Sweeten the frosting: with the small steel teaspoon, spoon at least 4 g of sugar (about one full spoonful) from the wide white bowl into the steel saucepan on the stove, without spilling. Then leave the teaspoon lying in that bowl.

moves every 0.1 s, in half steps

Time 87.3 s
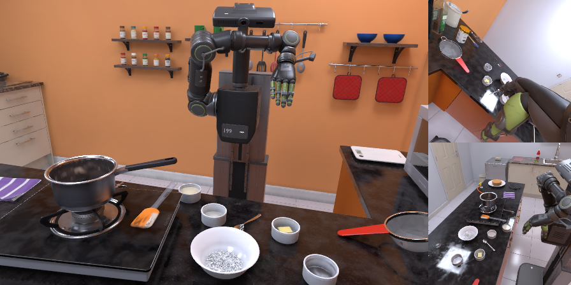C519 R563550499500600500476500403084t516498613i525600610m507602614r489602610l471598591e489509522

hold
Ri499500500m500499500
Ri497500500m499483499r499492502l500498501
Ri495500500m499459487r498467499l501481506
Ri494500499m500453466r499447479l502457498
Ri495500499m500469463r500456457l503451476
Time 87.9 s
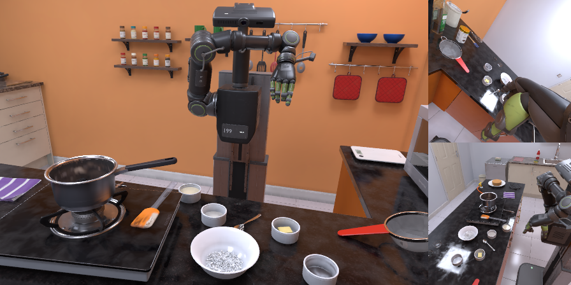C519 R563550499500600500476500403063t516498613i519600609m505555592r487556600l472564594e489509522

Rm501488471r501480457l503468463
Rm501497489l501490472
Rm500499495r500501491l500501488
Rm500500497r500500497l500500495
Rt500501500i499498501
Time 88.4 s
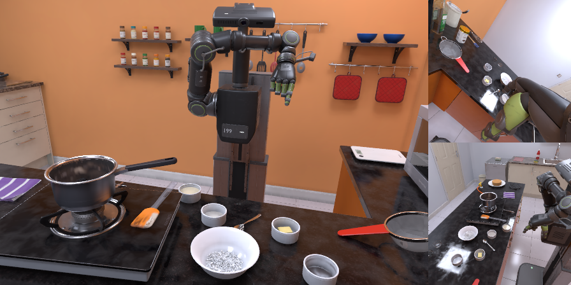C519 R563550499500600500476500403061t516498613i517600609m506550571r488546564l474544559e489509522

R496510489500496500500t500507500i500490498
R489524475500488500500t500510497i502482488
R477544454500478500500t500511493i502485488
R467560435500470500500t502512487i502491491
R462572422500464500500t502512487i501491498
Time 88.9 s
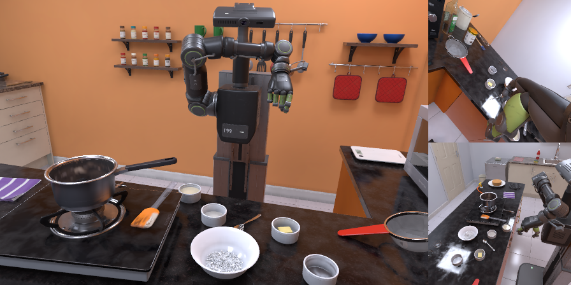C519 R558560489500600500493500400034t517514604i519580598m506550571r488546564l474544558e482513516

R462576420500460500500t502510490i501493499
R462580420500458500500t501510495
R462578422500458500500t500508498i501496499
R462578420500458500500t500504500
R462578420498460500500i500498500
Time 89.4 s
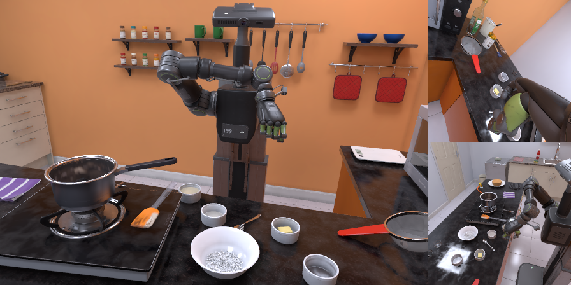C519 R548580469500600501529501404018t519526598i521572597m506550571r488546564l474544558e464526507

R462578420498460500500t500502500
R462578420498460500500t500503500
R463576418500460500500t500501499i500498500
R463578418500460500500t500499500i500500501
R463576418498460500500t500502499i500498500
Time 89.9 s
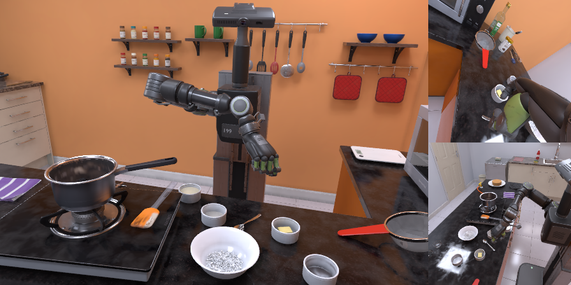C519 R539600449500600501560501420016t519528597i520571598m506550571r488546564l474544558e453543502

R464578420498460500500t501508497i501494498m500500498r500500498l500500498
R469578430498466500500t500502500i500500499m500500501r500500499l500501500
R477578446500476500500i500502501m500500501
R487568466498486500500m500500501r500500501l500500501
R495552487498494500500
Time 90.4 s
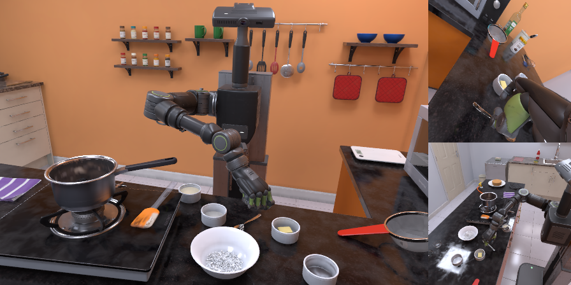C519 R533618435500600500576500436014t519531597i521570598m506550571r488546563l474544558e453557498

R500532498
R502514502
hold
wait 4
R503498503
hold
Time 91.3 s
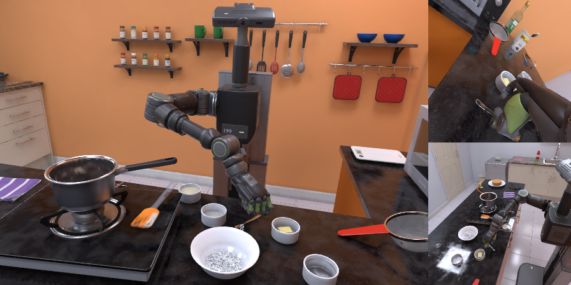C519 R533622435500600500576500435014t519530597i521571598m506550571r488546564l474544558e453559498

hold
hold
R493508503
R485516505
R485524505
R491524504
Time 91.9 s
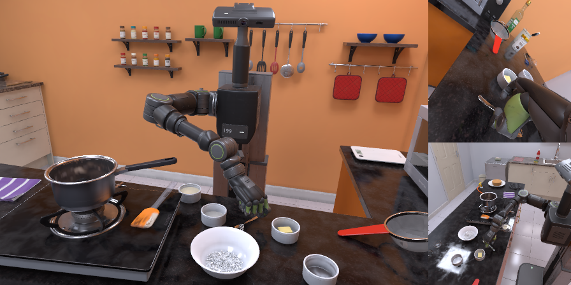C519 R531624436500600500576500436014t519530597i521571598m506550571r488546564l474544558e452560498

R498524502
R500522500
R502522500
R502520502
R502512502
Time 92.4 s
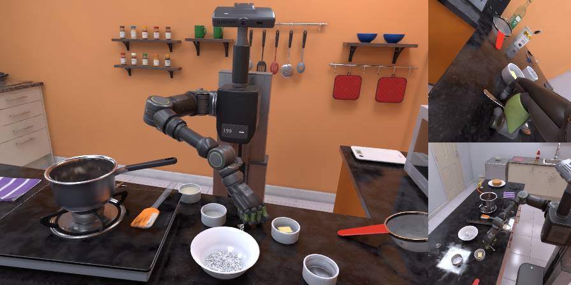C519 R530630436500600500576500436014t519530597i521570598m506550571r488546564l474544558e452563498

hold
hold
Rt500505500i501495499
hold
Ri500495499
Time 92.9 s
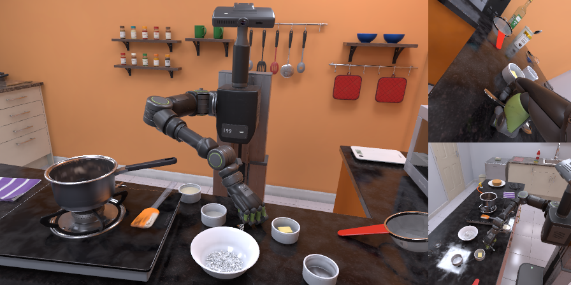C519 R530630436500600500576500435009t518533597i521566597m506550571r488546564l474544558e452563498

Ri500496500
Ri500496500
Rt500502501i501496499
Rt500502501i501495499
Rt500503501i501495499
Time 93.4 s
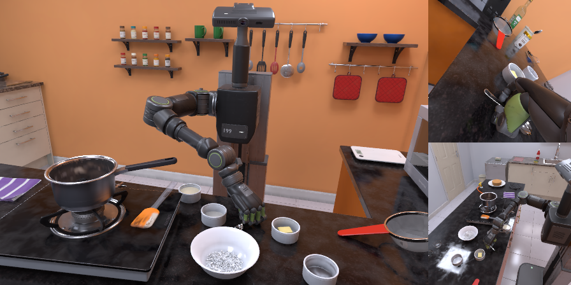C519 R530630436500600500576500436003t519536597i522560596m506550571r488546564l474544558e452563498

Ri501496499
Rt500502501i500497499
Rt500502499i500497498
Rt502511494i502491494m500500498r500500498l500500498
Rt503518487i503485489m500499497l501500498
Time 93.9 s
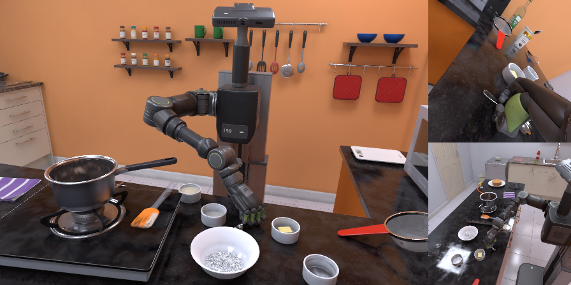C519 R530630436500600500576500435000t519539596i522556594m506550570r488546563l474544557e452563498

Rt504519486i504485489r500500498l501500498
Rt503517489m500500497r500500498l501500498
Rt502513493i503487491m500500497r500500498
Rt502510495i503489492r500500498l500500498
Rt501507497i502491494m500500498r500500498
Rt501504499i502493496
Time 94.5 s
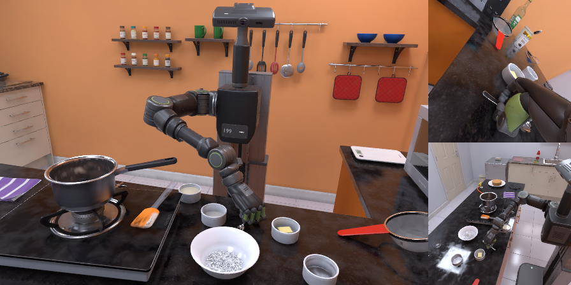C519 R530630436500600500576500435000t519540594i522556595m506549565r488546559l475544554e452563498

Rt500501501i501496498r500501499l500501500
Rt500500502i501497498m500500501r500501500
Rm500500502r500500501l500500501
Rr500500502l500500502
R500504500m500500502
R500492500r500500501l500500501
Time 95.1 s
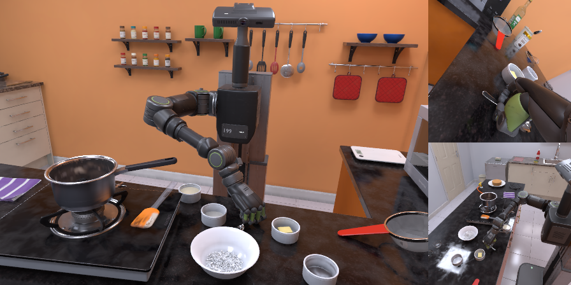C519 R530630436500600500576500435000t519540595i523556595m506549567r488547560l474545555e452563498

R501478504502498500500
R502470519503496503500
R504470538506492510500t500503499i500497498
R507480559511488515500t500505498i500496498e495486505
R509492570513484517500e497490503
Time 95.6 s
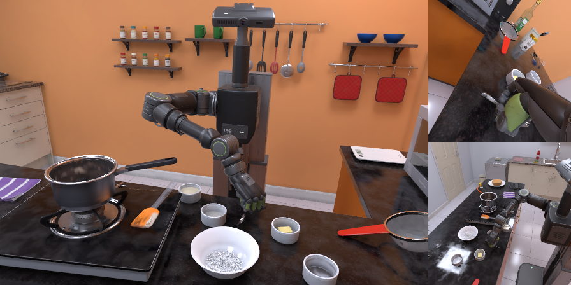C519 R531624445493600505580509441000t518540597i523555595m506549567r488547561l474544556e451559499

R507508563513486515500t501506497i501495497m500500499
R503516544510490512500t501507496i501494496r500500499l500500499
R503520523
R502522509502498502500t502508496i501493496
R502514502
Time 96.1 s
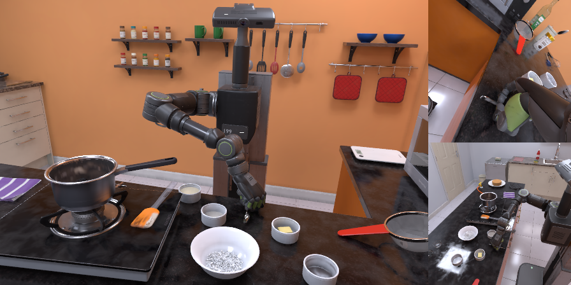C519 R531629452486598510583517446000t518540597i523555595m506549567r488547560l474544555e452559499

Rt502509495i500493495
R502500502t502510494i501492494m500500499r500500499
Rt503511494
Rt503512493i501491493l500500499
hold
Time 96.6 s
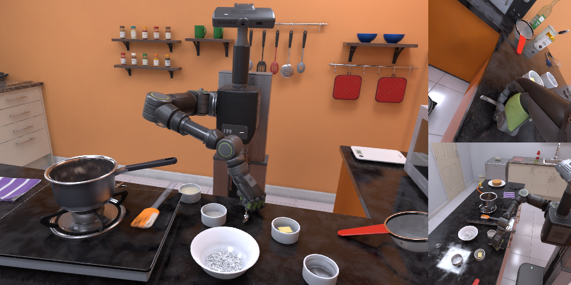C519 R531629453486599509583517446000t518541597i523555595m506549566r488547559l474544554e452559499

Rt502509494i501492494
Rt501503498i500497498
Rt500499500i500501500l500500501
Rt500499500
Rt500498500i500502501
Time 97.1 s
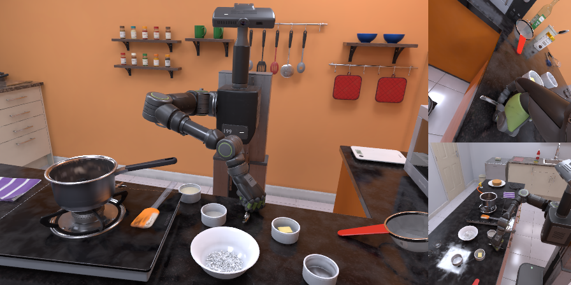C519 R531629453486599510583517446000t518539597i523556596m506549566r488547559l474544555e452559499

Rt500497500i500502501
Rt500494500i499506501m500500501r500500501
Rt500489500i498513501m500500503r500500502l500500501
Rt501488500i498515501m500500504r500499503l500499502
Rt500492501i498511501r500500503l500500503
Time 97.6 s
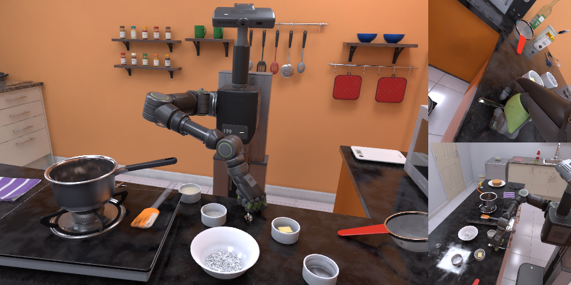C519 R531629453486599510583517446016t518528597i521570597m506549569r488546561l474544556e452559499

Rt501497500m500501502l500500502
Rt500501500r500500502
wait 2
R502498500
R502488502493500492500e483508511
R499478504489500483500
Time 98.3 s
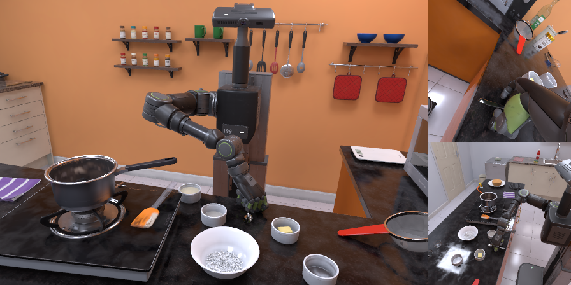C519 R531628452487599508583515446018t518528597i520573598m506550570r488546564l474544558e451560499

R497472505486500479500
R497474505488506481500
R499484504492532490500e480498518
R502494502497560497500e497500503
R503500503498582500500
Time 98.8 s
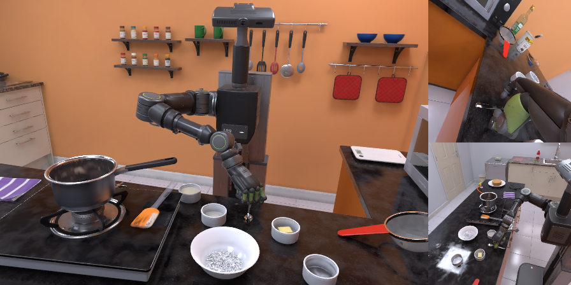C519 R530624453499600501571501430018t518528597i520573598m506550570r488546564l474544558e444560504

R504498501498596500500e528506475
R502498498498606500500
R502498498500612500500e566512451
R502500498500614500500
R504500501500614500500
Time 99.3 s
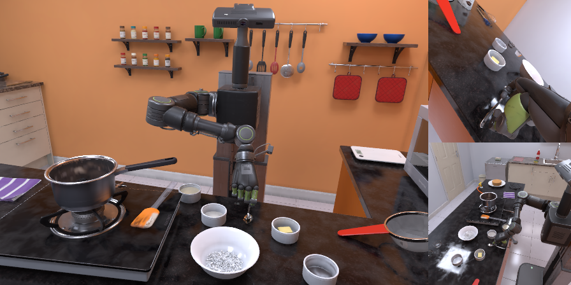C519 R531624453501600500490500400018t518528597i520573598m506550570r488546564l474544558e456562495

R502500500500614502500
R503500503502612502500
R501500504502612502500
R501500504502612500500
R500500502502612500500
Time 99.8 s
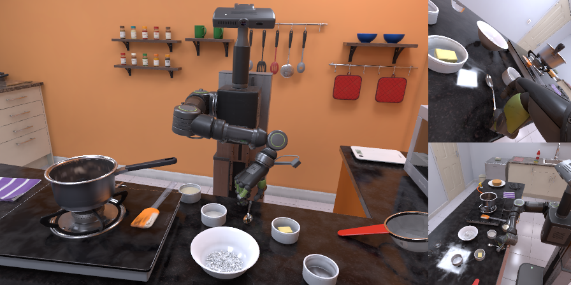C519 R531624453500600500412500452018t518528597i520573598m506550570r488546564l474544558e479568488

R502500502502612500500
R502498502500594502500
R502498500498554502500
R500498500500520500500
hold
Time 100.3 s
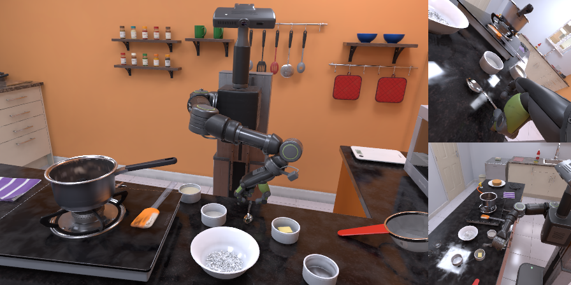C519 R531624453500600500401500514018t518528597i520573598m506550570r488546564l474544558e492566488

hold
hold
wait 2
R498500502
Re520434504
hold
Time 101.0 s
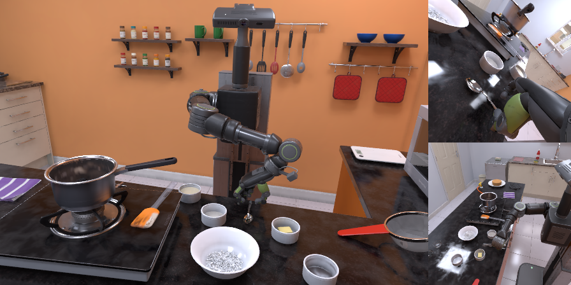C519 R531624453500600501401500513018t518528597i520573598m506550570r488546564l474544558e493562488

hold
hold
hold
R499508504498502491500
R499516506496504483500
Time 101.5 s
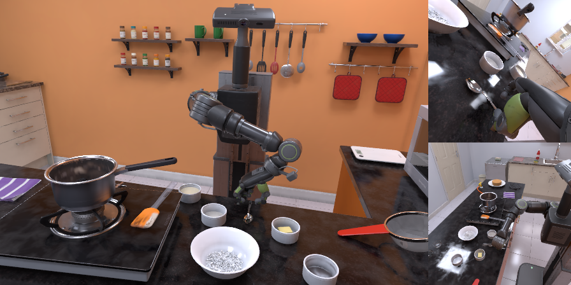C519 R531624453502600500401502514018t518528597i520573598m506550570r488546564l474544558e493557489

R496522507498502483500
R497522503498502489500
R500520502
R502518502
R502510502
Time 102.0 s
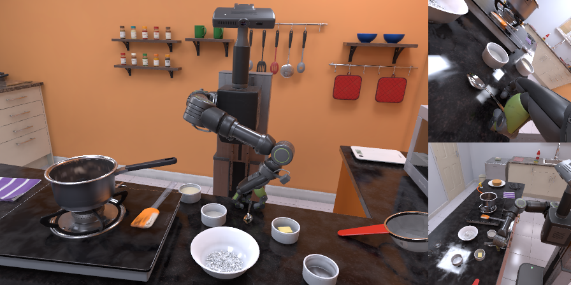C519 R530630454510599498402510515018t518528597i520573597m506550570r488546564l474544558e489559488

hold
hold
Rt500505500i500496500
hold
Ri500496500
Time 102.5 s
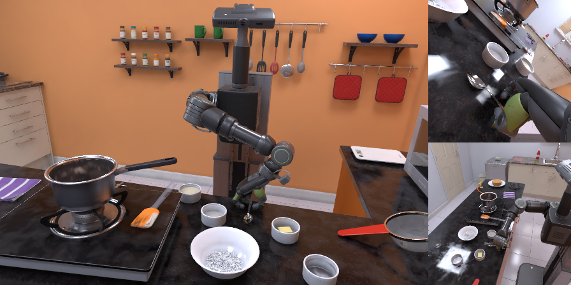C519 R530630454510600498402510515013t518531597i520570597m506550570r488546564l474544558e489559488

Ri500496500
Rt500501500i500496500
Rt500502500i500496500
Rt500502500i501496500
Rt500503500i501496500
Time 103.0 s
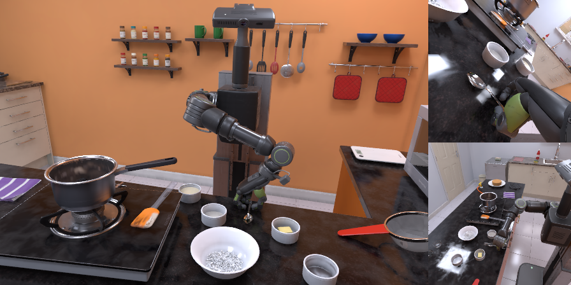C519 R530630454510599498402510515007t518534597i521565596m506550570r488546564l474544558e489559488

Rt500503500i501496500
Rt500503500i500496500
Ri500496499
Rt500502500i500496499
Rt500504500i501496499
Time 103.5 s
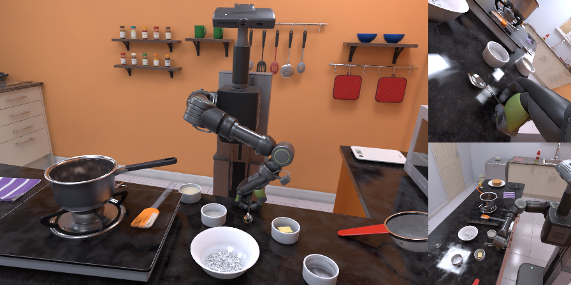C519 R531630454510599498402510515001t519538597i522559596m506550570r488546564l474544558e489559488

Rt500504500i501496499
Rt500503498
Rt502511492i502491494m500500498r500500498l500500499
Rt504519485i503485489m500500497l500500498
Rt505520484i504484487r500500497l501500498
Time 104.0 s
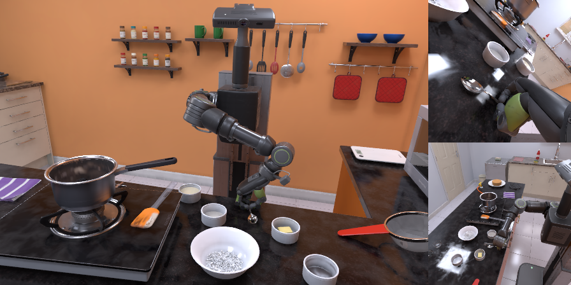C519 R531630454510599498402510515000t518541594i522558595m506550568r488546562l474544556e489559488

Rt505519487i504484488m500500497l501500498
Rt504515491i503486489r500500498l501500498
Rt504512494i503487491m500500497r500500498l500500498
Rt503509496i502489493r500500498l500500498
Rt503507498i502492495
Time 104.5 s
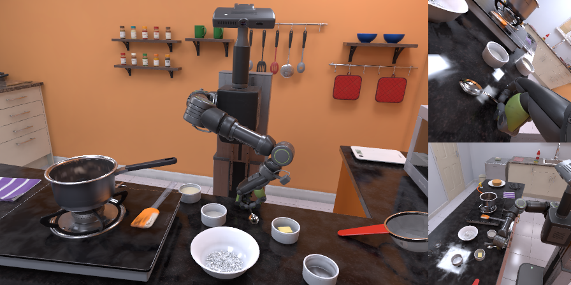C519 R531630454510599498402510515000t518541595i522557596m506550564r488546559l475544553e489559488

Rt502504500i501494496r500501499
Rt502501501i501497497m500500501r500501500l500500501
hold
Rm500500503r500500502l500500502
R500498500
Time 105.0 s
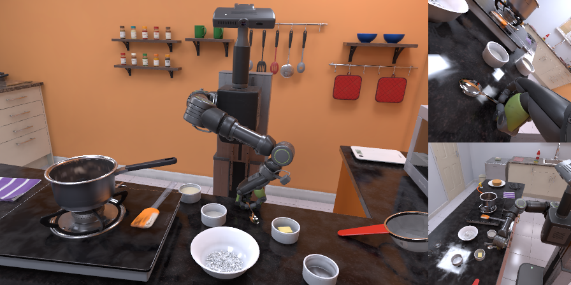C519 R531630454510599498402510515000t518540597i523557595m507550566r488547560l475544554e489559488

R500484500
R500466498500502498500r500500501l500500501
R500448492500508490500t501504498i500497498
R502440484500516484500t501505498i500497499e485462505
R501438476499524477500i501496498e480464506
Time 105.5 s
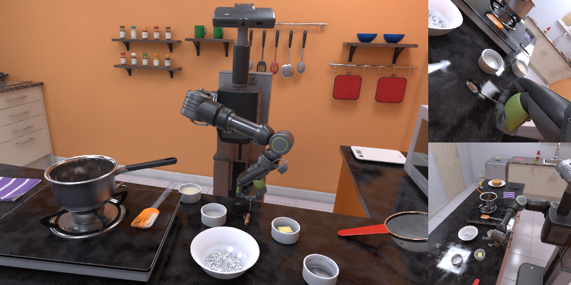C519 R531620451517598497404518522000t519541597i522556595m507550567r488547561l475544556e486555489

R502444472498528473500t501506497r500500499
R501450469498528471500t501506497i501494497
R501452469498528473500t501507496m500500499l500500499
R501456467498528473500t501508496i501493496
R502460466496530472500t501509495
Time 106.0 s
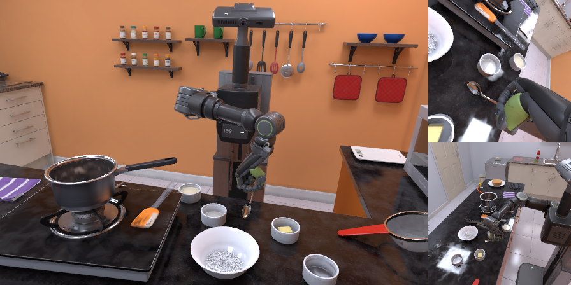C519 R532608443539591489419540544000t519541597i522556595m507550567r488547560l474544555e481551490

R502466464494530472500
R502470462493528474500t502510494i502492495r500500499
R502472462493528474500
R502476462493528474500t502511493i502491494m500500499
R503478460493530474500
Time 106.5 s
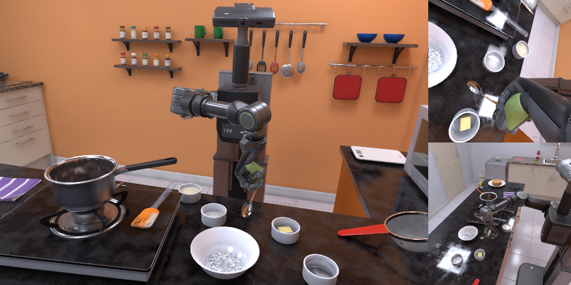C519 R533600433554580472444558559000t519541598i522556595m507550566r488547559l474544555e476551490

R501480457493530474500t502512492i502490493r500500499l500501499
R503480458493530474500t502513491m500500499
R503482460492530474500
R503484460492528474500t502514490i502489492
R501484459492528474500
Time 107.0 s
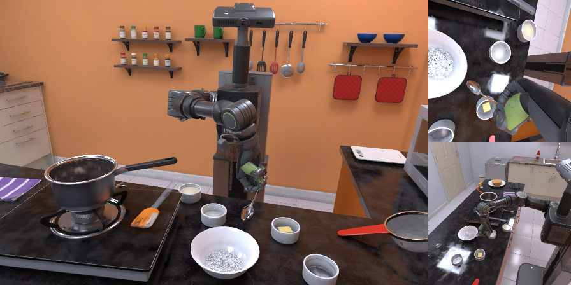C519 R533596421561564453475571566000t519541597i523556595m507550565r488547558l474545554e474554490

R501486457491530475500t503515489i502488491m500500499r500500499l500500499
R503488458491530475500
R501492457491530475500t504516488
R501494459489530475500t504517487i503487490m500500499
R503496460489530477500
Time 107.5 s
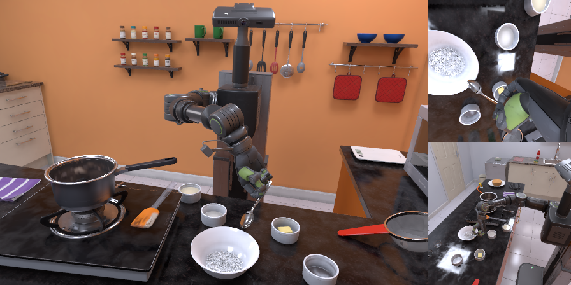C519 R533593410558547433508578562000t519542597i523556595m507550564r488547557l474545553e471557490

R503500460489532477500
R503504460488532479500t503518486i503486489r500501499l500500499
R502506462488530479500
R502506466490528481500t504519485i504485488m500500499
R501504469491524484500
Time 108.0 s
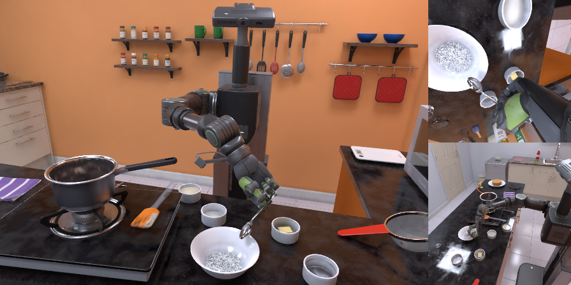C519 R533594399545531416537578550000t519542597i522556595m507550563r488548557l474545552e468560491

R502500482492516490500
R502500492t504520484i504484487m500500499r500500499
R500498500498502500500t504520483i504484486
Rt504521482i504483486
hold
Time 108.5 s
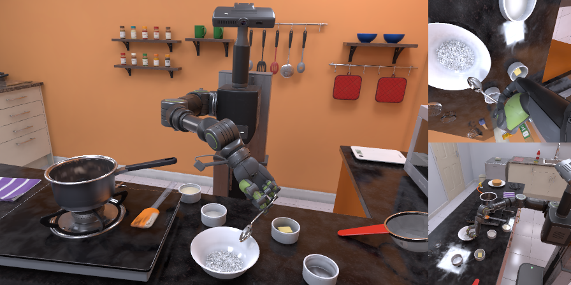C519 R533595397542528413542578545000t519542597i523556596m507550562r488548556l474545552e468561491

hold
hold
R503500503
R503498503
R503498503
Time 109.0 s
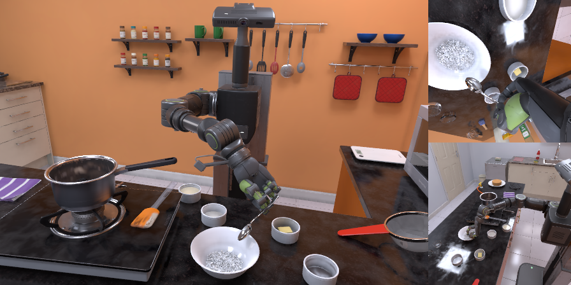C519 R533595397542528413542578546000t518543597i523556596m507550562r488548556l474545552e468561491

hold
Rt506520483i505482484m500500499r500500499l500501499
hold
hold
R500516502502502498500
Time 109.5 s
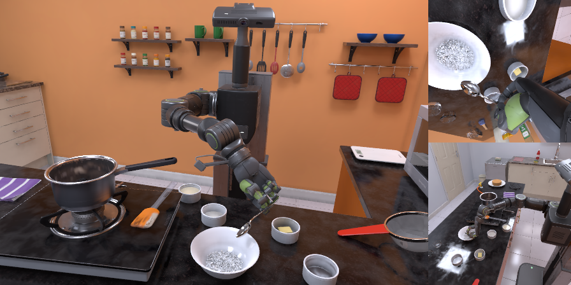C519 R533595397542528413542578546000t518543596i522556596m507550561r488548555l474546551e468561491

R498534502504504499500
R496550499504506499500
R497554497504508499500
R496554499506508499500
R496546499506506499500
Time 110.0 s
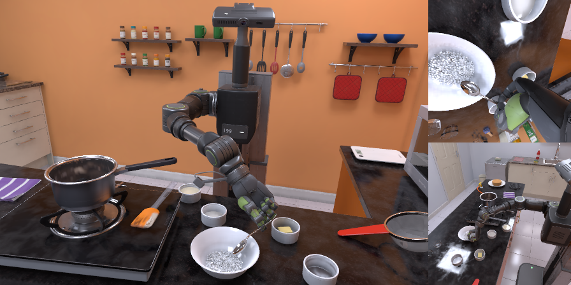C519 R532608396537532413546576547000t518543596i522556596m507550561r488548555l474546551e468566490

R498536502
R500524502
R502512502
hold
hold
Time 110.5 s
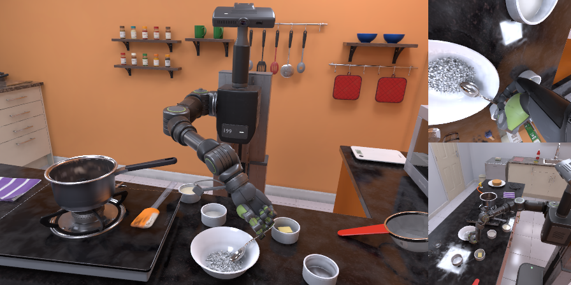C519 R532612396537532413546575547000t518543596i522556596m507550561r488548555l474546551e469569490

hold
Rt506519486i504483485
Rt503510494i502491493
Rt500499500i500499500
Ri500501500
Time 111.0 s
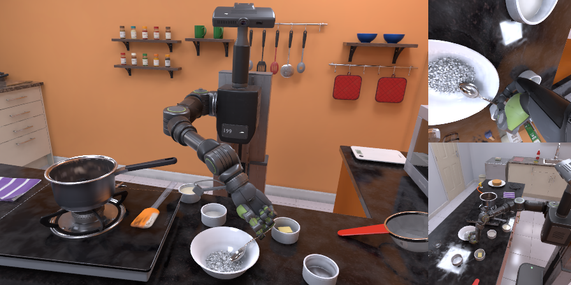C519 R532612396537532413546575547000t517542597i522556597m507550561r488548555l474546551e469569490

Rt500498500i499502501
Rt500498500i499503501
Rt500497500i499503501
Rt501491500i499510501m500499504r500498502l500500501
Rt501488500i499512500m500499506r500499505l500499504
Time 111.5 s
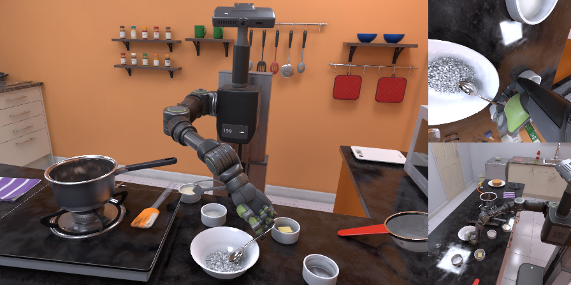C519 R532612396537532413546575547005t518536597i521564598m507550563r488546556l474546551e469569490

Rt501491501m500499506r500499505l500499503
Rt500497501m500501505r500500503l500499504
Rm500501504r500500504l500499504
hold
hold
Rr500500501
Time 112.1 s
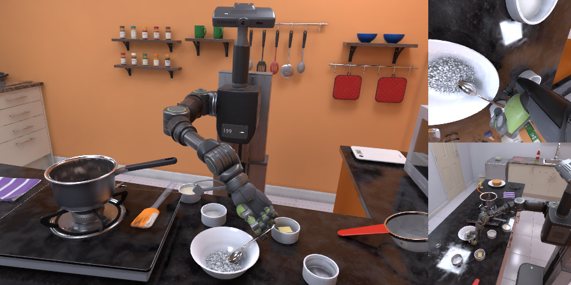C519 R532612396537532413546575547014t518531598i521571598m507550570r488546563l474544557e469569490

R506496501500508498500
R512492501501522496500
R518488500503532497500
R520488500503536497500
R521488498503538497500
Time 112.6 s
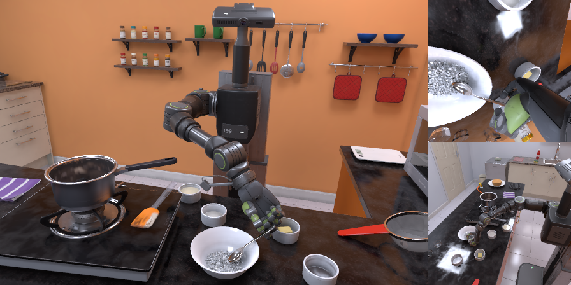C519 R534611396520533408556573539014t518531598i521571598m507550570r488546563l474544558e471564490

R521488498503538495500
R521488498505536495500
R518488500505532495500
R512490501503524497500
R508494502500514498500
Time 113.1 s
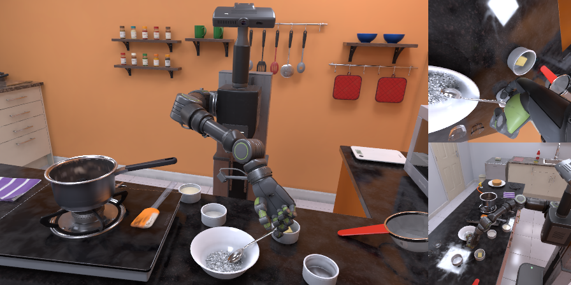C519 R538608395495536407568570523014t518531598i521571598m507550570r488546563l474544558e478557489

hold
R502498502500502500500
hold
hold
hold
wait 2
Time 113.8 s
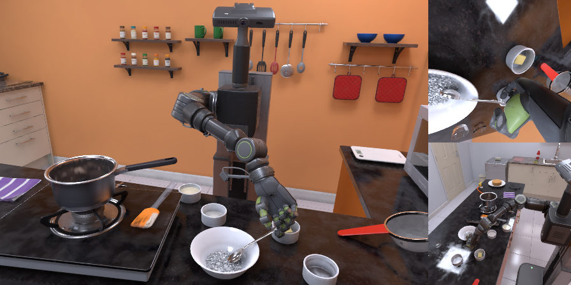C519 R538608395493536407568570521014t518531598i521571598m507550570r488546563l474544558e479557489

hold
hold
hold
R500502500498498510500
R498506498494496517500
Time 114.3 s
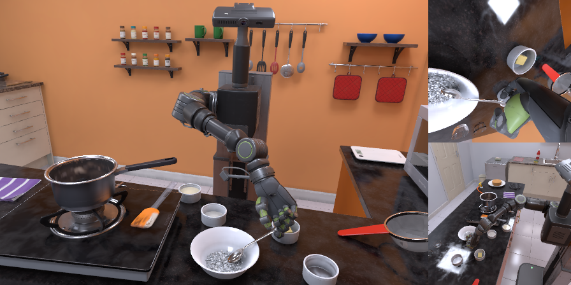C519 R538609395492535407565572522014t518531598i521571598m507550570r488546563l474544558e479557489

R500506500495496515500
hold
R502498502
hold
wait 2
Rt500505500i500495500
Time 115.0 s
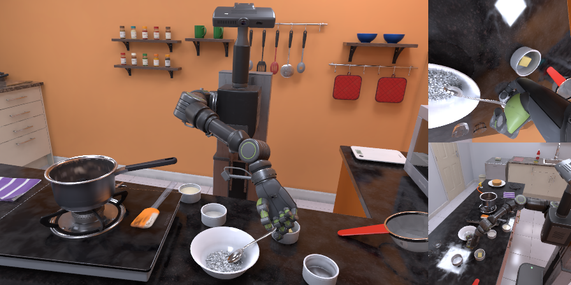C519 R538609394492533406562576521014t518531598i521571598m507550570r488546563l474544558e481556489

hold
Ri500495500
Ri501495499
Ri501495499
Rt500501500i501495499
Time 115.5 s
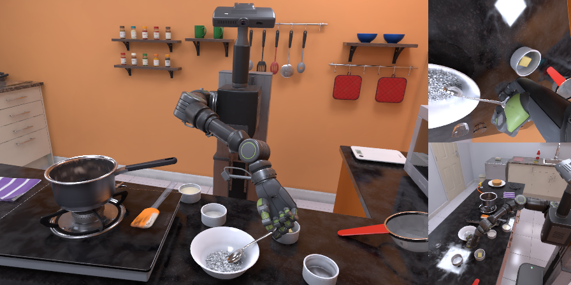C519 R538609394492533406562576521005t518536598i522563597m507550570r488546563l474544558e481556489

Rt500502500i500495499
Rt500503500i500495499
Rt500504500i501496499
Rt500505500
Rt500505499
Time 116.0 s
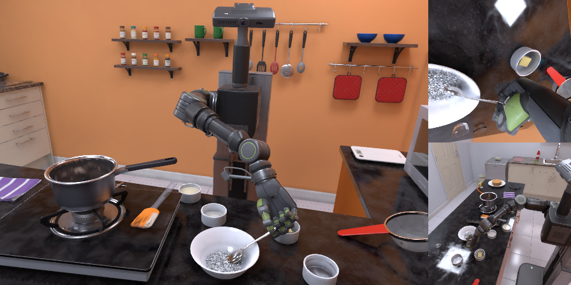C519 R538609394492533406562576521000t518540598i523557596m507550570r488546563l474544558e481556489

Rt500505499
Rt501503498i500497498
Rt502506496i501494496m500500498r500500498l500500499
Rt502509493i502491494m500500497l501500498
Rr500500498
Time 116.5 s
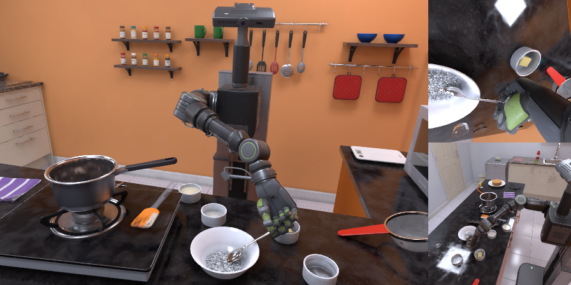C519 R538609394492533406562576521000t518543597i522556595m507550568r488546562l474544556e481556489

Rm500500497r500500498l501500498
Ri502492495r500500498l500500498
Rt502508495m500500497r500500498l500500498
hold
Rm500500498r500500498l500500498
hold
Rm500500498r500500498l500500498
hold
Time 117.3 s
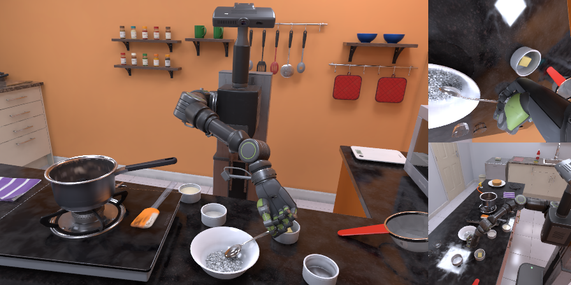C519 R538609394492533406562576521000t518543596i523556595m507550563r488546557l475544552e481556489

hold
R501486506503498486500m500500499r500501499l500501500
R500476508505496470500
R496468509506496462500
R493470511506496462500
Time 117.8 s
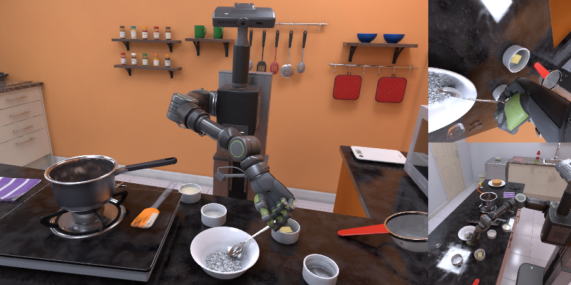C519 R537605396500537407575562525000t518543596i523556595m507550562r488547556l474545552e475557489

R492476508506496464500t502508496r500501499l500501499
R492486507505496470500
R491500502502498482500
R494512501
R494518499
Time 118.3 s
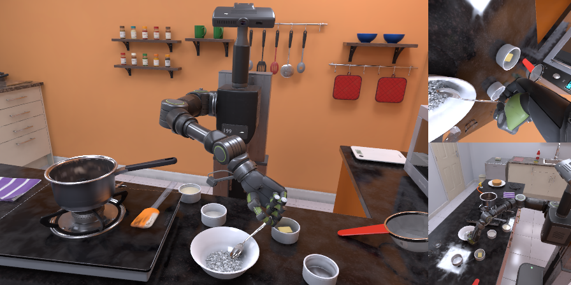C519 R536604396509538408584547528000t518542597i523555595m507550562r488548555l474546551e467563491

R492518498499500504500
R493516496496500509500
R492516498495500513500
R492514498493500515500
R492512498493500513500
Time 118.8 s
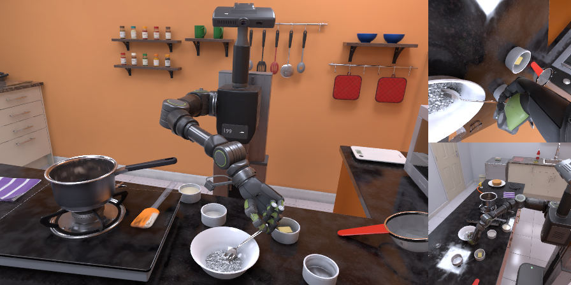C519 R533609395506535407579555526000t518542597i523555595m507550562r488548555l474546551e467563491

R490510498496500509500
R486506497498500508500
R483500494
R481498494
R483498494500500502500
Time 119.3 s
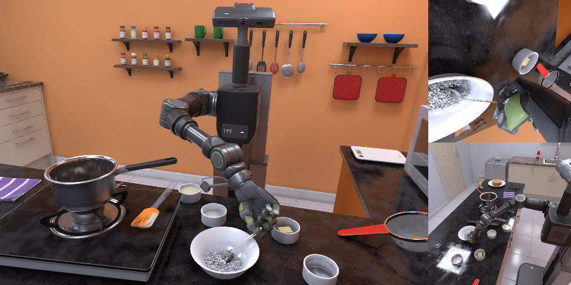C519 R529610394504534406577559525000t518542597i523555595m507550562r488548555l474546551e467563491

R485496495
R489494495497500505500
R494494499496500507500
R498494502496500507500
R498494502496500507500
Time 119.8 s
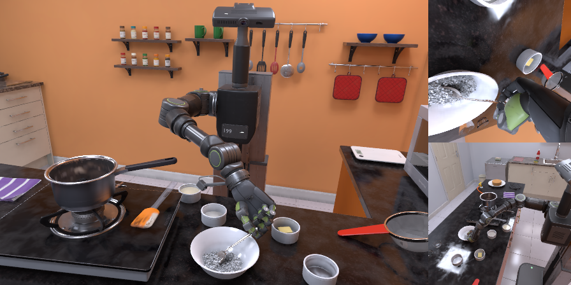C519 R527609393503533406574563524000t518542597i523555595m507550562r488548555l474546551e467562491

R500494500495500511500
R504496501494500517500
R511500507491500523500
R515504507490500526500
R515506507488500528500
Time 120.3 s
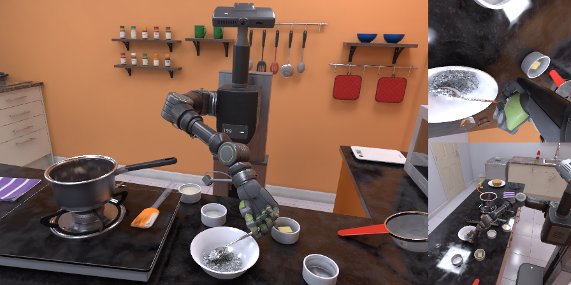C519 R528609393498526403562576519000t518542597i523555595m507550562r488548555l474546551e470557490

R513506507488500528500
R513502507488500526500
R513498507490500526500
R513494507490502526500
R513494507490500526500
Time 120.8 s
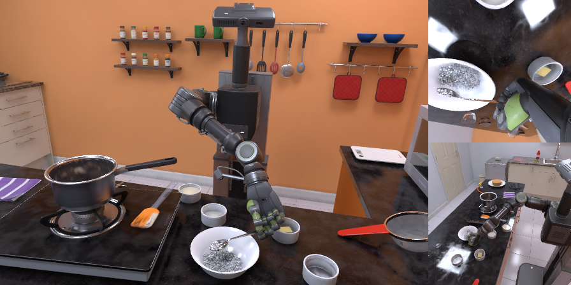C519 R531609394493515401542590511000t518542597i523555595m507550562r488548555l474546551e477553490

R513492507490500528500
R511490507487500530500
R507484506486500534500
R505484503485500538500
R502482502484500537500
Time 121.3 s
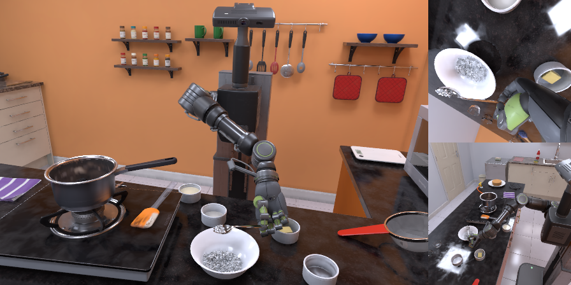C519 R533606395491502400515599500000t518542597i523555595m507550562r488548555l474546551e485550490

R500482502484500537500
R496480501486500536500e536488504
R494480499486502536500e536494504
R492482498487502532500e520502502
R492486498488500526500e509510498
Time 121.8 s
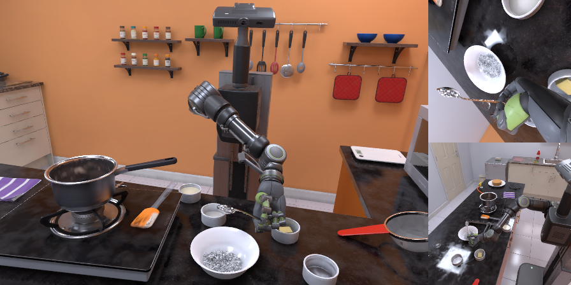C519 R531601394492486401486598488000t518542597i523555595m507550562r488548555l474546551e493549490

R494490499493500515500i502492494e500508498
R498496502496500507500
hold
R502498502
hold
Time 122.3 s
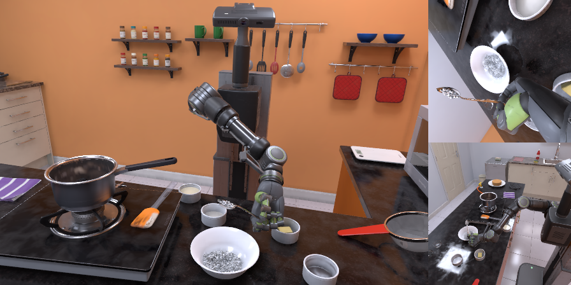C519 R531601394493484402481597485000t518542597i523555595m507550562r488548555l474546551e493550490

hold
hold
R502476502501500496500
R501450504502500492500
R499420506503498488500
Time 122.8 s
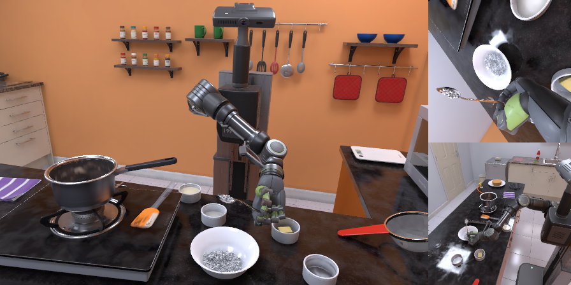C519 R531595394492485401484598486000t518542597i523555595m507550562r488548555l474546551e492547491

R501402506501498486500
R497392505502500484500
R492392507502502484500
R478402507501506486500
R461412510501512486500
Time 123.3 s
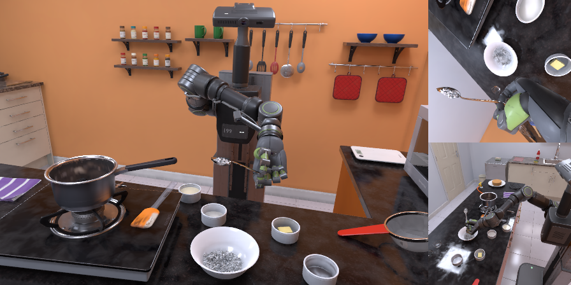C519 R528570396489488401497599488000t518542597i523555595m507550562r488548555l474546551e484536495

R441432509501518488500
R428452509500520492500
R420474509499524494500
R416488510501526496500
R412496509500526498500
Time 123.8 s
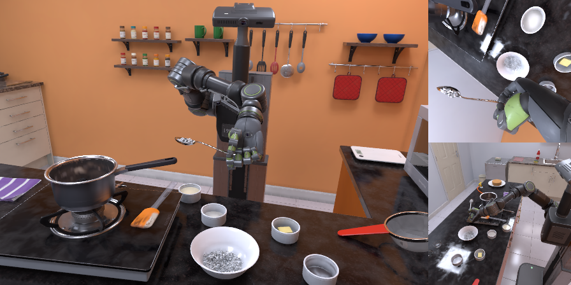C519 R508561398469490405501599489000t518542597i523555595m507550562r488548555l474546551e476531499

R410498509500526498500
R410500509498528498500
R408500508498528498500
R406500508500528500500
R404500507500526498500
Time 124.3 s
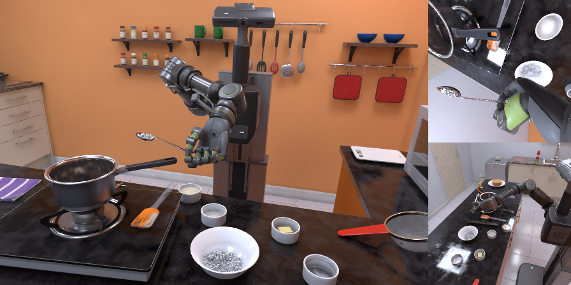C519 R484561400448490415500599488000t518542597i523555595m507550562r488548555l474546551e468531501

R404500509500526498500
R404498509498526498500
R401498511500528498500
R401500511500528498500
R401500511498526498500
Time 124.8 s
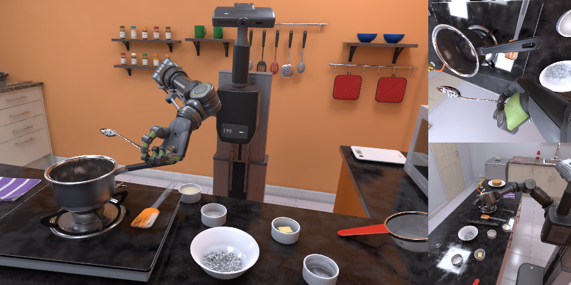C519 R458562402430491429500599488000t518542597i523555595m507550562r488548555l474546551e462532503

R405500512497524495500
R425498508493520486500
R450500505487514475500
R477498503483508467500
R493498503479504465500
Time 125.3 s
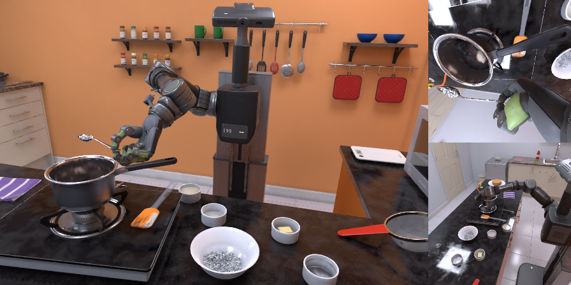C519 R443563403420500439516596478000t518542597i523555595m507550562r488548555l474546551e455534506

R502498502479500465500
R501500504479500465500
R497500505479500465500
R492500507479500465500
R490496508479500467500
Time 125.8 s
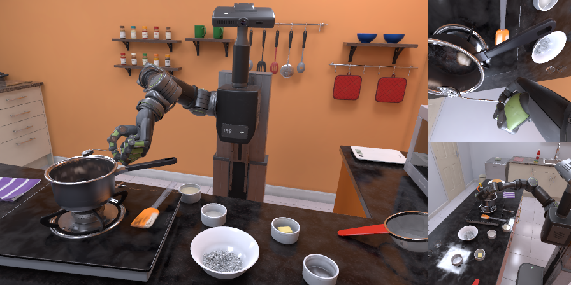C519 R442563404422513439544581462000t518542597i523555595m507550562r488548555l474546551e447536512

R488494510479502467500
R485488511479502465500
R483484511479502465500
R479480512479502465500
R479480514479502465500
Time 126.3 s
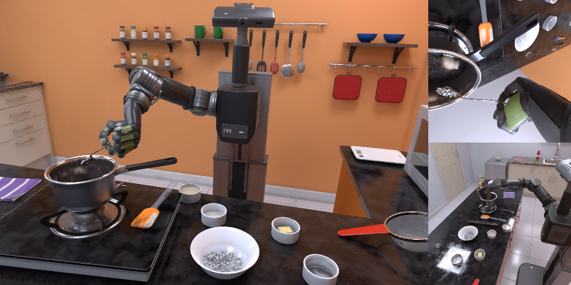C519 R437561406427525437565556448000t518542597i523555595m507550562r488548555l474546551e438540520

R476482515479502465500
R474486517479502465500
R471488518479502467500
R471490518479502467500
R471494518481502467500t502507497
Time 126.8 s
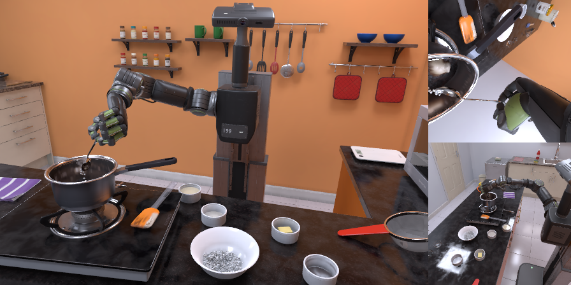C519 R430558410435535432576524439000t518542597i523555595m507550562r488548555l474546551e431545529

R471496518482502469500
R483496513488502481500
R495496505495500493500
Rt502509496i502491494
hold
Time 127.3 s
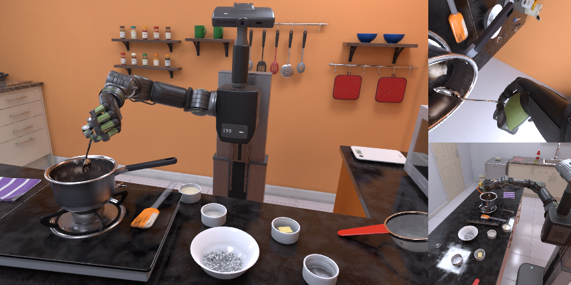C519 R427558412439538430578510438000t518542597i523555595m507550562r488548555l474546551e429549534

hold
hold
R513486497504502511500t502510494
R526470492505504522500
R540456486510504531500
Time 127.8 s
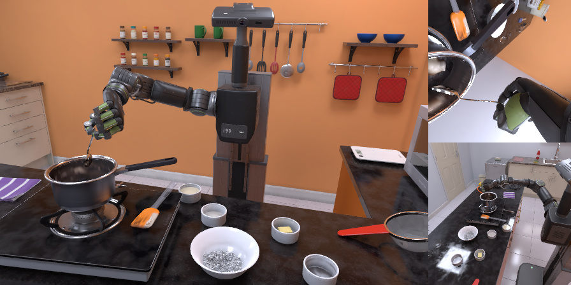C519 R429554411435533432575519437000t517542598i523554594m507550562r488548555l474546551e430547532

R545454483511504535500
R557456482510502537500
R574466482508496537500
R594480484504488528500
R606496485502480517500t503512493
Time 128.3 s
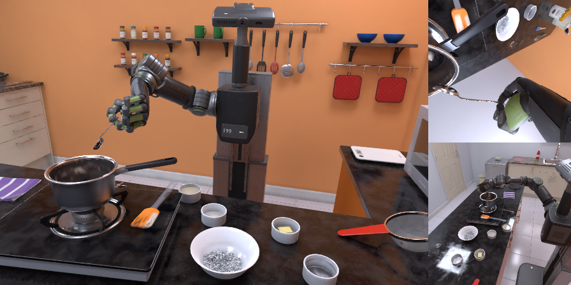C519 R447546406430519431569543442000t517542598i523554594m507550562r488548555l474546551e437538523

R612504486500474508500
R614508486501472506500
R615510489501472506500
R615510489500472508500
R615510489500470508500
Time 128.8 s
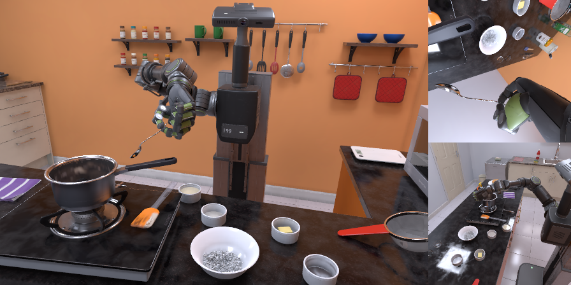C519 R475549402447515417577548459000t517542598i523554595m507550562r488548555l474546551e443535517

R613510490501470506500
R615510491501470506500
R613510490501470506500
R613510490500470508500
R613510490498470508500
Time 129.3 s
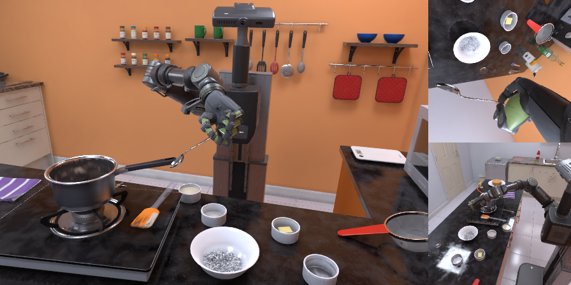C519 R503552399469513406582554480000t517542598i523554595m507550562r488548555l474546551e452534508

R612514492499470506500
R608518491501470506500
R603528490501472504500
R594540490501474504500
R580558491502480500500
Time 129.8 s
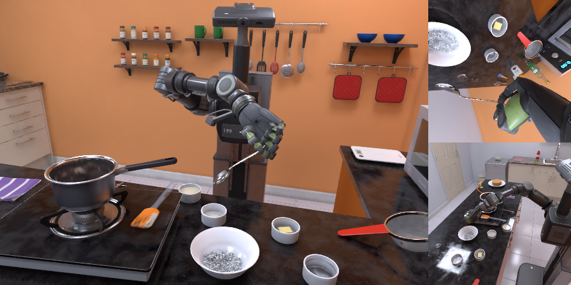C519 R529559396491513401582557500000t517542598i523554595m507550562r488548555l474546551e463537499

R563570492501484496500t504512492i502492495
R541584491501490494500
R525590491502496492500
R513590495504498493500
R511584496504498493500
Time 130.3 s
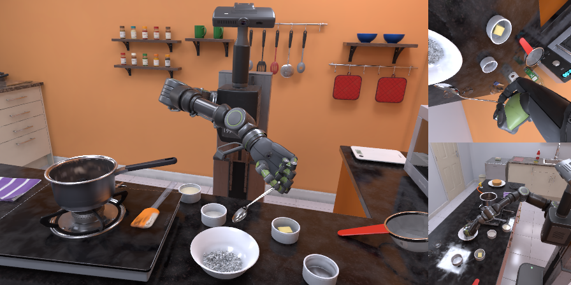C519 R538580394498516401585552506000t518542598i523554594m507550562r488548555l474546551e468546494

R507566497503500495500
R504546499501500496500
R502522500500500498500
R502510500500500498500
hold
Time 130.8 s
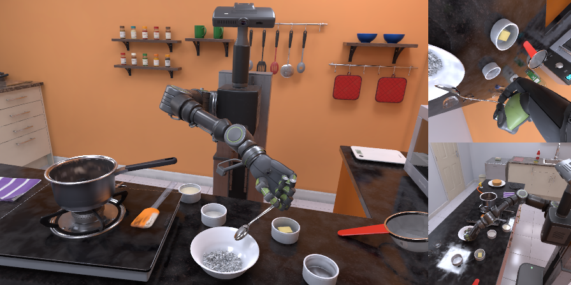C519 R538589393498517401587550507000t518542598i523554594m507550562r488548555l474546551e469551492

hold
hold
R502512502497494497500
R500530500495490493500
R495546497495490493500
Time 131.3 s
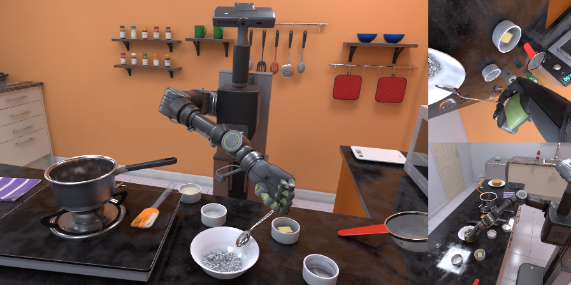C519 R539593393503515401588547510000t518542598i523554594m507550562r488548555l474546551e468554492

R491550496
R490546498
R490536498
R490524498
R492520498
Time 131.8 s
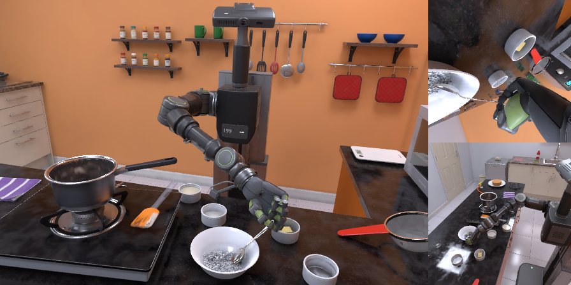C519 R536603392505514401588546511000t518542598i523554594m507550562r488548555l474546551e466561491

R492518498498498502500
R494520501497498505500
R493520503495500511500
R493516505495502515500
R491514504495502515500
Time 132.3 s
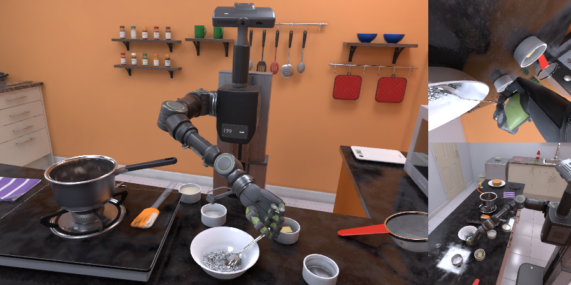C519 R534608392504511401584553509000t518542598i523554594m507550562r488548555l474546551e466565491

R489510504495500511500
R485504501496500507500
R482500500
R482498500500500502500
R482496498
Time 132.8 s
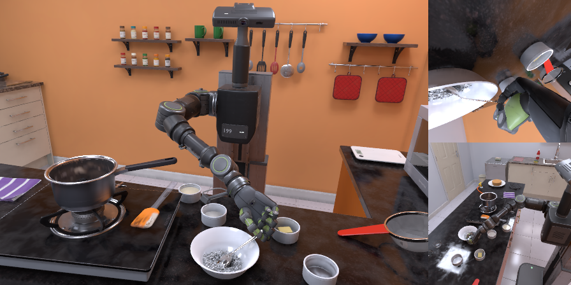C519 R530609391503509400581557508000t518542598i523554594m507550562r488548555l474546551e464566492

R488494499499500504500
R492494500498500508500
R496494499496500509500
R498494500496500509500
R500496500496500509500
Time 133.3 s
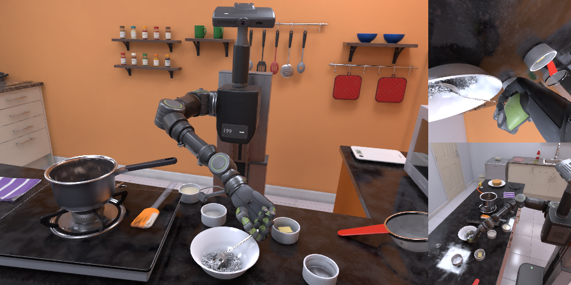C519 R528608391503507400578563507000t518542598i523554594m507550562r488548555l474546551e463564492

R502494502495500513500
R507500504492500519500
R515504507490500526500
R517508508489500530500
R515506507489500530500
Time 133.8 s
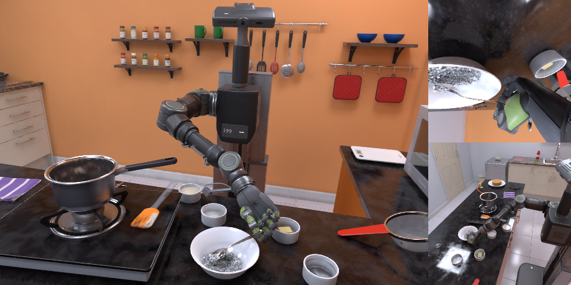C519 R530609391502500400564577502000t518542598i523554594m507550562r488548555l474546551e465565491

R515506507488500528500
R513502507488500526500t502512492
R513496507490500525500
R511492507490500525500
R511490507490500526500
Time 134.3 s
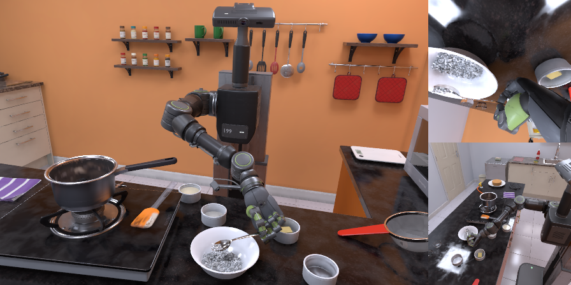C519 R532609393503492400545589494000t517542598i523554595m507550562r488548555l474546551e469565490

R511486507490500528500
R509482504489502532500
R507482504486502534500
R504478501485500538500
R500478502485500538500
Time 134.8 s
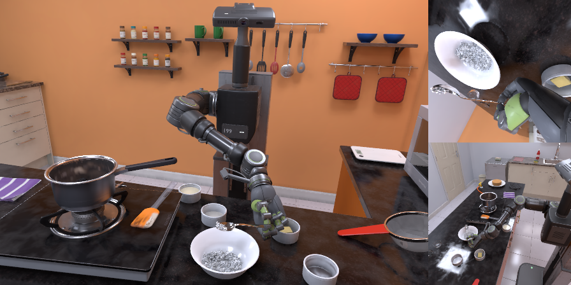C519 R534604393507482402518597484000t517542598i523554594m507550562r488548555l474546551e475561489

R496476501485500538500
R494480501486500536500
R494480499489500530500
R494484499490500525500
R496488499495500515500
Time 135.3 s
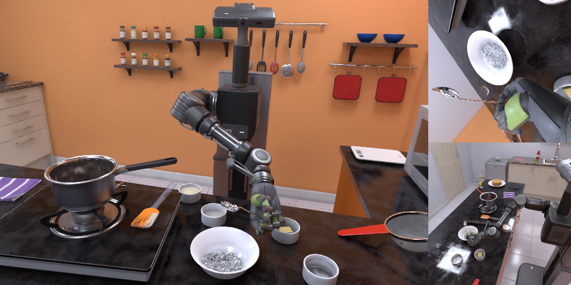C519 R533600393513475404492596474000t517542598i523554594m507550562r488548555l474546551e479557489

R500494502496500507500
R500496502
hold
hold
hold
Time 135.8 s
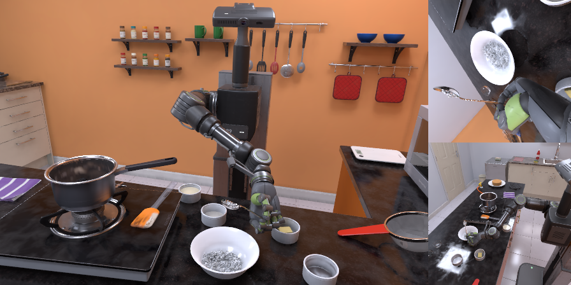C519 R533599393513474404490596473000t516542598i523554595m507550562r488548555l474546551e479556489

hold
hold
hold
R500498500t504512492
hold
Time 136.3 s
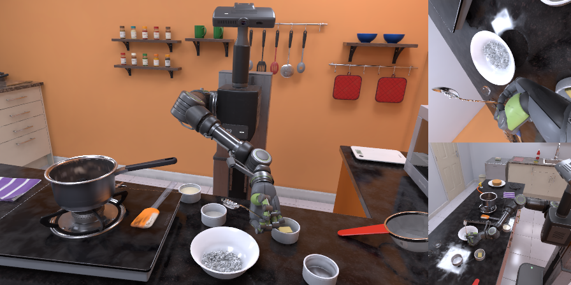C519 R532599392513474404490596473000t517542598i523554594m507550562r488548555l474546551e479556489

hold
hold
hold
hold
hold
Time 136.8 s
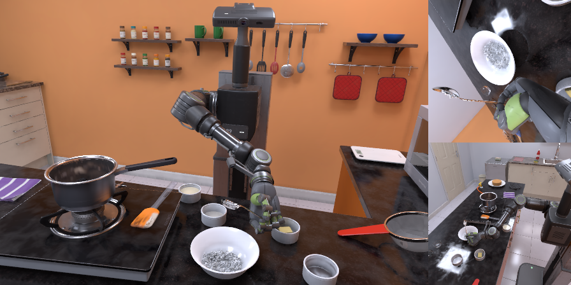C519 R532599392513474404490596473000t517542598i523554594m507550562r488548555l474546551e479556489

hold
hold
hold
hold
hold
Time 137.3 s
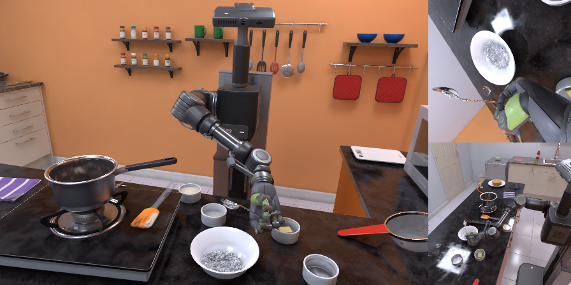C519 R532599392513474404490596473000t517542598i523554594m507550562r488548555l474546551e479556489

hold
hold
hold
hold
hold
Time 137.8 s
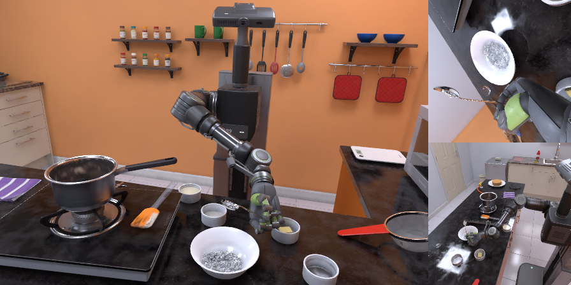C519 R532599392513474404490596473000t517542598i523554594m507550562r488548555l474546551e479556489

hold
hold
hold
hold
hold
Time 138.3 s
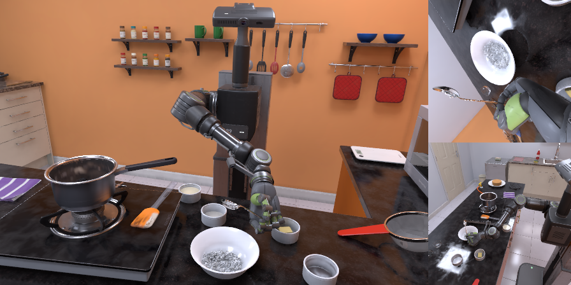C519 R532599392513474404490596473000t517542598i523554594m507550562r488548555l474546551e479556489

hold
hold
hold
hold
hold
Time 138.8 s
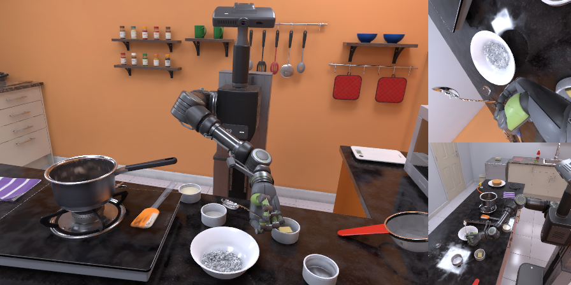C519 R532599392513474404490596473000t517542598i523554594m507550562r488548555l474546551e479556489

hold
hold
hold
hold
Rt505513491
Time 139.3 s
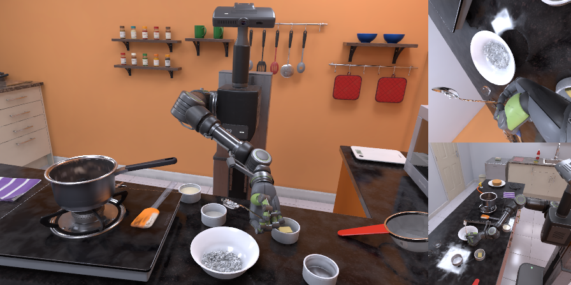C519 R532599392513474404490596473000t517542598i523554594m507550562r488548555l474546551e479556489

hold
hold
hold
hold
hold
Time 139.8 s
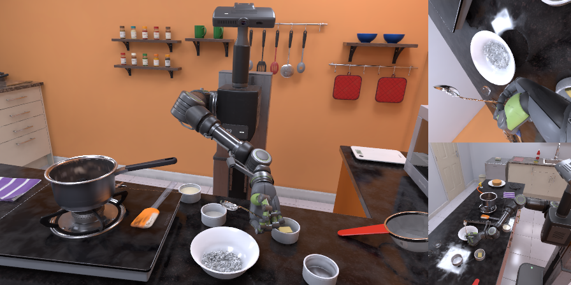C519 R532599392513474404490596473000t517542598i523554594m507550562r488548555l474546551e479556489

hold
hold
hold
hold
hold
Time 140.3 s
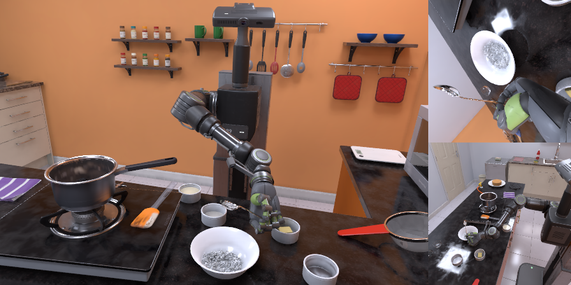C519 R532599392513474404490596473000t518542598i523554594m507550562r488548555l474546551e479556489

hold
hold
hold
hold
hold
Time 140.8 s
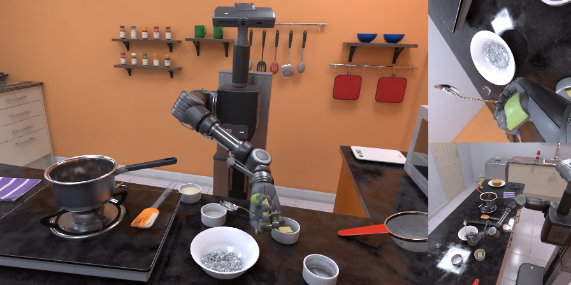C519 R532599392513474404490596473000t518542598i523554594m507550562r488548555l474546551e479556489

hold
hold
hold
hold
hold
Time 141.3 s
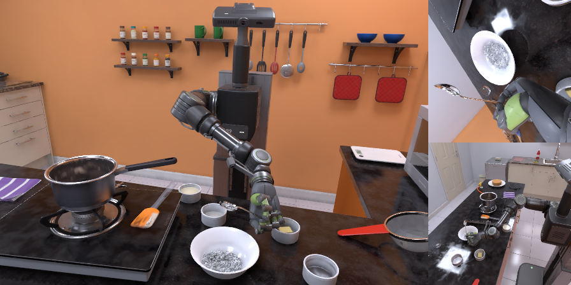C519 R532599392513474404490596473000t518542598i523554594m507550562r488548555l474546551e479556489

hold
hold
hold
hold
hold
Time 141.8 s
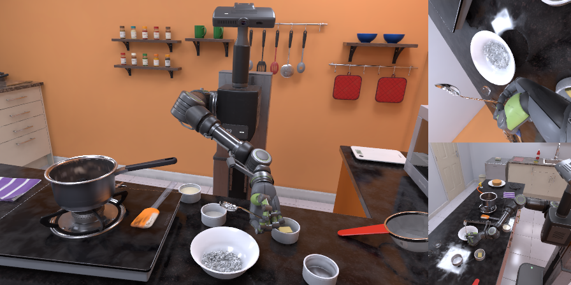C519 R532599392513474404490596473000t518542598i523554594m507550562r488548555l474546551e479556489

hold
hold
hold
hold
hold
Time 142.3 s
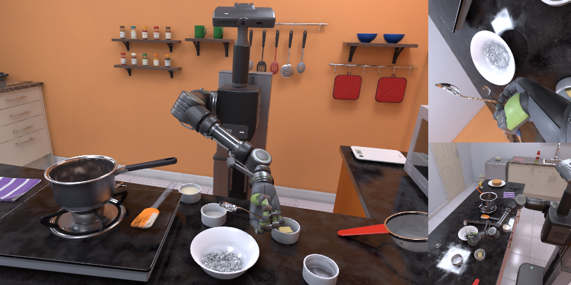C519 R532599392513474404490596473000t518542598i523554594m507550562r488548555l474546551e479556489

hold
hold
hold
hold
hold
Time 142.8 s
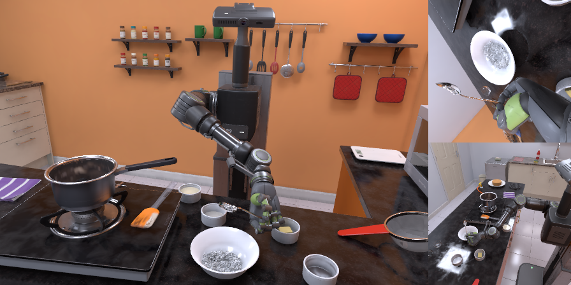C519 R532599392513474404490596473000t518542598i523554594m507550562r488548555l474546551e479556489

hold
hold
hold
hold
hold
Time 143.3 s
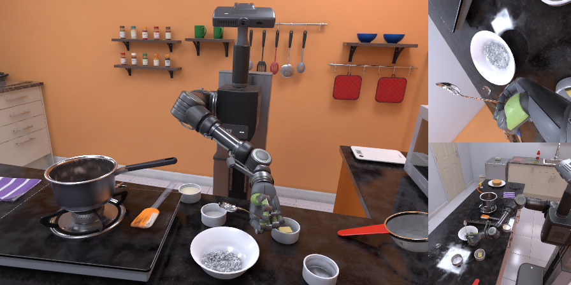C519 R532599392513474404490596473000t518542598i523554594m507550562r488548555l474546551e479556489

hold
hold
hold
hold
hold
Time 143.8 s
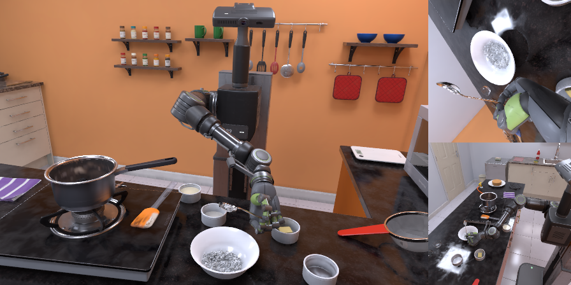C519 R532599392513474404490596473000t518542598i523554594m507550562r488548555l474546551e479556489

hold
hold
hold
hold
hold
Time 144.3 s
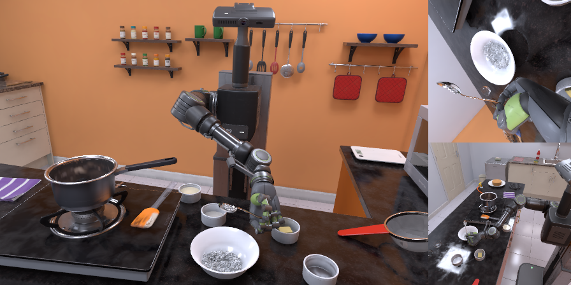C519 R532599392513474404490596473000t518542598i523554594m507550562r488548555l474546551e479556489

hold
hold
hold
hold
hold
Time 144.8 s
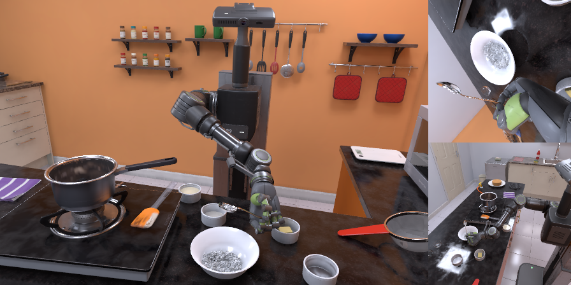C519 R532599392513474404490596473000t518542598i523554594m507550562r488548555l474546551e479556489

hold
hold
hold
hold
hold
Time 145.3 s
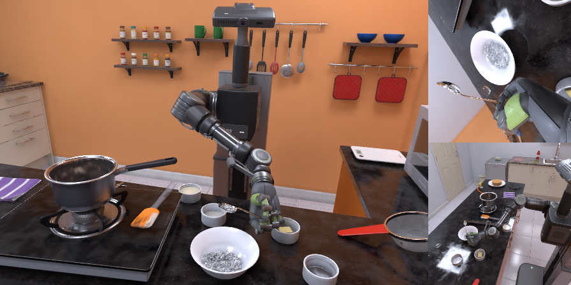C519 R532599392513474404490596473000t518542598i523554594m507550562r488548555l474546551e479556489

hold
hold
hold
hold
hold
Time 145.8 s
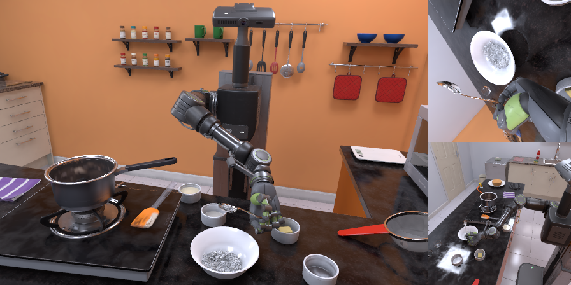C519 R532599392513474404490596473000t518542598i523554594m507550562r488548555l474546551e479556489

hold
hold
hold
hold
hold
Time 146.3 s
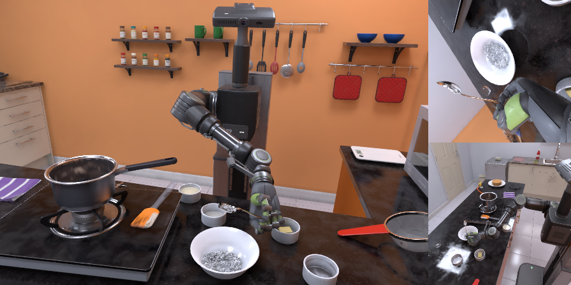C519 R532599392513474404490596473000t518542598i523554594m507550562r488548555l474546551e479556489

hold
hold
hold
hold
hold
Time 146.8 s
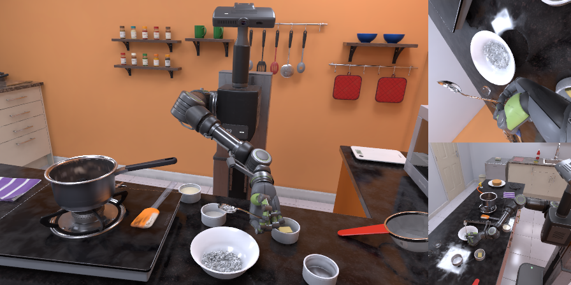C519 R532599392513474404490596473000t518542598i523554594m507550562r488548555l474546551e479556489

hold
hold
hold
hold
hold
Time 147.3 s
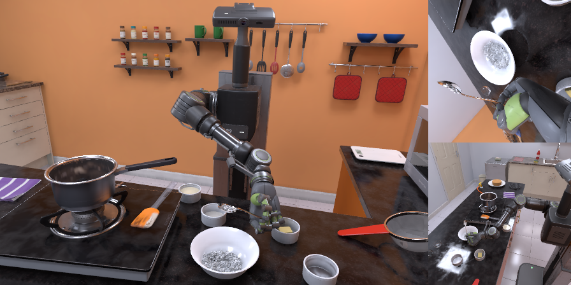C519 R532599392513474404490596473000t518542598i523554594m507550562r488548555l474546551e479556489

hold
hold
hold
hold
hold
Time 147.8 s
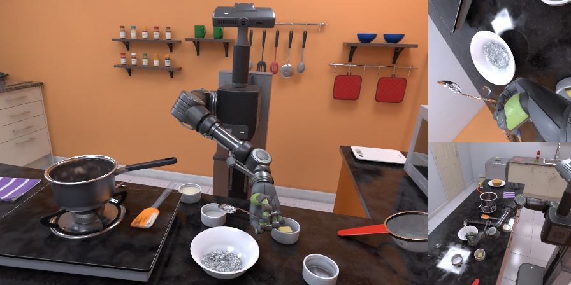C519 R532599392513474404490596473000t518542598i523554594m507550562r488548555l474546551e479556489

hold
hold
R501476504498500498500
R501452504499498494500
R501422504498498489500
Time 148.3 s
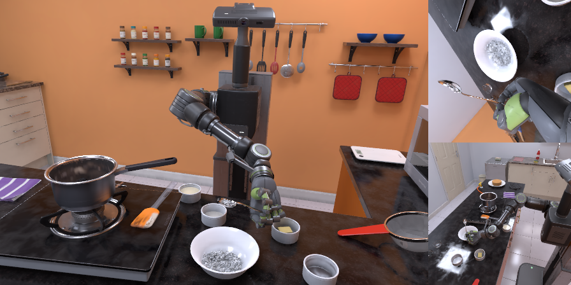C519 R532593393513474404493596473000t518542598i523554594m507550562r488548555l474546551e478554489

R501408504499498487500
R501396504497498487500
R501396506497498485500
R492396510497498485500
R479400514499498485500
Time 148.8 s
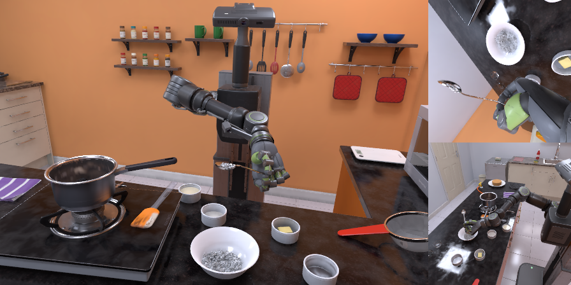C519 R531568394511470405506595471000t518542598i523554594m507550562r488548555l474546551e472544493

R458412521499498487500
R443424528498498489500e440464540
R427446533498496491500e430474546
R418464535499496494500
R412484536501498496500
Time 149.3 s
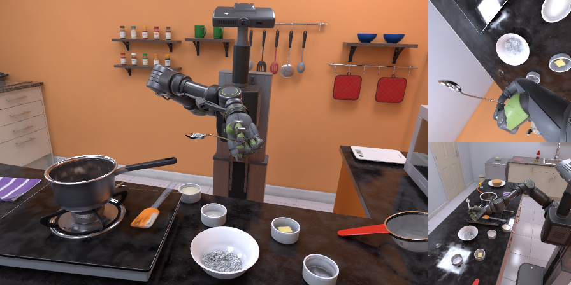C519 R515554401511469406515595471000t518542598i523554594m507550562r488548555l474546551e456537504

R410494537501500496500t503513491
R410500537
R409500539500498498500
R410500537500498498500
R408498537500498498500
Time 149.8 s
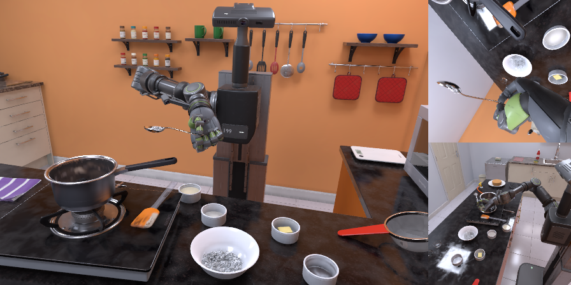C519 R491554411512470405517594472000t517542598i523554594m507550562r488548555l474546551e439539519

R410498537500498498500
R412498538500498498500
R412498538502498498500
R412500538502498498500
R410498535
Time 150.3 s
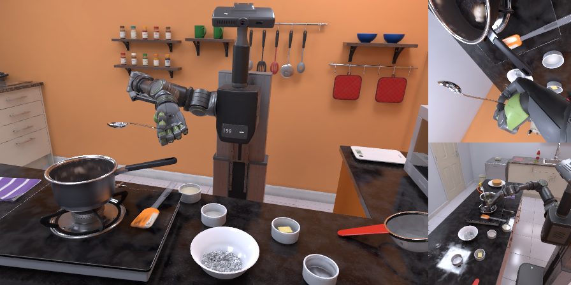C519 R468554420513470405520594473000t517542598i523554594m507550562r488548555l474546551e428546538

R410500535500498498500
R412500536501498496500
R420502536504498491500
R443506526506500481500
R469508518510500472500
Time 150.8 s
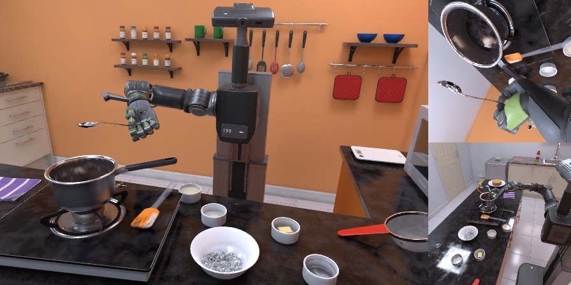C519 R449555428511472405530592476000t517542598i523554594m507550562r488548555l474546551e425556551

R490514508514500464500
R500514502515500462500
R500516498513500462500
R498514498513500462500
R495514497515500462500
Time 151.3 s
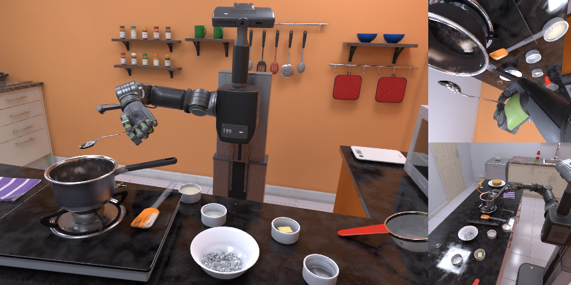C519 R447559428503482402559580487000t517542598i523554595m507550562r488548555l474546551e425557551

R493514496515500462500
R491510496515500462500
R487506495515502462500
R485496493515502462500
R481488492515500462500
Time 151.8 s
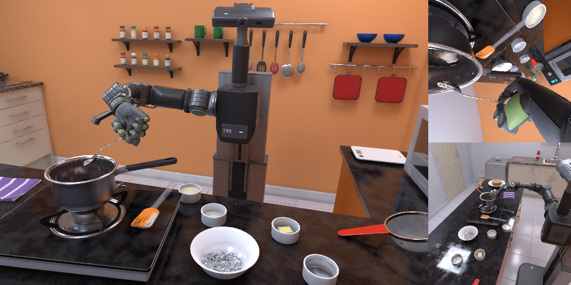C519 R443561427498494400582557495000t517542598i523554594m507550562r488548555l474546551e425557549

R480482489514500464500
R478482489514500464500
R476484489515502462500
R472486490515502462500
R470488487515502462500e503500470
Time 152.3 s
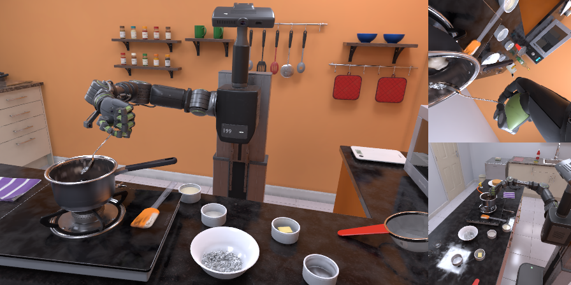C519 R436558424498508400596528500000t517542598i523554594m507550562r488548555l474546551e425554544

R468490487515500462500e503510468
R470494487514500464500e503514466
R472496488513502468500e503520468
R483498492509502479500
hold
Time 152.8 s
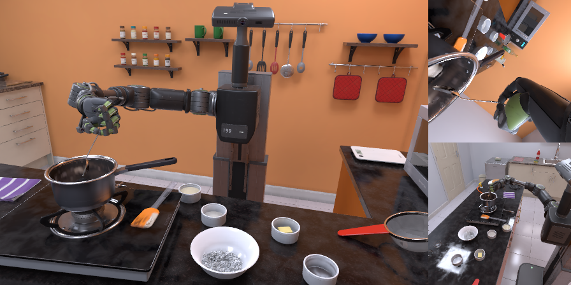C519 R430558421501519402600502501000t517542598i523554594m507550562r488548555l474546551e426558536

hold
hold
R502498502
hold
R504496501
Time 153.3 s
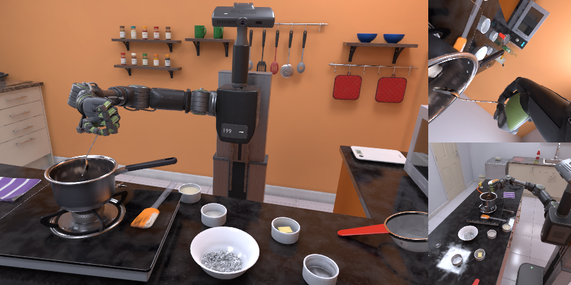C519 R430558421501518402600503501000t517542598i523554594m507550562r488548555l474546551e426558536

R513484505496498509500i501493496
R526470510493498521500
R537458516489496530500
R547452519488496534500
R565456512488496534500
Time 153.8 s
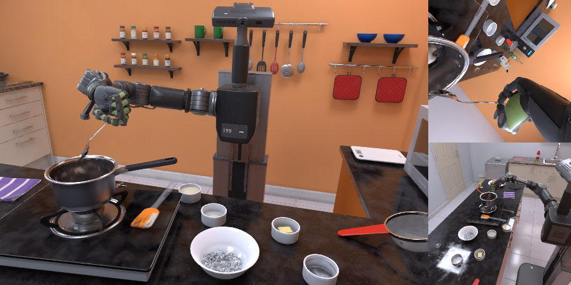C519 R437549424500511401597524503000t517543598i523554594m507550562r488548555l474546551e426556539

R582466502491496533500e501494504
R601484490492498525500
R611500480495500515500
R616508475496500509500
R617510473496500507500
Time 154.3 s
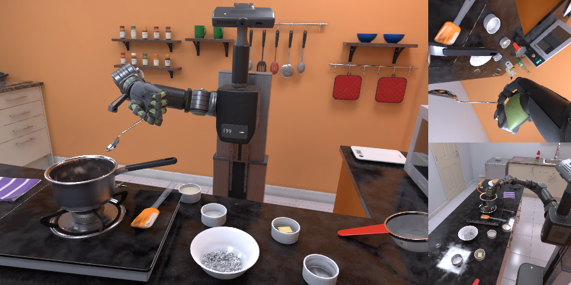C519 R463547420499506400592540502000t517543598i523554594m507550562r488548555l474546551e427553537

R619510473497500505500
R617512473497500505500
R617512473498500508500
R616512475498500508500
R616512475496500507500
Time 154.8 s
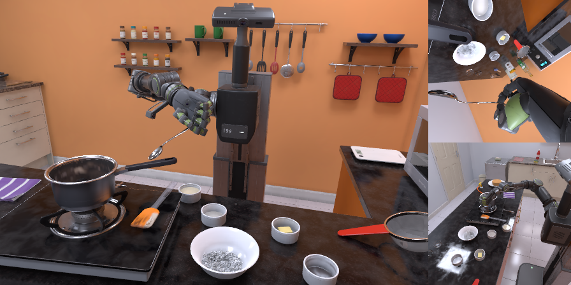C519 R491550412499504400589545500000t517543598i523554594m507550562r488548555l474546551e433543526

R616512475496500507500
R617514473496502507500
R615516472499502506500e596422456
R604522474499502506500e580458452
R595530478e554506442
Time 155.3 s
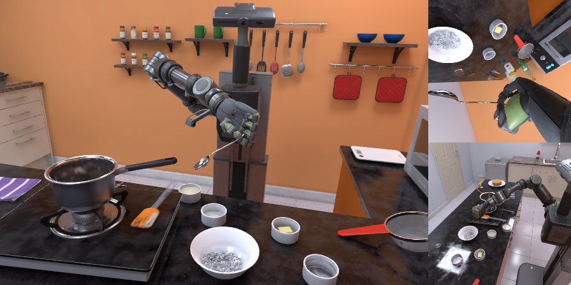C519 R519555406498501400587550499000t517543598i523554594m507550562r488548555l474546551e453527514

R583544477
R573560477
R556576480499500496500
R538588486502500492500
R521592490502500490500
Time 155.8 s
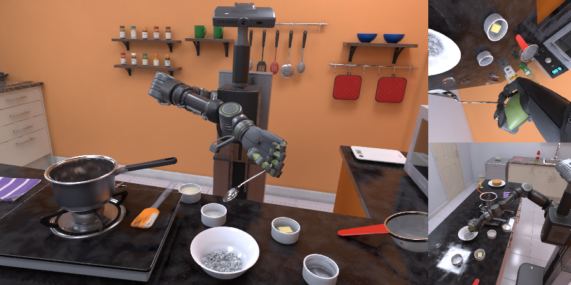C519 R534573401498503400588547499000t517543598i523554594m507550562r488548555l474546551e458542499

R511590494502500492500
R507580495502500492500
R505556497
R504534499500500498500
R504516501
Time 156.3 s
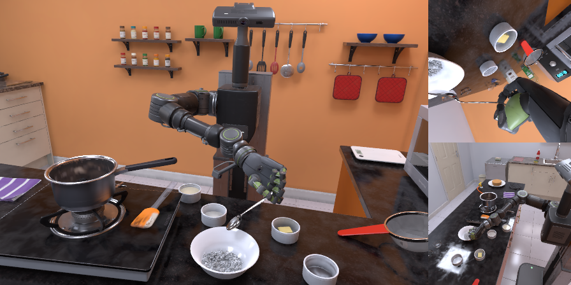C519 R535588400498504400590543500000t517543598i523554594m507550562r488548555l474546551e457559495

Rt505513491
R502500502
hold
hold
hold
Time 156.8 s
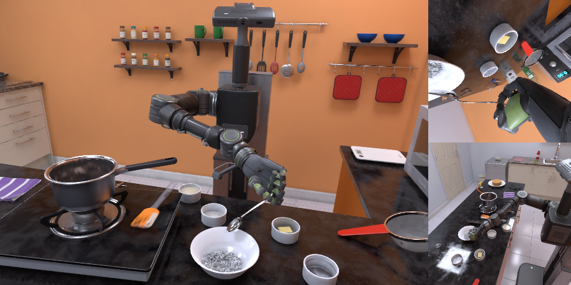C519 R535589400498504400590543500000t517543598i523554594m507550562r488548555l474546551e457560495

R501510504504492493500
R499522506509484486500
R493536505512480484500
R491542502509482488500
R490546500
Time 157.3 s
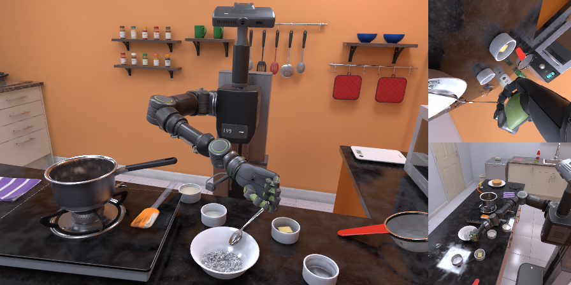C519 R534597400511511401593533514000t517543598i523554594m507550562r488548555l474546551e456561496

R490544498
R491534496500500500500
R492524498
R494518499
R494518499500500502500
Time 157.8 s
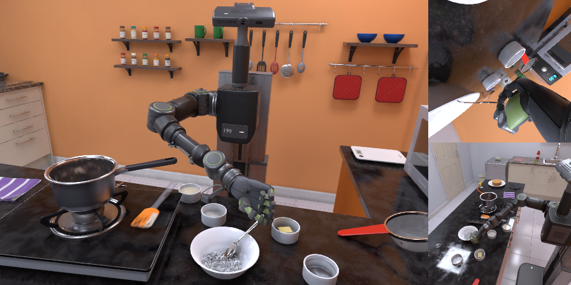C519 R532604399512511401593533515000t517543598i523554594m507550562r488548555l474546551e455567496

R497518495496500509500
R497520493493500515500
R497518493492500517500
R495514493495500515500
R492506492
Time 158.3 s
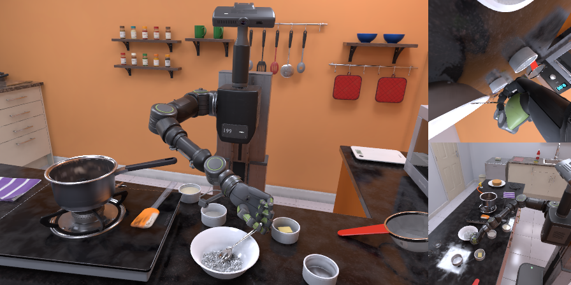C519 R530609397511507401589544513000t517543598i523554594m507550562r488548555l474546551e457569495

R488502491497500505500
R486500491
R486500491499500504500
R487496493499500504500
R491494496497500505500
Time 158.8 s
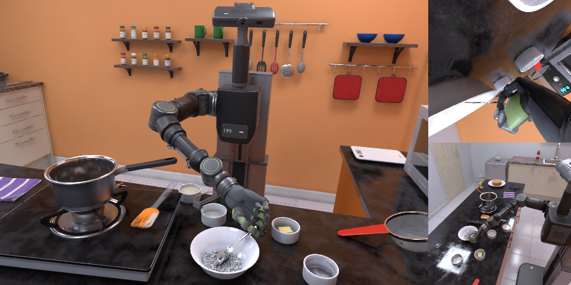C519 R527609395511506401588547512000t517543598i523554594m507550562r488548555l474546551e457567495

R494494499496500507500
R496494499496500509500
R498494500496500509500
R500496500495500511500
R505498503490502516500
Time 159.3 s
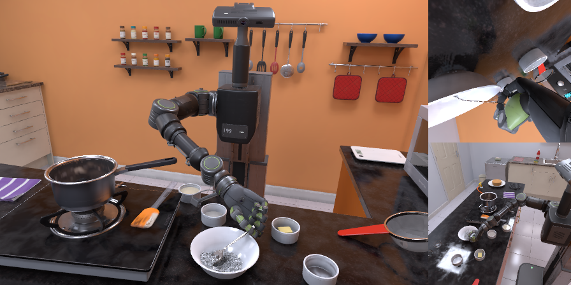C519 R526608394510503401583554510000t517543598i523554594m507550562r488548555l474546551e457565495

R511500507485504521500
R514504509482504525500t506513490i501494497
R515506507482504525500e507518497
R515504507480504524500
R515500505480502524500
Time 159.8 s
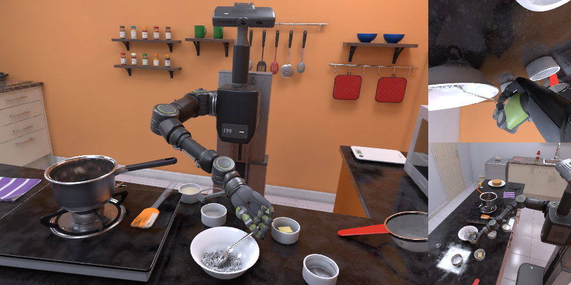C519 R529609396508489401571571498000t519542598i523555595m507550562r488548555l474546551e458569495

R513498507481502522500
R513492507481502520500
R513490507481502520500
R513486507482502525500
R509484504481502531500
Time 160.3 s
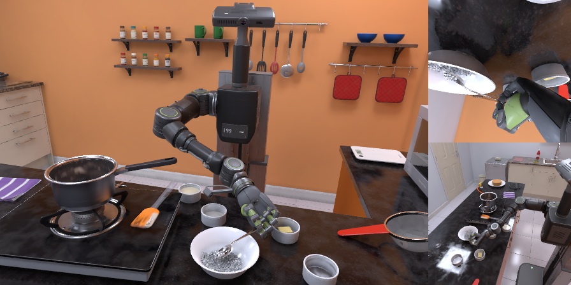C519 R531607397510476404555582485000t519542598i523555595m507550562r488548555l474546551e460571494

R507482504482500535500
R503480503484500537500t503513490
R502478502484500537500
R498476502484502537500
R496478499486500536500
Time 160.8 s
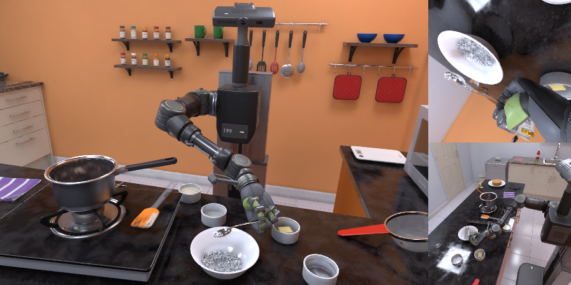C519 R532601397519466408527592472000t519542598i523555595m507550562r488548555l474546551e464565492

R496480499487500532500
R494484499490500525500
R498488500493500515500
R500492500496500507500
hold
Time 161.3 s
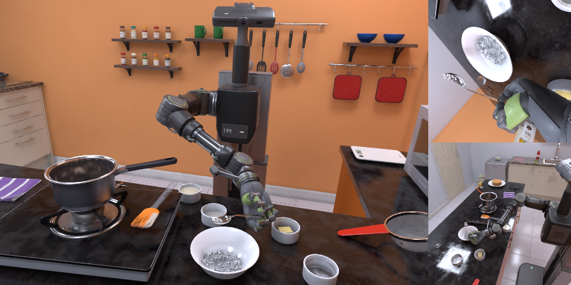C519 R531599397525463410513593466000t519542598i523555595m507550562r488548555l474546551e465560492

hold
hold
hold
hold
hold
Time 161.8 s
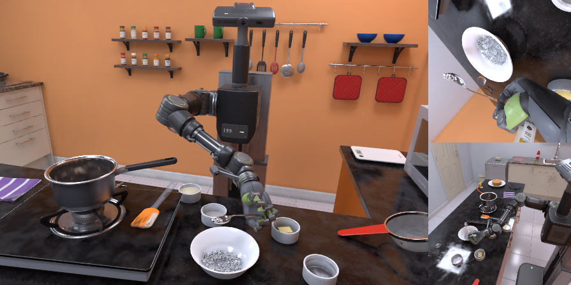C519 R531599397525463410513593466000t519542598i523555595m507550562r488548555l474546551e465560492

hold
Rt503513491i502492495
hold
hold
hold
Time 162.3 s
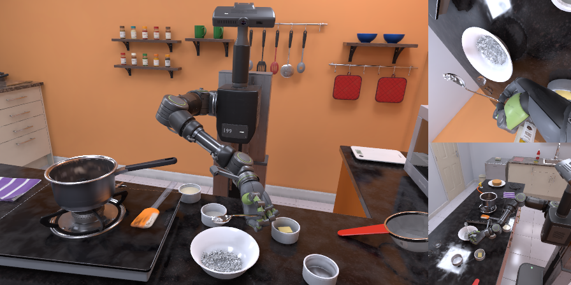C519 R531599397525464410513593466000t519542598i523555595m507550562r488548555l474546551e465560492

hold
hold
R509500506508500492500
R517502508515500481500
R521502509520500474500
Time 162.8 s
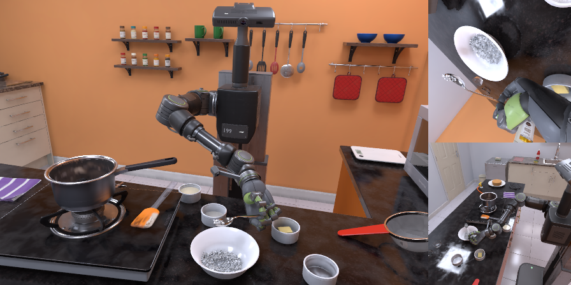C519 R533599397522467408521594472000t519542598i523555595m507550562r488548555l474546551e465560492

R521502509523500472500
R519500506523500472500
R518500504523498470500e502488500
R514500503523498470500t502512491e502486500
R512500501523498470500e500494500
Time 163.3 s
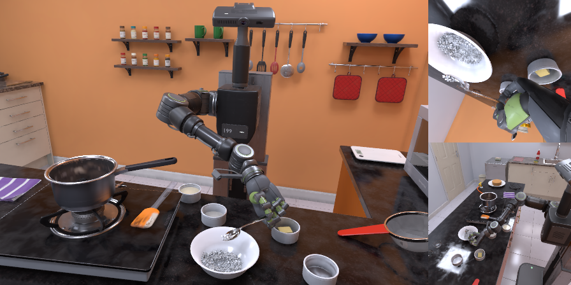C519 R537600398516482403544589491000t518542598i523555595m507550562r488548555l474546551e466558492

R508500500523500472500
R507500497523500470500
R505498497521498470500
R501494494519498469500
R499490494519500469500
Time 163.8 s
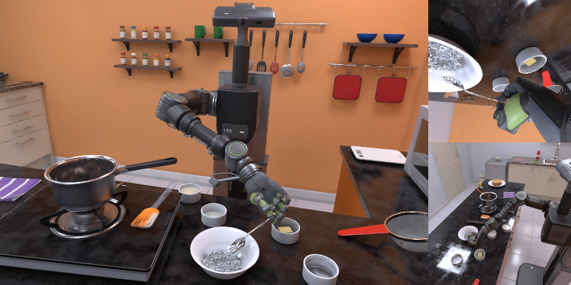C519 R538600397514496401566575507000t518542598i523555595m507550562r488548555l474546551e465557492

R495490493519500469500
R496490491518498467500
R494492490515498469500
R495492493511500480500
hold
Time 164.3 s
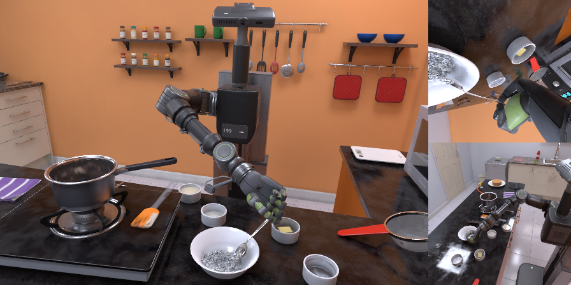C519 R536599394514506401581556515000t518542598i523555595m507550562r488548555l474546551e466553492

hold
hold
hold
R502500502
R498512502
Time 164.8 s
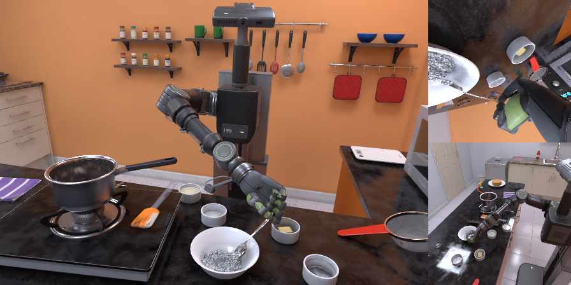C519 R536599394514506401581556515000t518542598i523555595m507550562r488548555l474546551e466552492

R494522499
R492530498
R490528498
R490528500498500502500
R490522500495498503500
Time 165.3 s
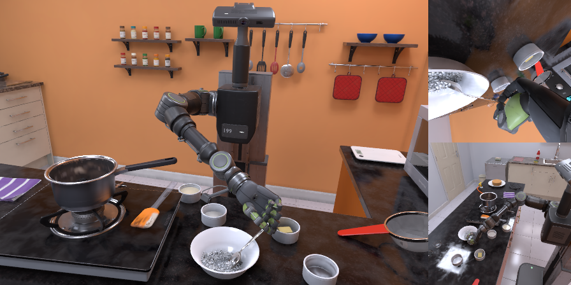C519 R534606394515506401581557515000t517542598i523555595m507550562r488548555l474546551e465558492

R489520502495498505500
R486512499
R482506498
R479496495500500498500
R479492493
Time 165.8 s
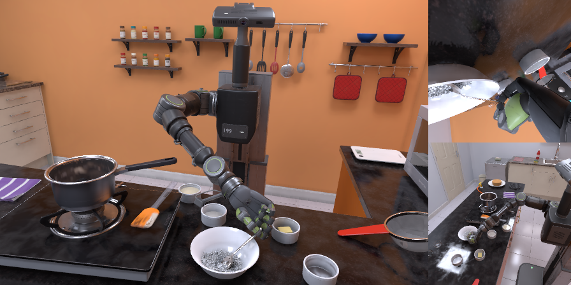C519 R529608393515504401580558515000t517542598i523555595m507550562r488548555l474546551e463560492

R479492493503500497500
R484492497502500498500
R488492497500500502500
R492494498497500505500
R494494499496500507500
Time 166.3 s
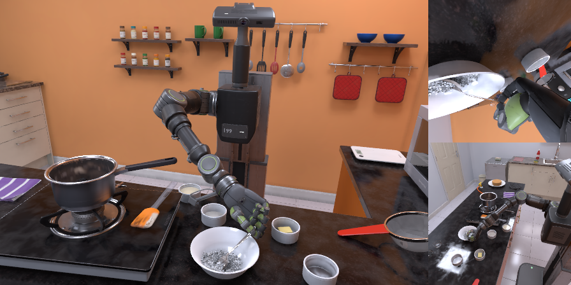C519 R526607391515504401580559515000t517542598i523555595m507550562r488548555l474546551e464556493

R494494499496500507500
R498494500496500509500t503512492i502491494
R503496503493500515500
R511498507489502520500
R513502507487502522500
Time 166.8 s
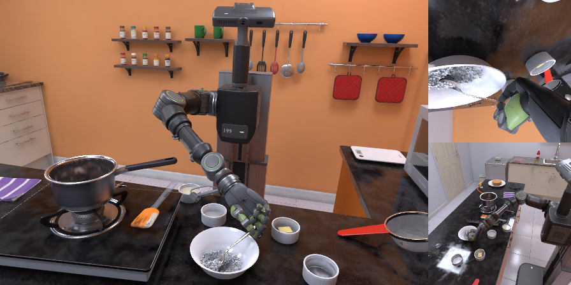C519 R526606392514500401572569510000t517542598i523555595m507550562r488548555l474546551e463557493

R515502507485502523500
R513504507484502525500
R515504507484502527500
R517502508484502527500
R519502508481502529500
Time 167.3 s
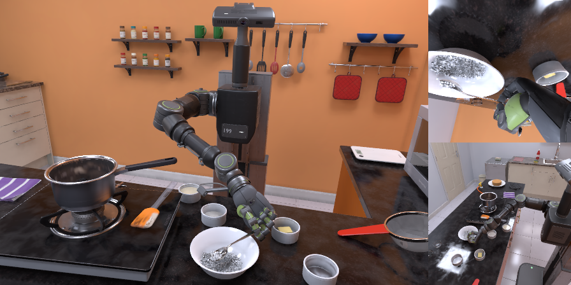C519 R529607393514490402555584499000t517542598i523555595m507550562r488548555l474546551e462565493

R517502508481502531500
R515498507480502533500
R513492507482502533500
R511484507482500535500
R505478503482500535500
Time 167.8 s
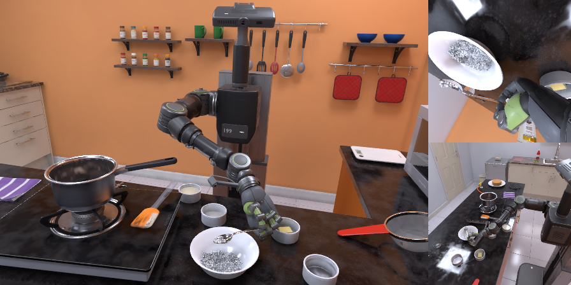C519 R532605394518478404529594484000t517542598i523555595m507550562r488548555l474546551e465566491

R503476503484500535500
R500474502486500536500
R498472502485500538500
R496472499484500537500
R492472498484500535500e517468498
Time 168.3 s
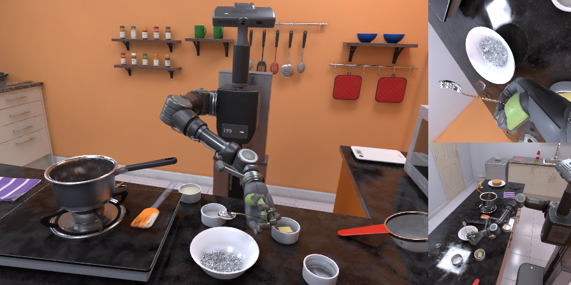C519 R532599394526472408499596471000t517542598i523555595m507550562r488548555l474546551e469560490

R492474498487500530500e515470499
R492478498491502523500e510478500
R498488500495500513500e504490501
R500494500496500507500e502496500
R500496500
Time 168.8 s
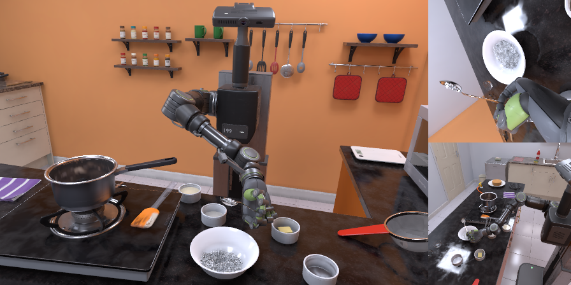C519 R531596393530471409485592465000t517542598i523555595m507550562r488548555l474546551e471555490

hold
hold
Rt503511493
hold
hold
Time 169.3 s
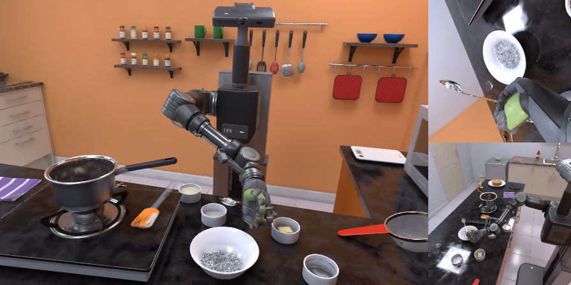C519 R530595393530471409485592465000t517542598i523555595m507550562r488548555l474546551e471555490

hold
hold
hold
hold
hold
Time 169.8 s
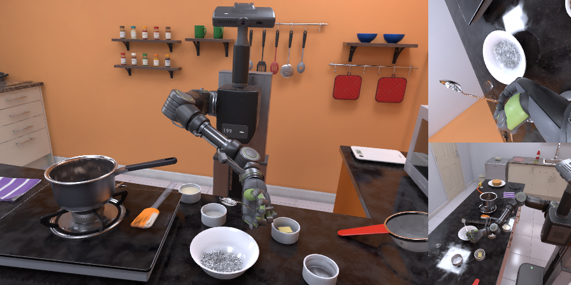C519 R530596393530471409485592465000t517542598i523555595m507550562r488548555l474546551e471555490

hold
hold
hold
R503476505501500496500
R505450507504500491500
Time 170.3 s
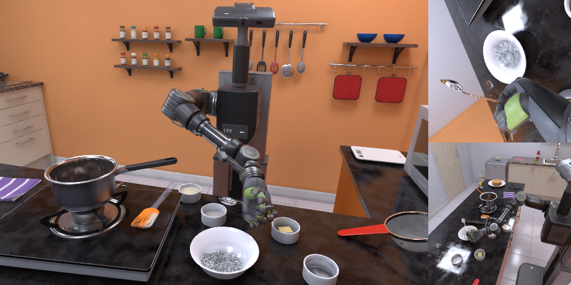C519 R531593394529470409487593465000t517542598i523555595m507550562r488548555l474546551e471555491

R505418507505500487500
R504402509507500485500
R502390509508500481500
R498392510508498481500
R484396515506500481500
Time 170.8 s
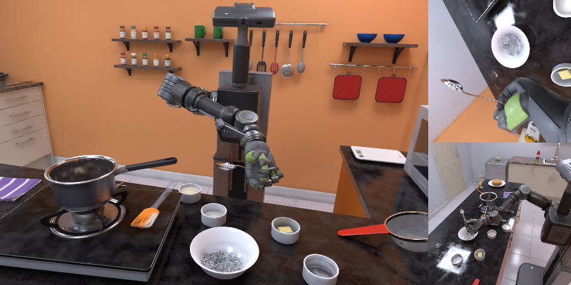C519 R530569395526473407501596472000t518542598i523555595m507550562r488548555l474546551e467542495

R469406522506500483500
R449422528505502487500
R432442530504502491500
R421464532504502493500
R417482533
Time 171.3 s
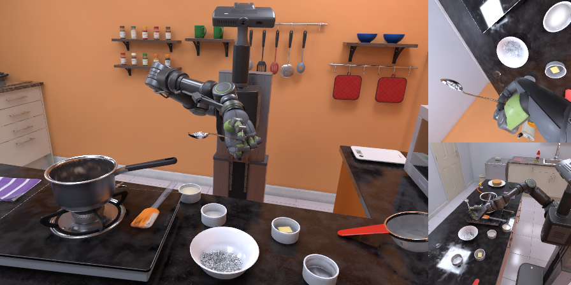C519 R515554402522474406510597476000t518542598i523555595m507550562r488548555l474546551e455535506

R413494534500502498500
R412498536500502498500
R412500536500502498500
R414500536500502498500
R415500534500504500500
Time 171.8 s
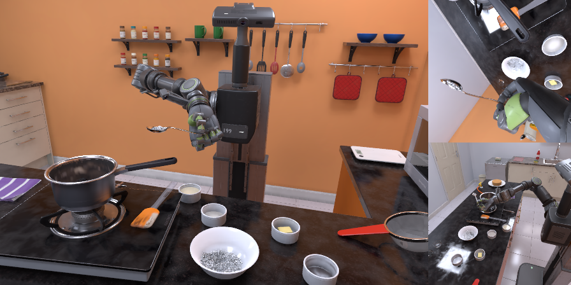C519 R492554411520474405512596476000t518542598i523555595m507550562r488548555l474546551e439538520

R415500534
R415500534500502500500
R415500534500502498500
R415500534
R415498534502502498500
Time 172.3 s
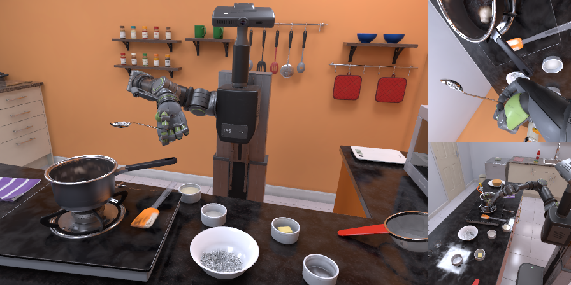C519 R470554420518474405512596476000t518542598i523555595m507550562r488548555l474546551e429545536

R416500535502504498500
R415500534
R419502533501502496500
R428504529505502489500
R452508522509502479500
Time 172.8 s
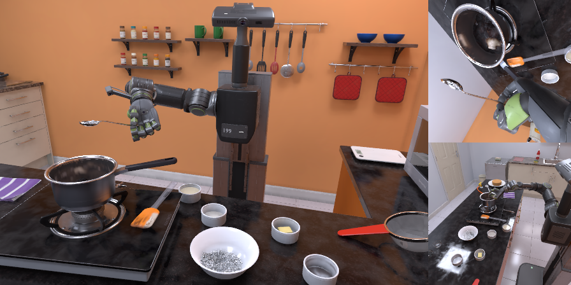C519 R450555428514476404518596479000t518542598i523555595m507550562r488548555l474546551e425554549

R477512513511502470500
R495514503512502464500
R500514500513502462500
R502514498515500462500
R498514498515500462500
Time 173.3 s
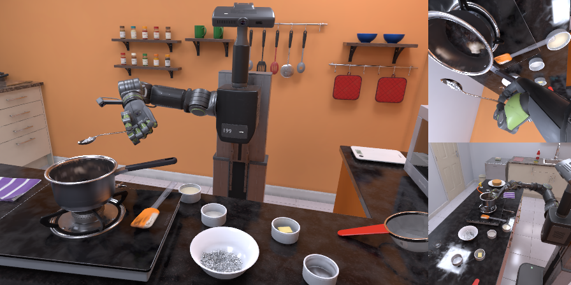C519 R447559428507484402547588489000t518542598i523555595m507550562r488548555l474546551e425556551

R495516497515500462500
R491514496513500462500t502511493i502491493
R489510495512500464500
R487504495512500464500
R485496493514500464500
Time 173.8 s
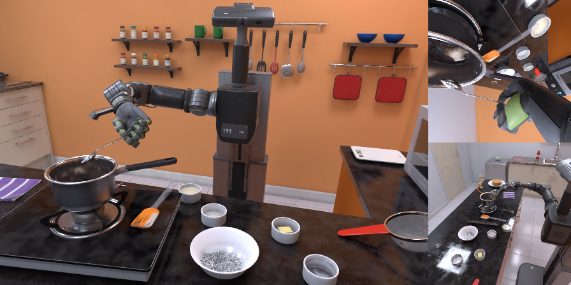C519 R444562427503494400573568498000t517542598i523555595m507550562r488548555l474546551e425556549

R483486492514500464500
R481482492514502464500
R477480491515502462500
R476484489515500462500
R474486488515500462500
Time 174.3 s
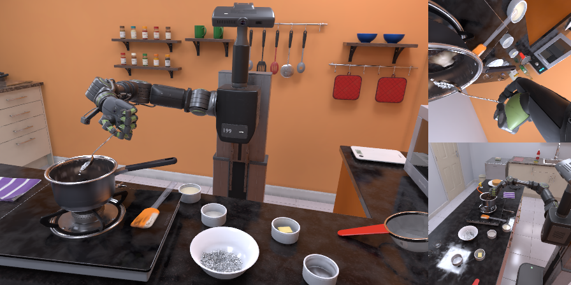C519 R438559424503506400591541505000t517542598i523555595m507550562r488548555l474546551e425554543

R472488488514502464500e503504468
R468490487514502464500e504510464
R468496487514500464500t504512492i502491494e506510462
R472496488513500468500e508508465
R483498492509502479500e504510480
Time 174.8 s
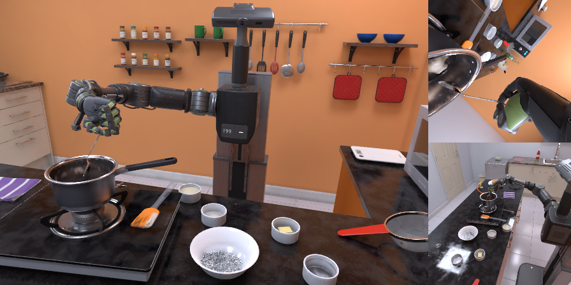C519 R430558421506517402599511508000t518542598i523555595m507550562r488548555l474546551e427555535

Rt503512492
hold
hold
hold
hold
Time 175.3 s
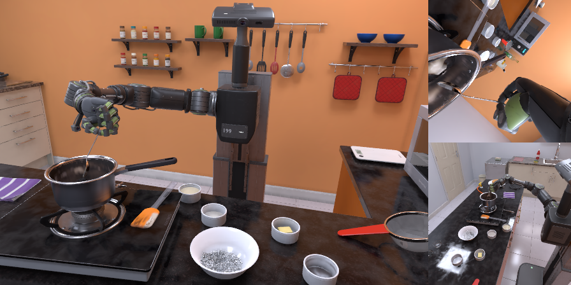C519 R430558421505518402599510507000t517542598i523555595m507550562r488548555l474546551e427556534

hold
R504498501
hold
hold
R517482506495498511500
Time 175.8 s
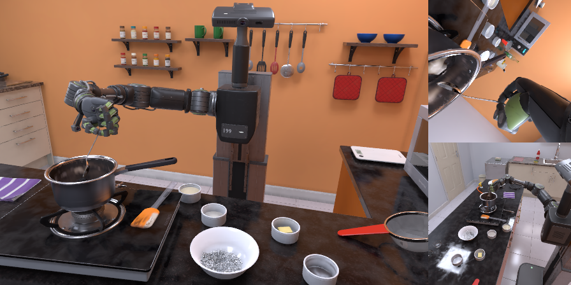C519 R430558421505518402599510507000t517542598i523555595m507550562r488548555l474546551e427556534

R530466511493496521500
R541452517491496531500e497492516
R549452517490496535500
R567458511488496536500
R586468501489496532500
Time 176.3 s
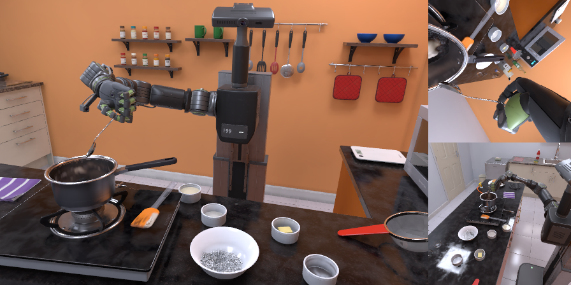C519 R442547424505510401592537508000t517542598i523555595m507550562r488548555l474546551e426554537

R605486487493498523500
R614500476495498513500
R617510473496498507500
R615512472496498507500
R615512472496500507500
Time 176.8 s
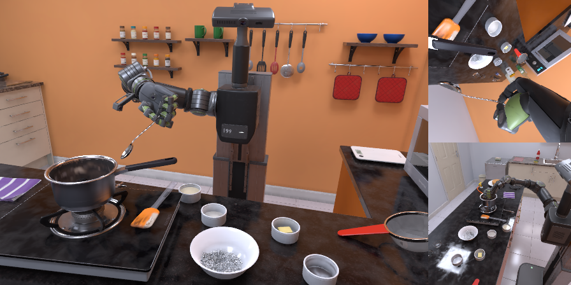C519 R470548417505507400588548508000t517542598i523555595m507550562r488548555l474546551e429549533

R617510473497500505500
R617510473497500505500
R617510473496498507500
R617512473496498507500
R617512473498500508500
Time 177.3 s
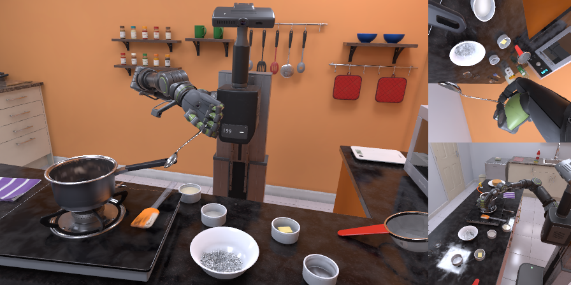C519 R499551410505505400585553507000t517542598i523555595m507550562r488548555l474546551e437540521

R615514472498500508500
R615516472497500505500
R610528473497500503500
R605538472497500503500
R592556475500500502500
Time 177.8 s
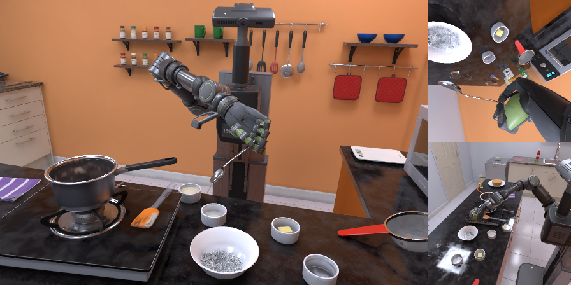C519 R526558403505503400582556506000t517542598i523555595m507550562r488548555l474546551e458527510

R577572478500500498500
R551584485503500495500e616470485
R527586488504500493500
R510590490502500492500
R506588493502500492500
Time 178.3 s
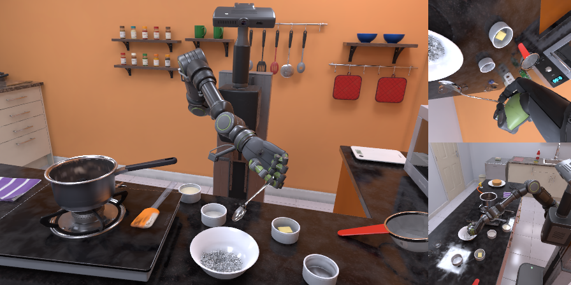C519 R535580399506505400585552508000t517542598i523555595m507550562r488548555l474546551e482523504

R505570495501500494500
R507546497503500495500
R504524501
R502510502
hold
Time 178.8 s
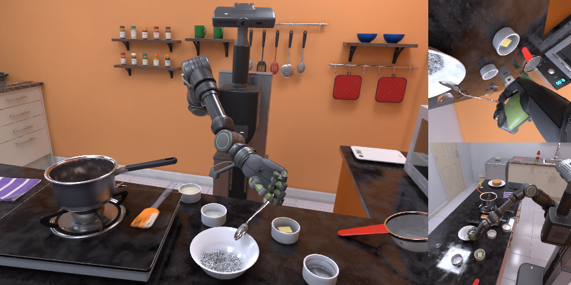C519 R536589399506506400587549508000t517542598i523555595m507550562r488548555l474546551e486528500

hold
hold
hold
hold
R500496502
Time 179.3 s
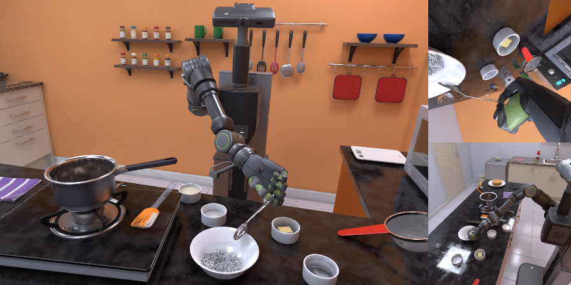C519 R536589399506506400587549508000t517542598i523555595m507550562r488548555l474546551e486528500

hold
hold
hold
R502496500507498497500
R499492496511496496500e459516491
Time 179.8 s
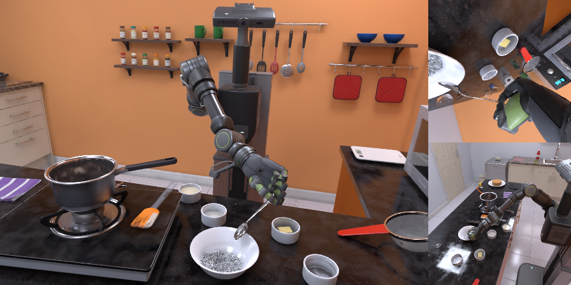C519 R536589399507509401587548511000t517542598i523555595m507550562r488548555l474546551e484528500

R497488493516496493500e449522491
R490486490514498493500e457522490
R489482485516498491500e498504498
R489484485518494492500e544488504
R495492493517494496500e551486503
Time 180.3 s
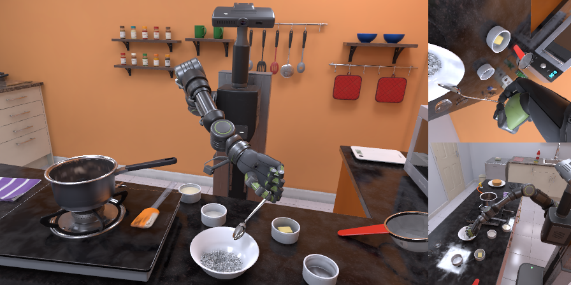C519 R534586395512522403589540520000t517542598i523555595m507550562r488548555l474546551e481530499

R503512505504496501500
R510528512491500504500
R511536517484500507500e424548483
R521538525486498509500e402586478
R516530522486498509500e393624482
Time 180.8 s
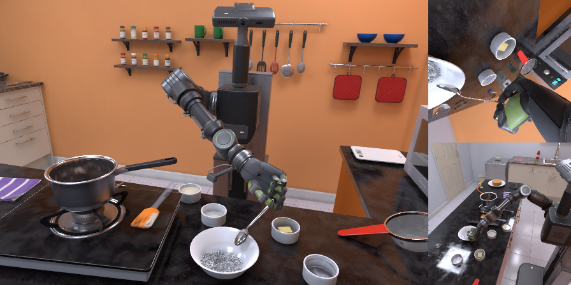C519 R537594399512516402587546518000t517542598i523555595m507550562r488548555l474546551e471539496

R498510508487502505500e424606491
R488494497491504502500e465550500
hold
hold
hold
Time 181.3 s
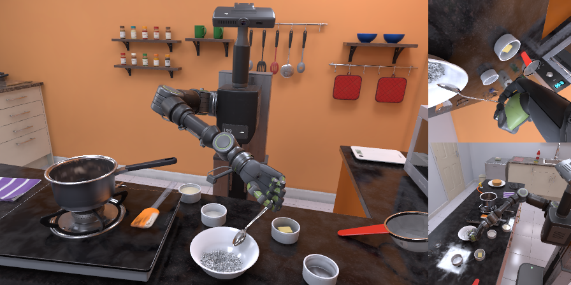C519 R536594399510511401586548515000t517542598i523555595m507550562r488548555l474546551e461552495

hold
R498516500
R494532499500498500500
R490540498
R488534497
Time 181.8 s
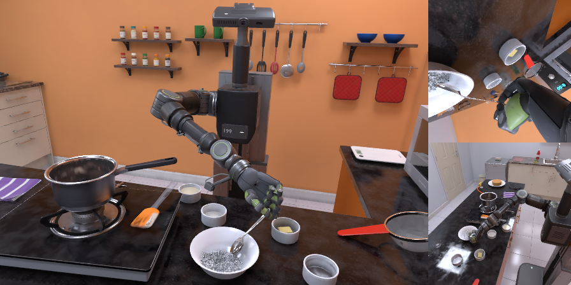C519 R534600398511512401586548515000t517542598i523555595m507550562r488548555l474546551e461556494

R490528498
R492522498
R494520499500500502500
R494518499499500504500
R494518499496500509500
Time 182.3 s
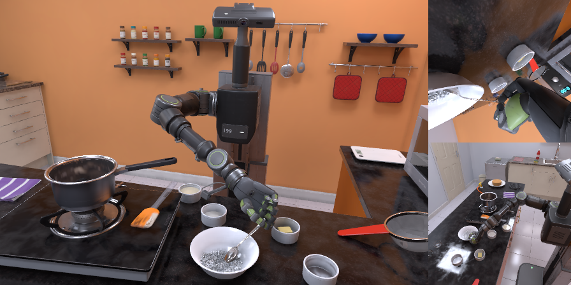C519 R532606397511511401586549515000t517542598i523555595m507550562r488548555l474546551e460560494

R495516497495500513500
R495514497495500515500
R493512496495500513500
R489506495
R483500494
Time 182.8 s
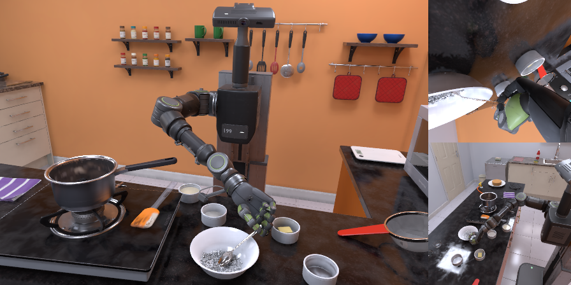C519 R530609396510509401580558513000t517542598i523555595m507550562r488548555l474546551e460562493

R481494492
R481492492500500498500
R483492492
R485494495500500500500
R491494496499500506500
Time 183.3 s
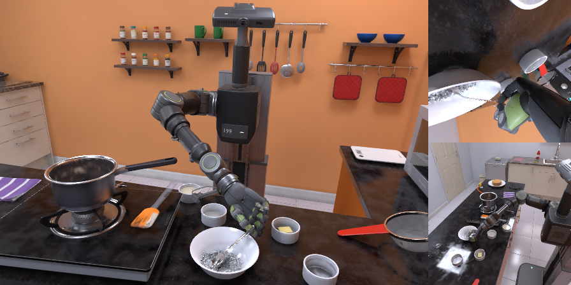C519 R525608394510509401581557513000t517542598i523555595m507550562r488548555l474546551e461557494

R494492499496500507500
R498494502496500509500
R498496502495500511500
R502496500493500513500
R505496503493502515500
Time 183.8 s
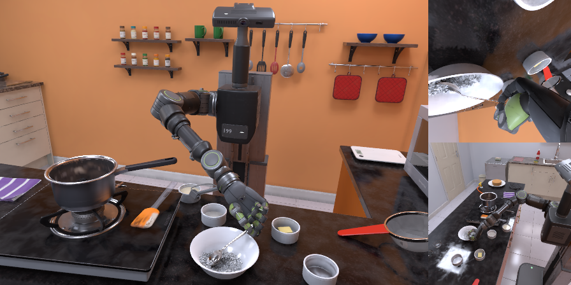C519 R524607393510505401575565511000t517542598i523555595m507550562r488548555l474546551e461557494

R509498506490502518500
R511498507487502520500
R511500507485502521500
R513500507485502521500
R515502507484502525500
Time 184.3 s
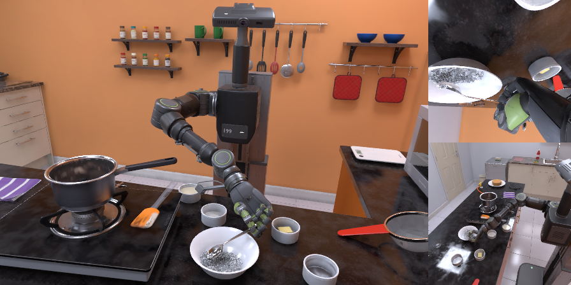C519 R527607394508495400562578501000t517542598i523555595m507550562r488548555l474546551e460564494

R517502508482502527500
R517502508481502531500
R517502508481502531500
R515496507480502533500
R511490507482502535500
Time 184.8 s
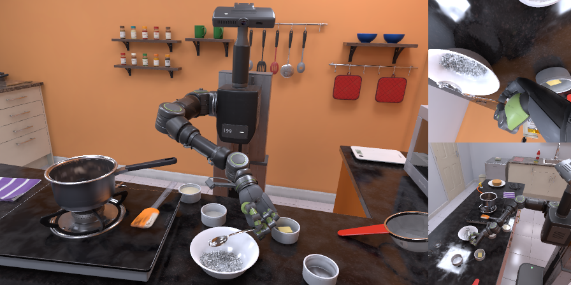C519 R530607396509482402540591487000t517542598i523555595m507550562r488548555l474546551e463567492

R509482506484500537500
R505476503484500535500
R503474503484500535500
R500474500484500537500
R498472500485500538500
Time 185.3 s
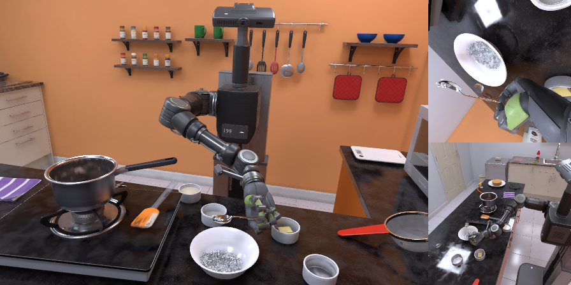C519 R531601396517472406510596473000t517542598i523555595m507550562r488548555l474546551e468562491

R496472499486500536500
R496474499487500530500
R496482499489500522500
R496488499493502513500
R498494502
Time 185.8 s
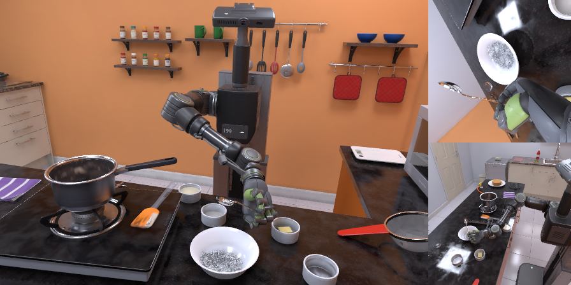C519 R530596396522468408491593465000t517542598i523555595m507550562r488548555l474546551e470558490

R500496502500500502500
hold
hold
hold
hold
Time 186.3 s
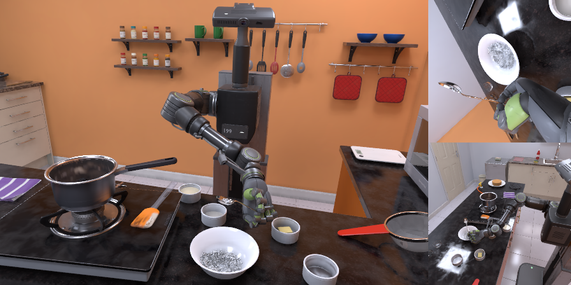C519 R530596396523468408490593465000t517542598i523555595m507550562r488548555l474546551e470557490

hold
hold
hold
hold
hold
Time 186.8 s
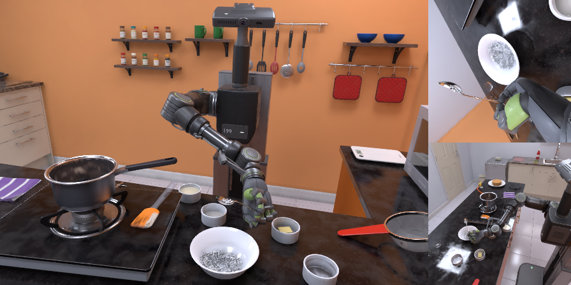C519 R530596396523468408490593465000t517542598i523555595m507550562r488548555l474546551e470557490

hold
hold
hold
hold
hold
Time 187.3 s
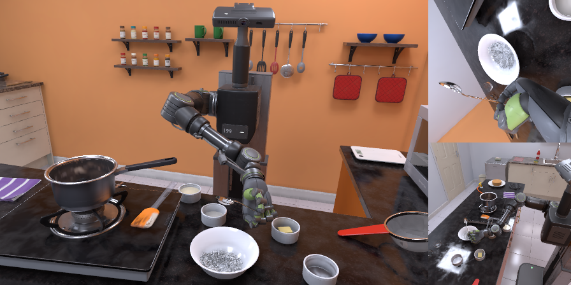C519 R530596396523468408490593465000t517542598i523555595m507550562r488548555l474546551e470557490

hold
hold
hold
hold
hold
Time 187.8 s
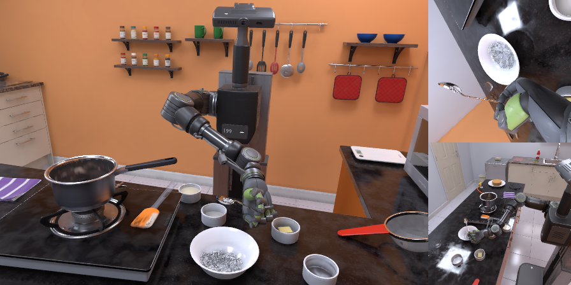C519 R530596396523468408490593465000t517542598i523555595m507550562r488548555l474546551e470557490

hold
hold
hold
hold
hold
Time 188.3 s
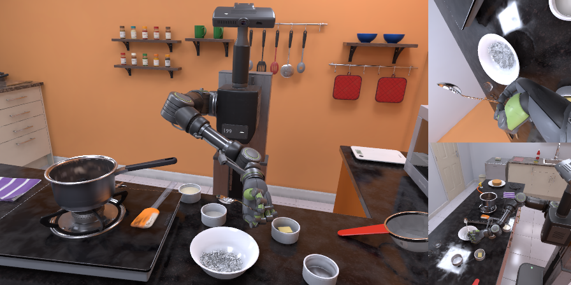C519 R530596396523468408490593465000t517542598i523555595m507550562r488548555l474546551e470557490

hold
hold
hold
hold
hold
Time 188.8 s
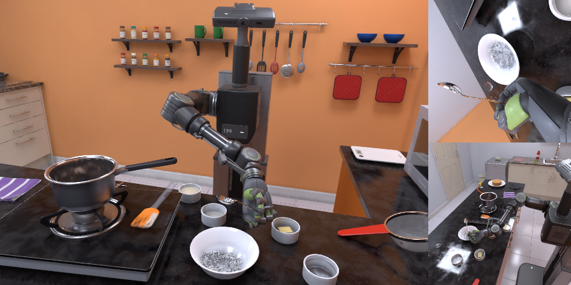C519 R530596396523468408490593465000t517542598i523555595m507550562r488548555l474546551e470557490

hold
hold
hold
hold
hold
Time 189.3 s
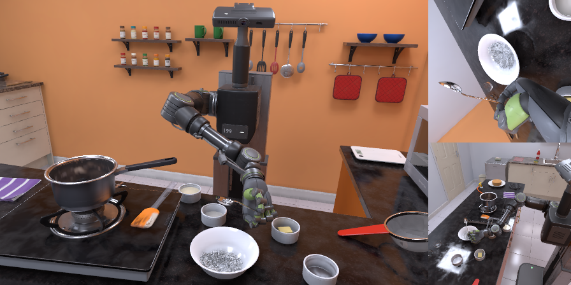C519 R530596396523468408490593465000t517542598i523555595m507550562r488548555l474546551e470557490

hold
hold
hold
hold
hold
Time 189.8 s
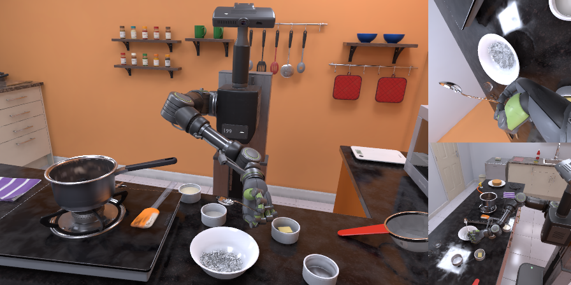C519 R530596396523468408490593465000t517542598i523555595m507550562r488548555l474546551e470557490

hold
hold
hold
hold
hold
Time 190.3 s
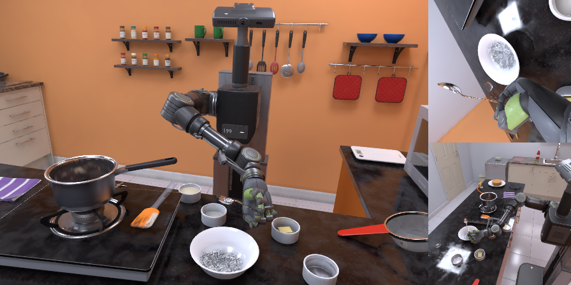C519 R530596396523468408490593465000t517542598i523555595m507550562r488548555l474546551e470557490

hold
hold
hold
hold
hold
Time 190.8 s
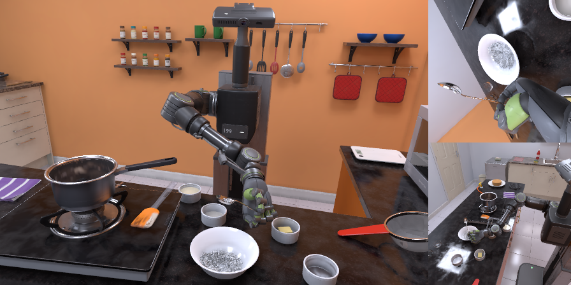C519 R530596396523468408490593465000t517542598i523555595m507550562r488548555l474546551e470557490

hold
hold
hold
hold
hold
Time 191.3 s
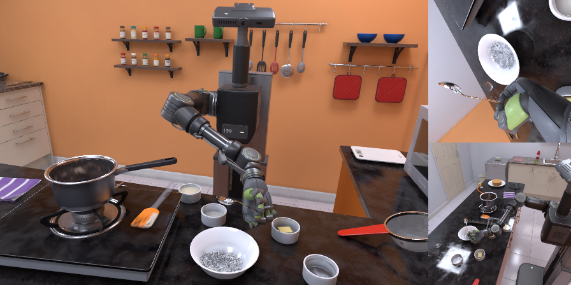C519 R530596396523468408490593465000t517542598i523555595m507550562r488548555l474546551e470557490

hold
hold
hold
hold
hold
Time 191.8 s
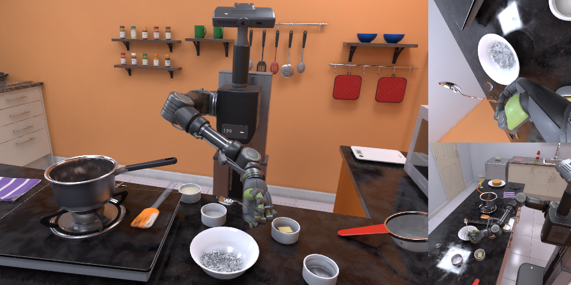C519 R530596396523468408490593465000t517542598i523555595m507550562r488548555l474546551e470557490

hold
hold
hold
hold
hold
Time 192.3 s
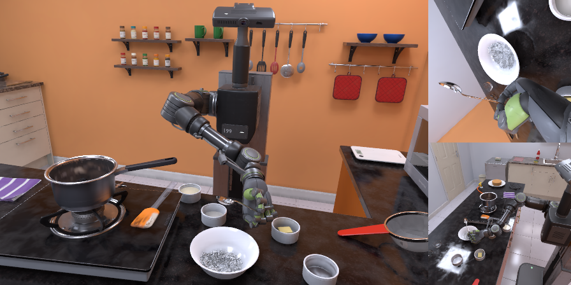C519 R530596396523468408490593465000t517542598i523555595m507550562r488548555l474546551e470557490

hold
hold
hold
hold
hold
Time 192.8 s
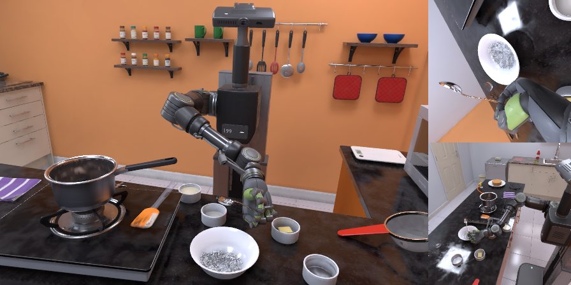C519 R530596396523468408490593465000t517542598i523555595m507550562r488548555l474546551e470557490

hold
hold
R503474505501500496500
R505446505504500491500
R505414507507500485500
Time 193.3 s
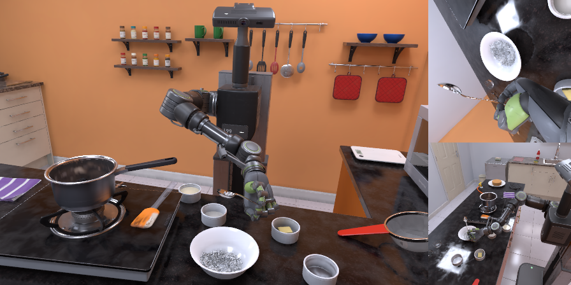C519 R530590396521469407494594467000t517542598i523555595m507550562r488548555l474546551e469555491

R504398509508500481500
R502386511509500477500
R493386511509500477500
R476396515509500479500
R458408521508500481500
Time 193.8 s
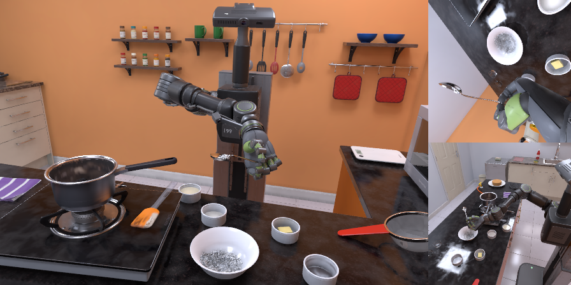C519 R527563399516473405511596475000t517542598i523555595m507550562r488548555l474546551e463542497

R439430527507500485500
R424450530504500491500
R415474532501502494500
R413488534
R411498533
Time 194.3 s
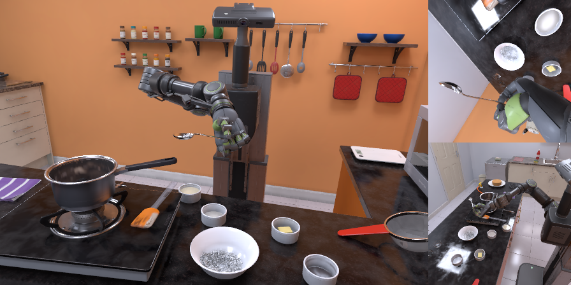C519 R507555406514475404518596477000t517542598i523555595m507550562r488548555l474546551e448539509

R411500533500500500500
R413502534
R410502535502502498500
R413500534
R413500534
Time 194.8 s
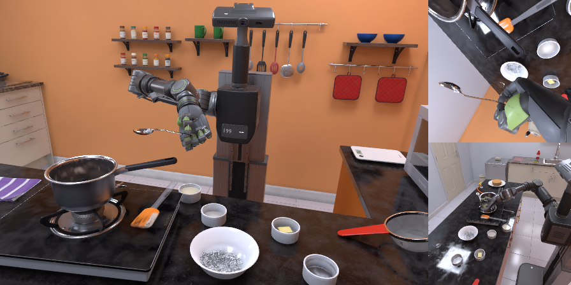C519 R484555415513475404519596478000t517542598i523555595m507550562r488548555l474546551e434543525

R413500534
R413502534
R413500534
R411500533500502498500
R413500534
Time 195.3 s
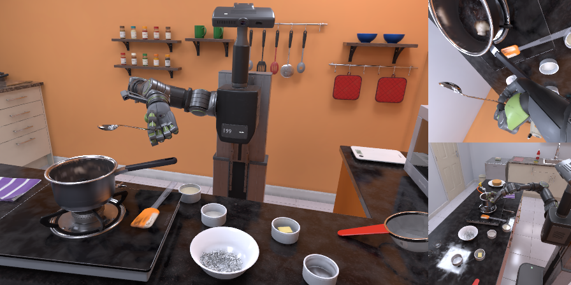C519 R461556423512475404520595478000t517542598i523555595m507550562r488548555l474546551e426551542

R417502531501500496500
R431506526505500487500
R451508520509502477500
R477510511511502468500
R493510505512500464500
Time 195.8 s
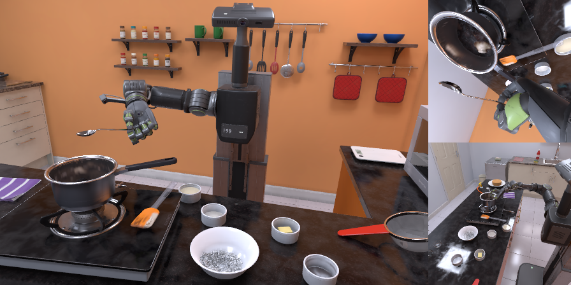C519 R448558428508480402537592484000t517542598i523555595m507550562r488548555l474546551e424558551

R500510500515500462500
R498510498515500462500
R495512497515500462500
R491512496513500462500
R489508495512502464500
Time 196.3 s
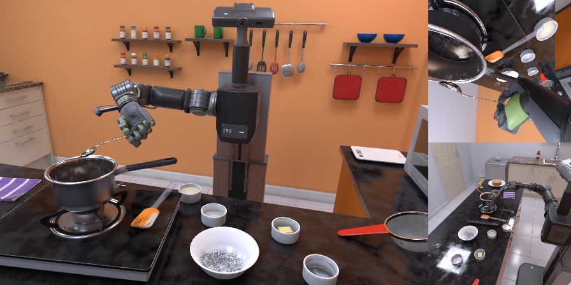C519 R446562428502490401565576494000t517542598i523555595m507550562r488548555l474546551e424558549

R487502493512502464500
R485494493514500464500
R483486492515500462500
R479482491515500462500
R477482491515502462500
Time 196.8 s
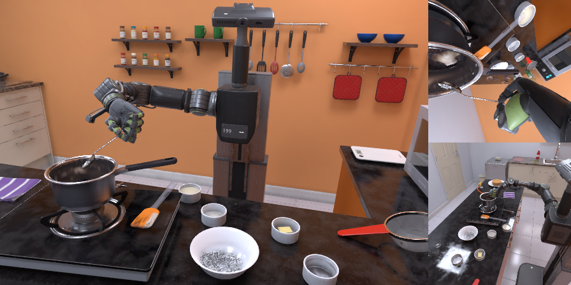C519 R441560425501502400586551502000t517542598i523555595m507550562r488548555l474546551e425556546

R476484489515502462500
R474486488515500462500
R470488487514500464500
R470490487514502464500e504504464
R470494487514502464500e504510462
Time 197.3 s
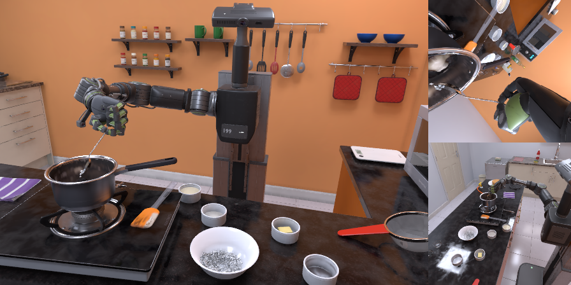C519 R433557422502515401598520505000t517542598i523555595m507550562r488548555l474546551e426555538

R472498488513500468500e507512467
R481498492509500479500
hold
hold
hold
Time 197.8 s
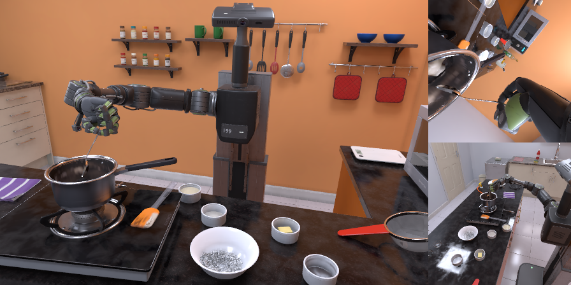C519 R430558421505520402600508506000t517542598i523555595m507550562r488548555l474546551e427556533

hold
hold
hold
hold
hold
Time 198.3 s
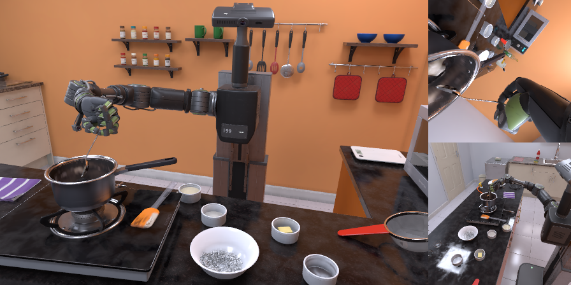C519 R430558421505520402599508506000t517542598i523555595m507550562r488548555l474546551e427556533

hold
hold
hold
R515484505498496510500
R528470510498492520500e501494504
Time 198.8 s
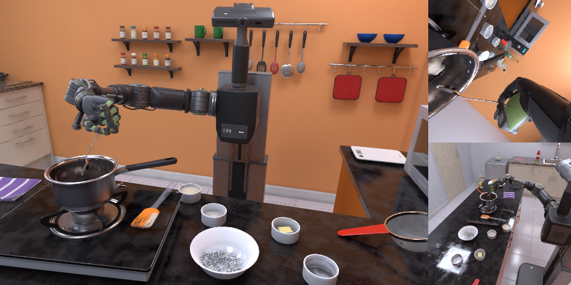C519 R431556421505519402599512508000t517542598i523555595m507550562r488548555l474546551e427556534

R542456515495490530500e500490502
R549452517495488534500
R568454509493488533500
R584468498495490530500
R602486482495494523500
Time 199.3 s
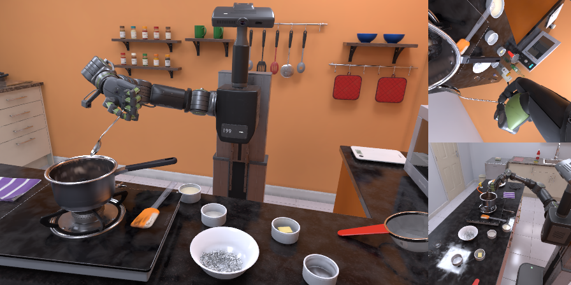C519 R447547423509517402591538515000t517542598i523554595m507550562r488548555l474546551e428552534

R607502469497498514500
R613510464496500507500
R611512463496500507500
R611512463496500507500
R611510463496500507500
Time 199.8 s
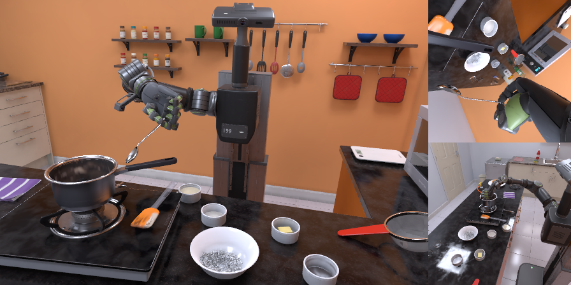C519 R474549413508514401588545514000t517542598i523554595m507550562r488548555l474546551e431548527

R611512463496500507500
R611512463496500507500
R611512463496502507500
R608512465496502507500
R608518465498502508500
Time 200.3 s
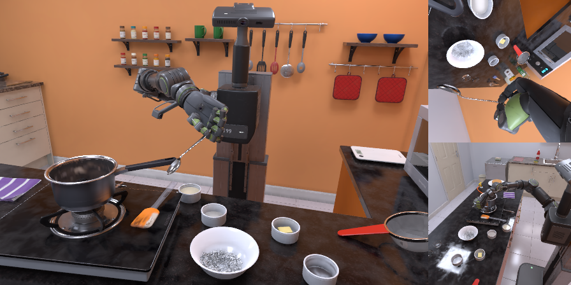C519 R501553404507512401585551512000t517542598i523555595m507550562r488548555l474546551e442541514

R606524464498500508500
R602540465496500507500
R595556470496500509500
R579574477496502509500
R564588481496502509500
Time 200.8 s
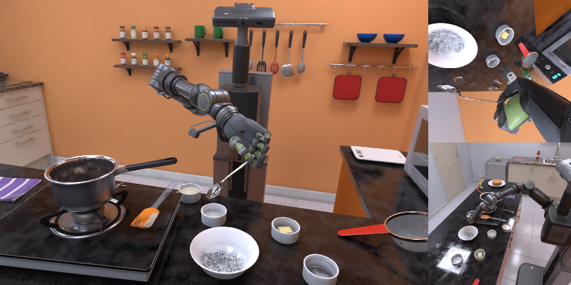C519 R524566396505510401581558510000t517542598i523555595m507550562r488548555l474546551e459536502

R546600488496500509500
R534608493496500509500
R525610497496500507500e599470487
R518602500496500507500e609478489
R511574498496502507500
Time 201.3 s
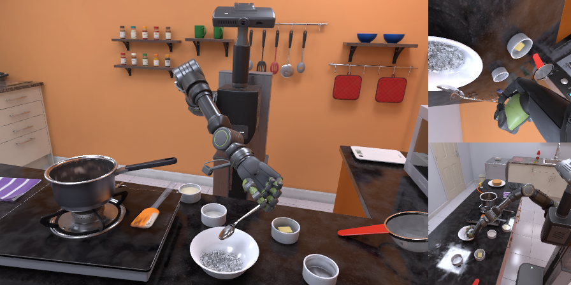C519 R531592394505507400577564509000t517542598i523555595m507550562r488548555l474546551e479532498

R508548500
R504524501499500504500
R502514502
hold
hold
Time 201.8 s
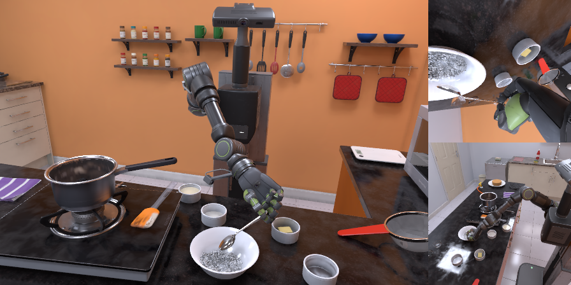C519 R532598394505507400575565508000t517542598i523555595m507550562r488548555l474546551e487533497

hold
hold
hold
R502518502500502500500
R504538501500504500500
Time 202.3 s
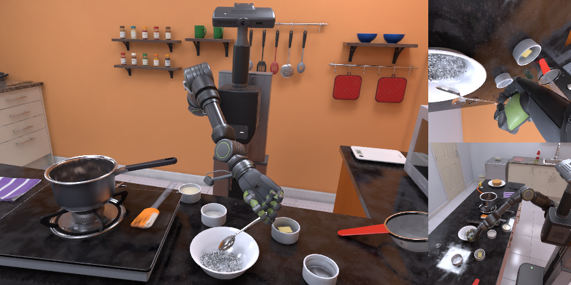C519 R532600394504507400576565508000t517542598i523555595m507550562r488548555l474546551e488533496

R506552501500504502500
R504548501500504502500
R502540502e512522490
R500526502e498518491
R500514502e495510495
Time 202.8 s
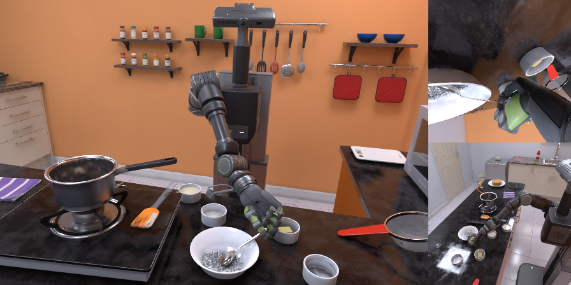C519 R532610394502507400575566506000t517542598i523554595m507550562r488548555l474546551e493539494

Re498504498
hold
hold
hold
hold
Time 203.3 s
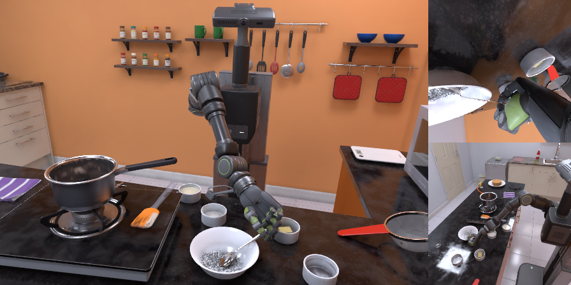C519 R532610394502507400575566506000t517542598i523555595m507550562r488548555l474546551e493539494

hold
R500498502
hold
hold
hold
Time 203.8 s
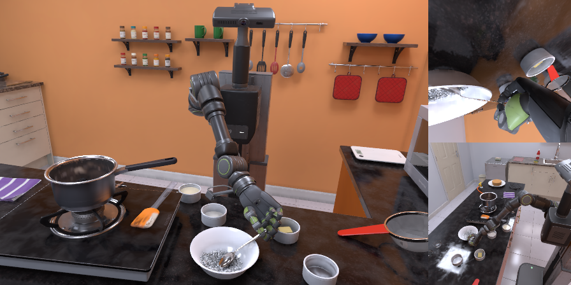C519 R532610394502507400575566506000t517542598i523555595m507550562r488548555l474546551e493539494

hold
hold
hold
hold
hold
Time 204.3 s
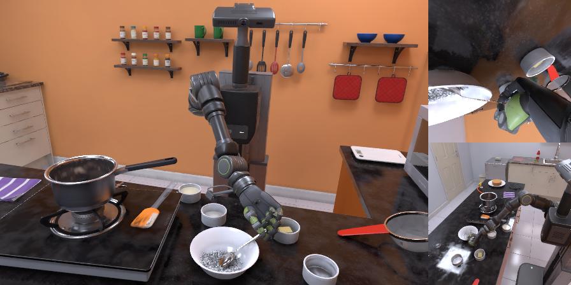C519 R532610394502507400575566506000t517542598i523555595m507550562r488548555l474546551e493539494

hold
hold
hold
hold
hold
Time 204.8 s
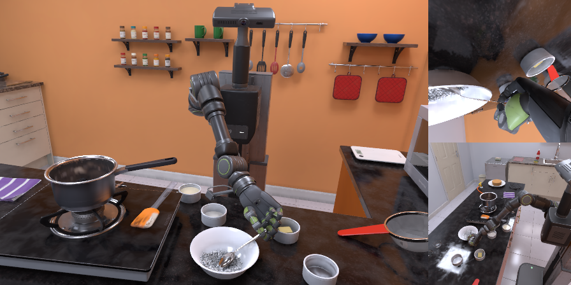C519 R532610394502507400575566506000t517542598i523555595m507550562r488548555l474546551e493539494

hold
hold
hold
hold
hold
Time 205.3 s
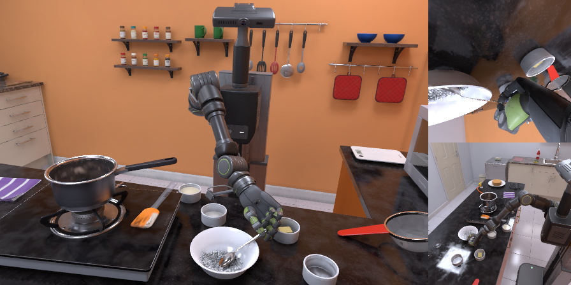C519 R532610394502507400575566506000t517542598i523555595m507550562r488548555l474546551e493539494

hold
hold
hold
hold
hold
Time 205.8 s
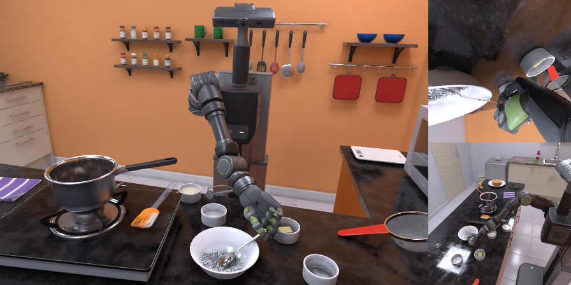C519 R532610394502507400575566506000t517542598i523555595m507550562r488548555l474546551e493539494

hold
hold
hold
hold
hold
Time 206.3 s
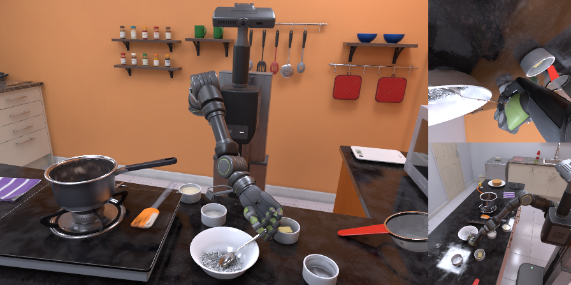C519 R532610394502507400575566506000t517542598i523555595m507550562r488548555l474546551e493539494

hold
hold
hold
hold
hold
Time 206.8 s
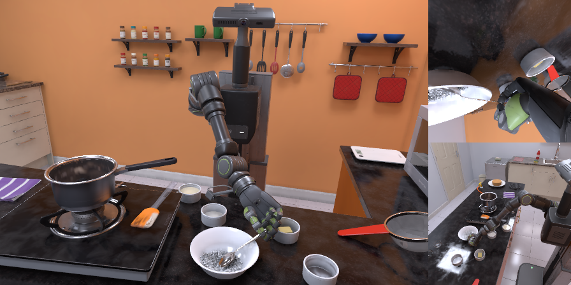C519 R532610394502507400575566506000t517542598i523555595m507550562r488548555l474546551e493539494

hold
R501498504t503509494i501495497m500500502r500500501l500499501
Rt502504498i500500499m500500505l500499503
R501498504t501500500i499502501m500499506r500499505
R501496504t501499500i499503501
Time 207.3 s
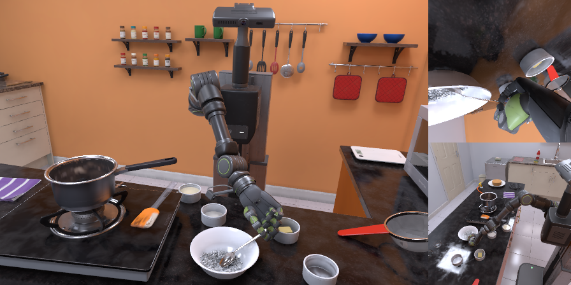C519 R532610394502507400575566506000t517542598i522557595m507549567r488547558l474545553e493539494

Rt501498499l500500501
R503496507t501498499i500503500l500499502
R506494518t501494499i499505501r500500501l500499502
R510488531t501490500i499510502m500501502r500499502l500499503e509474514
R509478541t500486500i498513502e503462521
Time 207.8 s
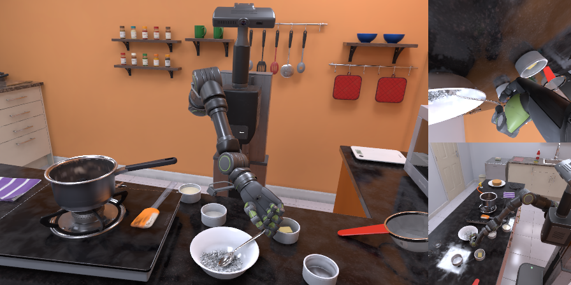C519 R534609398502507400575566506007t518534597i521565597m507550569r488546562l474544556e494536496

R506464546t500484501i498516501r500500502l500500502e502452529
R499448551t500485504i498515500m499500501
R490434553t500491502
R486424554t500496499m500500501
R484424552
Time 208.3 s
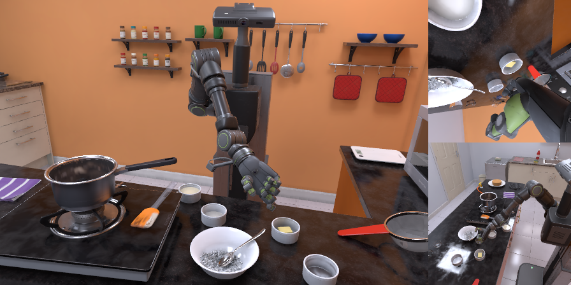C519 R532594411502507400575566506032t518518599i519582598m506550570r488546563l474544558e493521506

R487436540
R492454529
R497476516
hold
hold
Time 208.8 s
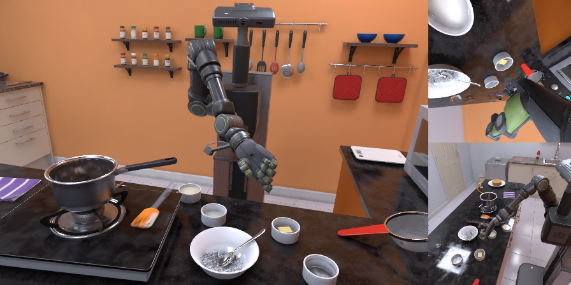C519 R530586416502507400575566506032t518518598i519582597m507550571r488546563l474544558e489514514

hold
hold
hold
hold
hold
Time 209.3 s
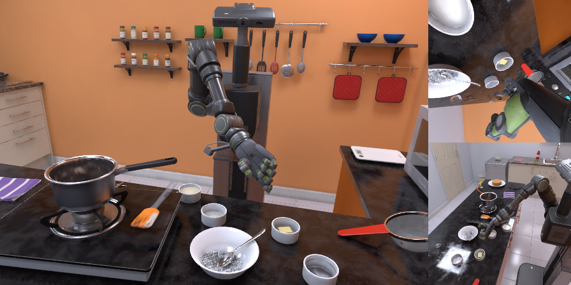C519 R530586416502507400575566506032t518518598i519582597m507550571r488547563l474544558e489514514

hold
hold
hold
hold
hold
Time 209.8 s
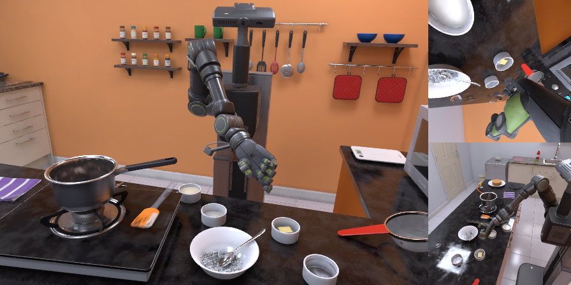C519 R530586416502507400575566506032t518518598i519582597m507550571r488547563l474544558e489514514

hold
hold
hold
hold
hold
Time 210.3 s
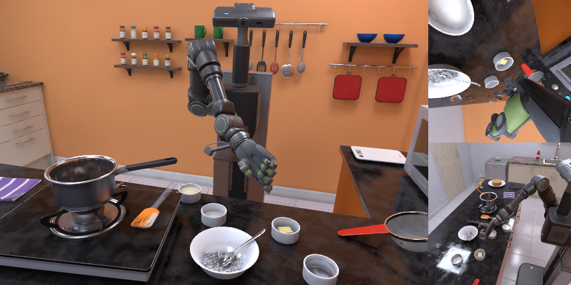C519 R530586416502507400575566506032t518518598i519582597m507550571r488547563l474544558e489514514

done
